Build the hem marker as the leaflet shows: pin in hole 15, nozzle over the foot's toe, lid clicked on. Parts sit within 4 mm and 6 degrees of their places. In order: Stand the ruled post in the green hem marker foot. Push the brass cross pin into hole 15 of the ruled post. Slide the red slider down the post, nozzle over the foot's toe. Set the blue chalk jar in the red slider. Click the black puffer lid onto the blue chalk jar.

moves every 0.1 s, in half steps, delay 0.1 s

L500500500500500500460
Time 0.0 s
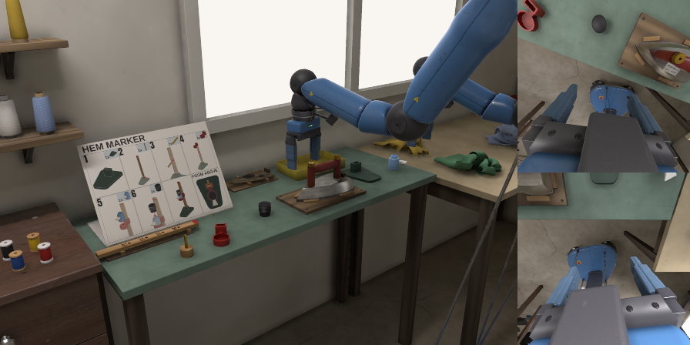C520 R625615614500600500570500572094e683582565 L527615571500600500569500572094e582570514

R496496509501500503500 L494502495500496500460
R489492523504498506500 L482506487501490503460
R478488545508496511500 L474508481501486503500
R466482566511494514500 L470508479501484503500
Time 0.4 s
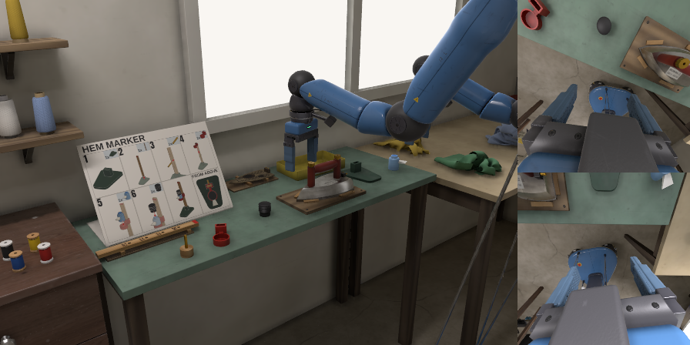C520 R622614620495600503568501573094e681582567 L524616568499600500565500576080e581570513

R458478578512492517500 L478504485501488503470
R458476582514492518500
R465478568513494515500 L498500499
R476484546510496511500 L500498500
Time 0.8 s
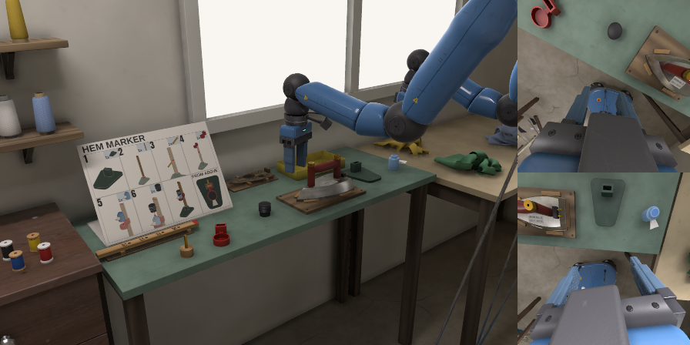C520 R614610635484598511564502576094e676580573 L521617566498600501561501580050e581570512

R488490525
hold
R500498500502500501500
hold
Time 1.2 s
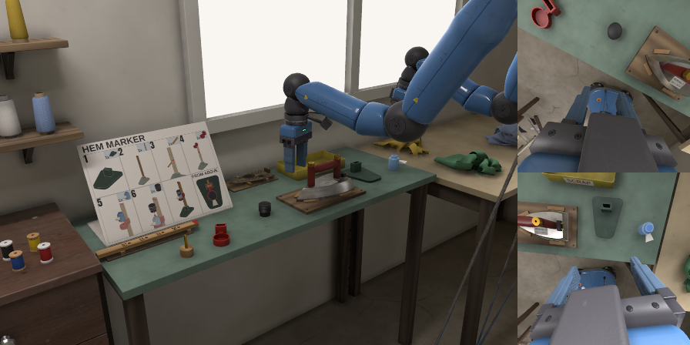C520 R612608640480597514563502577094e674580576 L521617566498600501561501580050e581570512

hold
B502501499
B506505496
B511509492
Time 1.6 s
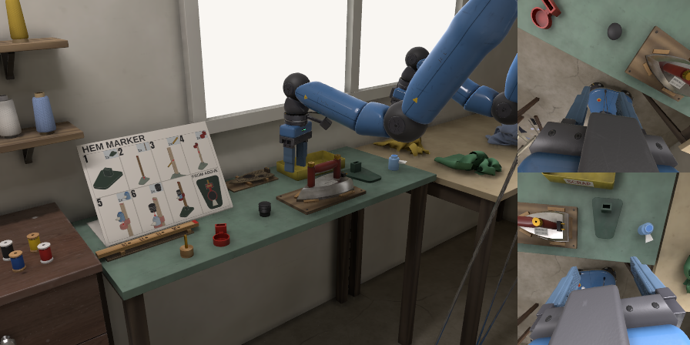C520 R612608640480597514564502577094e673580576 L520616567497600501561501579050e579570513

B517513488
R494502499 B523517485
B527521482
B530523480
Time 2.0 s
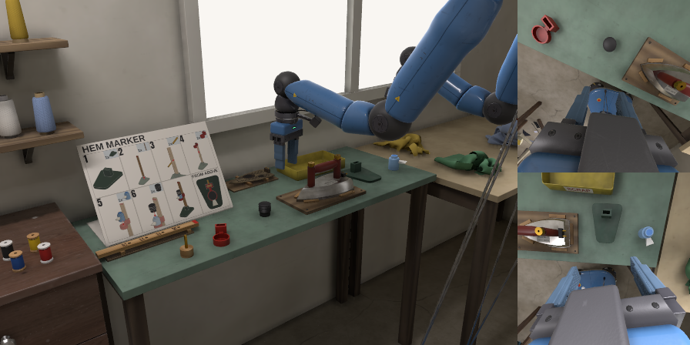C520 R606608644480597515567502574094e664580577 L511617575498600501565501576050e568570518

B531523478
B532524478
B532524478
B532524478
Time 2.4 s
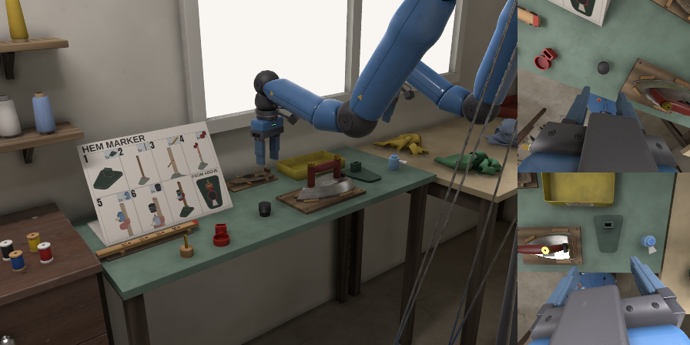C520 R598608649482597516571502570094e655580579 L500617586498600501569501572050e555570525

B530522479
B527520482
B522517485
B517513488
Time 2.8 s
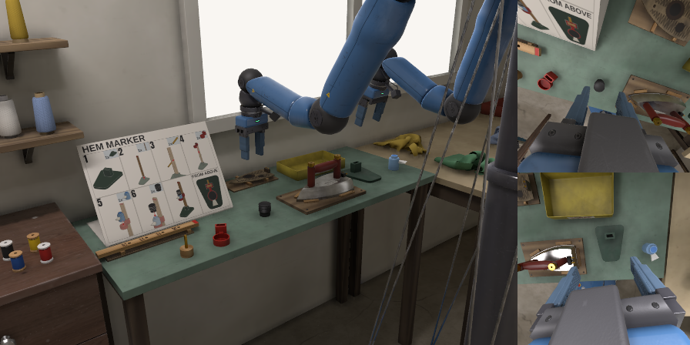C520 R590608656483597517576502565094e641580582 L488617600498600501574501568050e537570536

B512509491
B507505495
hold
hold
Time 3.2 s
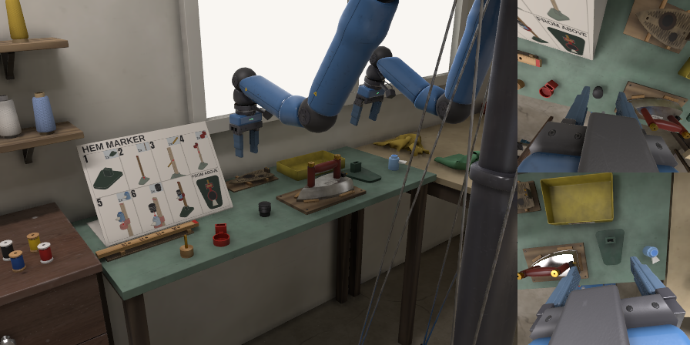C520 R589608658483597518577502564094e638580583 L485617604498600501575501566050e534570539

hold
hold
hold
hold
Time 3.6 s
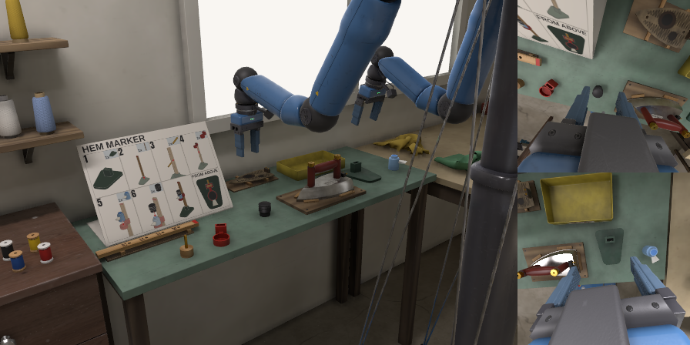C520 R589608657483597518577502564094e638580583 L486617603498600501575501566050e534570539

R500502500 L500502500
R500510500e500512500 L500510500e500512500
R501524498e500526500 L501524498e500526500
R501536498e500536500 L501536498e500538500
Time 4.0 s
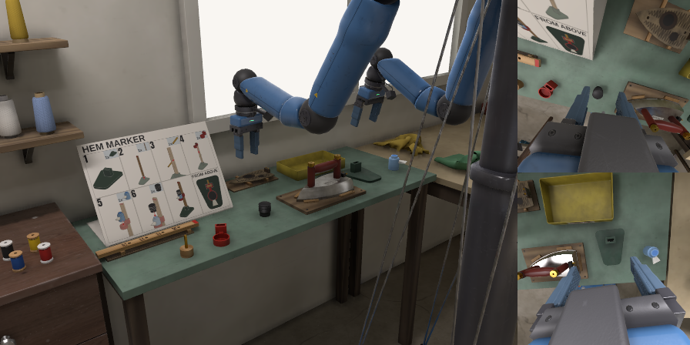C520 R589610658483597518577502564094e638581583 L485619603498600501575501566050e534571539

R500546500e501540498 L500546500e500540500
R499550502e501542498 L500552500e500542500
R499544502e500542500 L500544500e500542500
R500542500e500542500 L500540500e500542500
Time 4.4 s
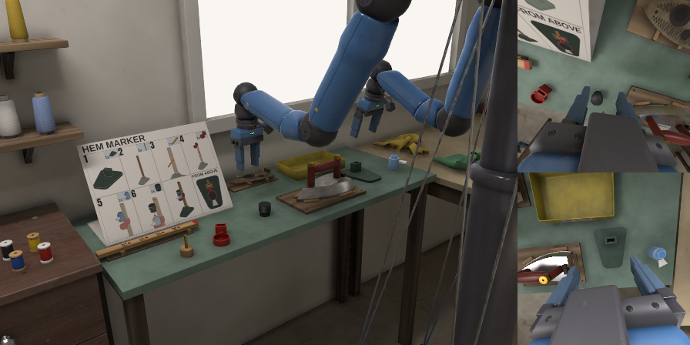C520 R589622658483597518577502564094e638592583 L485630603498600501575501566050e534582539

R501540498e500542500 L500540500e500540500
R501538498e500540500 L500540500e500540500
R500536500e500540500 L500538500e500540500
R500538500e500540500 L500538500e500540500
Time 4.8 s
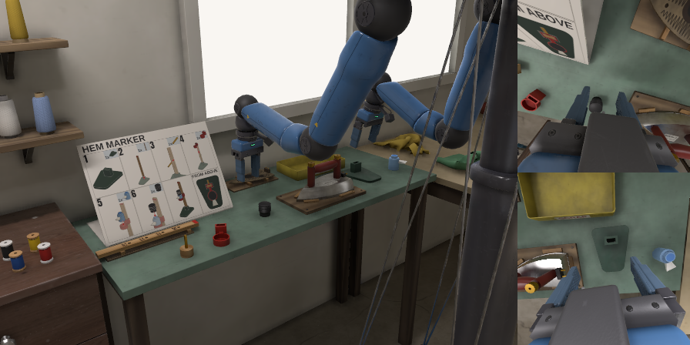C520 R589630657483597518577502564094e638599583 L485638603498600501575501566050e534589539

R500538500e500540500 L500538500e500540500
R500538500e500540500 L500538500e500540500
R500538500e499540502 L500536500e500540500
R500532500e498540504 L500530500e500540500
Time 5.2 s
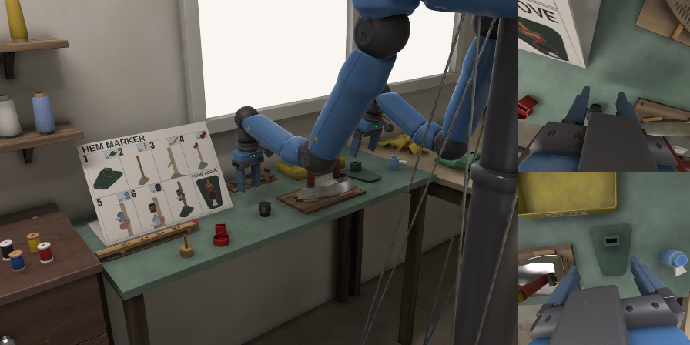C520 R589638658483597518577502564094e638607583 L485647603498600501575501566050e534598539

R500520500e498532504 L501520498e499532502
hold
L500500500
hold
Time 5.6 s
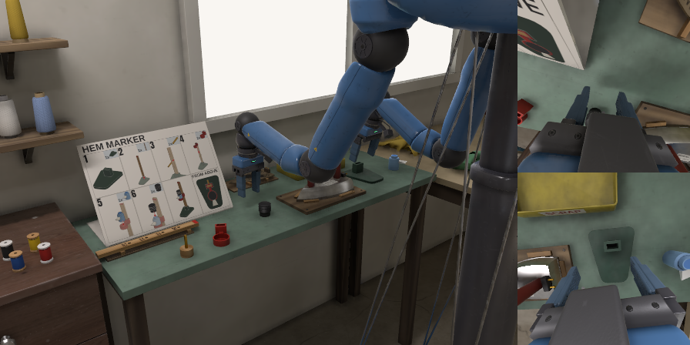C520 R589642658483597518577502564094e637614583 L485651603498600501575501566050e534605539

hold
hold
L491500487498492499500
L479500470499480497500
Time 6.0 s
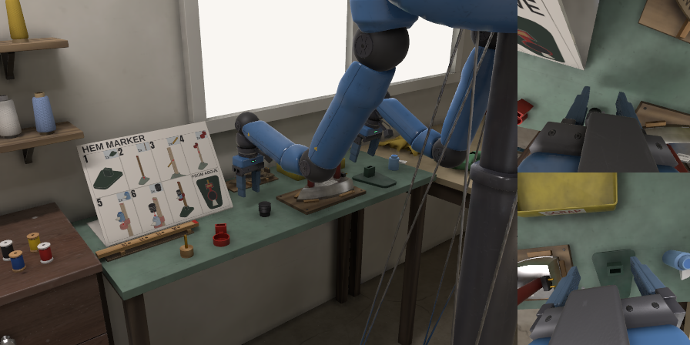C520 R589642658483597518577502564094e638614583 L485651602498600500573501568050e533604539

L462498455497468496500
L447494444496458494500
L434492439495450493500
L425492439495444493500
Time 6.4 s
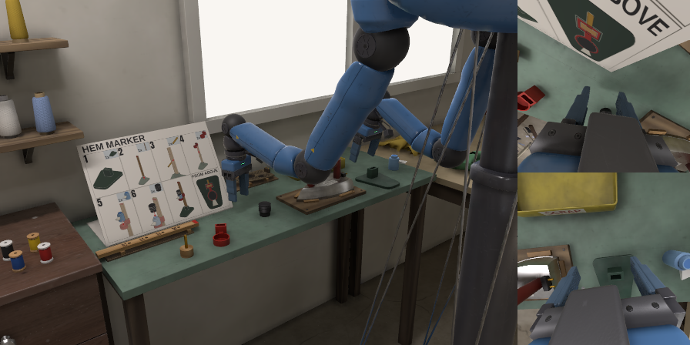C520 R589642658483597518577502564094e638614583 L473650591502600498549500587050e528603536

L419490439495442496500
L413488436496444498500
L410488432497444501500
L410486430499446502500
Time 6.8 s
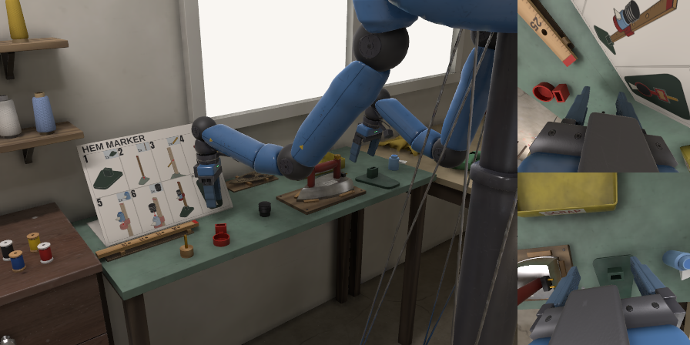C520 R589642658483597518577502564094e638614583 L454647577506600498507502600050e516599533

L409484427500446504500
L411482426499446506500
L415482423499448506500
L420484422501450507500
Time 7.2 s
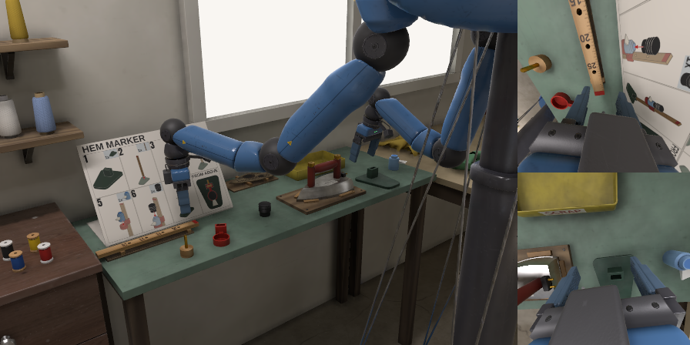C520 R589642658483597518577502564094e638614583 L434644560504600500466502594050e505593527

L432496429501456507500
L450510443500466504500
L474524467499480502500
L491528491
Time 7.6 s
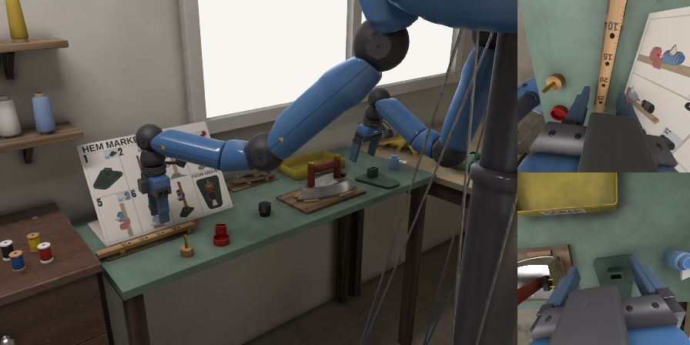C520 R589642657483597518577502564094e638614583 L423646547501600501442500582050e499589523

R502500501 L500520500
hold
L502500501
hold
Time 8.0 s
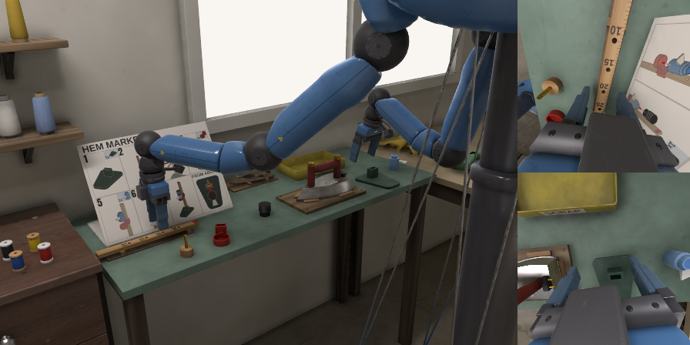C520 R589642658483597518577502564094e638614583 L423648548500600500442500582050e499589523

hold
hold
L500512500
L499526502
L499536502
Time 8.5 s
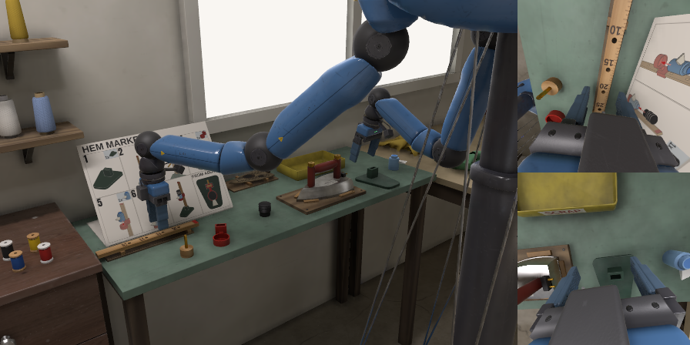C520 R589642658483597518577502564094e638614583 L423650548500600500442500582050e499589523

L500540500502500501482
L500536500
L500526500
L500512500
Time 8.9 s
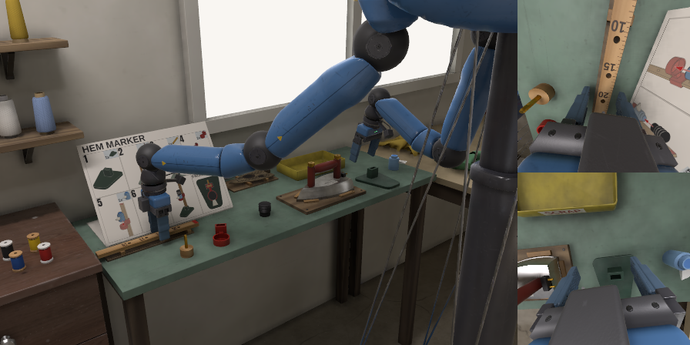C520 R589642658483597518577502564094e638614583 L423658548500600501442499582045e498588523

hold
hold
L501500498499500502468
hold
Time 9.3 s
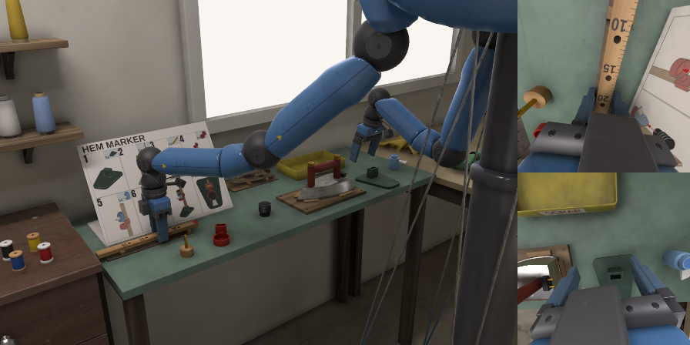C520 R589642658483597518577502564094e638614583 L423659548500600501442499582026e498588523

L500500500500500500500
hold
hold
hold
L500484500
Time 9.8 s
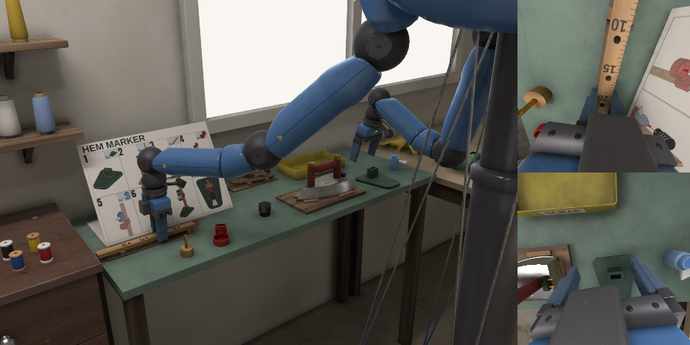C520 R589642658483597518577502564094e638614583 L423659548500600501442499582024e498588523

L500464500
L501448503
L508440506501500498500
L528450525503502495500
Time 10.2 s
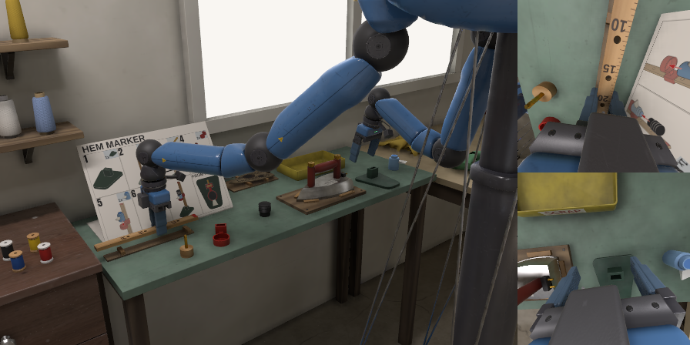C520 R589642658483597518577502564094e638614583 L423653548499600501442499582024e499589523

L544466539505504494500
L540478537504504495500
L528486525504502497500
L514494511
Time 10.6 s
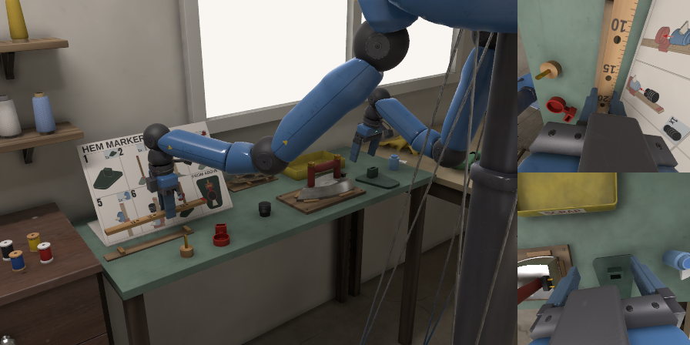C520 R589642658483597518577502564094e638614583 L431644555503600504444498583024e504593524

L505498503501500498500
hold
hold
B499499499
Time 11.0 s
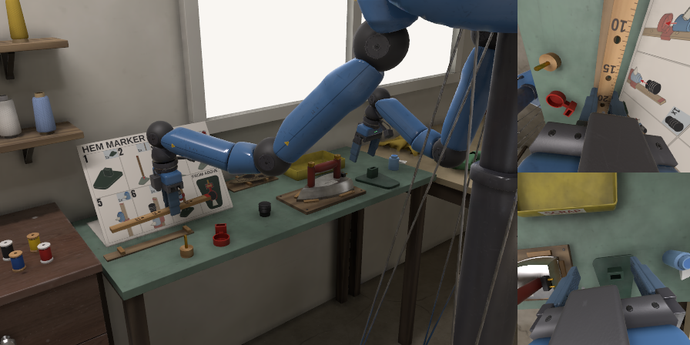C520 R589642658483597518577502564094e638614583 L432643556504600505444498583024e504593525

B492496494
B480490484
B467484473
B457479464
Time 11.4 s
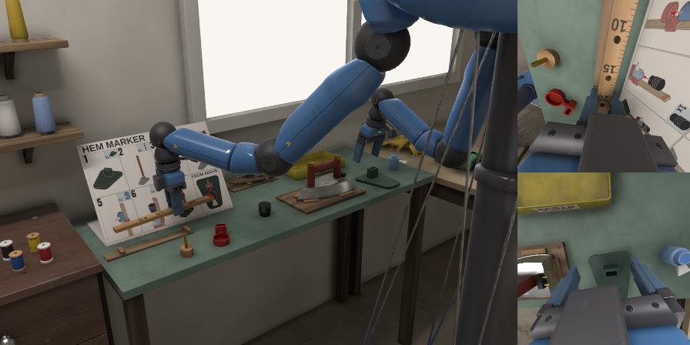C520 R598643656484597518579501561094e648614578 L438645560505600504447499585024e512593526

B451477460
L506492496 B451477460
B456479463
B465483470
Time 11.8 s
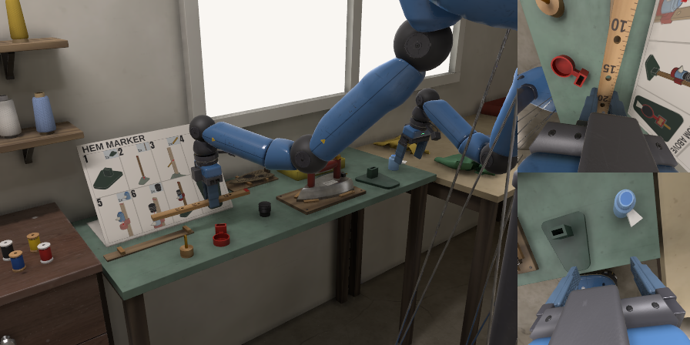C520 R633642646485597520585502552094e670614565 L463643567504600504456498590024e529593526

B477489480
B491496492
hold
hold
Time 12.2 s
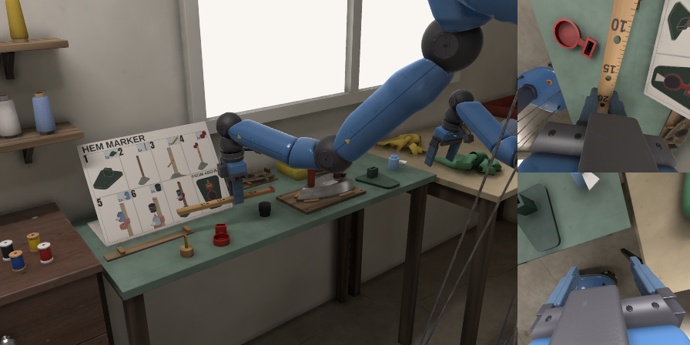C520 R652642638486597521588502547094e683614556 L477643570504600504462498593024e541593525

hold
hold
hold
hold
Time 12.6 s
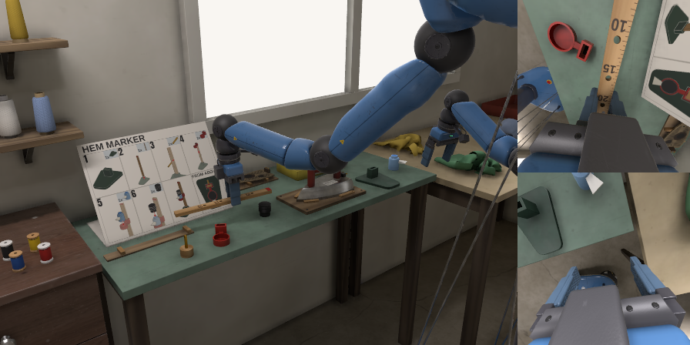C520 R650642639487597521588502547094e683614556 L476644571505600504462498593024e540593526

hold
hold
hold
R496496513 L508494506492508503500
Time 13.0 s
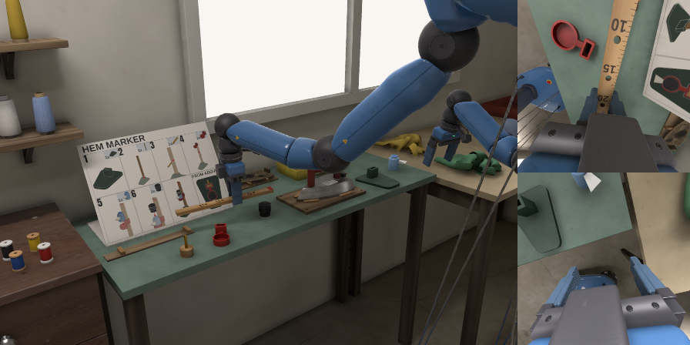C520 R651642639487597521588502547094e683614556 L476644571505600504462498593023e540593526

R493490532502500501500 L520484510483518507500
R487484554501500503500 L529478518474526512500
R480482575501500503500 L535476524468534516500
R474476592503500504500 L539474530464540518500
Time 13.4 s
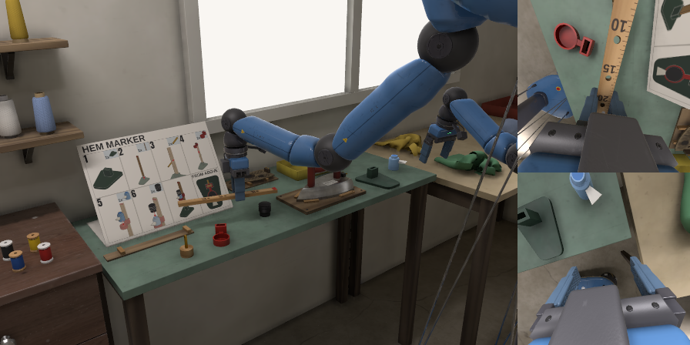C520 R648640648486597521588502547094e680610567 L481640574497599489477510597023e545593532

R473472598 L541472531463542518500
R474472590503500504500 L541470531463542518500
R478474578 L541470531464542518500
R484480557 L543472532466544519500
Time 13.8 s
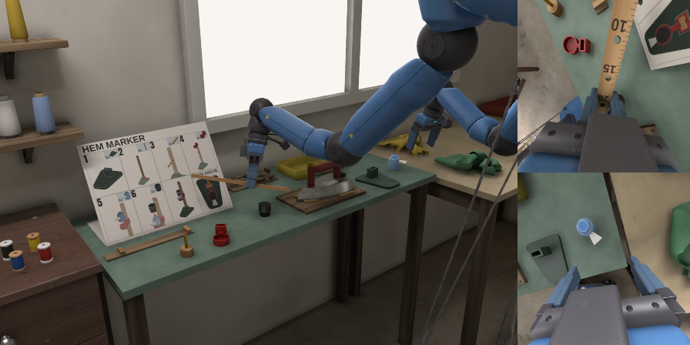C520 R643635666484596522588504547094e676603580 L489635580479593468502533594023e552593538

R489486537502500501500 L542472533466544519500
R496492518 L541470535464544518500
L541470535465544517500
R501500498 L543472536465544517500
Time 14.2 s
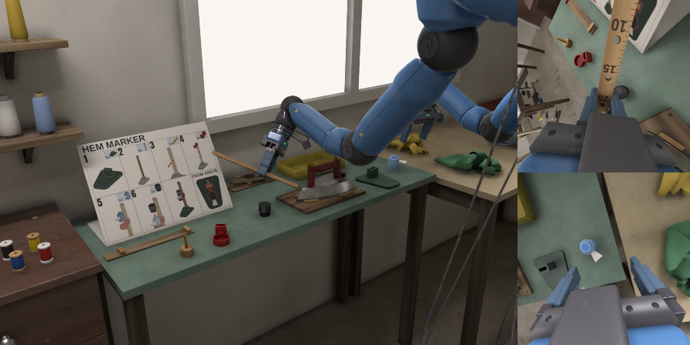C520 R640632675483596523588504547094e674597588 L499628589450575456527561574023e566596544

L542470538464544518500
L543470541464544518500
L544472541464542518500
L545470544464542520500
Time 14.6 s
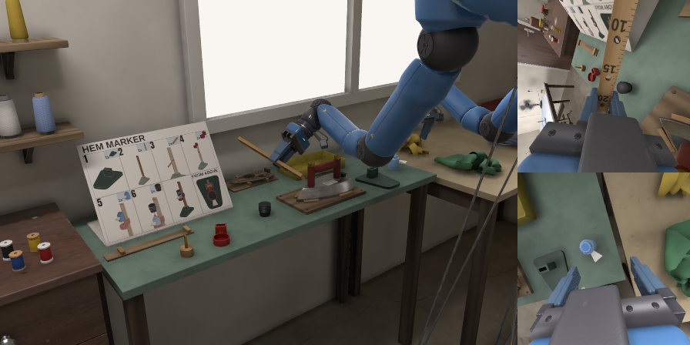C520 R640632675483596523588504547094e674597588 L507622596430558459537580548023e574598545

L546468547464542520500
L550470548464542520500
L552472549464540520500
L554472550464540520500
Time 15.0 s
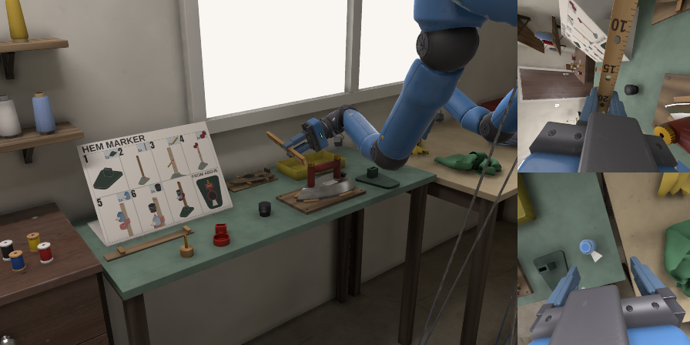C520 R640632675483596523588504547094e674597588 L518615607411535472533594511023e583600544

L554474553462540519500
L555478556462540519500
L556480558462540519500
L557482561460540518500
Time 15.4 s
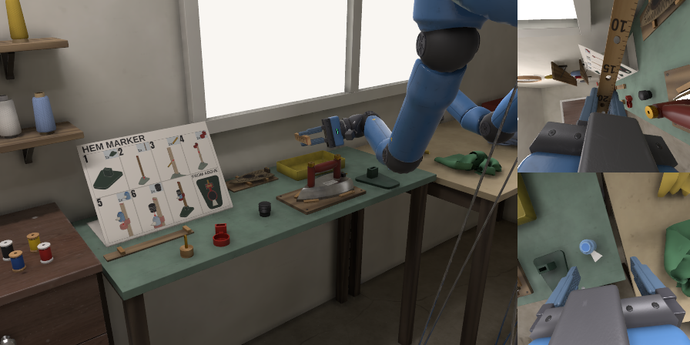C520 R640632675483596523588504547094e674597588 L532609620401514497514594470023e592602542

L556484563460538518500
L558486564460538518500
L560486564458538518500
L561486567457536519500
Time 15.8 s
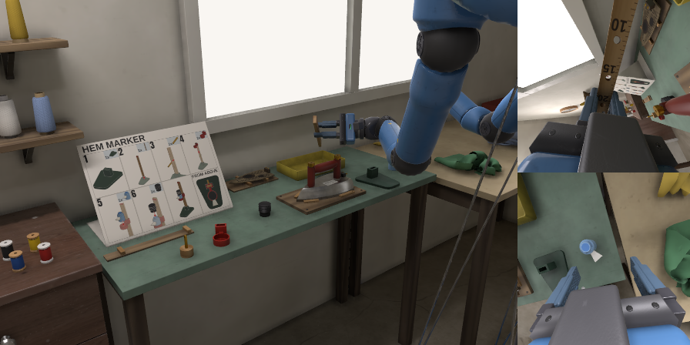C520 R640632675483596523588504547094e674597588 L543606633402503520491583445023e595602541

L561488567459536520500
L562488565458536522500
L564486566458536522500
L565484567459536525500
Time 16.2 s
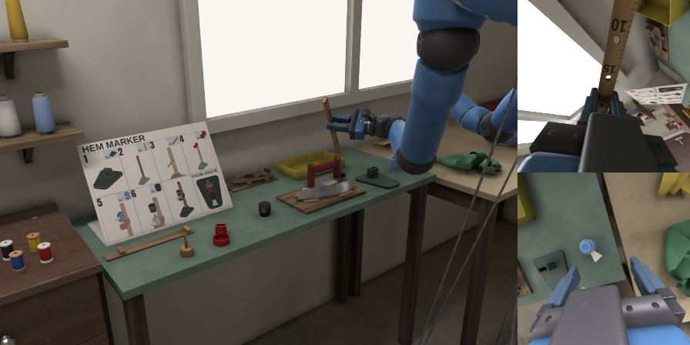C520 R640632675483596523588504547094e674597588 L559603650413499549458553426023e599602542

L569484564463536526500
L572484563466536530500
L572484562467536531500
L566490552473534529500
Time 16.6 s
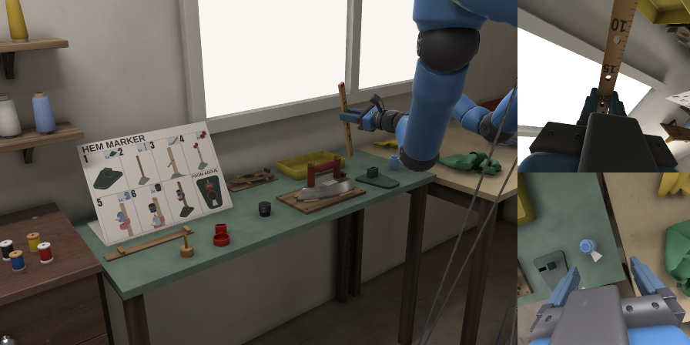C520 R640632675483596523588504547094e674597588 L572600662427499568434524429023e601600543

L555498542479528525500
L531516524488516516500
L510528507496506505500
L500522500
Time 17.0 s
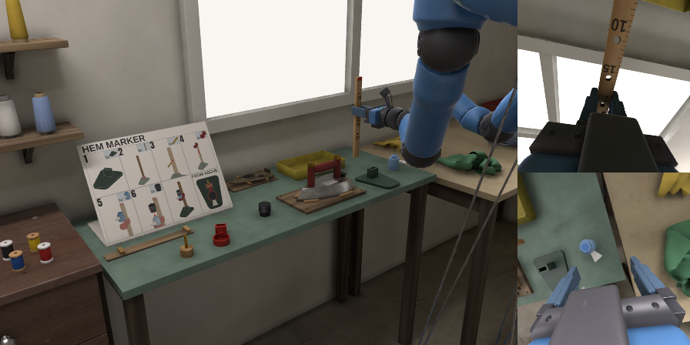C520 R640632675483596523588504547094e674597588 L584601672442500582418499442023e602599545

hold
L498498499500500500500
hold
L501500498
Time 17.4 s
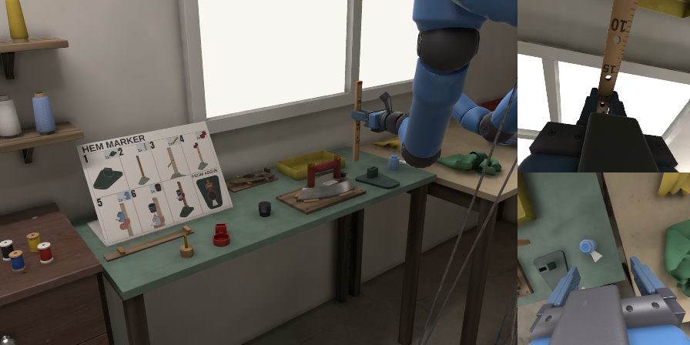C520 R640632675483596523588504547094e674597588 L584603672443500582418500443023e602599545

hold
B496502496
B486508487
B475514478
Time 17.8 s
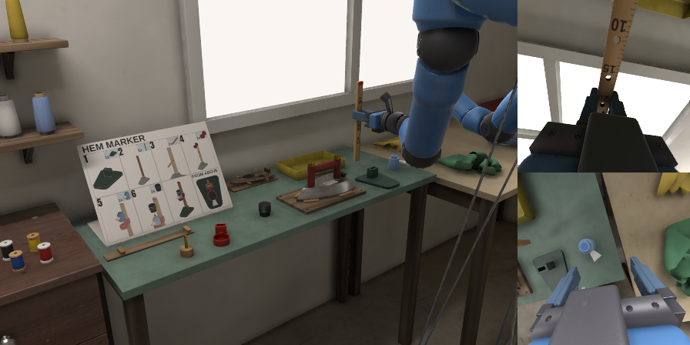C520 R642632674484596523589504546094e674597587 L586604672443500582418500443023e602599545

R500492491 B472516475
B479512482
hold
hold
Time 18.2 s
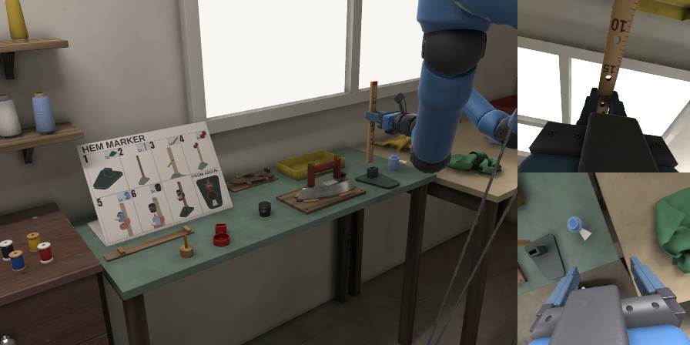C520 R651630660485596525591504541094e678597574 L596602660448499586414500448023e604599536

hold
hold
hold
hold
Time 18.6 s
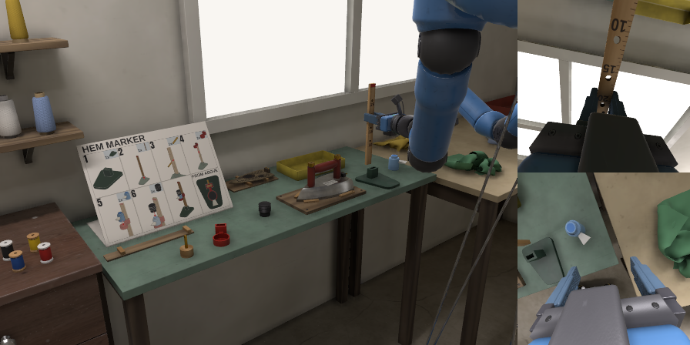C520 R651633665485596524591504541094e678597574 L595605665448500586414499448023e604599536

hold
hold
hold
hold
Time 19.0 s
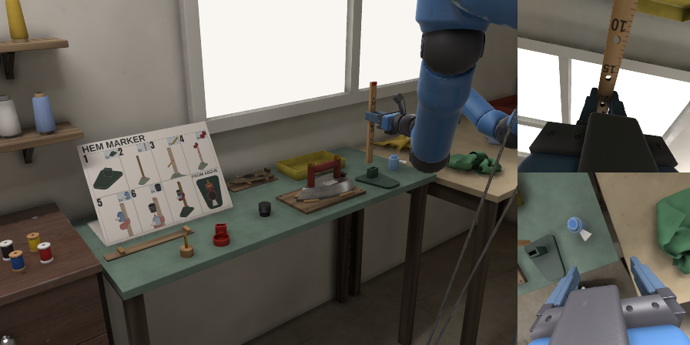C520 R651632663485596524591504541094e678597574 L595603663448500586414500448023e604599536

R496504505497496501500 L505490489500496500500
R488502506497490501500 L509476473500490500500
R480502508495486502500 L510476465500488500500
R476504513492482503500 L512488466500488500500
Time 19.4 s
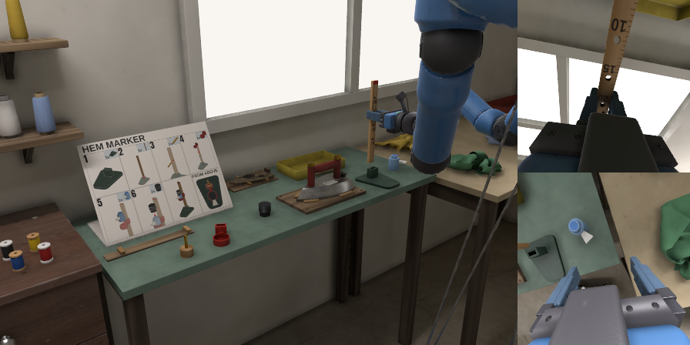C520 R648633665483596521588506547094e677595577 L597600659444500583417500444023e606600534

R480506515494484504500 L506510478500490500500
R486504511496490503500 L503526495
R493500505 L499520502
R496498500500498500500 L500506500
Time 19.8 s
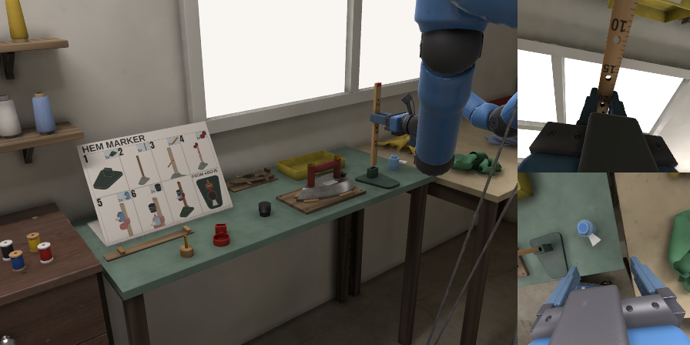C520 R645634667480597516584509554094e676591581 L597603656440500580420499440023e607600533

hold
hold
hold
hold
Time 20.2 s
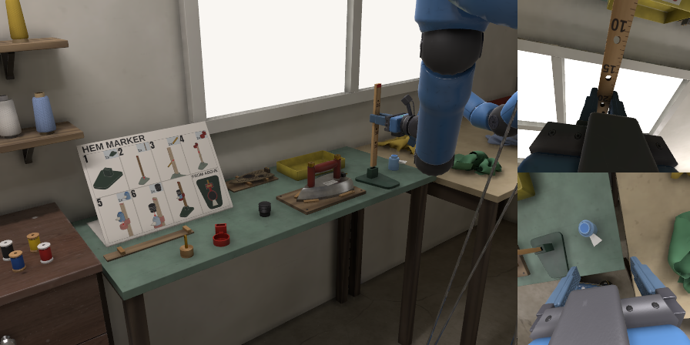C520 R645634667480597516584509554094e676590581 L597603656440500580420500440023e607600533

L498502499
L497504496
R501498498 L497508496
L499510497
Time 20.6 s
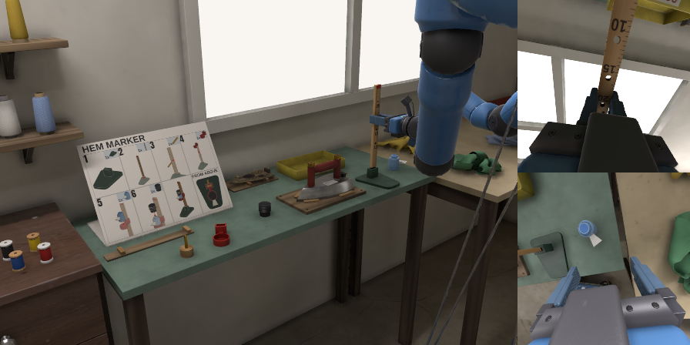C520 R645634667480597516584509554094e676591581 L597605656440500580420500440023e607600533

L498510499
L500510500
L500510500
L501510498
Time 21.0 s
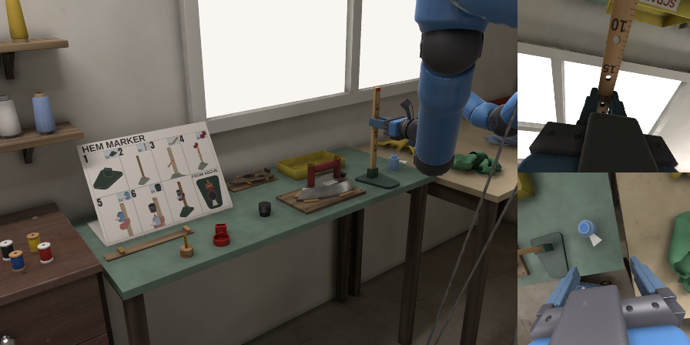C520 R645634667480597516584509554094e676591581 L597607656440500580420500440023e607600533

L501510498
L501510498
L501510498
L498510499
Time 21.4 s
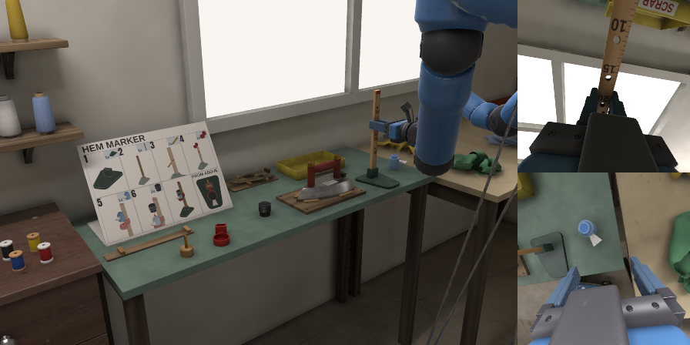C520 R645634667480597516584509554094e676591581 L597610656440500580420500440023e607600533

L498510499
L501510498500500500500
L501510498
L501510498
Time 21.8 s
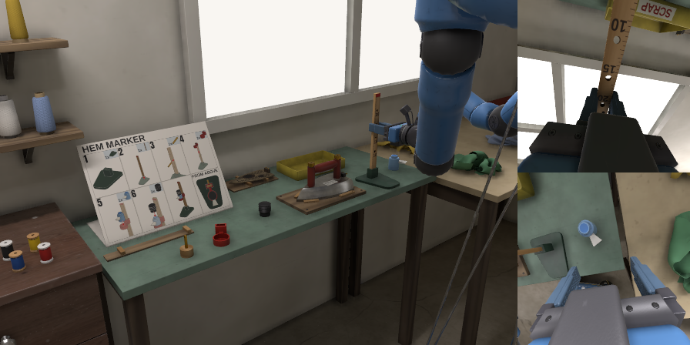C520 R645634667480597516584509554094e676591581 L597612656440500580420500440023e607600533

L500510500
L500510500500500500500
L498506499500500500527
L499502497
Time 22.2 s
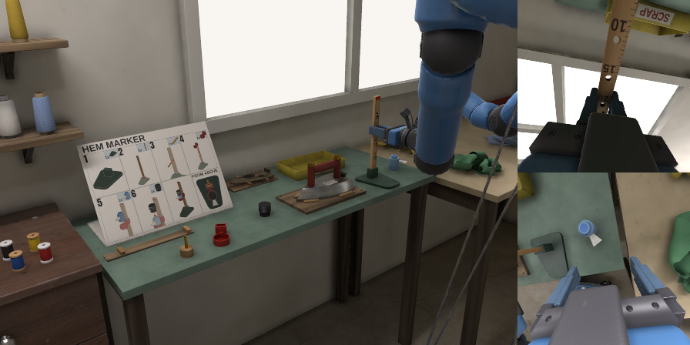C520 R645634667480597516584509554094e676591581 L597614656440500580420500440023e607600534

hold
hold
L500500500500500500500
hold
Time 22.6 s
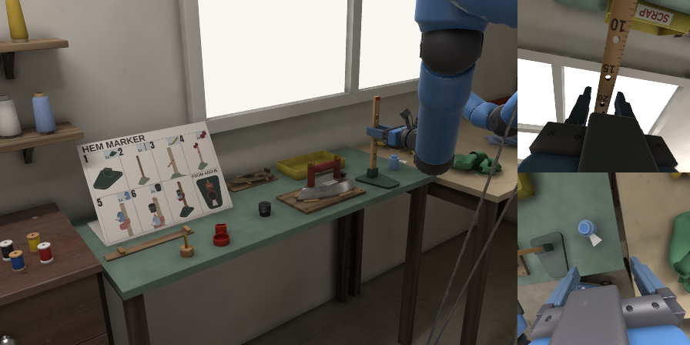C520 R645634667480597516584509554094e676591581 L597614655440500580420500440050e607600534

hold
hold
hold
hold
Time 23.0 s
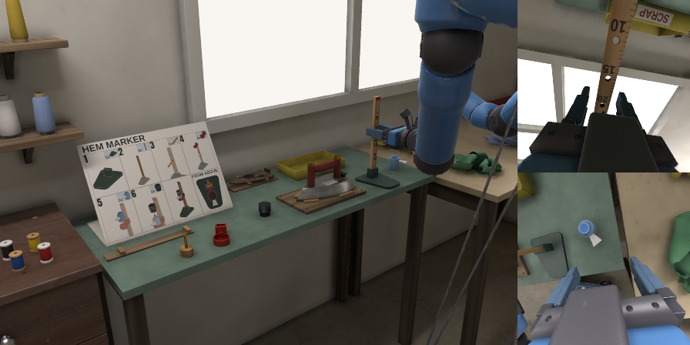C520 R645634667480597516584509554094e676591581 L597614655440500580420500440050e607600534

hold
hold
L501498498
hold
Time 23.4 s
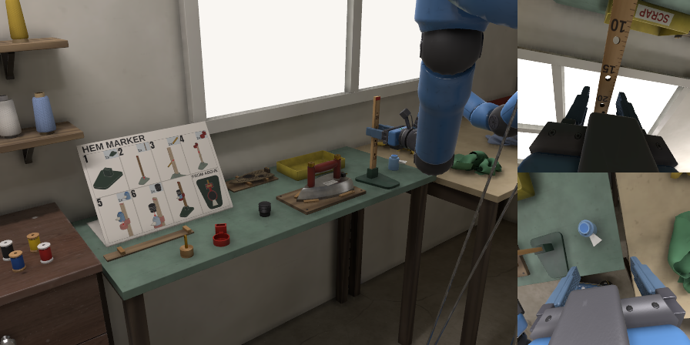C520 R645634667480597516584509554094e676591581 L597614655440500580420500440050e607600534

hold
hold
hold
L502500496
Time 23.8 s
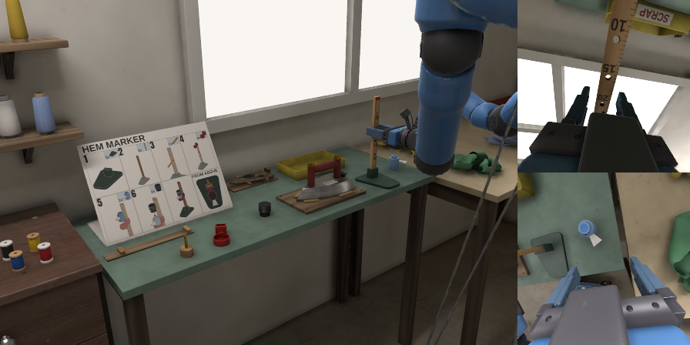C520 R645634667480597516584509554094e676591581 L597614655440500580420500440050e607600534

L510500483
L519498469
L515496456502494496500
L498494448503488493482
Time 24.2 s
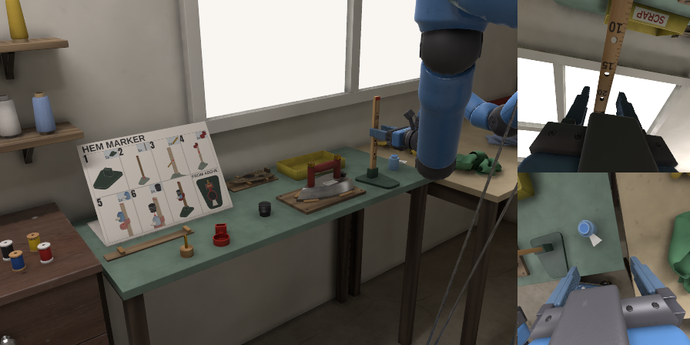C520 R645634667480597516584509554094e676591581 L600614651440500580420501440050e607602530

L450492452507478486500
L404492456510466478500
L380494460512460475500
L377496461512460475500
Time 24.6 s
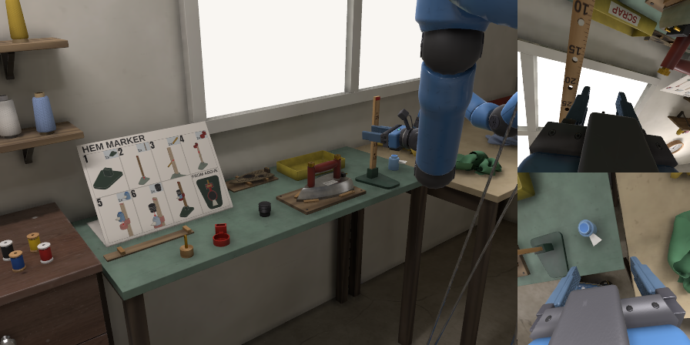C520 R645634667480597516584509554094e676591581 L582613639423506564438517424035e603605525

L378498459512460475500
L380500458512460475500
L381504456513460473500
L382506454513460473500
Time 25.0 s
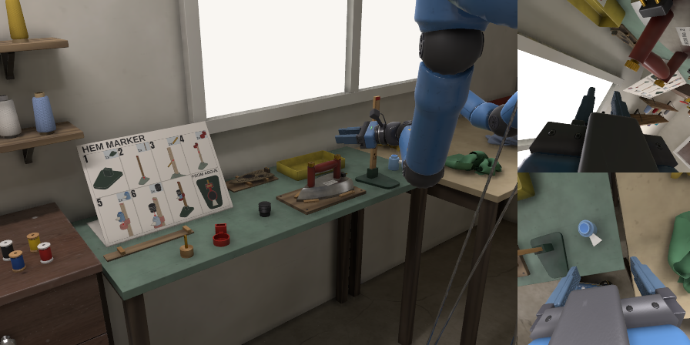C520 R645634667480597516584509554094e676591581 L555613630410518539468534412032e596605528

L384510455513460473500
L383512457513460473500
L385514458513462473500
L387516459513464473500
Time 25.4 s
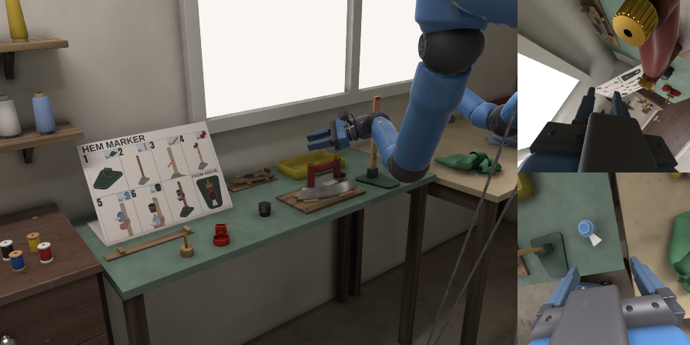C520 R645634667480597516584509554094e676591581 L529616620407535514504546411032e587603532

L389516458513466473500
L389518458513468473500
L392520457515468474500
L395522451515466474500
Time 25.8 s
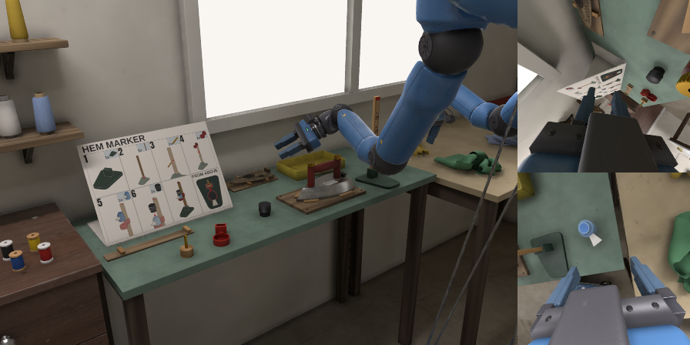C520 R645634667480597516584509554094e676591581 L504620611415553496536551422032e575598537

L398522444515466474500
L403526438515468474500
L410530428517466473500
L417532423517464473500
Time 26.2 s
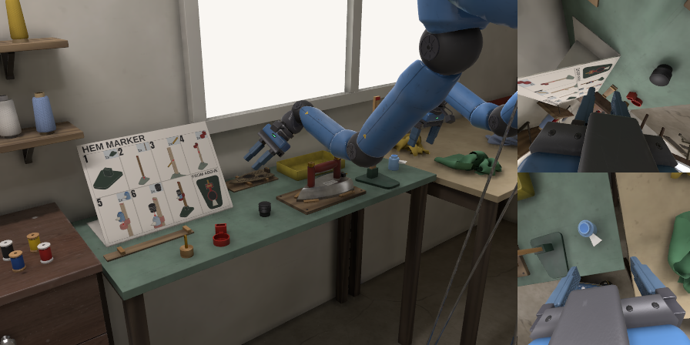C520 R645634667480597516584509554094e676591581 L485626599428568484561550438032e564594538

L425530415517462473500
L432532410518462471500
L439530406520460472500
L443524402519458474500
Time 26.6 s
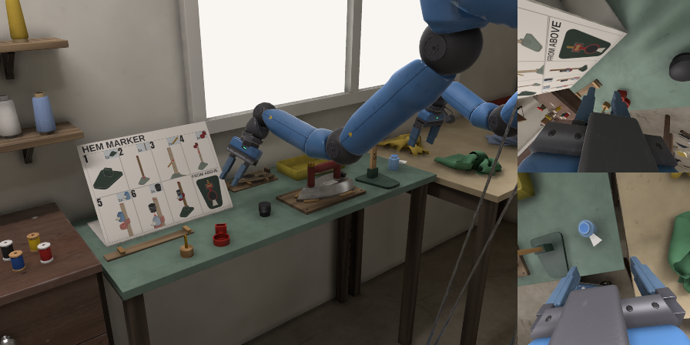C520 R645634667480597516584509554094e676591581 L467634578454586477587539471032e547590532

L447518399521458475500
L449512398521458475500
L450504396523458476500
L453496395524458478500
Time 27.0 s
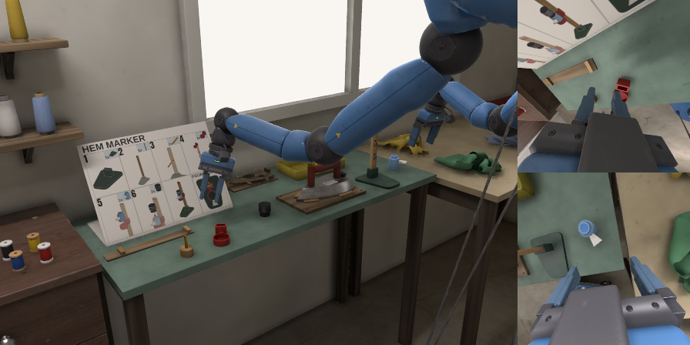C520 R645634667480597516584509554094e676591581 L456637558476595480597525502032e537587525

L457492395523458480500
L460490399524458483500
L467498407521464484500
L475506423517472488500
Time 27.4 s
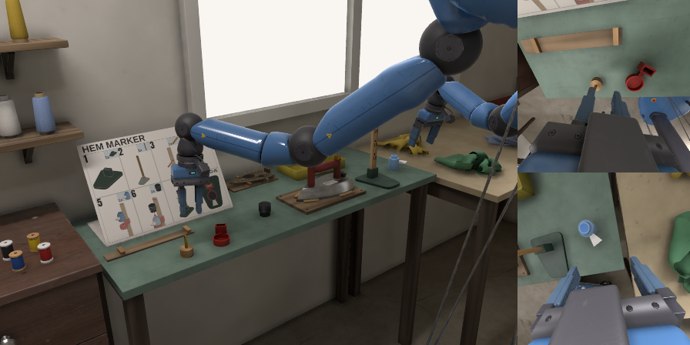C520 R645634667480597516584509554094e676591581 L446636533497600495592504539032e523582508

L488520456510484494500
L495528487
L500520500500498500500
L501506503
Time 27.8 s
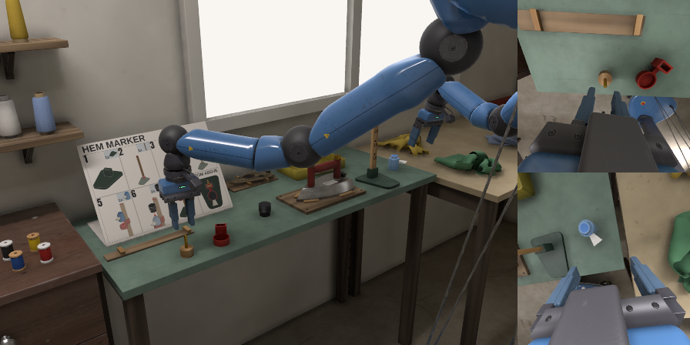C520 R645634667480597516584509554094e676591581 L444640527501600500589499546032e520581504

hold
hold
L502512501500502500500
L501526503
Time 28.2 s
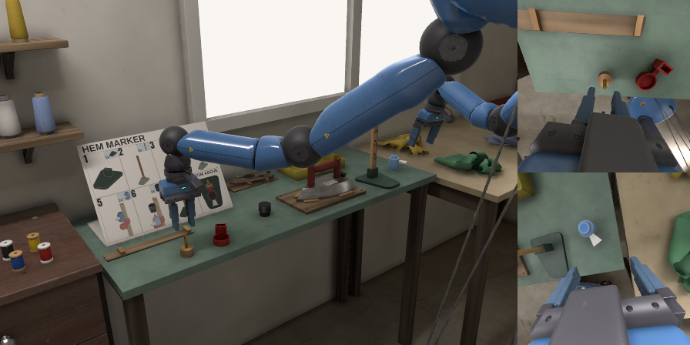C520 R645634667480597516584509554094e676591581 L444642527501600500589500546032e521581505

L500536504501502503500
L500540504501500503484
L504536502500500500500
L500526500
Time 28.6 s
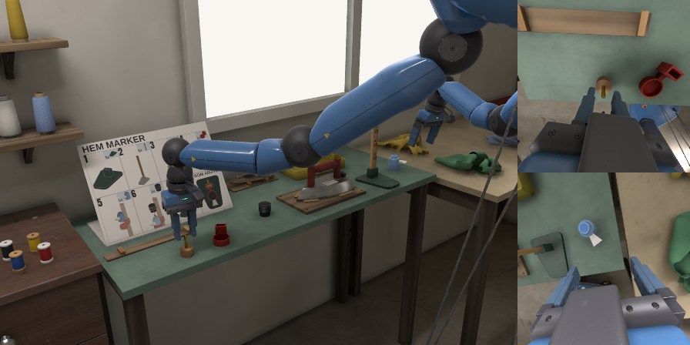C520 R645634667480597516584509554094e676591581 L444650528500600500589500545032e520581505

L500514500
hold
hold
L501500498500500500484
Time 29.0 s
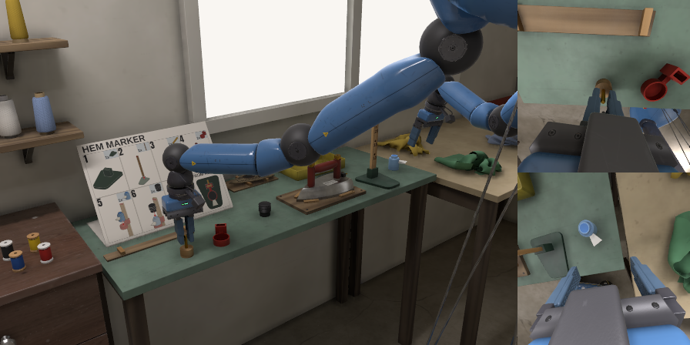C520 R645634667480597516584509554094e676591581 L444652528500600500589500545016e520580505

hold
hold
hold
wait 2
L500480500
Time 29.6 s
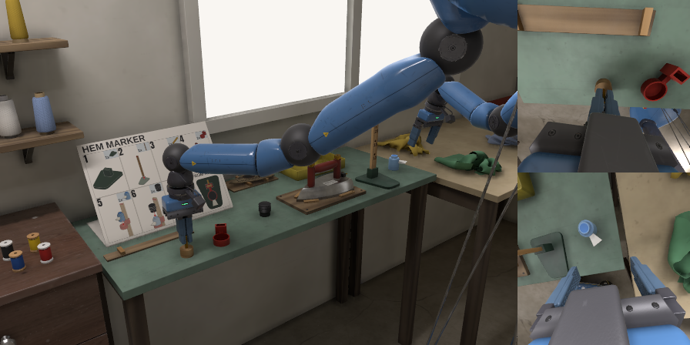C520 R645634667480597516584509554094e676591581 L444652528500600500589500545007e520580505

L501462503
L506454520496498503500
L515456543493496505500
L527470573490492511500
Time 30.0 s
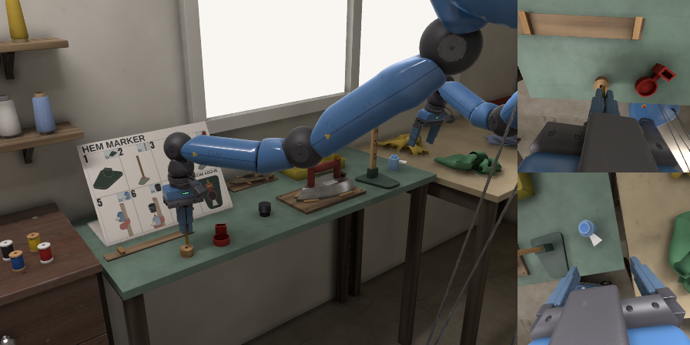C520 R645634667480597516584509554094e676591581 L446643532498600497588503546007e523582508

L539488599489490514500
L547498609490490517500
L550498608490490520500
L554498604491490522500
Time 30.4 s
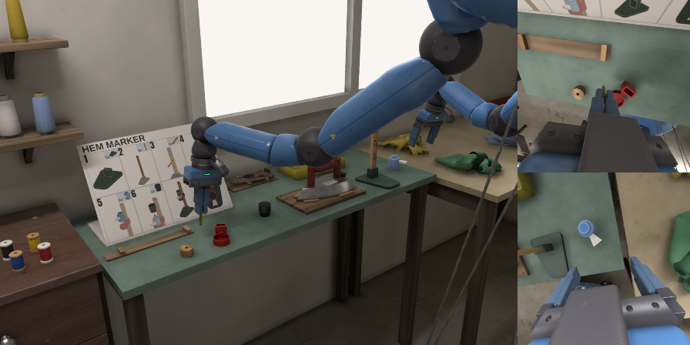C520 R645634667480597516584509554094e676591581 L456641556485598489583519552007e532586520

L558496601496490522500
L563494599499492524500
L566490598501494525500
L571486596503494526500
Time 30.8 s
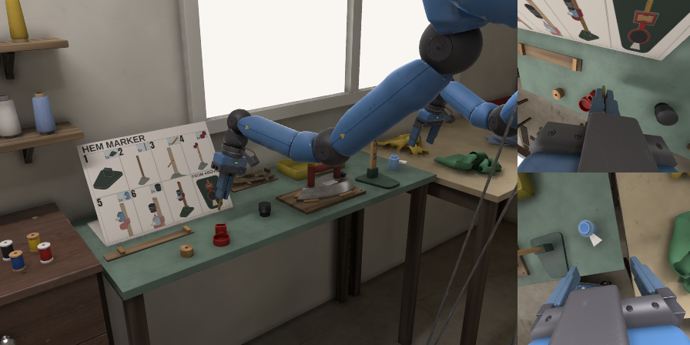C520 R645634667480597516584509554094e676591581 L470640578468594485574535557007e545590530

L573482593506494525500
L576478590509494527500
L580476587512496526500
L583472582513496524500
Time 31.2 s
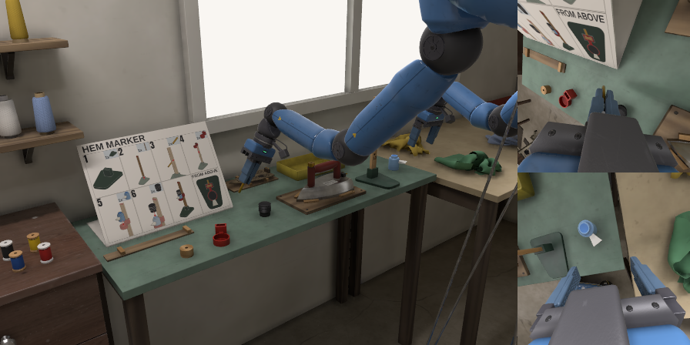C520 R645634667480597516584509554094e676591581 L487635598450586489564545563007e558592537

L584470578515496525500
L591468575519498525500
L595468570520498523500
L598466565522498524500
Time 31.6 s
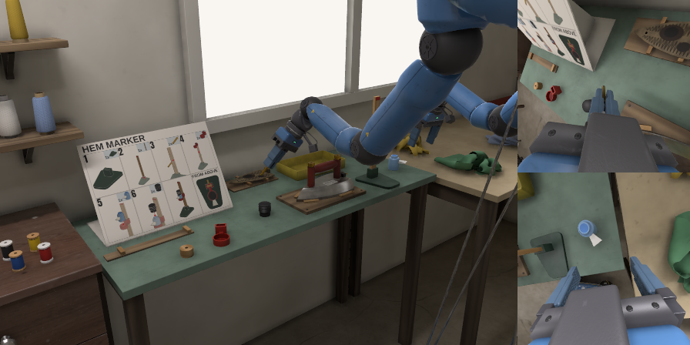C520 R645634667480597516584509554094e676591581 L507629615435576499553547571007e571594541

L600466559524500523500
L605468553527502522500
L608470548529502523500
L611472542532502522500
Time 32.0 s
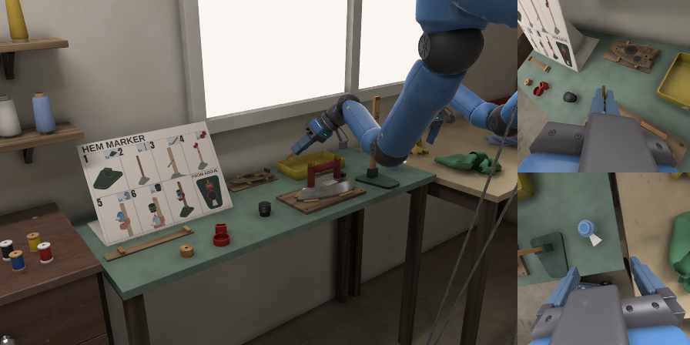C520 R645634667480597516584509554094e676591581 L527622626424564511547541578007e581596541

L613476537534506521500
L616482531534510521500
L618488526536512522500
L619496520536516522500
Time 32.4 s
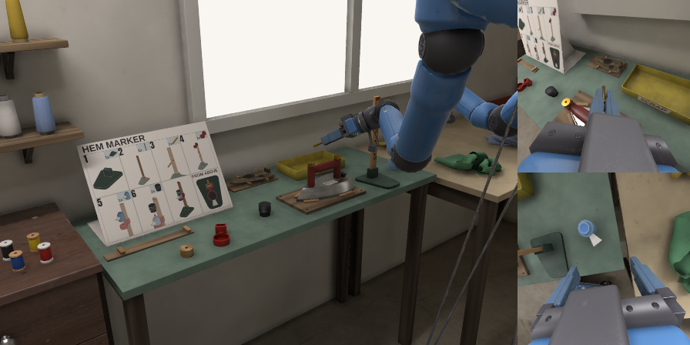C520 R645634667480597516584509554094e676591581 L556617635416542533546525585007e596600536

L622500514537522520500
L624506511536526517500
L624510506532530516500
L623516504531534513500
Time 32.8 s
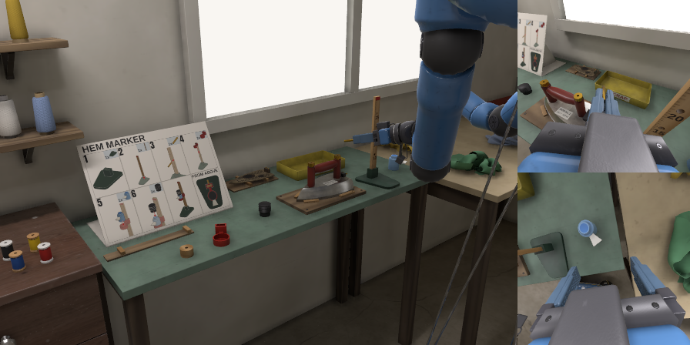C520 R645634667480597516584509554094e676591581 L581618637419521554557511582007e603603530

L620522500528536511500
L608524501522536509500
L589526505517534506500
L543516516510522503500
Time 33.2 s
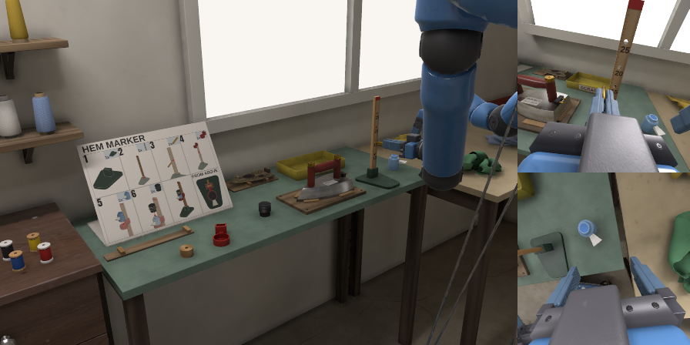C520 R645634667480597516584509554094e676591581 L608624637438501578578501562007e609606522

L499506524
L486500520500502500500
hold
hold
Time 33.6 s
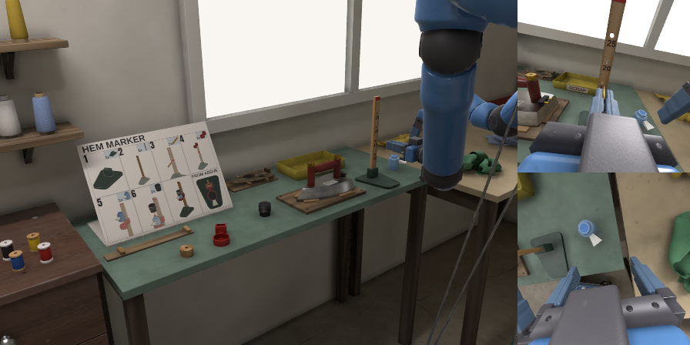C520 R645634667480597516584509554094e676591581 L608624641441500581581500559007e609605524

hold
hold
hold
L497500501
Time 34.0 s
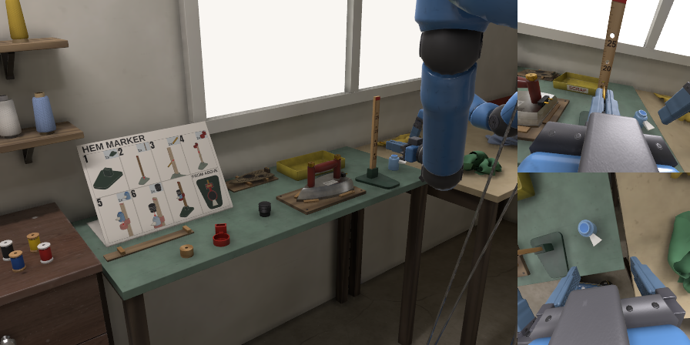C520 R645634667480597516584509554094e676591581 L608624641441500581581501559007e609605524

L496498505
L495496506
L492498507
L492498507
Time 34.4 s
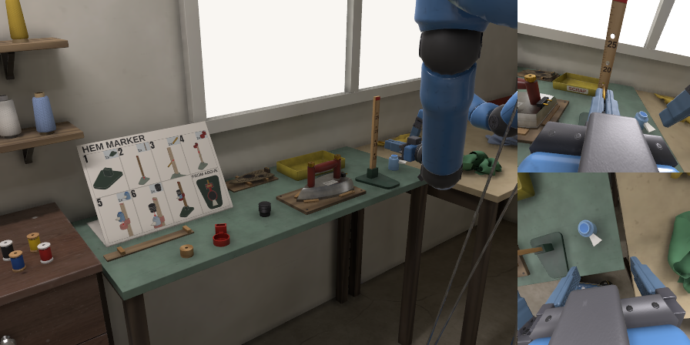C520 R645634667480597516584509554094e676591581 L606624642441500580580500559007e609605525

L494498508
L494498508
L494498508
L494498508
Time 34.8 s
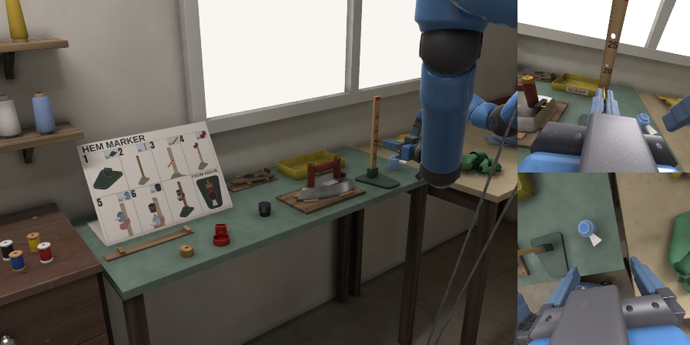C520 R645634667480597516584509554094e676591581 L605624644441500580580501559007e609604526

L494498508
L494500508
L494500508
L491500509
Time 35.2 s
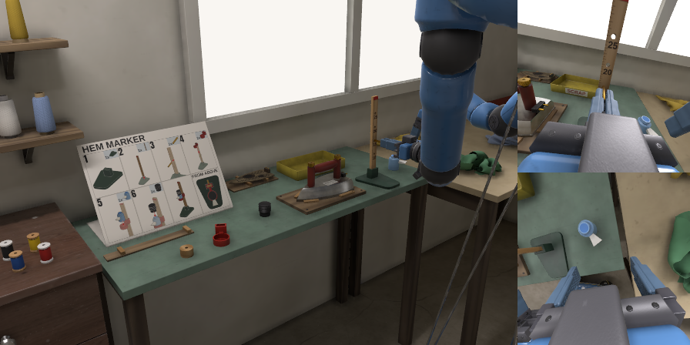C520 R645634667480597516584509554094e676591581 L604624646441500580580501559007e608603528

L490500511500500500500
L490502511
L489502513
L492498512502500501500
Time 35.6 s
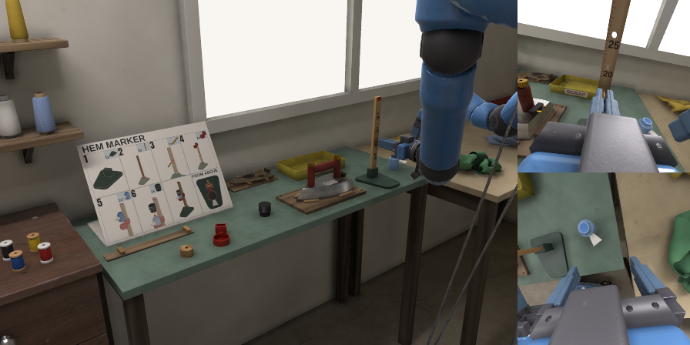C520 R645634667480597516584509554094e676591581 L602624648441500580580501559007e608603529

L494500508
L495498506
L495498506
L494498508
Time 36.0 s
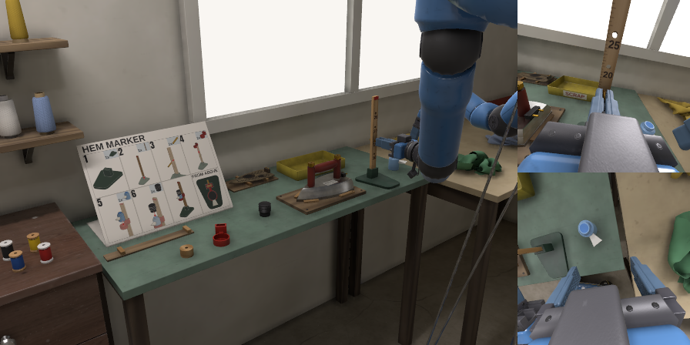C520 R645634667480597516584509554094e676591581 L601624650441499580580501559007e608601531

L494498508502498501500
L494500508
L494500508
L495498506
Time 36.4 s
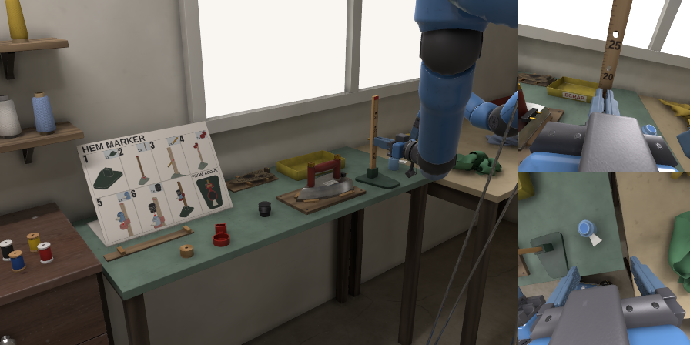C520 R645634667480597516584509554094e676591581 L599624652440498580580501560007e608600534

L497498501
hold
hold
hold
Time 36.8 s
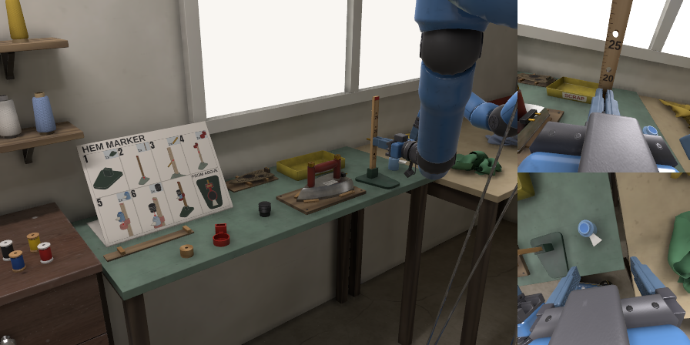C520 R645634667480597516584509554094e676591581 L599624652440498580580501560007e608599534

L500498500500500500525
hold
hold
hold
hold
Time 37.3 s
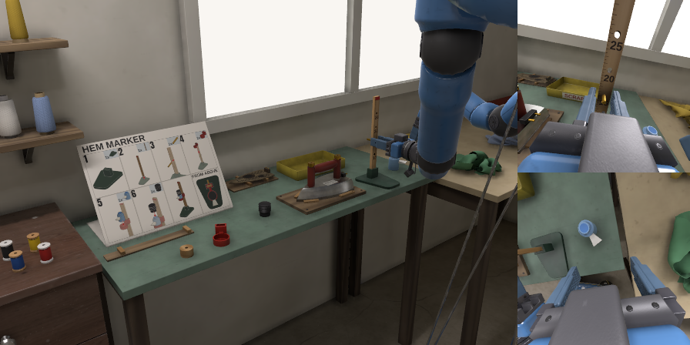C520 R645634667480597516584509554094e676591581 L599624652440498580580501560032e608599534

hold
L507500490
L518500476
L520492463500496500500
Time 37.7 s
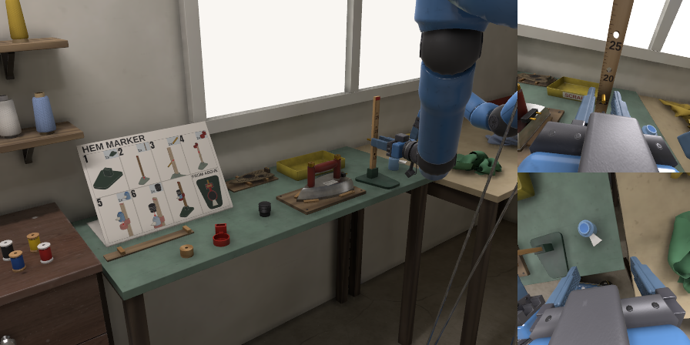C520 R645634667480597516584509554094e676591581 L600624651440498580580501560032e608600534

L512476452500490500500
L486456447496480498536
L446438447488468497500
L416434453479462492500
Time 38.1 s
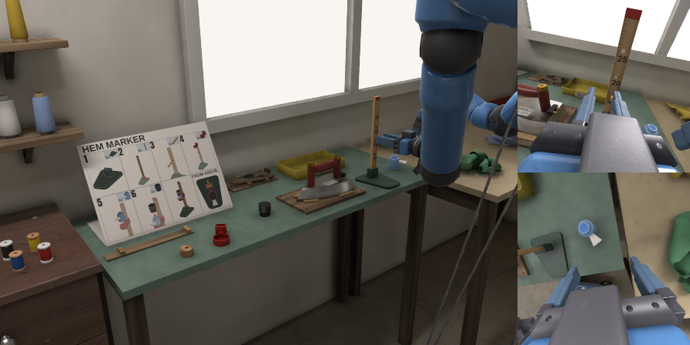C520 R645634667480597516584509554094e676591581 L599617640431501573573501569032e608604526

L397446455471462486500
L387464459464468483500
L381482465457474479500
L380498473455482478500
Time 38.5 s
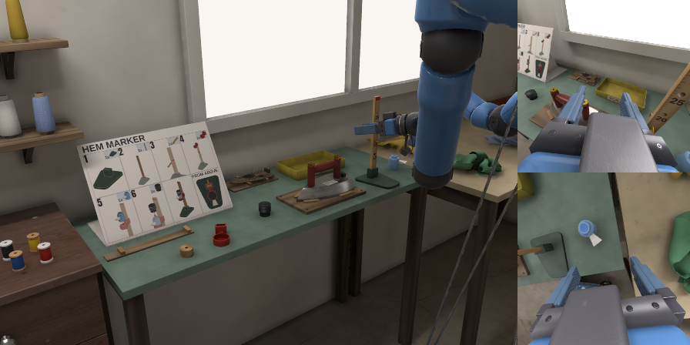C520 R645634667480597516584509554094e676591581 L573607630417529547553516583068e601605526

L381512480458492477500
L381524485461496479500
L383528486466500479500
L383530484470504479500
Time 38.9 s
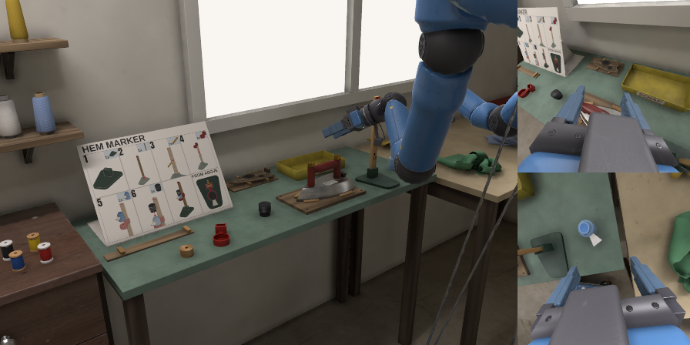C520 R645634667480597516584509554094e676591581 L547612627422554532554532578068e591603531

L387534481472506480500
L390536476475508479500
L390536469479508479500
L395536465481510480500
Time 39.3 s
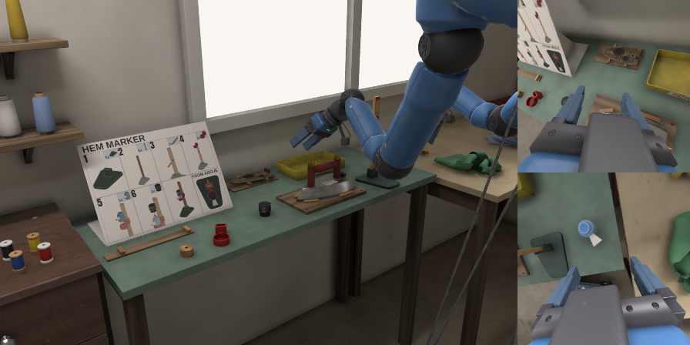C520 R645634667480597516584509554094e676591581 L522620621434571524564536568068e578601533

L398538458482512478500
L403538449484514477500
L407540440487516476500
L415540432490520475500
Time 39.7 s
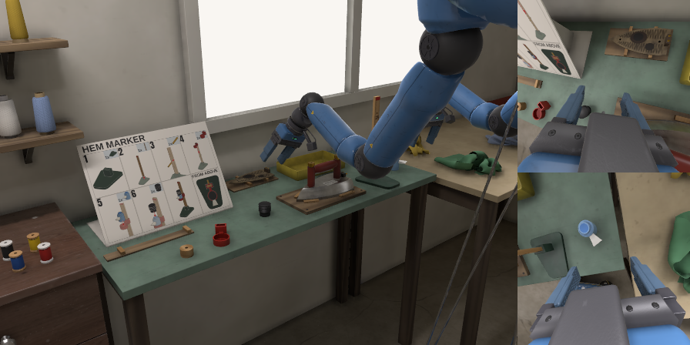C520 R645634667480597516584509554094e676591581 L500629611450584520577532556068e565600530

L421540424491524473500
L429538417492526474500
L437534410497528474500
L447530403502530477500
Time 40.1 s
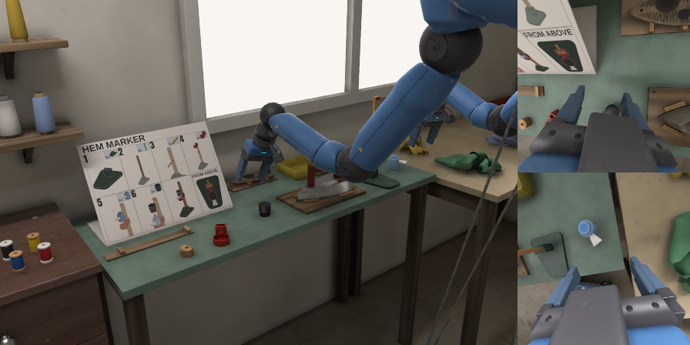C520 R645634667480597516584509554094e676591581 L485636595470593523590519540068e556600525

L451526399506530478500
L456522397510530480500
L460516394514528485500
L464510390517526488500
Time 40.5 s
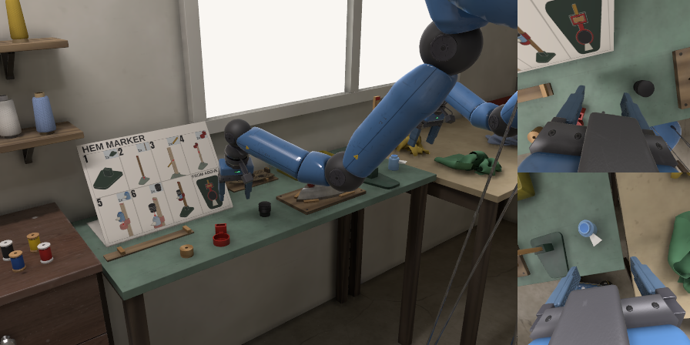C520 R645634667480597516584509554094e676591581 L473642569494594535599501516068e545601510

L467504389520526492500
L471500390522524495500
L476498389525522499500
L480498395525518503500
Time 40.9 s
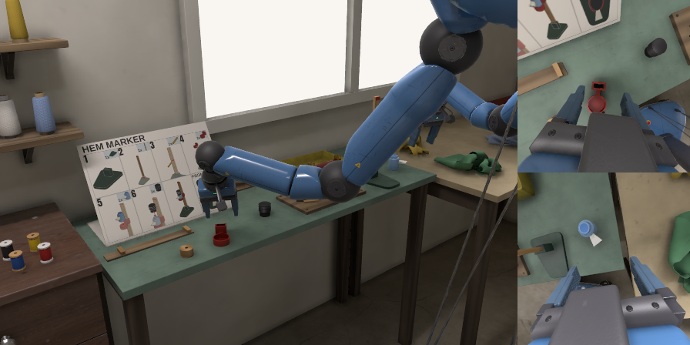C520 R645634667480597516584509554094e676591581 L466643545506586550600495497068e540601496

L484502408524516505500
L493512441518512504500
L498522486510504503500
L501522512
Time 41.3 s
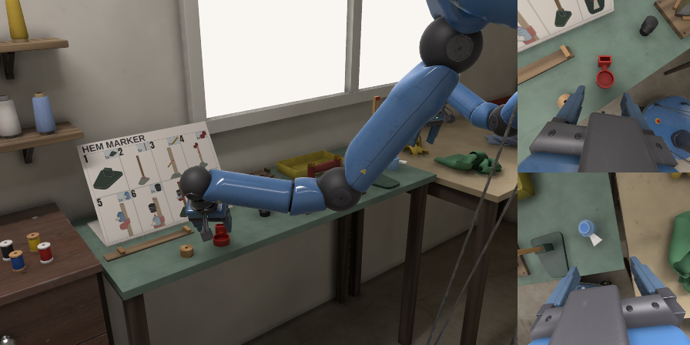C520 R645634667480597516584509554094e676591581 L464645532508578562599499488068e539601488

L502512510
hold
hold
hold
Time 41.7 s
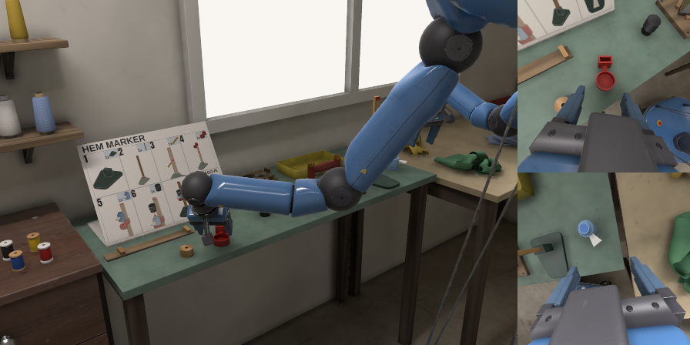C520 R645634667480597516584509554094e676591581 L465647533508578562599499488068e540601489

L503514512499502502500
L508530526
L509540533
L508544535499500502488
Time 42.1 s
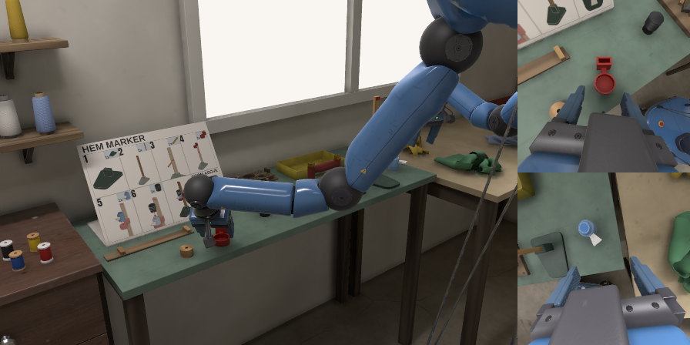C520 R645634667480597516584509554094e676591581 L465651536508579561599500487068e540602490

L507540532
L504532524
L501516512
L501504503
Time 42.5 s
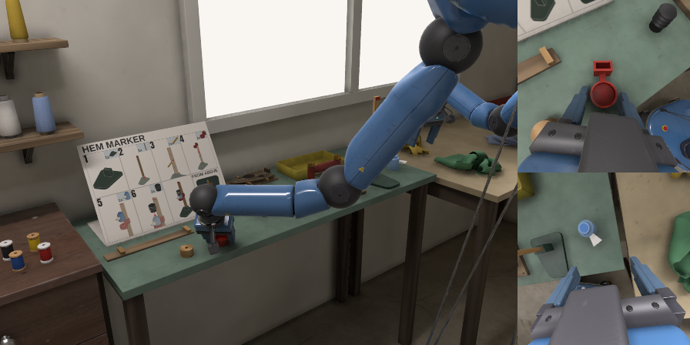C520 R645634667480597516584509554094e676591581 L467660543507579561599501487056e540601493

hold
L500498500500500500460
L500498500500500500460
L500498500500500500490
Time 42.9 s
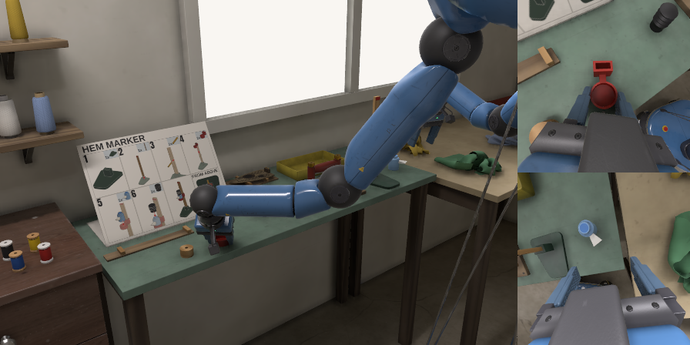C520 R645634667480597516584509554094e676591581 L467660543507579561599501487047e540601493

L500500500500500500490
L501500498500500500490
hold
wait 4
L500480500
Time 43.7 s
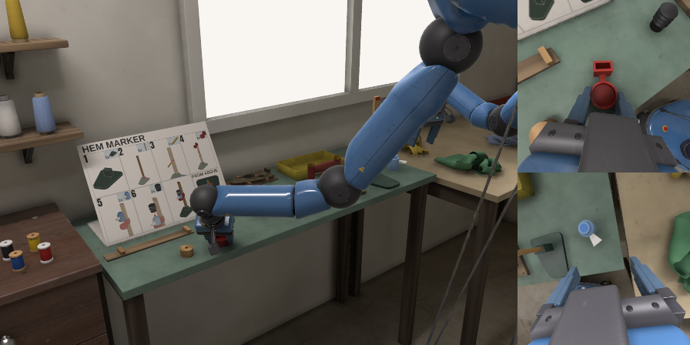C520 R645634667480597516584509554094e676591581 L467660543507579561599501487047e540601493

L505462504
L524452523497498496500
L545446544495496496500
L564446560493494497500
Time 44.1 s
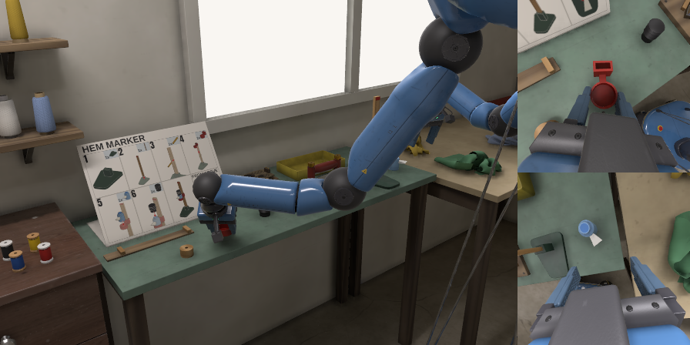C520 R645634667480597516584509554094e676591581 L470651546507580560599499489047e543603494

L579452567492494494500
L586454566494492495500
L587454564495492496500
L587452564495492496500
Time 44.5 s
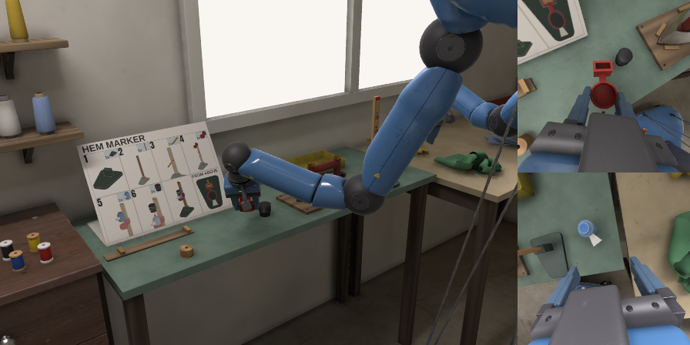C520 R645634667480597516584509554094e676591581 L488640561506583555600496495047e555608498

L585448563495492496500
L585446563497492496500
L582446564497492496500
L582446564496494498500
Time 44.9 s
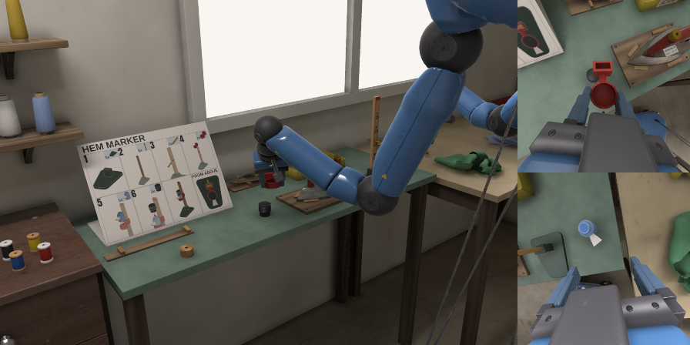C520 R645634667480597516584509554094e676591581 L509627576504585552600493503047e565611502

L582444564498494499500
L582446564498492499500
L583448562498492499500
L585448559500492500500
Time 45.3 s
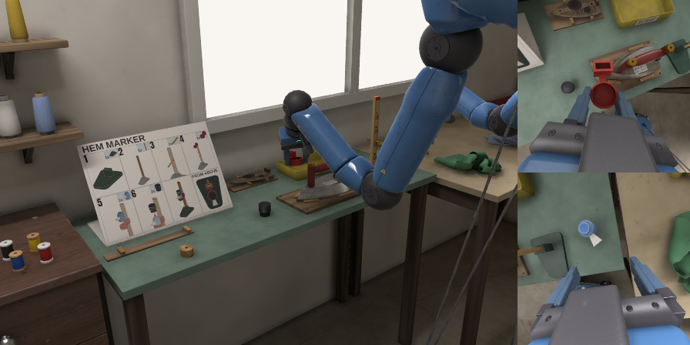C520 R645634667480597516584509554094e676591581 L528616591501586551599494509047e569610510

L588448558499492502500
L589448559499492502500
L589450559499490502500
L588452556499490502500
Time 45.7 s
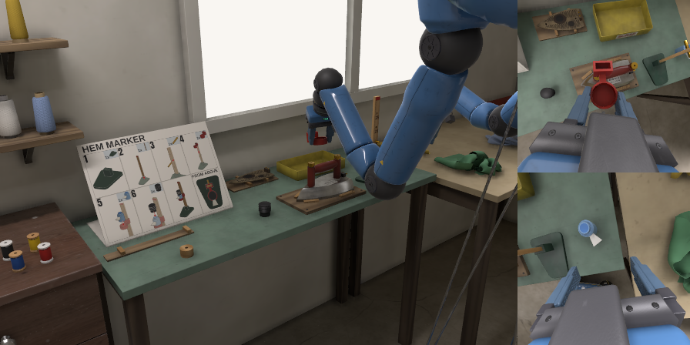C520 R645634667480597516584509554094e676591581 L547604604496587550599495516047e574607520

L588450558501490503500
L589452560503488504500
L588452562505488504500
L587452564505488504500
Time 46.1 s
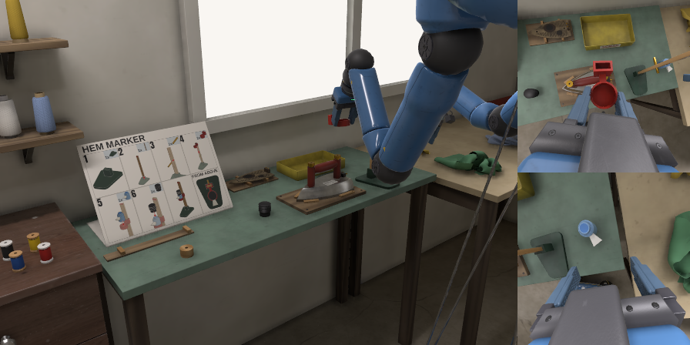C520 R645634667480597516584509554094e676591581 L565595615490586550597497524047e580603530

L584452565505488503500
L584452565507488503500
L584452565507488503500
L588452562509490504500
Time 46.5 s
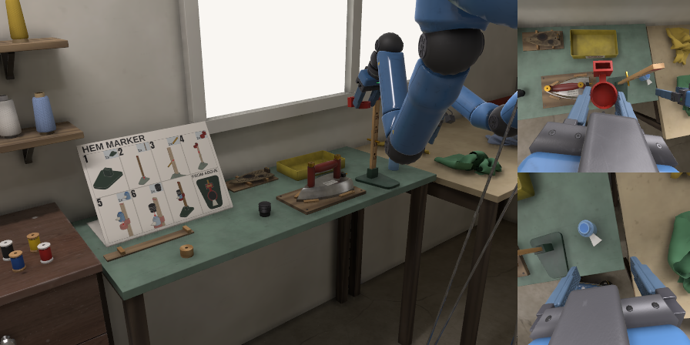C520 R645634667480597516584509554094e676591581 L586583632481583552594499535047e594592546

L588454558509490504500
L580464550509492504500
L568480539507494503500
L539506521
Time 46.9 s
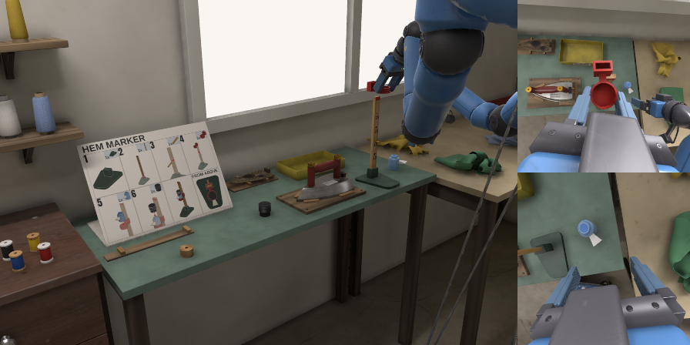C520 R645634667480597516584509554094e676591581 L604576643475579556591500541047e605583553

L512524508502500501500
L498522499
L496506498
hold
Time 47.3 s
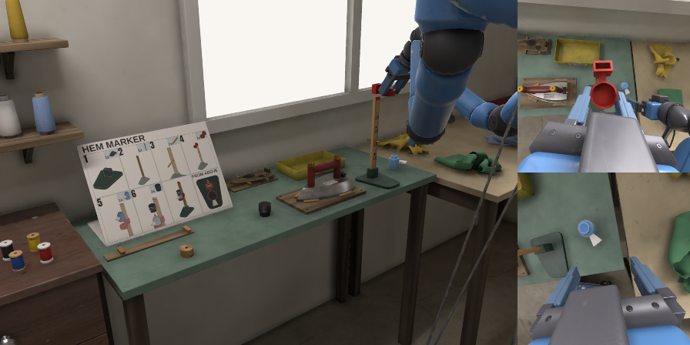C520 R645634667480597516584509554094e676591581 L605579644475579556591500541047e606585551

hold
hold
L500504500
L500508500
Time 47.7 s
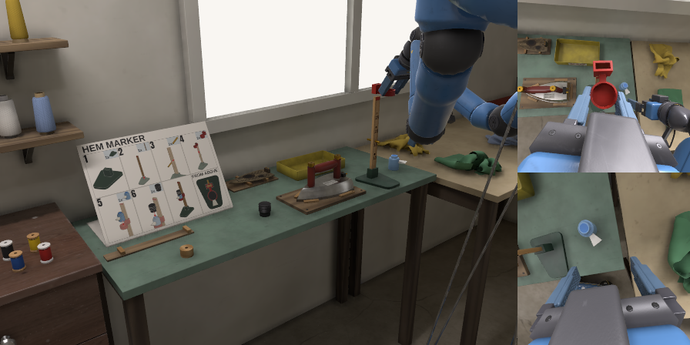C520 R645634667480597516584509554094e676591581 L605579644475579556591500541047e606585551

L500510500
L500510500
L500510500
L500510500
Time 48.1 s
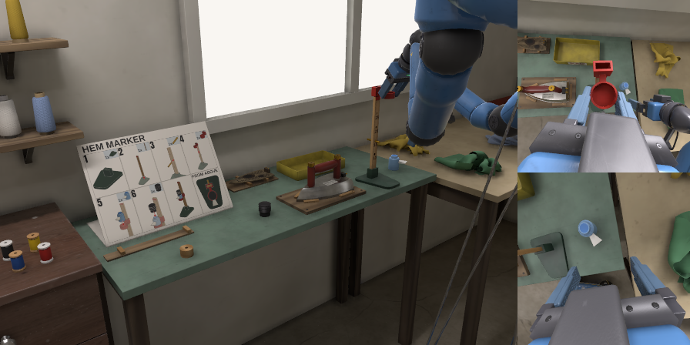C520 R645634667480597516584509554094e676591581 L605582644475579556591500541047e606586550

L501510498
L501514498
L500500500500500500500
L500496500498500499500
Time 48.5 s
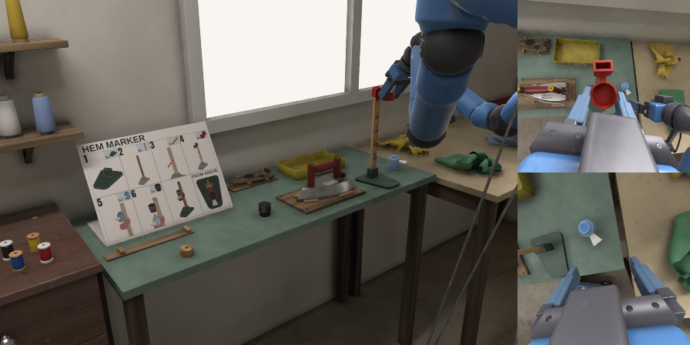C520 R645634667480597516584509554094e676591581 L605583644474578557591501541047e606587549

hold
hold
hold
hold
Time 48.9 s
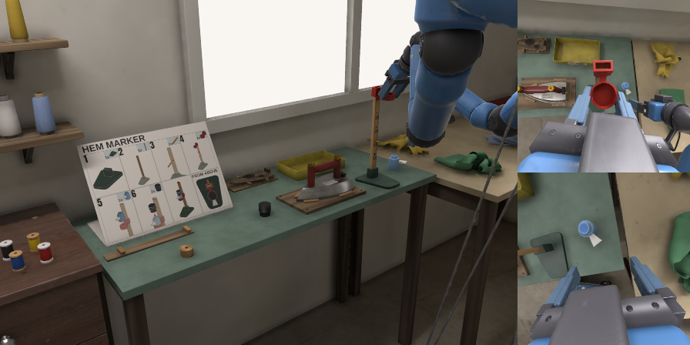C520 R645634667480597516584509554094e676591581 L605583644474579556591500541046e606586550

L499488497
L500482500
L500486500
hold
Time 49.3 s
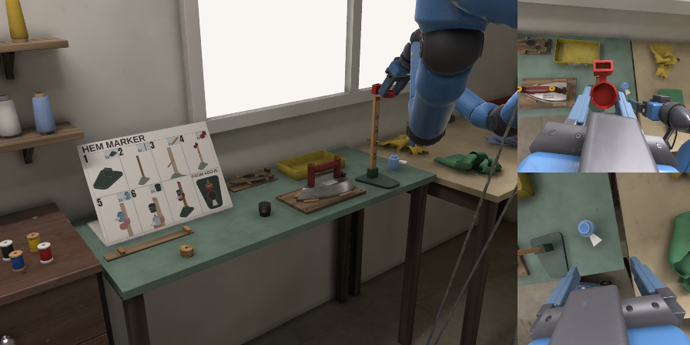C520 R645634667480597516584509554094e676591581 L605580644474578556591500541046e606585551

hold
hold
L500500500495500497500
L500500500491500496500
L500498500491500496500
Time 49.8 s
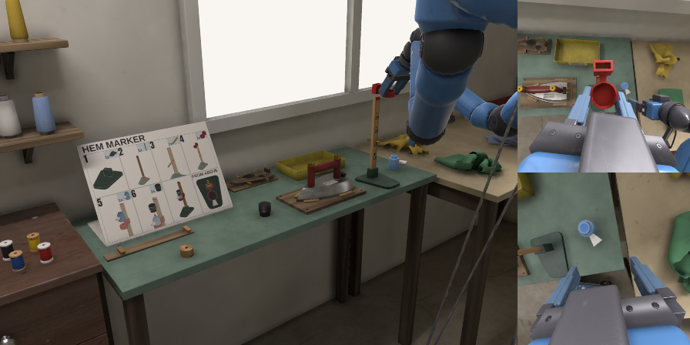C520 R645634667480597516584509554094e676591581 L605580644475580555591500541046e606584552

L500498500493500497500
hold
hold
hold
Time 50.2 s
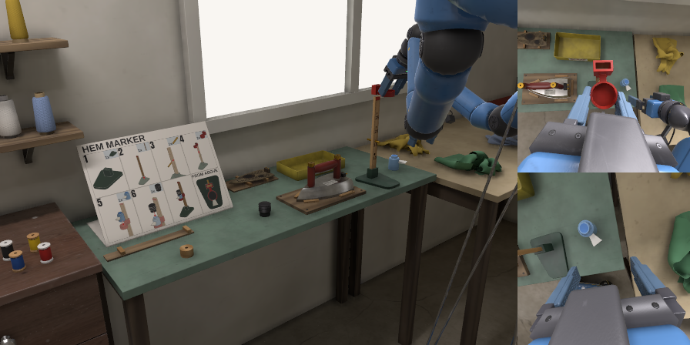C520 R645634667480597516584509554094e676591581 L605580644477583551591500541046e605582554

L501500498
L500504500
L500508500
L500510500
L501508498
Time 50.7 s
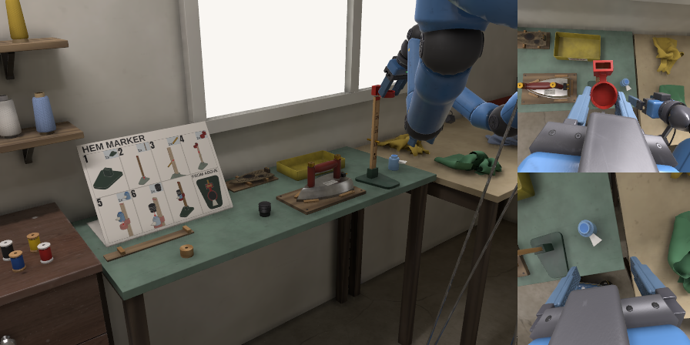C520 R645634667480597516584509554094e676591581 L605581644477583551591500541046e605583553

L501508498
L501508498
L501498498
L500498500
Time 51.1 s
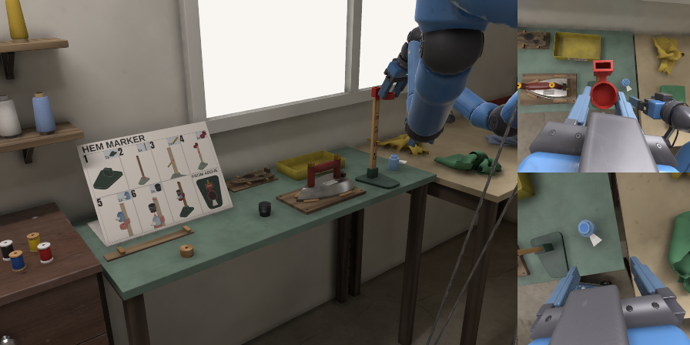C520 R645634667480597516584509554094e676591581 L605582644476582552591500541046e605584552

hold
hold
hold
hold
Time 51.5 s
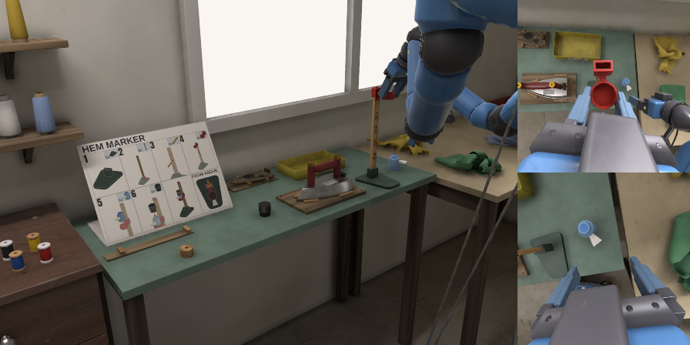C520 R645634667480597516584509554094e676591581 L605582644477583551591500541046e605583553

L501490498
L500484500
L500488500
hold
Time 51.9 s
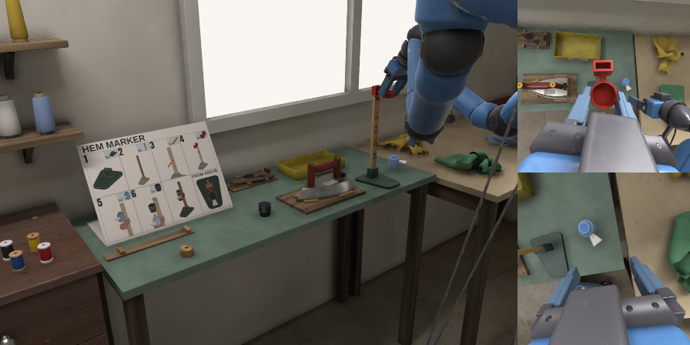C520 R645634667480597516584509554094e676591581 L605580644477583551591500541046e605582554

hold
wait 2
L500502500
L499506502
L499508502
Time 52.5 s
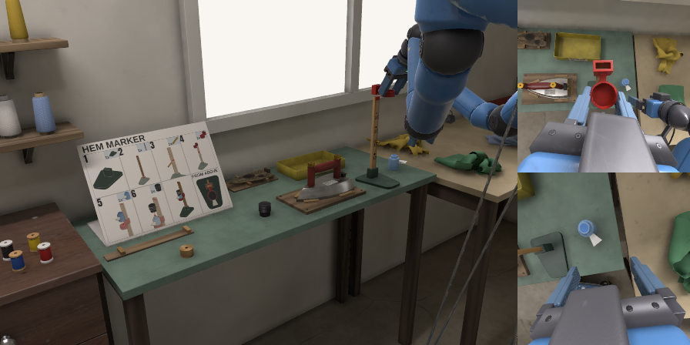C520 R645634667480597516584509554094e676591581 L605581644477583551591500541046e605582553

L499508502
L500508500
L499508497
L499508497498500499500
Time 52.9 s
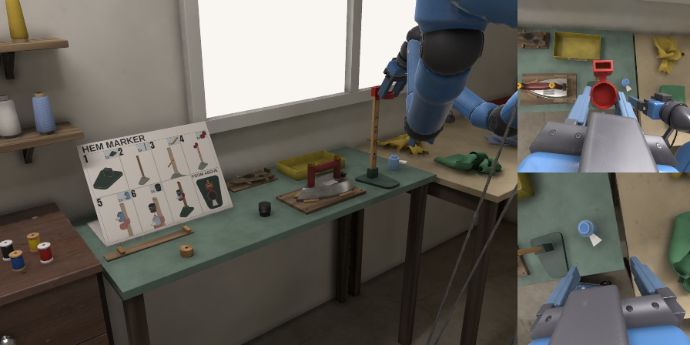C520 R645634667480597516584509554094e676591581 L605582645477583551591500541046e605583553

L500498500498500499500
hold
hold
L500500500
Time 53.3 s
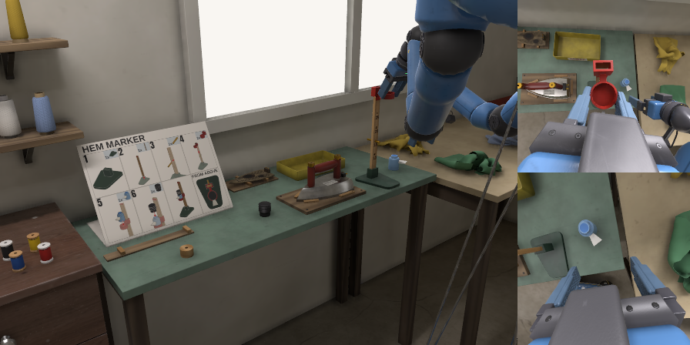C520 R645634667480597516584509554094e676591581 L605582645477583551591500541046e605583553

hold
hold
hold
hold
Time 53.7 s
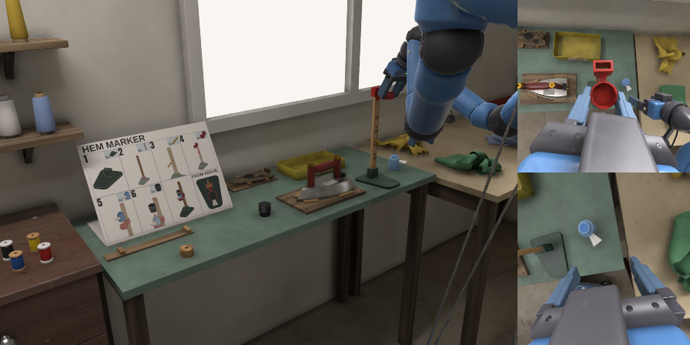C520 R645634667480597516584509554094e676591581 L605582645477583551591500541046e605583553

L501492498
L501484498
hold
L500494500
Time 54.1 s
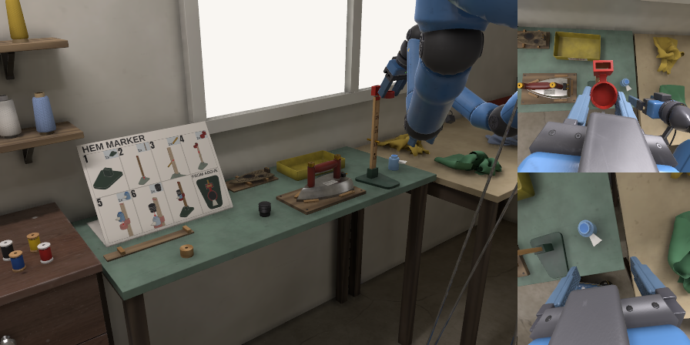C520 R645634667480597516584509554094e676591581 L605580644477583551591500541046e605582554

hold
hold
hold
hold
L501502498
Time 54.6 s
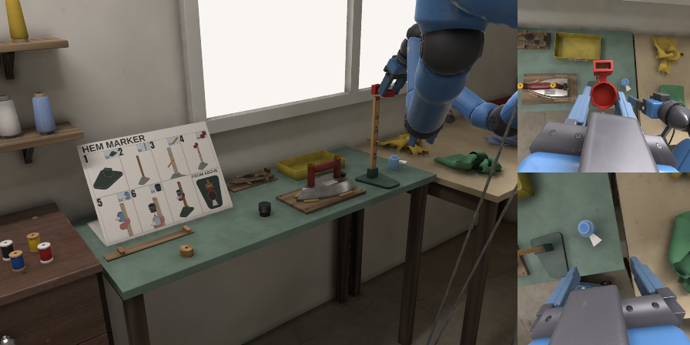C520 R645634667480597516584509554094e676591581 L605580644477583551591500541046e605582554

L502504496
L502506496
L499508497
L500510500
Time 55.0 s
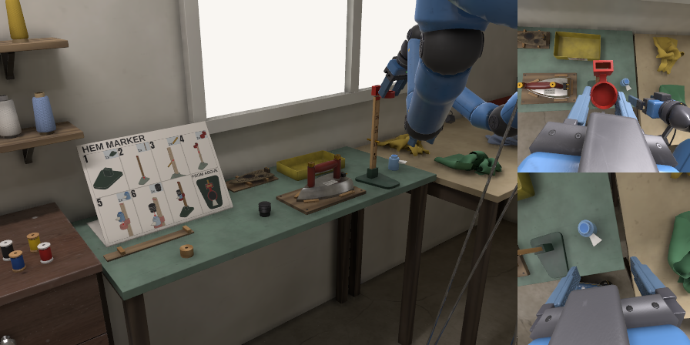C520 R645634667480597516584509554094e676591581 L605581644477583551591500541046e605582553

L500510500
L501510498
L501512498
L500498500
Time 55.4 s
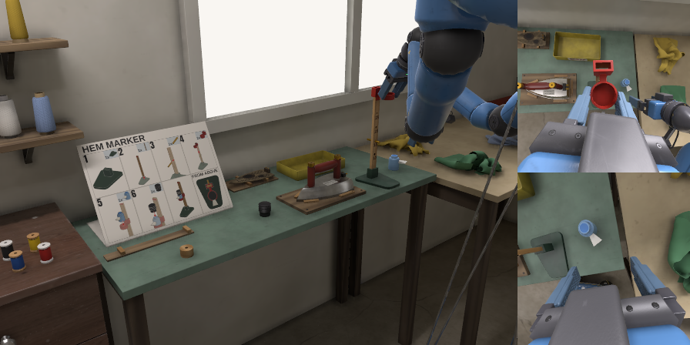C520 R645634667480597516584509554094e676591581 L605583644476582552591500541047e605584552

hold
hold
hold
hold
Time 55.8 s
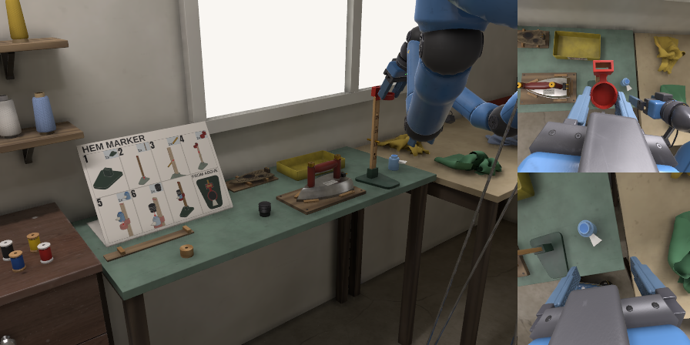C520 R645634667480597516584509554094e676591581 L605583644477583551591500541046e605583553

hold
L502490496
L501482498
L500486500497500501500
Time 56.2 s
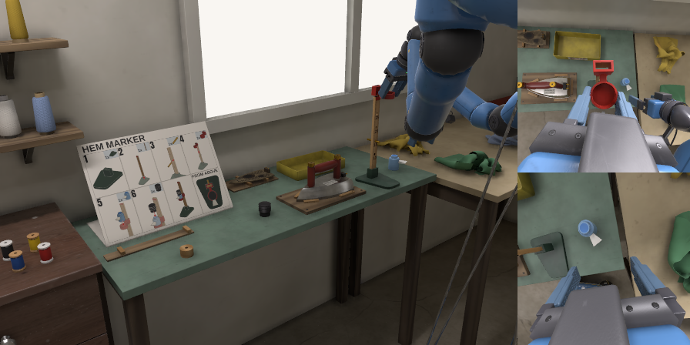C520 R645634667480597516584509554094e676591581 L605581644477583551591500541046e605582553

hold
L500498500500500500500
hold
L499500497
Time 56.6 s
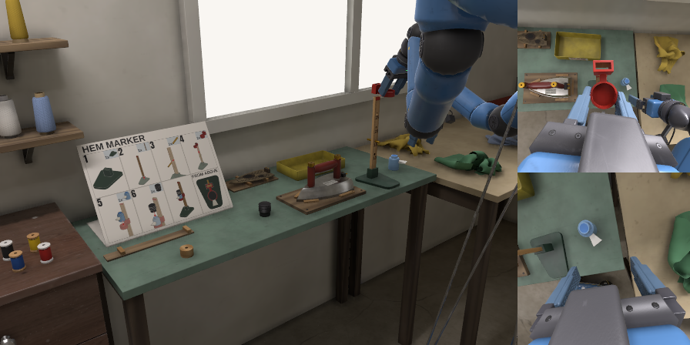C520 R645634667480597516584509554094e676591581 L605580644477583550591501541046e605581554

L502504496496500498500
L502506496494500495500
L501504498494500495500
hold
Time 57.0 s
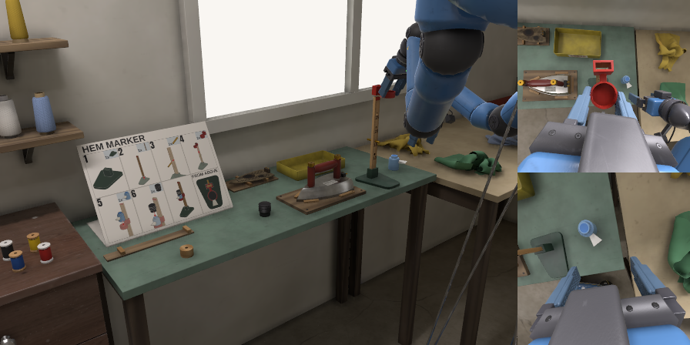C520 R645634667480597516584509554094e676591581 L606581644479586547591500541046e605581555

hold
hold
L500500500
L500504500
L500508500
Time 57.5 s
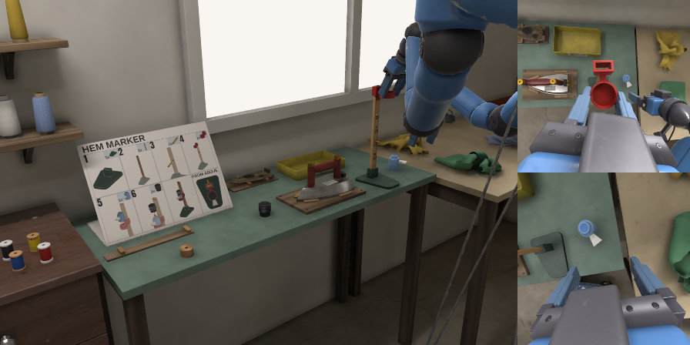C520 R645634667480597516584509554094e676591581 L606581644479586547591500541046e605581555

L500508500
L500506500
L501506498
L501508498
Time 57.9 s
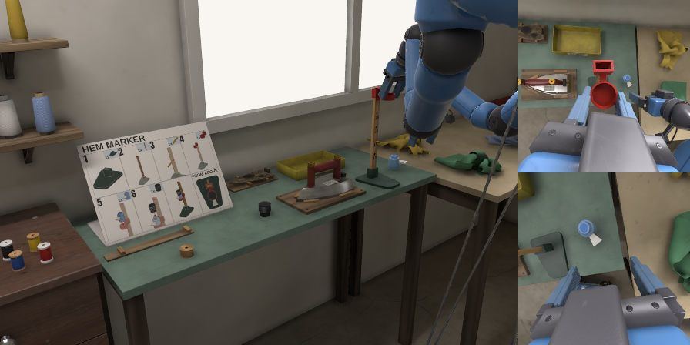C520 R645634667480597516584509554094e676591581 L606583644479586547591500541046e605582554

L500508500500498500500
L500508500
L500508500
L500506500499500502500
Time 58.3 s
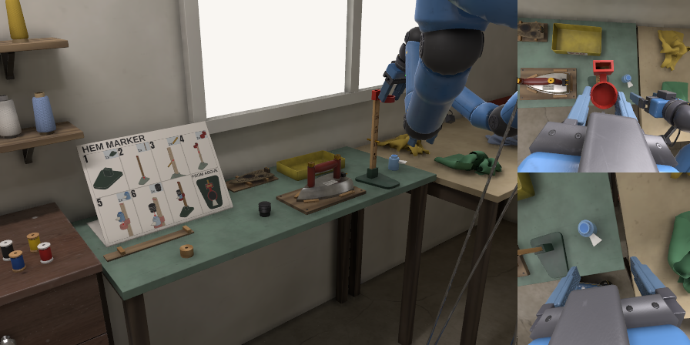C520 R645634667480597516584509554094e676591581 L606585644479586546591500542046e605582554

hold
L501498498500500500500
hold
hold
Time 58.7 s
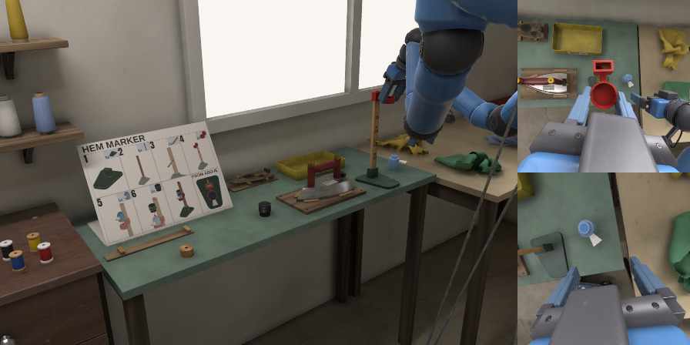C520 R645634667480597516584509554094e676591581 L606586644478586546591501542046e605582554

R498498499
R492496498503492504500 L500500500
R482494496506482510500
R473492491511472514500
R463488489515462519500
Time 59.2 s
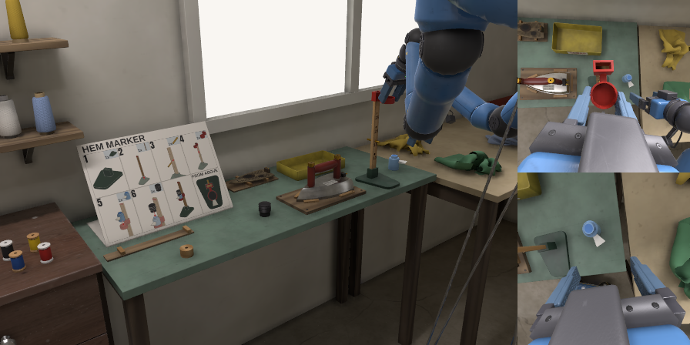C520 R643633666475596516580510560094e676591581 L606586644478586546591501542046e605582554

R455484487516456521500
R450482485517452524500
R448482484519450525500
R446482483521452526500
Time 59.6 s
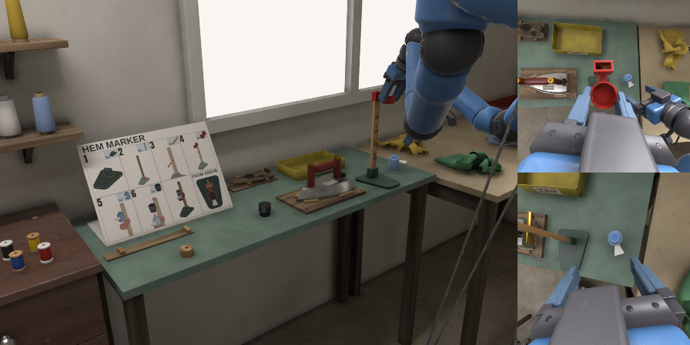C520 R633630664455588516554512583094e678594578 L606586644478586546591501542046e605582554

R447480481520452527500
R448480479521452526500
R452480479521452526500
R455478478519450525500
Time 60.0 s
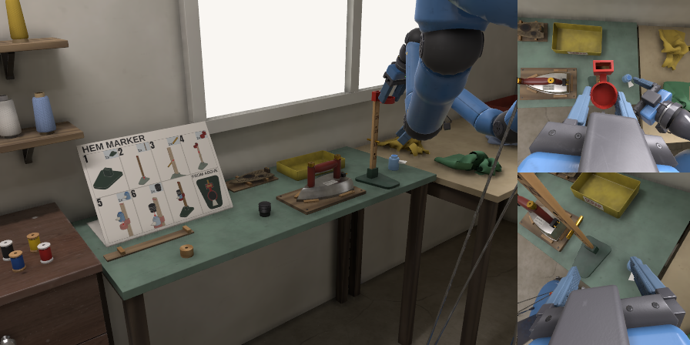C520 R620626659432573507513503599094e678594578 L606586644478586546591501542046e605582554

R458476477522450524500
R458478476522454524500
R457484475518460522500
R455490478515468519500
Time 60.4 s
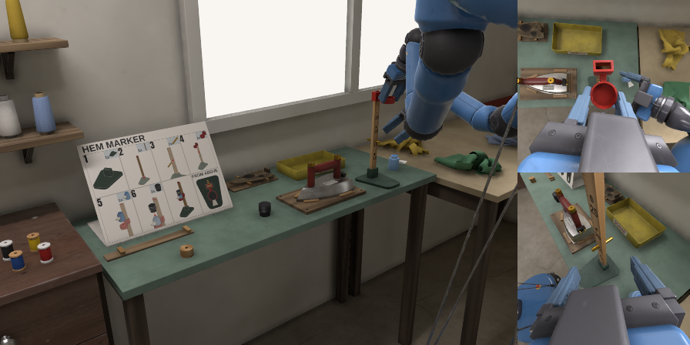C520 R610621654420560490478486597094e676589583 L606586644478586546591501542046e605582554

R460504485510482511500
R470514492
R483512494
hold
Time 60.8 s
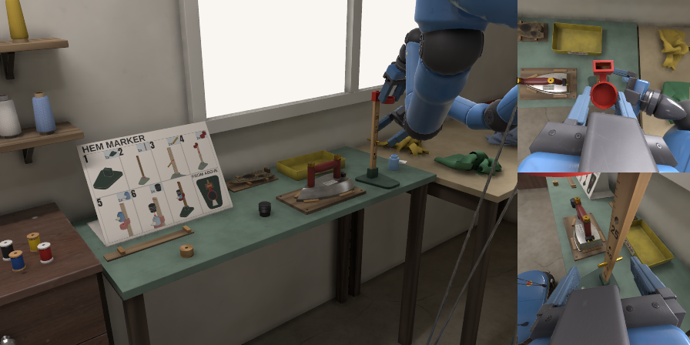C520 R602622651418555484468478592094e673587584 L606586644478586546591501542046e605582554

hold
hold
hold
R489508499
R478518496498498499500
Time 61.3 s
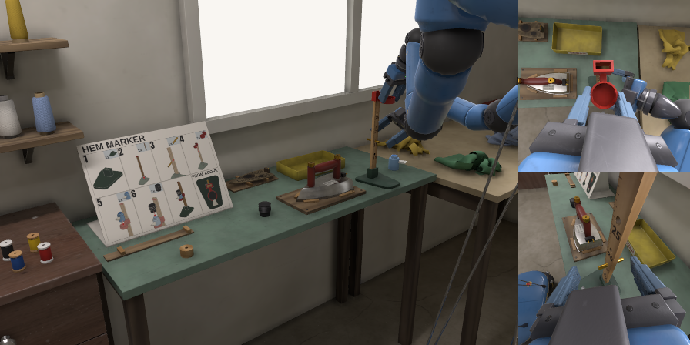C520 R602623651418555485468478592094e673587584 L606586644478586546591501542046e605582554

R470520494
R470520494
R482516491
R494510490
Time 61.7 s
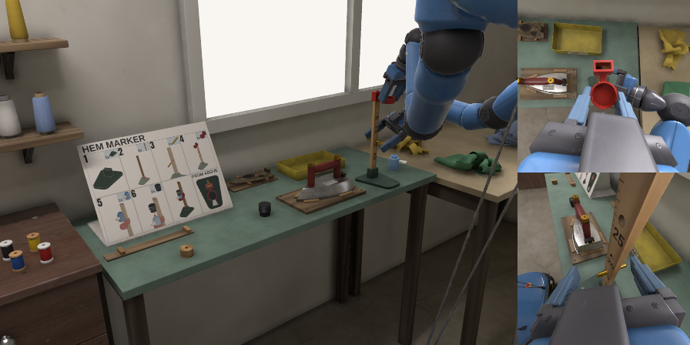C520 R596627650418555483467479592094e670585584 L606586644478586546591501542046e605582554

R501504489500498500500
R504500491
hold
hold
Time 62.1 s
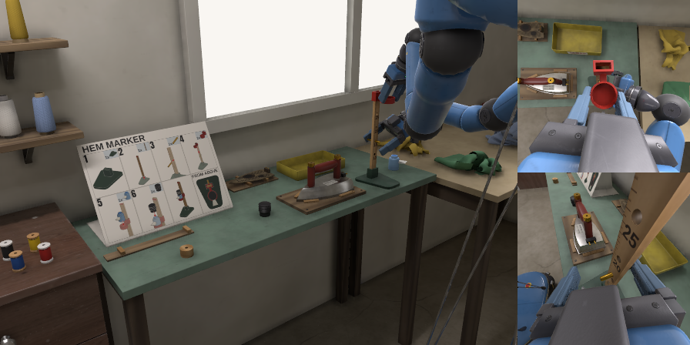C520 R596628648418555483467479592094e670587583 L606586644478586546591501542046e605582554

hold
R513488506
R530476512
R540468519
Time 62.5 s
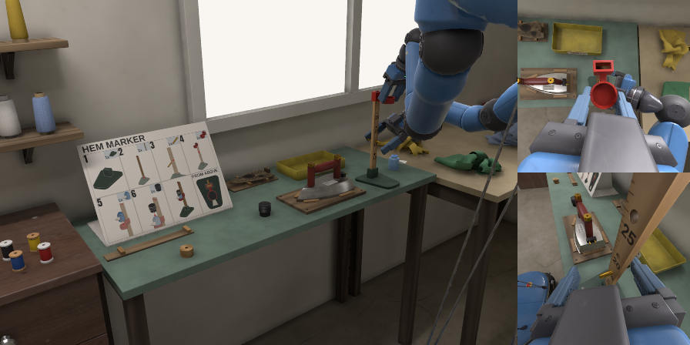C520 R599626650418555483467479592094e671587584 L605586644478586546591500542046e605582554

R543470521498504499500
R542482527496518494500
R541500531490534489500 L498502499
R533514529486546487500 L498518499
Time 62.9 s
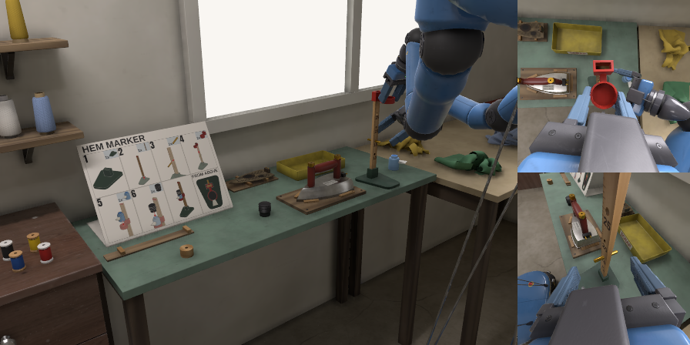C520 R609622656419558492479484597094e676589583 L606586644478586546591501542046e605582553

R525524526487552485466 L501536498
R526526524485552484500 L501554498
R531524524485552484500 L500562500
R536524526485554484500 L498566499
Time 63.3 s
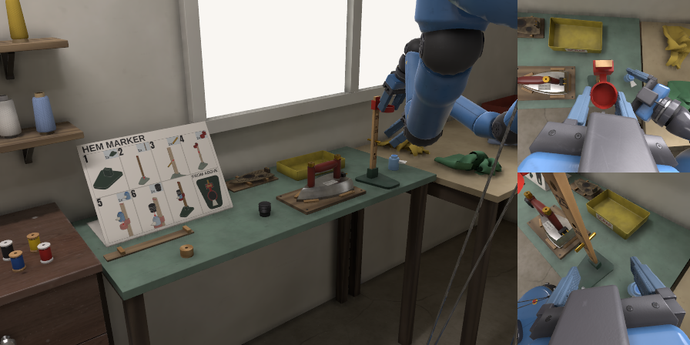C520 R614627661426567513512495599093e677595577 L606595644478586546591501542046e604586551

R536526526487554485500 L500566500
R534526525487552485500 L501566498
R534524521487552485500 L501566498
R534520516487554485500 L500558500
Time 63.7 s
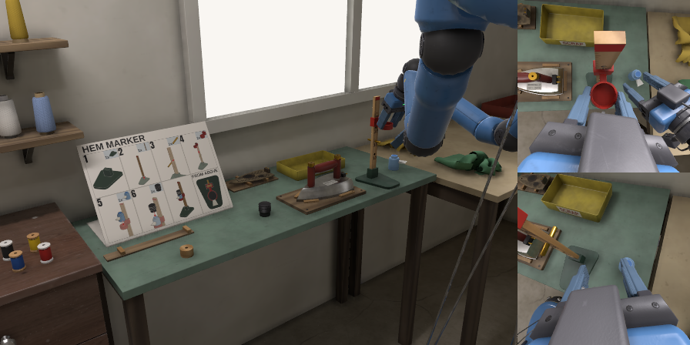C520 R623633667447578534555501584060e677599571 L606612644478586546591501542046e603592545

R533518514487552485500 L498550499
R527524517489546486500 L499536497
R516530521492538489500 L501526498500500500522
R505532518496522494500
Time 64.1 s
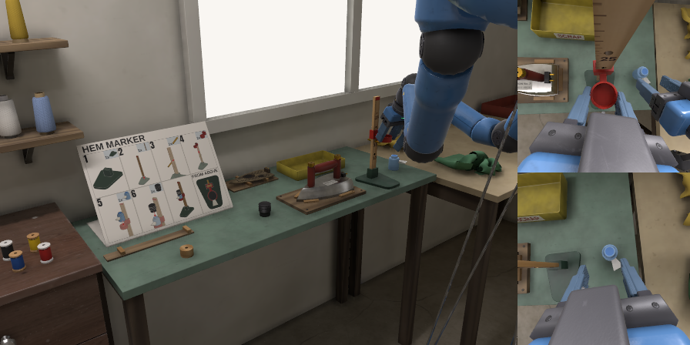C520 R629639671469585542581500559060e674598571 L605621644478586546591501542046e602594542

R496526513 L500502500
R497514507500500500500
hold
hold
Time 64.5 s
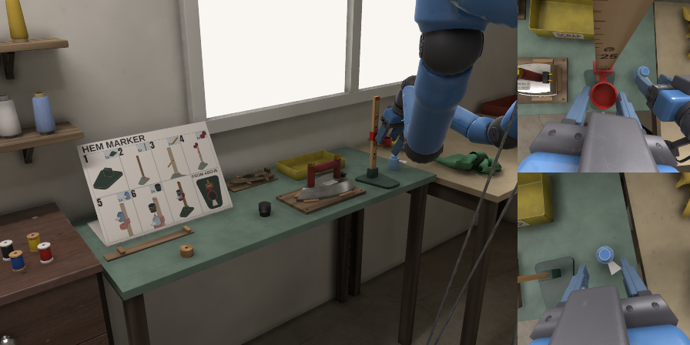C520 R628643673471586543582500557060e673597573 L605621644478586546591501542065e602595542

hold
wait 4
L500500500
hold
hold
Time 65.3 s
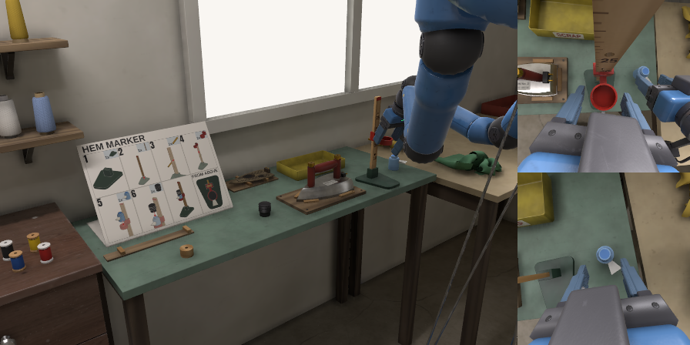C520 R628643673471586543582500557060e673597573 L605621644478586546591501542068e602594542

R497514507 L504482491
R492532516 L507462481
R489542523 L503452470
R488544525500500500488 L490456460
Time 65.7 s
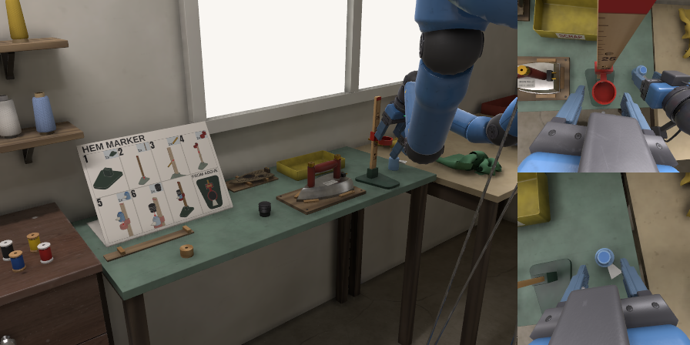C520 R627648675471586542582500557060e672595574 L606616641478586546591501542068e603595542

R489540519 L452488452500496500500
R490530515500500500475 L412518449499492502500
R494516508 L392530443498492504500
L392526439500492504500
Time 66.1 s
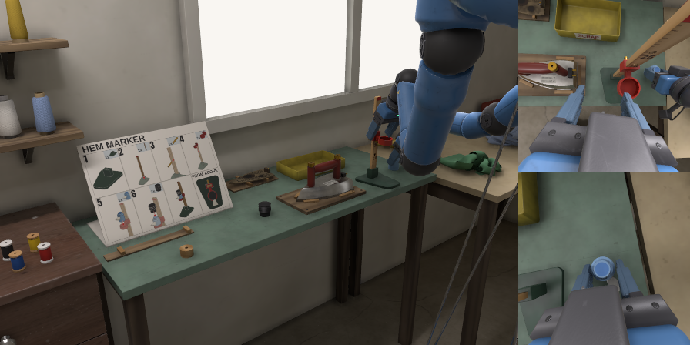C520 R625656680471586542582500557039e669588581 L590616629476586545589502545068e596603532

L400522441501492503500
L412520449499494502500
R501500498500500500495 L431516463498496504500
R500500500 L456510477499496502500
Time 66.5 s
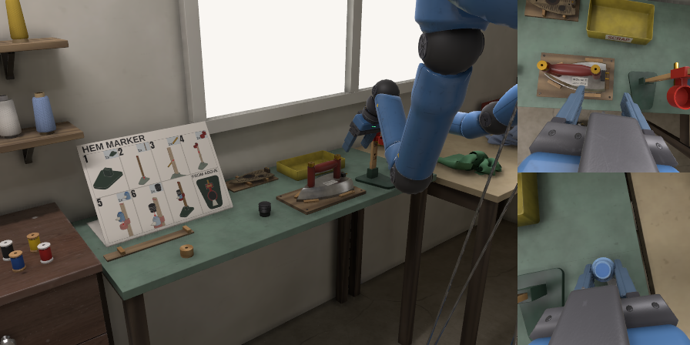C520 R625656679471586542582500557039e669589581 L570620618472585544587503549068e589608522

L478504490
hold
hold
hold
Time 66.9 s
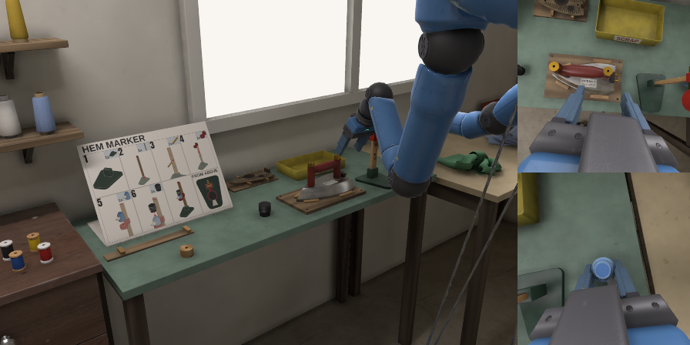C520 R625656679471586542582500557039e669589581 L568621616472585543587503550068e588609521

hold
R500486500
R498468499
R495444493498504499500
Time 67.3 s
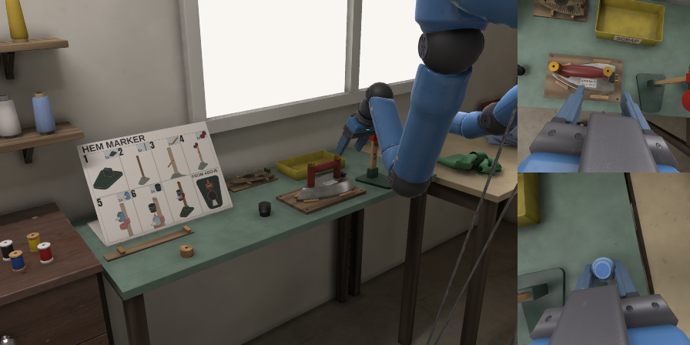C520 R625652679471586542582500557039e669589580 L568621616472586543586503550068e588609521

R492428480498510499500
R482418463499516497500
R474414448499522497500
R477408442501522498500
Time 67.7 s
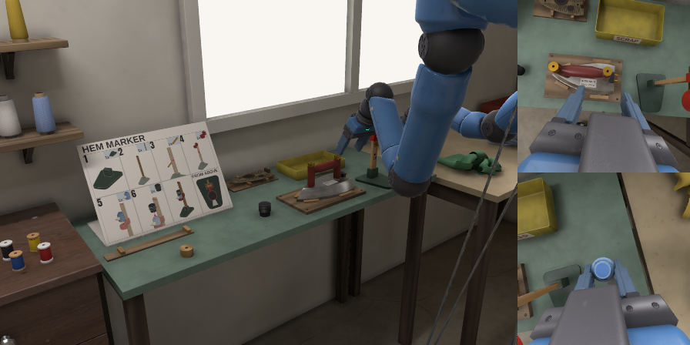C520 R622637674476587544587499549039e668593576 L568621616472586543586503550068e588609521

R484406441503520499500
R488408437504522500500
R486414431504522500500
R468422429504520502500
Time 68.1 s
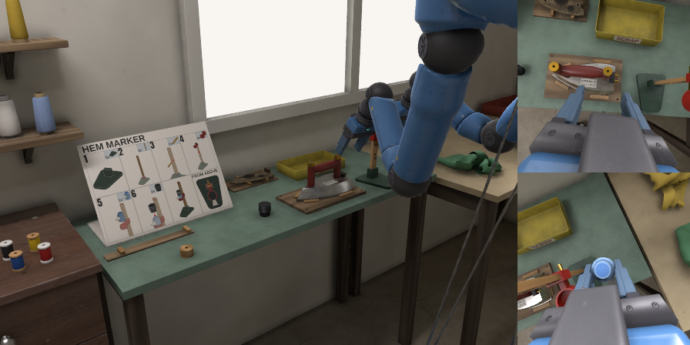C520 R619617660484585550594498534039e665598568 L568621616472586543586503550068e588609521

R447436430500518504500
R443462439497516505500 L498500499
R448488451497512505500
R468514474
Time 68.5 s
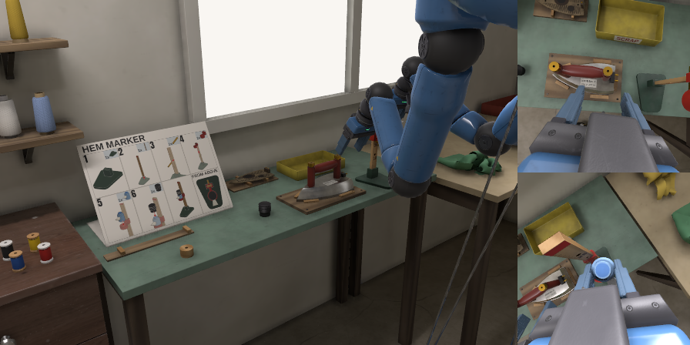C520 R607606644488585552598502521039e657598562 L568621616472586543586503550068e588609521

R490526493
R500520500
hold
hold
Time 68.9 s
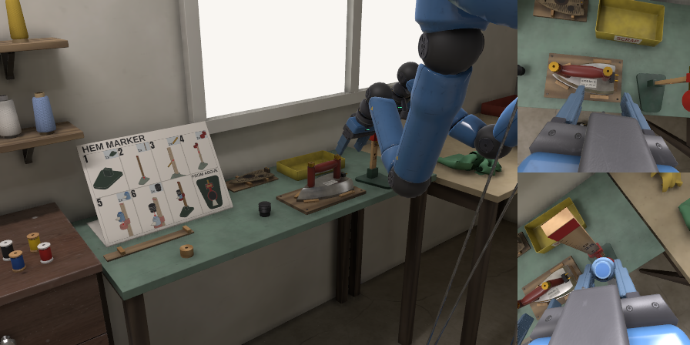C520 R606610644488585551598502520039e658600560 L568621616472586543586503550068e588609521

hold
hold
hold
R503502499
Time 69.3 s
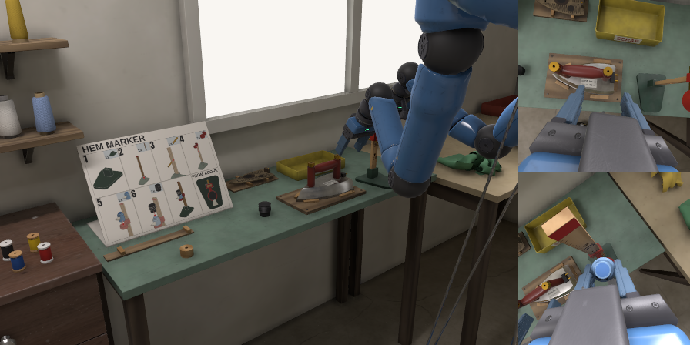C520 R605610644488585551598502520039e658599560 L568621616472586543586503550068e588609521

R503506499
R503508499
R501508498
R501508498
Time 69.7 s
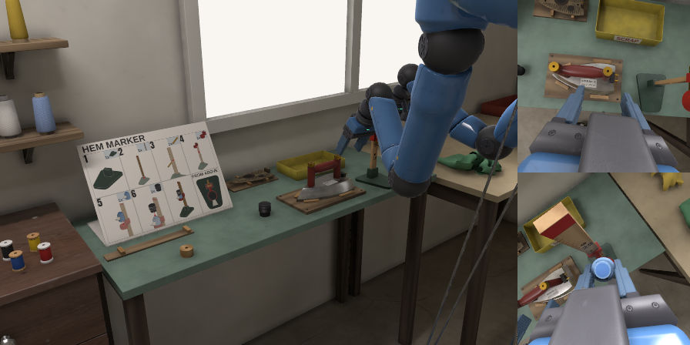C520 R606612643488585551598502520039e658600559 L568621616472586543586503550068e588609521

R500510500
R500510500
R500510500
R500510500502500501500
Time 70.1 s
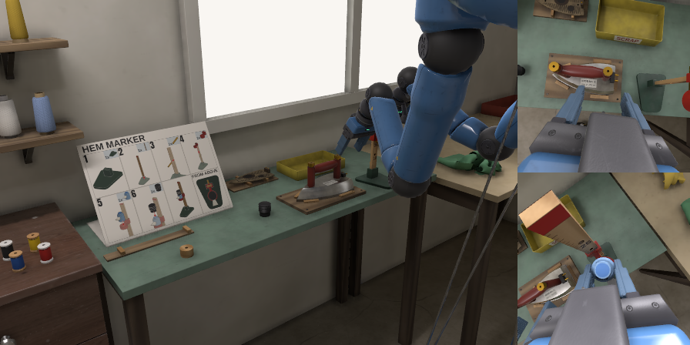C520 R606614644488585551598502520039e659601559 L568621616472586543586503550068e588609521

R501510498
R501508498502500501500
R500506500502500501500
R500506500502500501521
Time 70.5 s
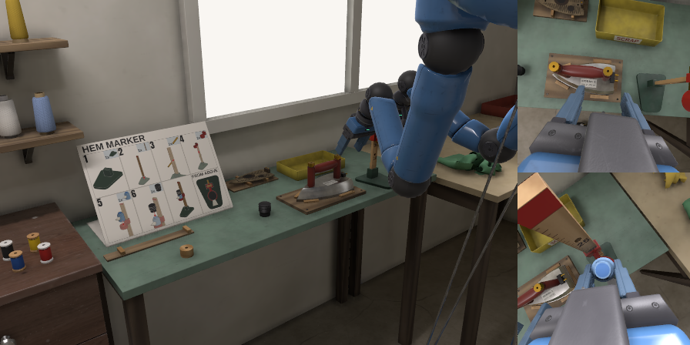C520 R606616643487584553598502520039e660602558 L568621616472586543586503550068e588609521

hold
hold
hold
hold
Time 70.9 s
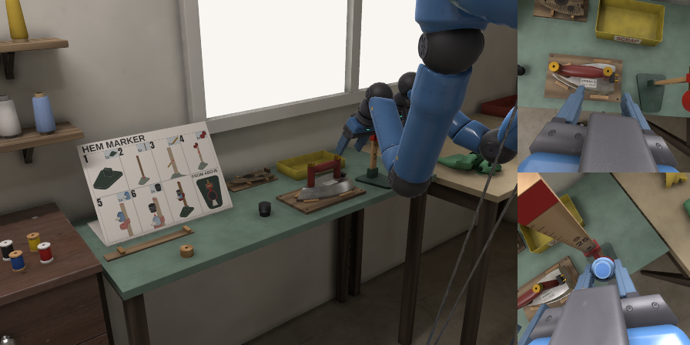C520 R606617644487584553598502520050e660602557 L568621616472586543586503550068e588609521

hold
hold
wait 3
R503482488 L482500487500498500492
R507464477 L462500473498496499500
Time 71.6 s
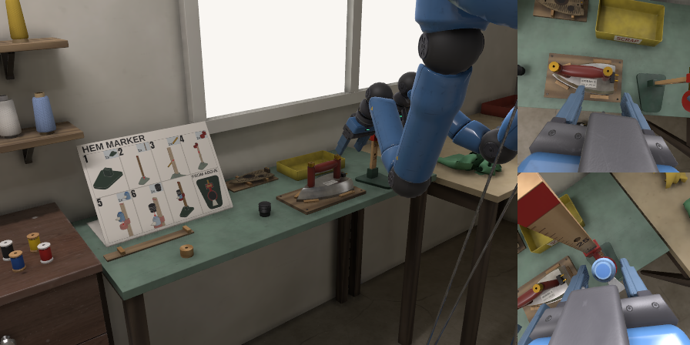C520 R606615643487584553598502520060e660602557 L566621615471586543586503551068e588609520

R509454467 L437496456499492497500
R515458460499498497534 L416492444499488497500
R534504457497494496500 L404492436497488496500
R558554457497490496500 L399490434498486495500
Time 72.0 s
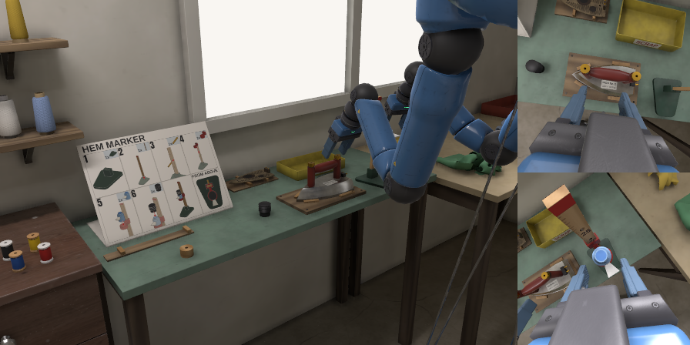C520 R610609634487584552597501523064e662605554 L549620604470587540582502557060e582611514

R573570464499488497500 L399496429497486496500
R573560473503490499500 L399504429496486498500
R559542484504492500500 L399524434495486496500
R540524495504494500500 L399544442494486495500
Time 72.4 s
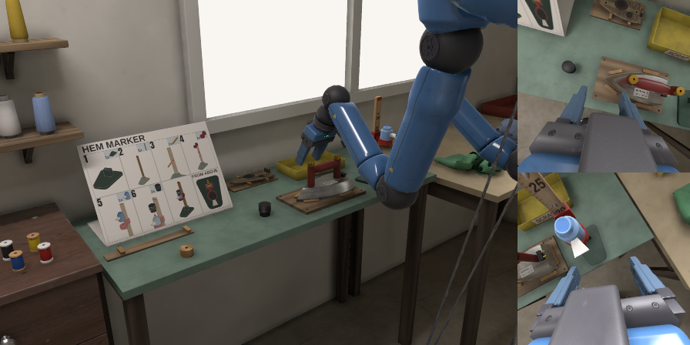C520 R624622628484584552596500529094e673611544 L529620590469588536577501564060e578612510

R518510500504498500500 L401562457492486494500
L405572472491486491500
R499502502 L420574482491490491500
L440568491492494494500
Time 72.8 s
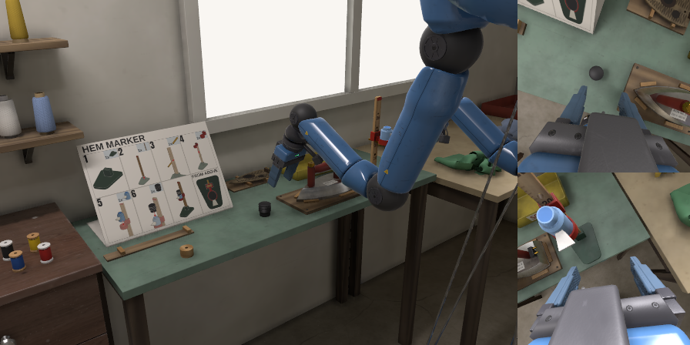C520 R628624628483583554595500531094e678613539 L508635582472592527570500572060e571611508

L464554501
L483538507500498500500
R501498498 L495520506
hold
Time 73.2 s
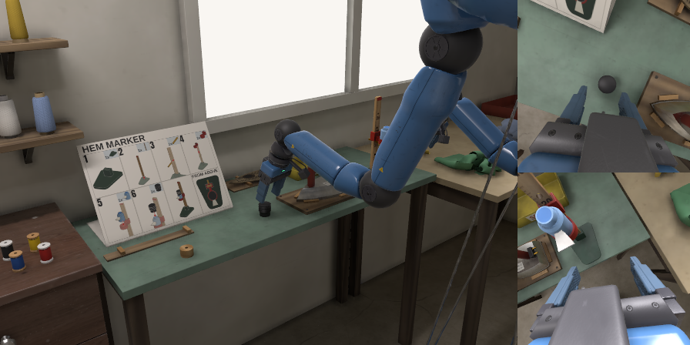C520 R628624628483583554595500531094e678613539 L500646582474593524568500573060e567610509

L502500501
hold
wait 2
L499512506
L496526513
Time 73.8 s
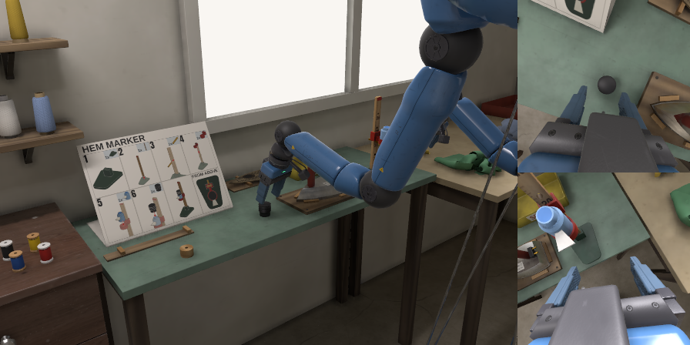C520 R628624628483583554595500531094e678613539 L500646582474593524568500573060e567610510

L492538516
L490544515500500500487
L489538513
L491528509
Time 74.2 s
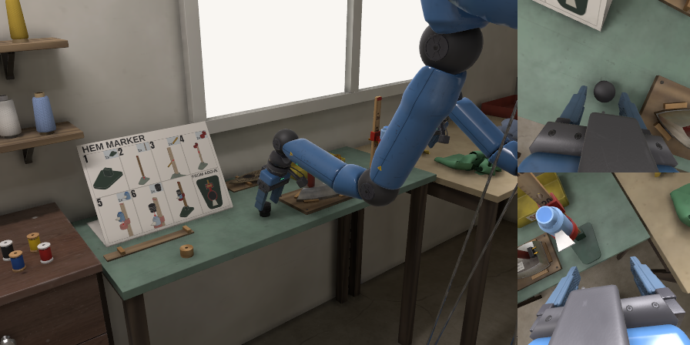C520 R628624628483583554595500531094e678613539 L499654585474593524568500573060e566609511

L496516503
L500504500
hold
L500498500500500500460
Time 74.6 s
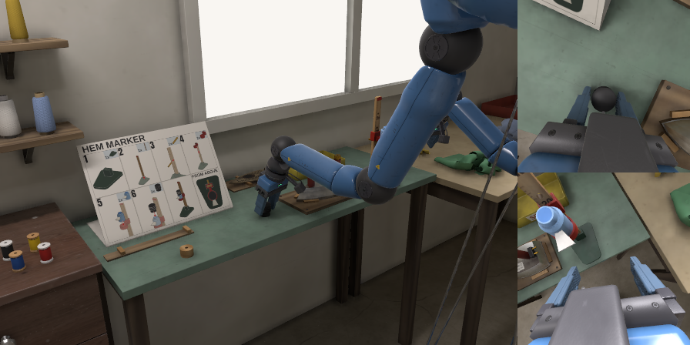C520 R628624628483583554595500531094e678613539 L498658586474593524568500573047e566609512

L500498500500500500460
L500500500500500500490
L501500498500500500490
L501500498500500500490
hold
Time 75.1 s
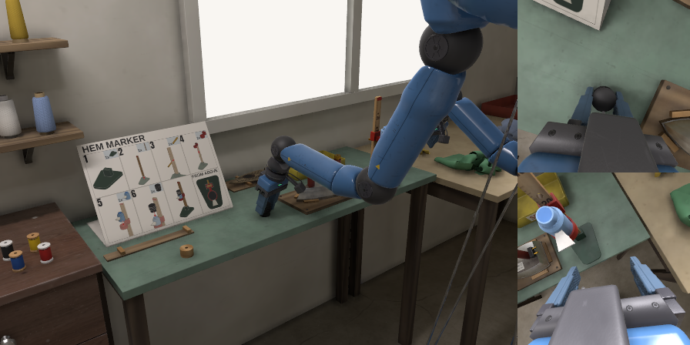C520 R628624628483583554595500531094e678613539 L498658586474593524568500573039e566609512

hold
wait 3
L500480500
L502458505500502500500
L505436527501506503500
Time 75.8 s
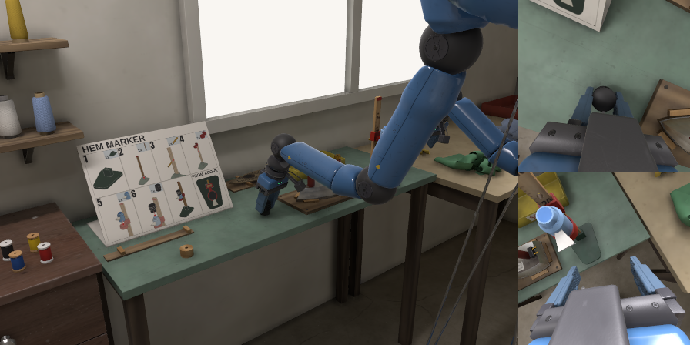C520 R628624628483583554595500531094e678613539 L498655586474593524568500573039e566609512

L511422550503510504500
L523416571505516504500
L535420584505520507500
L550426586504520506500
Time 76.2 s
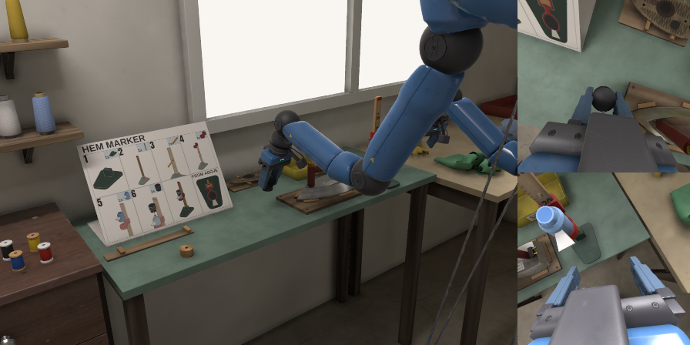C520 R628624628483583554595500531094e678613539 L502638599473592529575501566039e564606518

L562432583505522504500
L574440578503524504500
L586448570501526503500
L600456559498526499500
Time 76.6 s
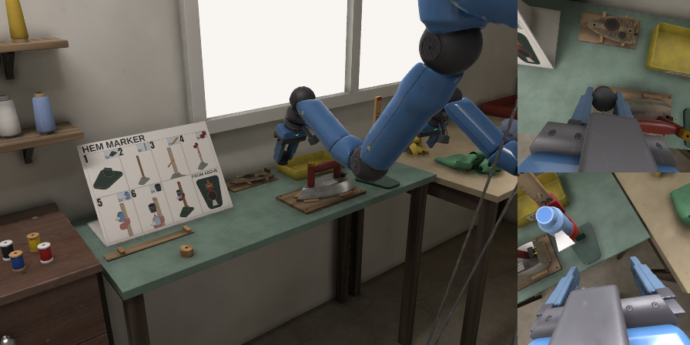C520 R628624628483583554595500531094e678613539 L519623619476590536587503550039e566600531

L610464548496526498500
L615470538495526497500
L618474526491526496500
L618474517491526496500
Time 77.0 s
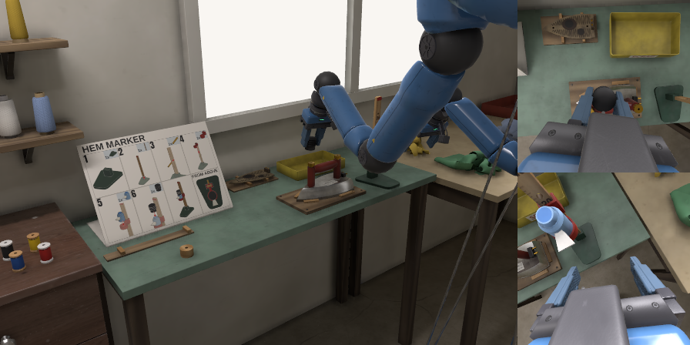C520 R628624628483583554595500531094e678613539 L541617627484592536594503534039e572598536

L619474511491526496500
L620472509491526496500
L620468513492526498500
L618464522496528498500
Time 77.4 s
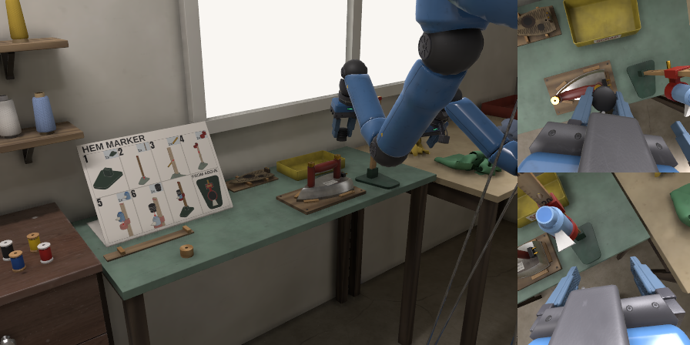C520 R628624628483583554595500531094e678613539 L571609630493595532599503512039e583595543

L614462531500528500500
L610458540504526500500
L605460544509526500500
L595470543511524501500
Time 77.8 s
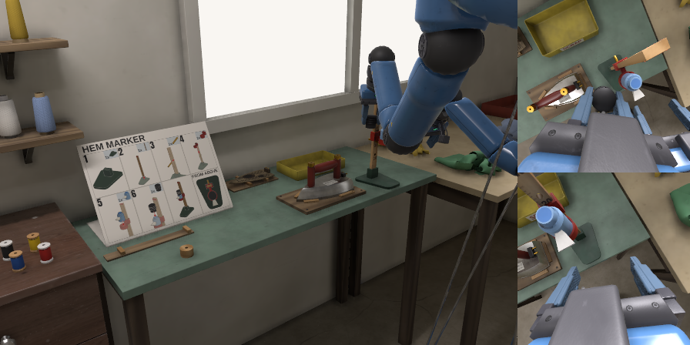C520 R628624628483583554595500531094e678613539 L593602637499594534600503494039e590590548

L579486538509518500500
L544508523504510500500
L512526508503504499500
L497522501
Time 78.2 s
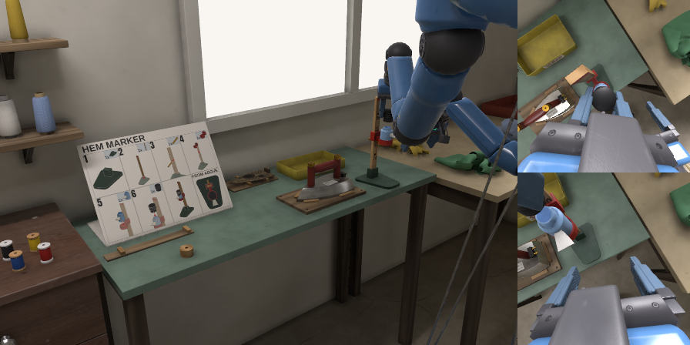C520 R628624628483583554595500531094e678613539 L607602644503592538598504482039e597586551

hold
hold
hold
L500506496
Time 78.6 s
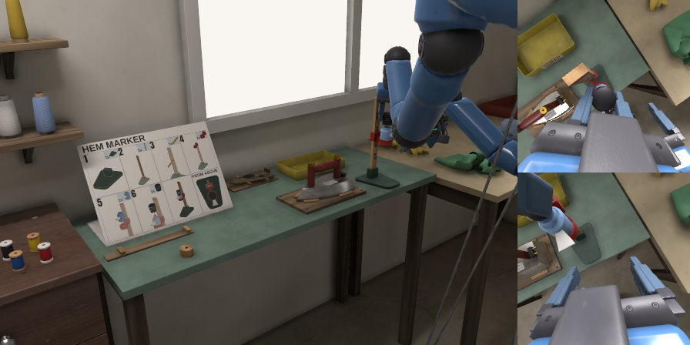C520 R628624628483583554595500531094e678613539 L607603644504592539598504482039e597587551

L499514493
L498516495
L498516499
L499518502
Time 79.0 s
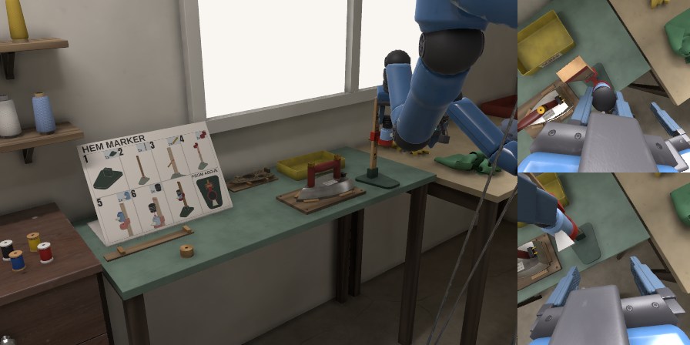C520 R628624628483583554595500531094e678613539 L606606643504592539598504482039e597588549

L500520500501500503500
L500522500
L498528499
L497536501
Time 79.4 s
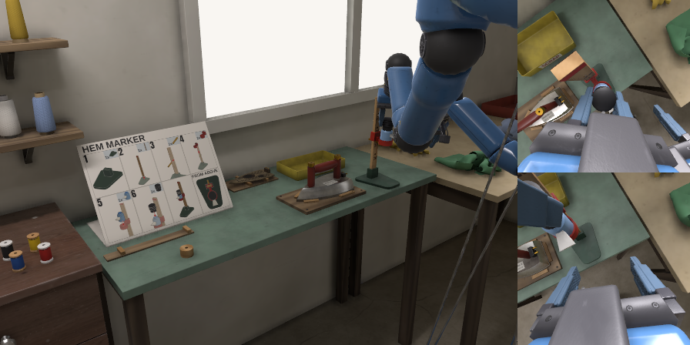C520 R628623628483582554595500531094e678613539 L607607643502591541598505482039e597589548

L496540505
L494540504
hold
hold
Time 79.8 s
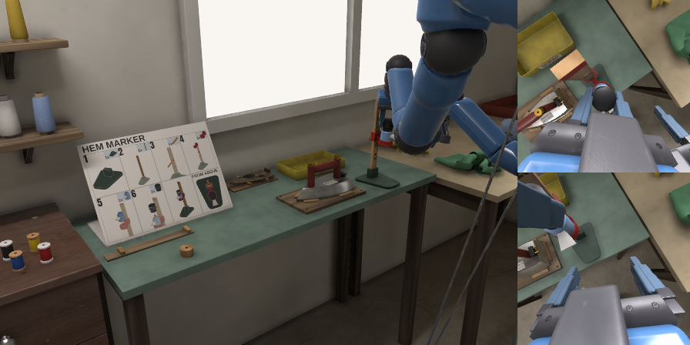C520 R628623627483582554595500531094e678613539 L607608642503591542598505482039e597590547

L496530505
L496520505
L496512503
L497506501496500500521
L497506501
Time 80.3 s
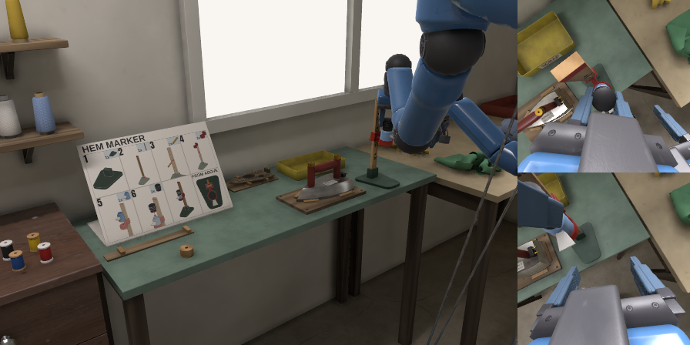C520 R628624628483583554595500531094e678613539 L607608643503591541598505482039e597590548

L498506499
hold
hold
hold
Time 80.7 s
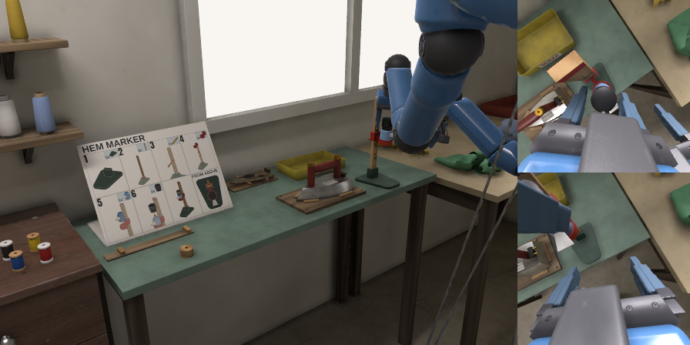C520 R628624628483583554595500531094e678613539 L606608643503592539598505482060e597590548

R501500498 L501496498
R509506491498498499500 L500482491
R517512479496496498500 L499464484
R527518466497494496500 L499452475
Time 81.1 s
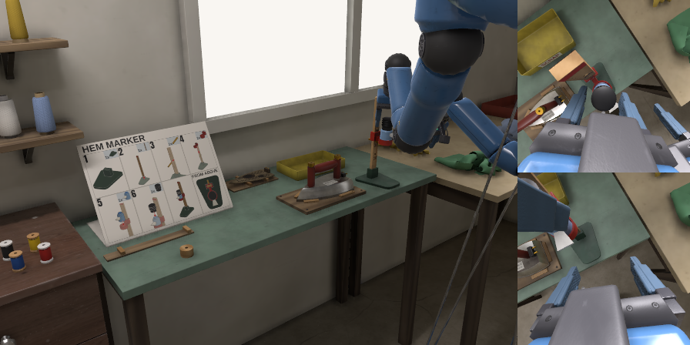C520 R628624627483583553595500532094e679614538 L606607642503592539598505482060e597590548

R533522458495492496500 L498450463504500497534
R527520462495492496500 L493478441509500486500
R517512473 L487508421515500478500
R507506486498498499500 L484522413516502477500
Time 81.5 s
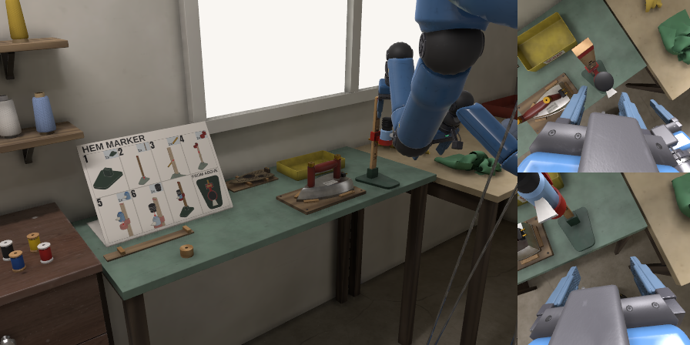C520 R635629619482585549593498537094e685616530 L605599631509589544598499482071e594597540

L484522414513502477500
L487518434509502482500
L492512456505502489500
L497506479503500495500
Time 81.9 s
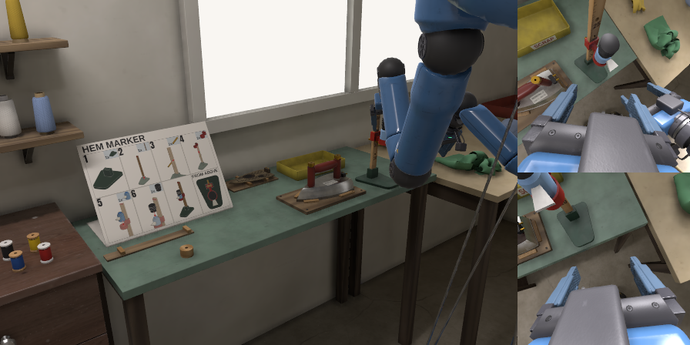C520 R635629618482585549593498538094e685616530 L602603615522583552597487480094e589607524

hold
hold
hold
hold
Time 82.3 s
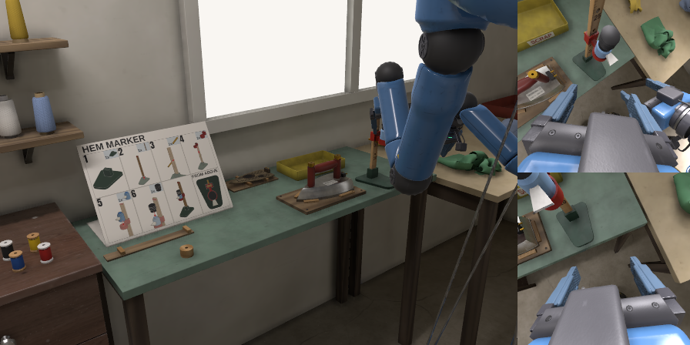C520 R636629618482585549593498538094e685616530 L602603613523582552597486480094e589608523

hold
hold
hold
hold
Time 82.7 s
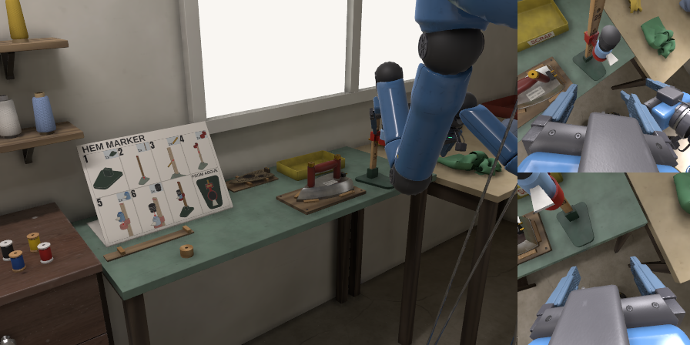C520 R635629618482585549593498538094e685616530 L602603613523582552597485480094e589608523

hold
hold
hold
hold
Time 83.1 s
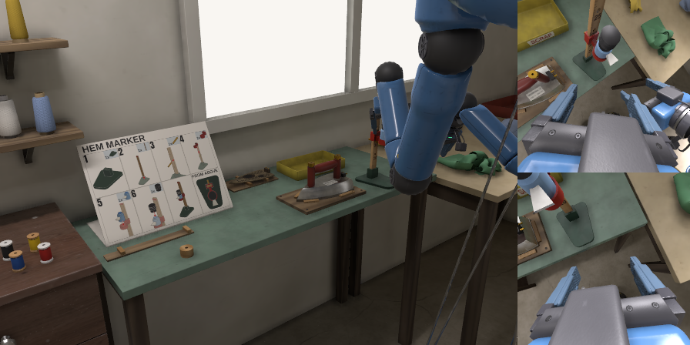C520 R635629618482585549593498538094e685616530 L602603613523582552597485480094e589608523

done
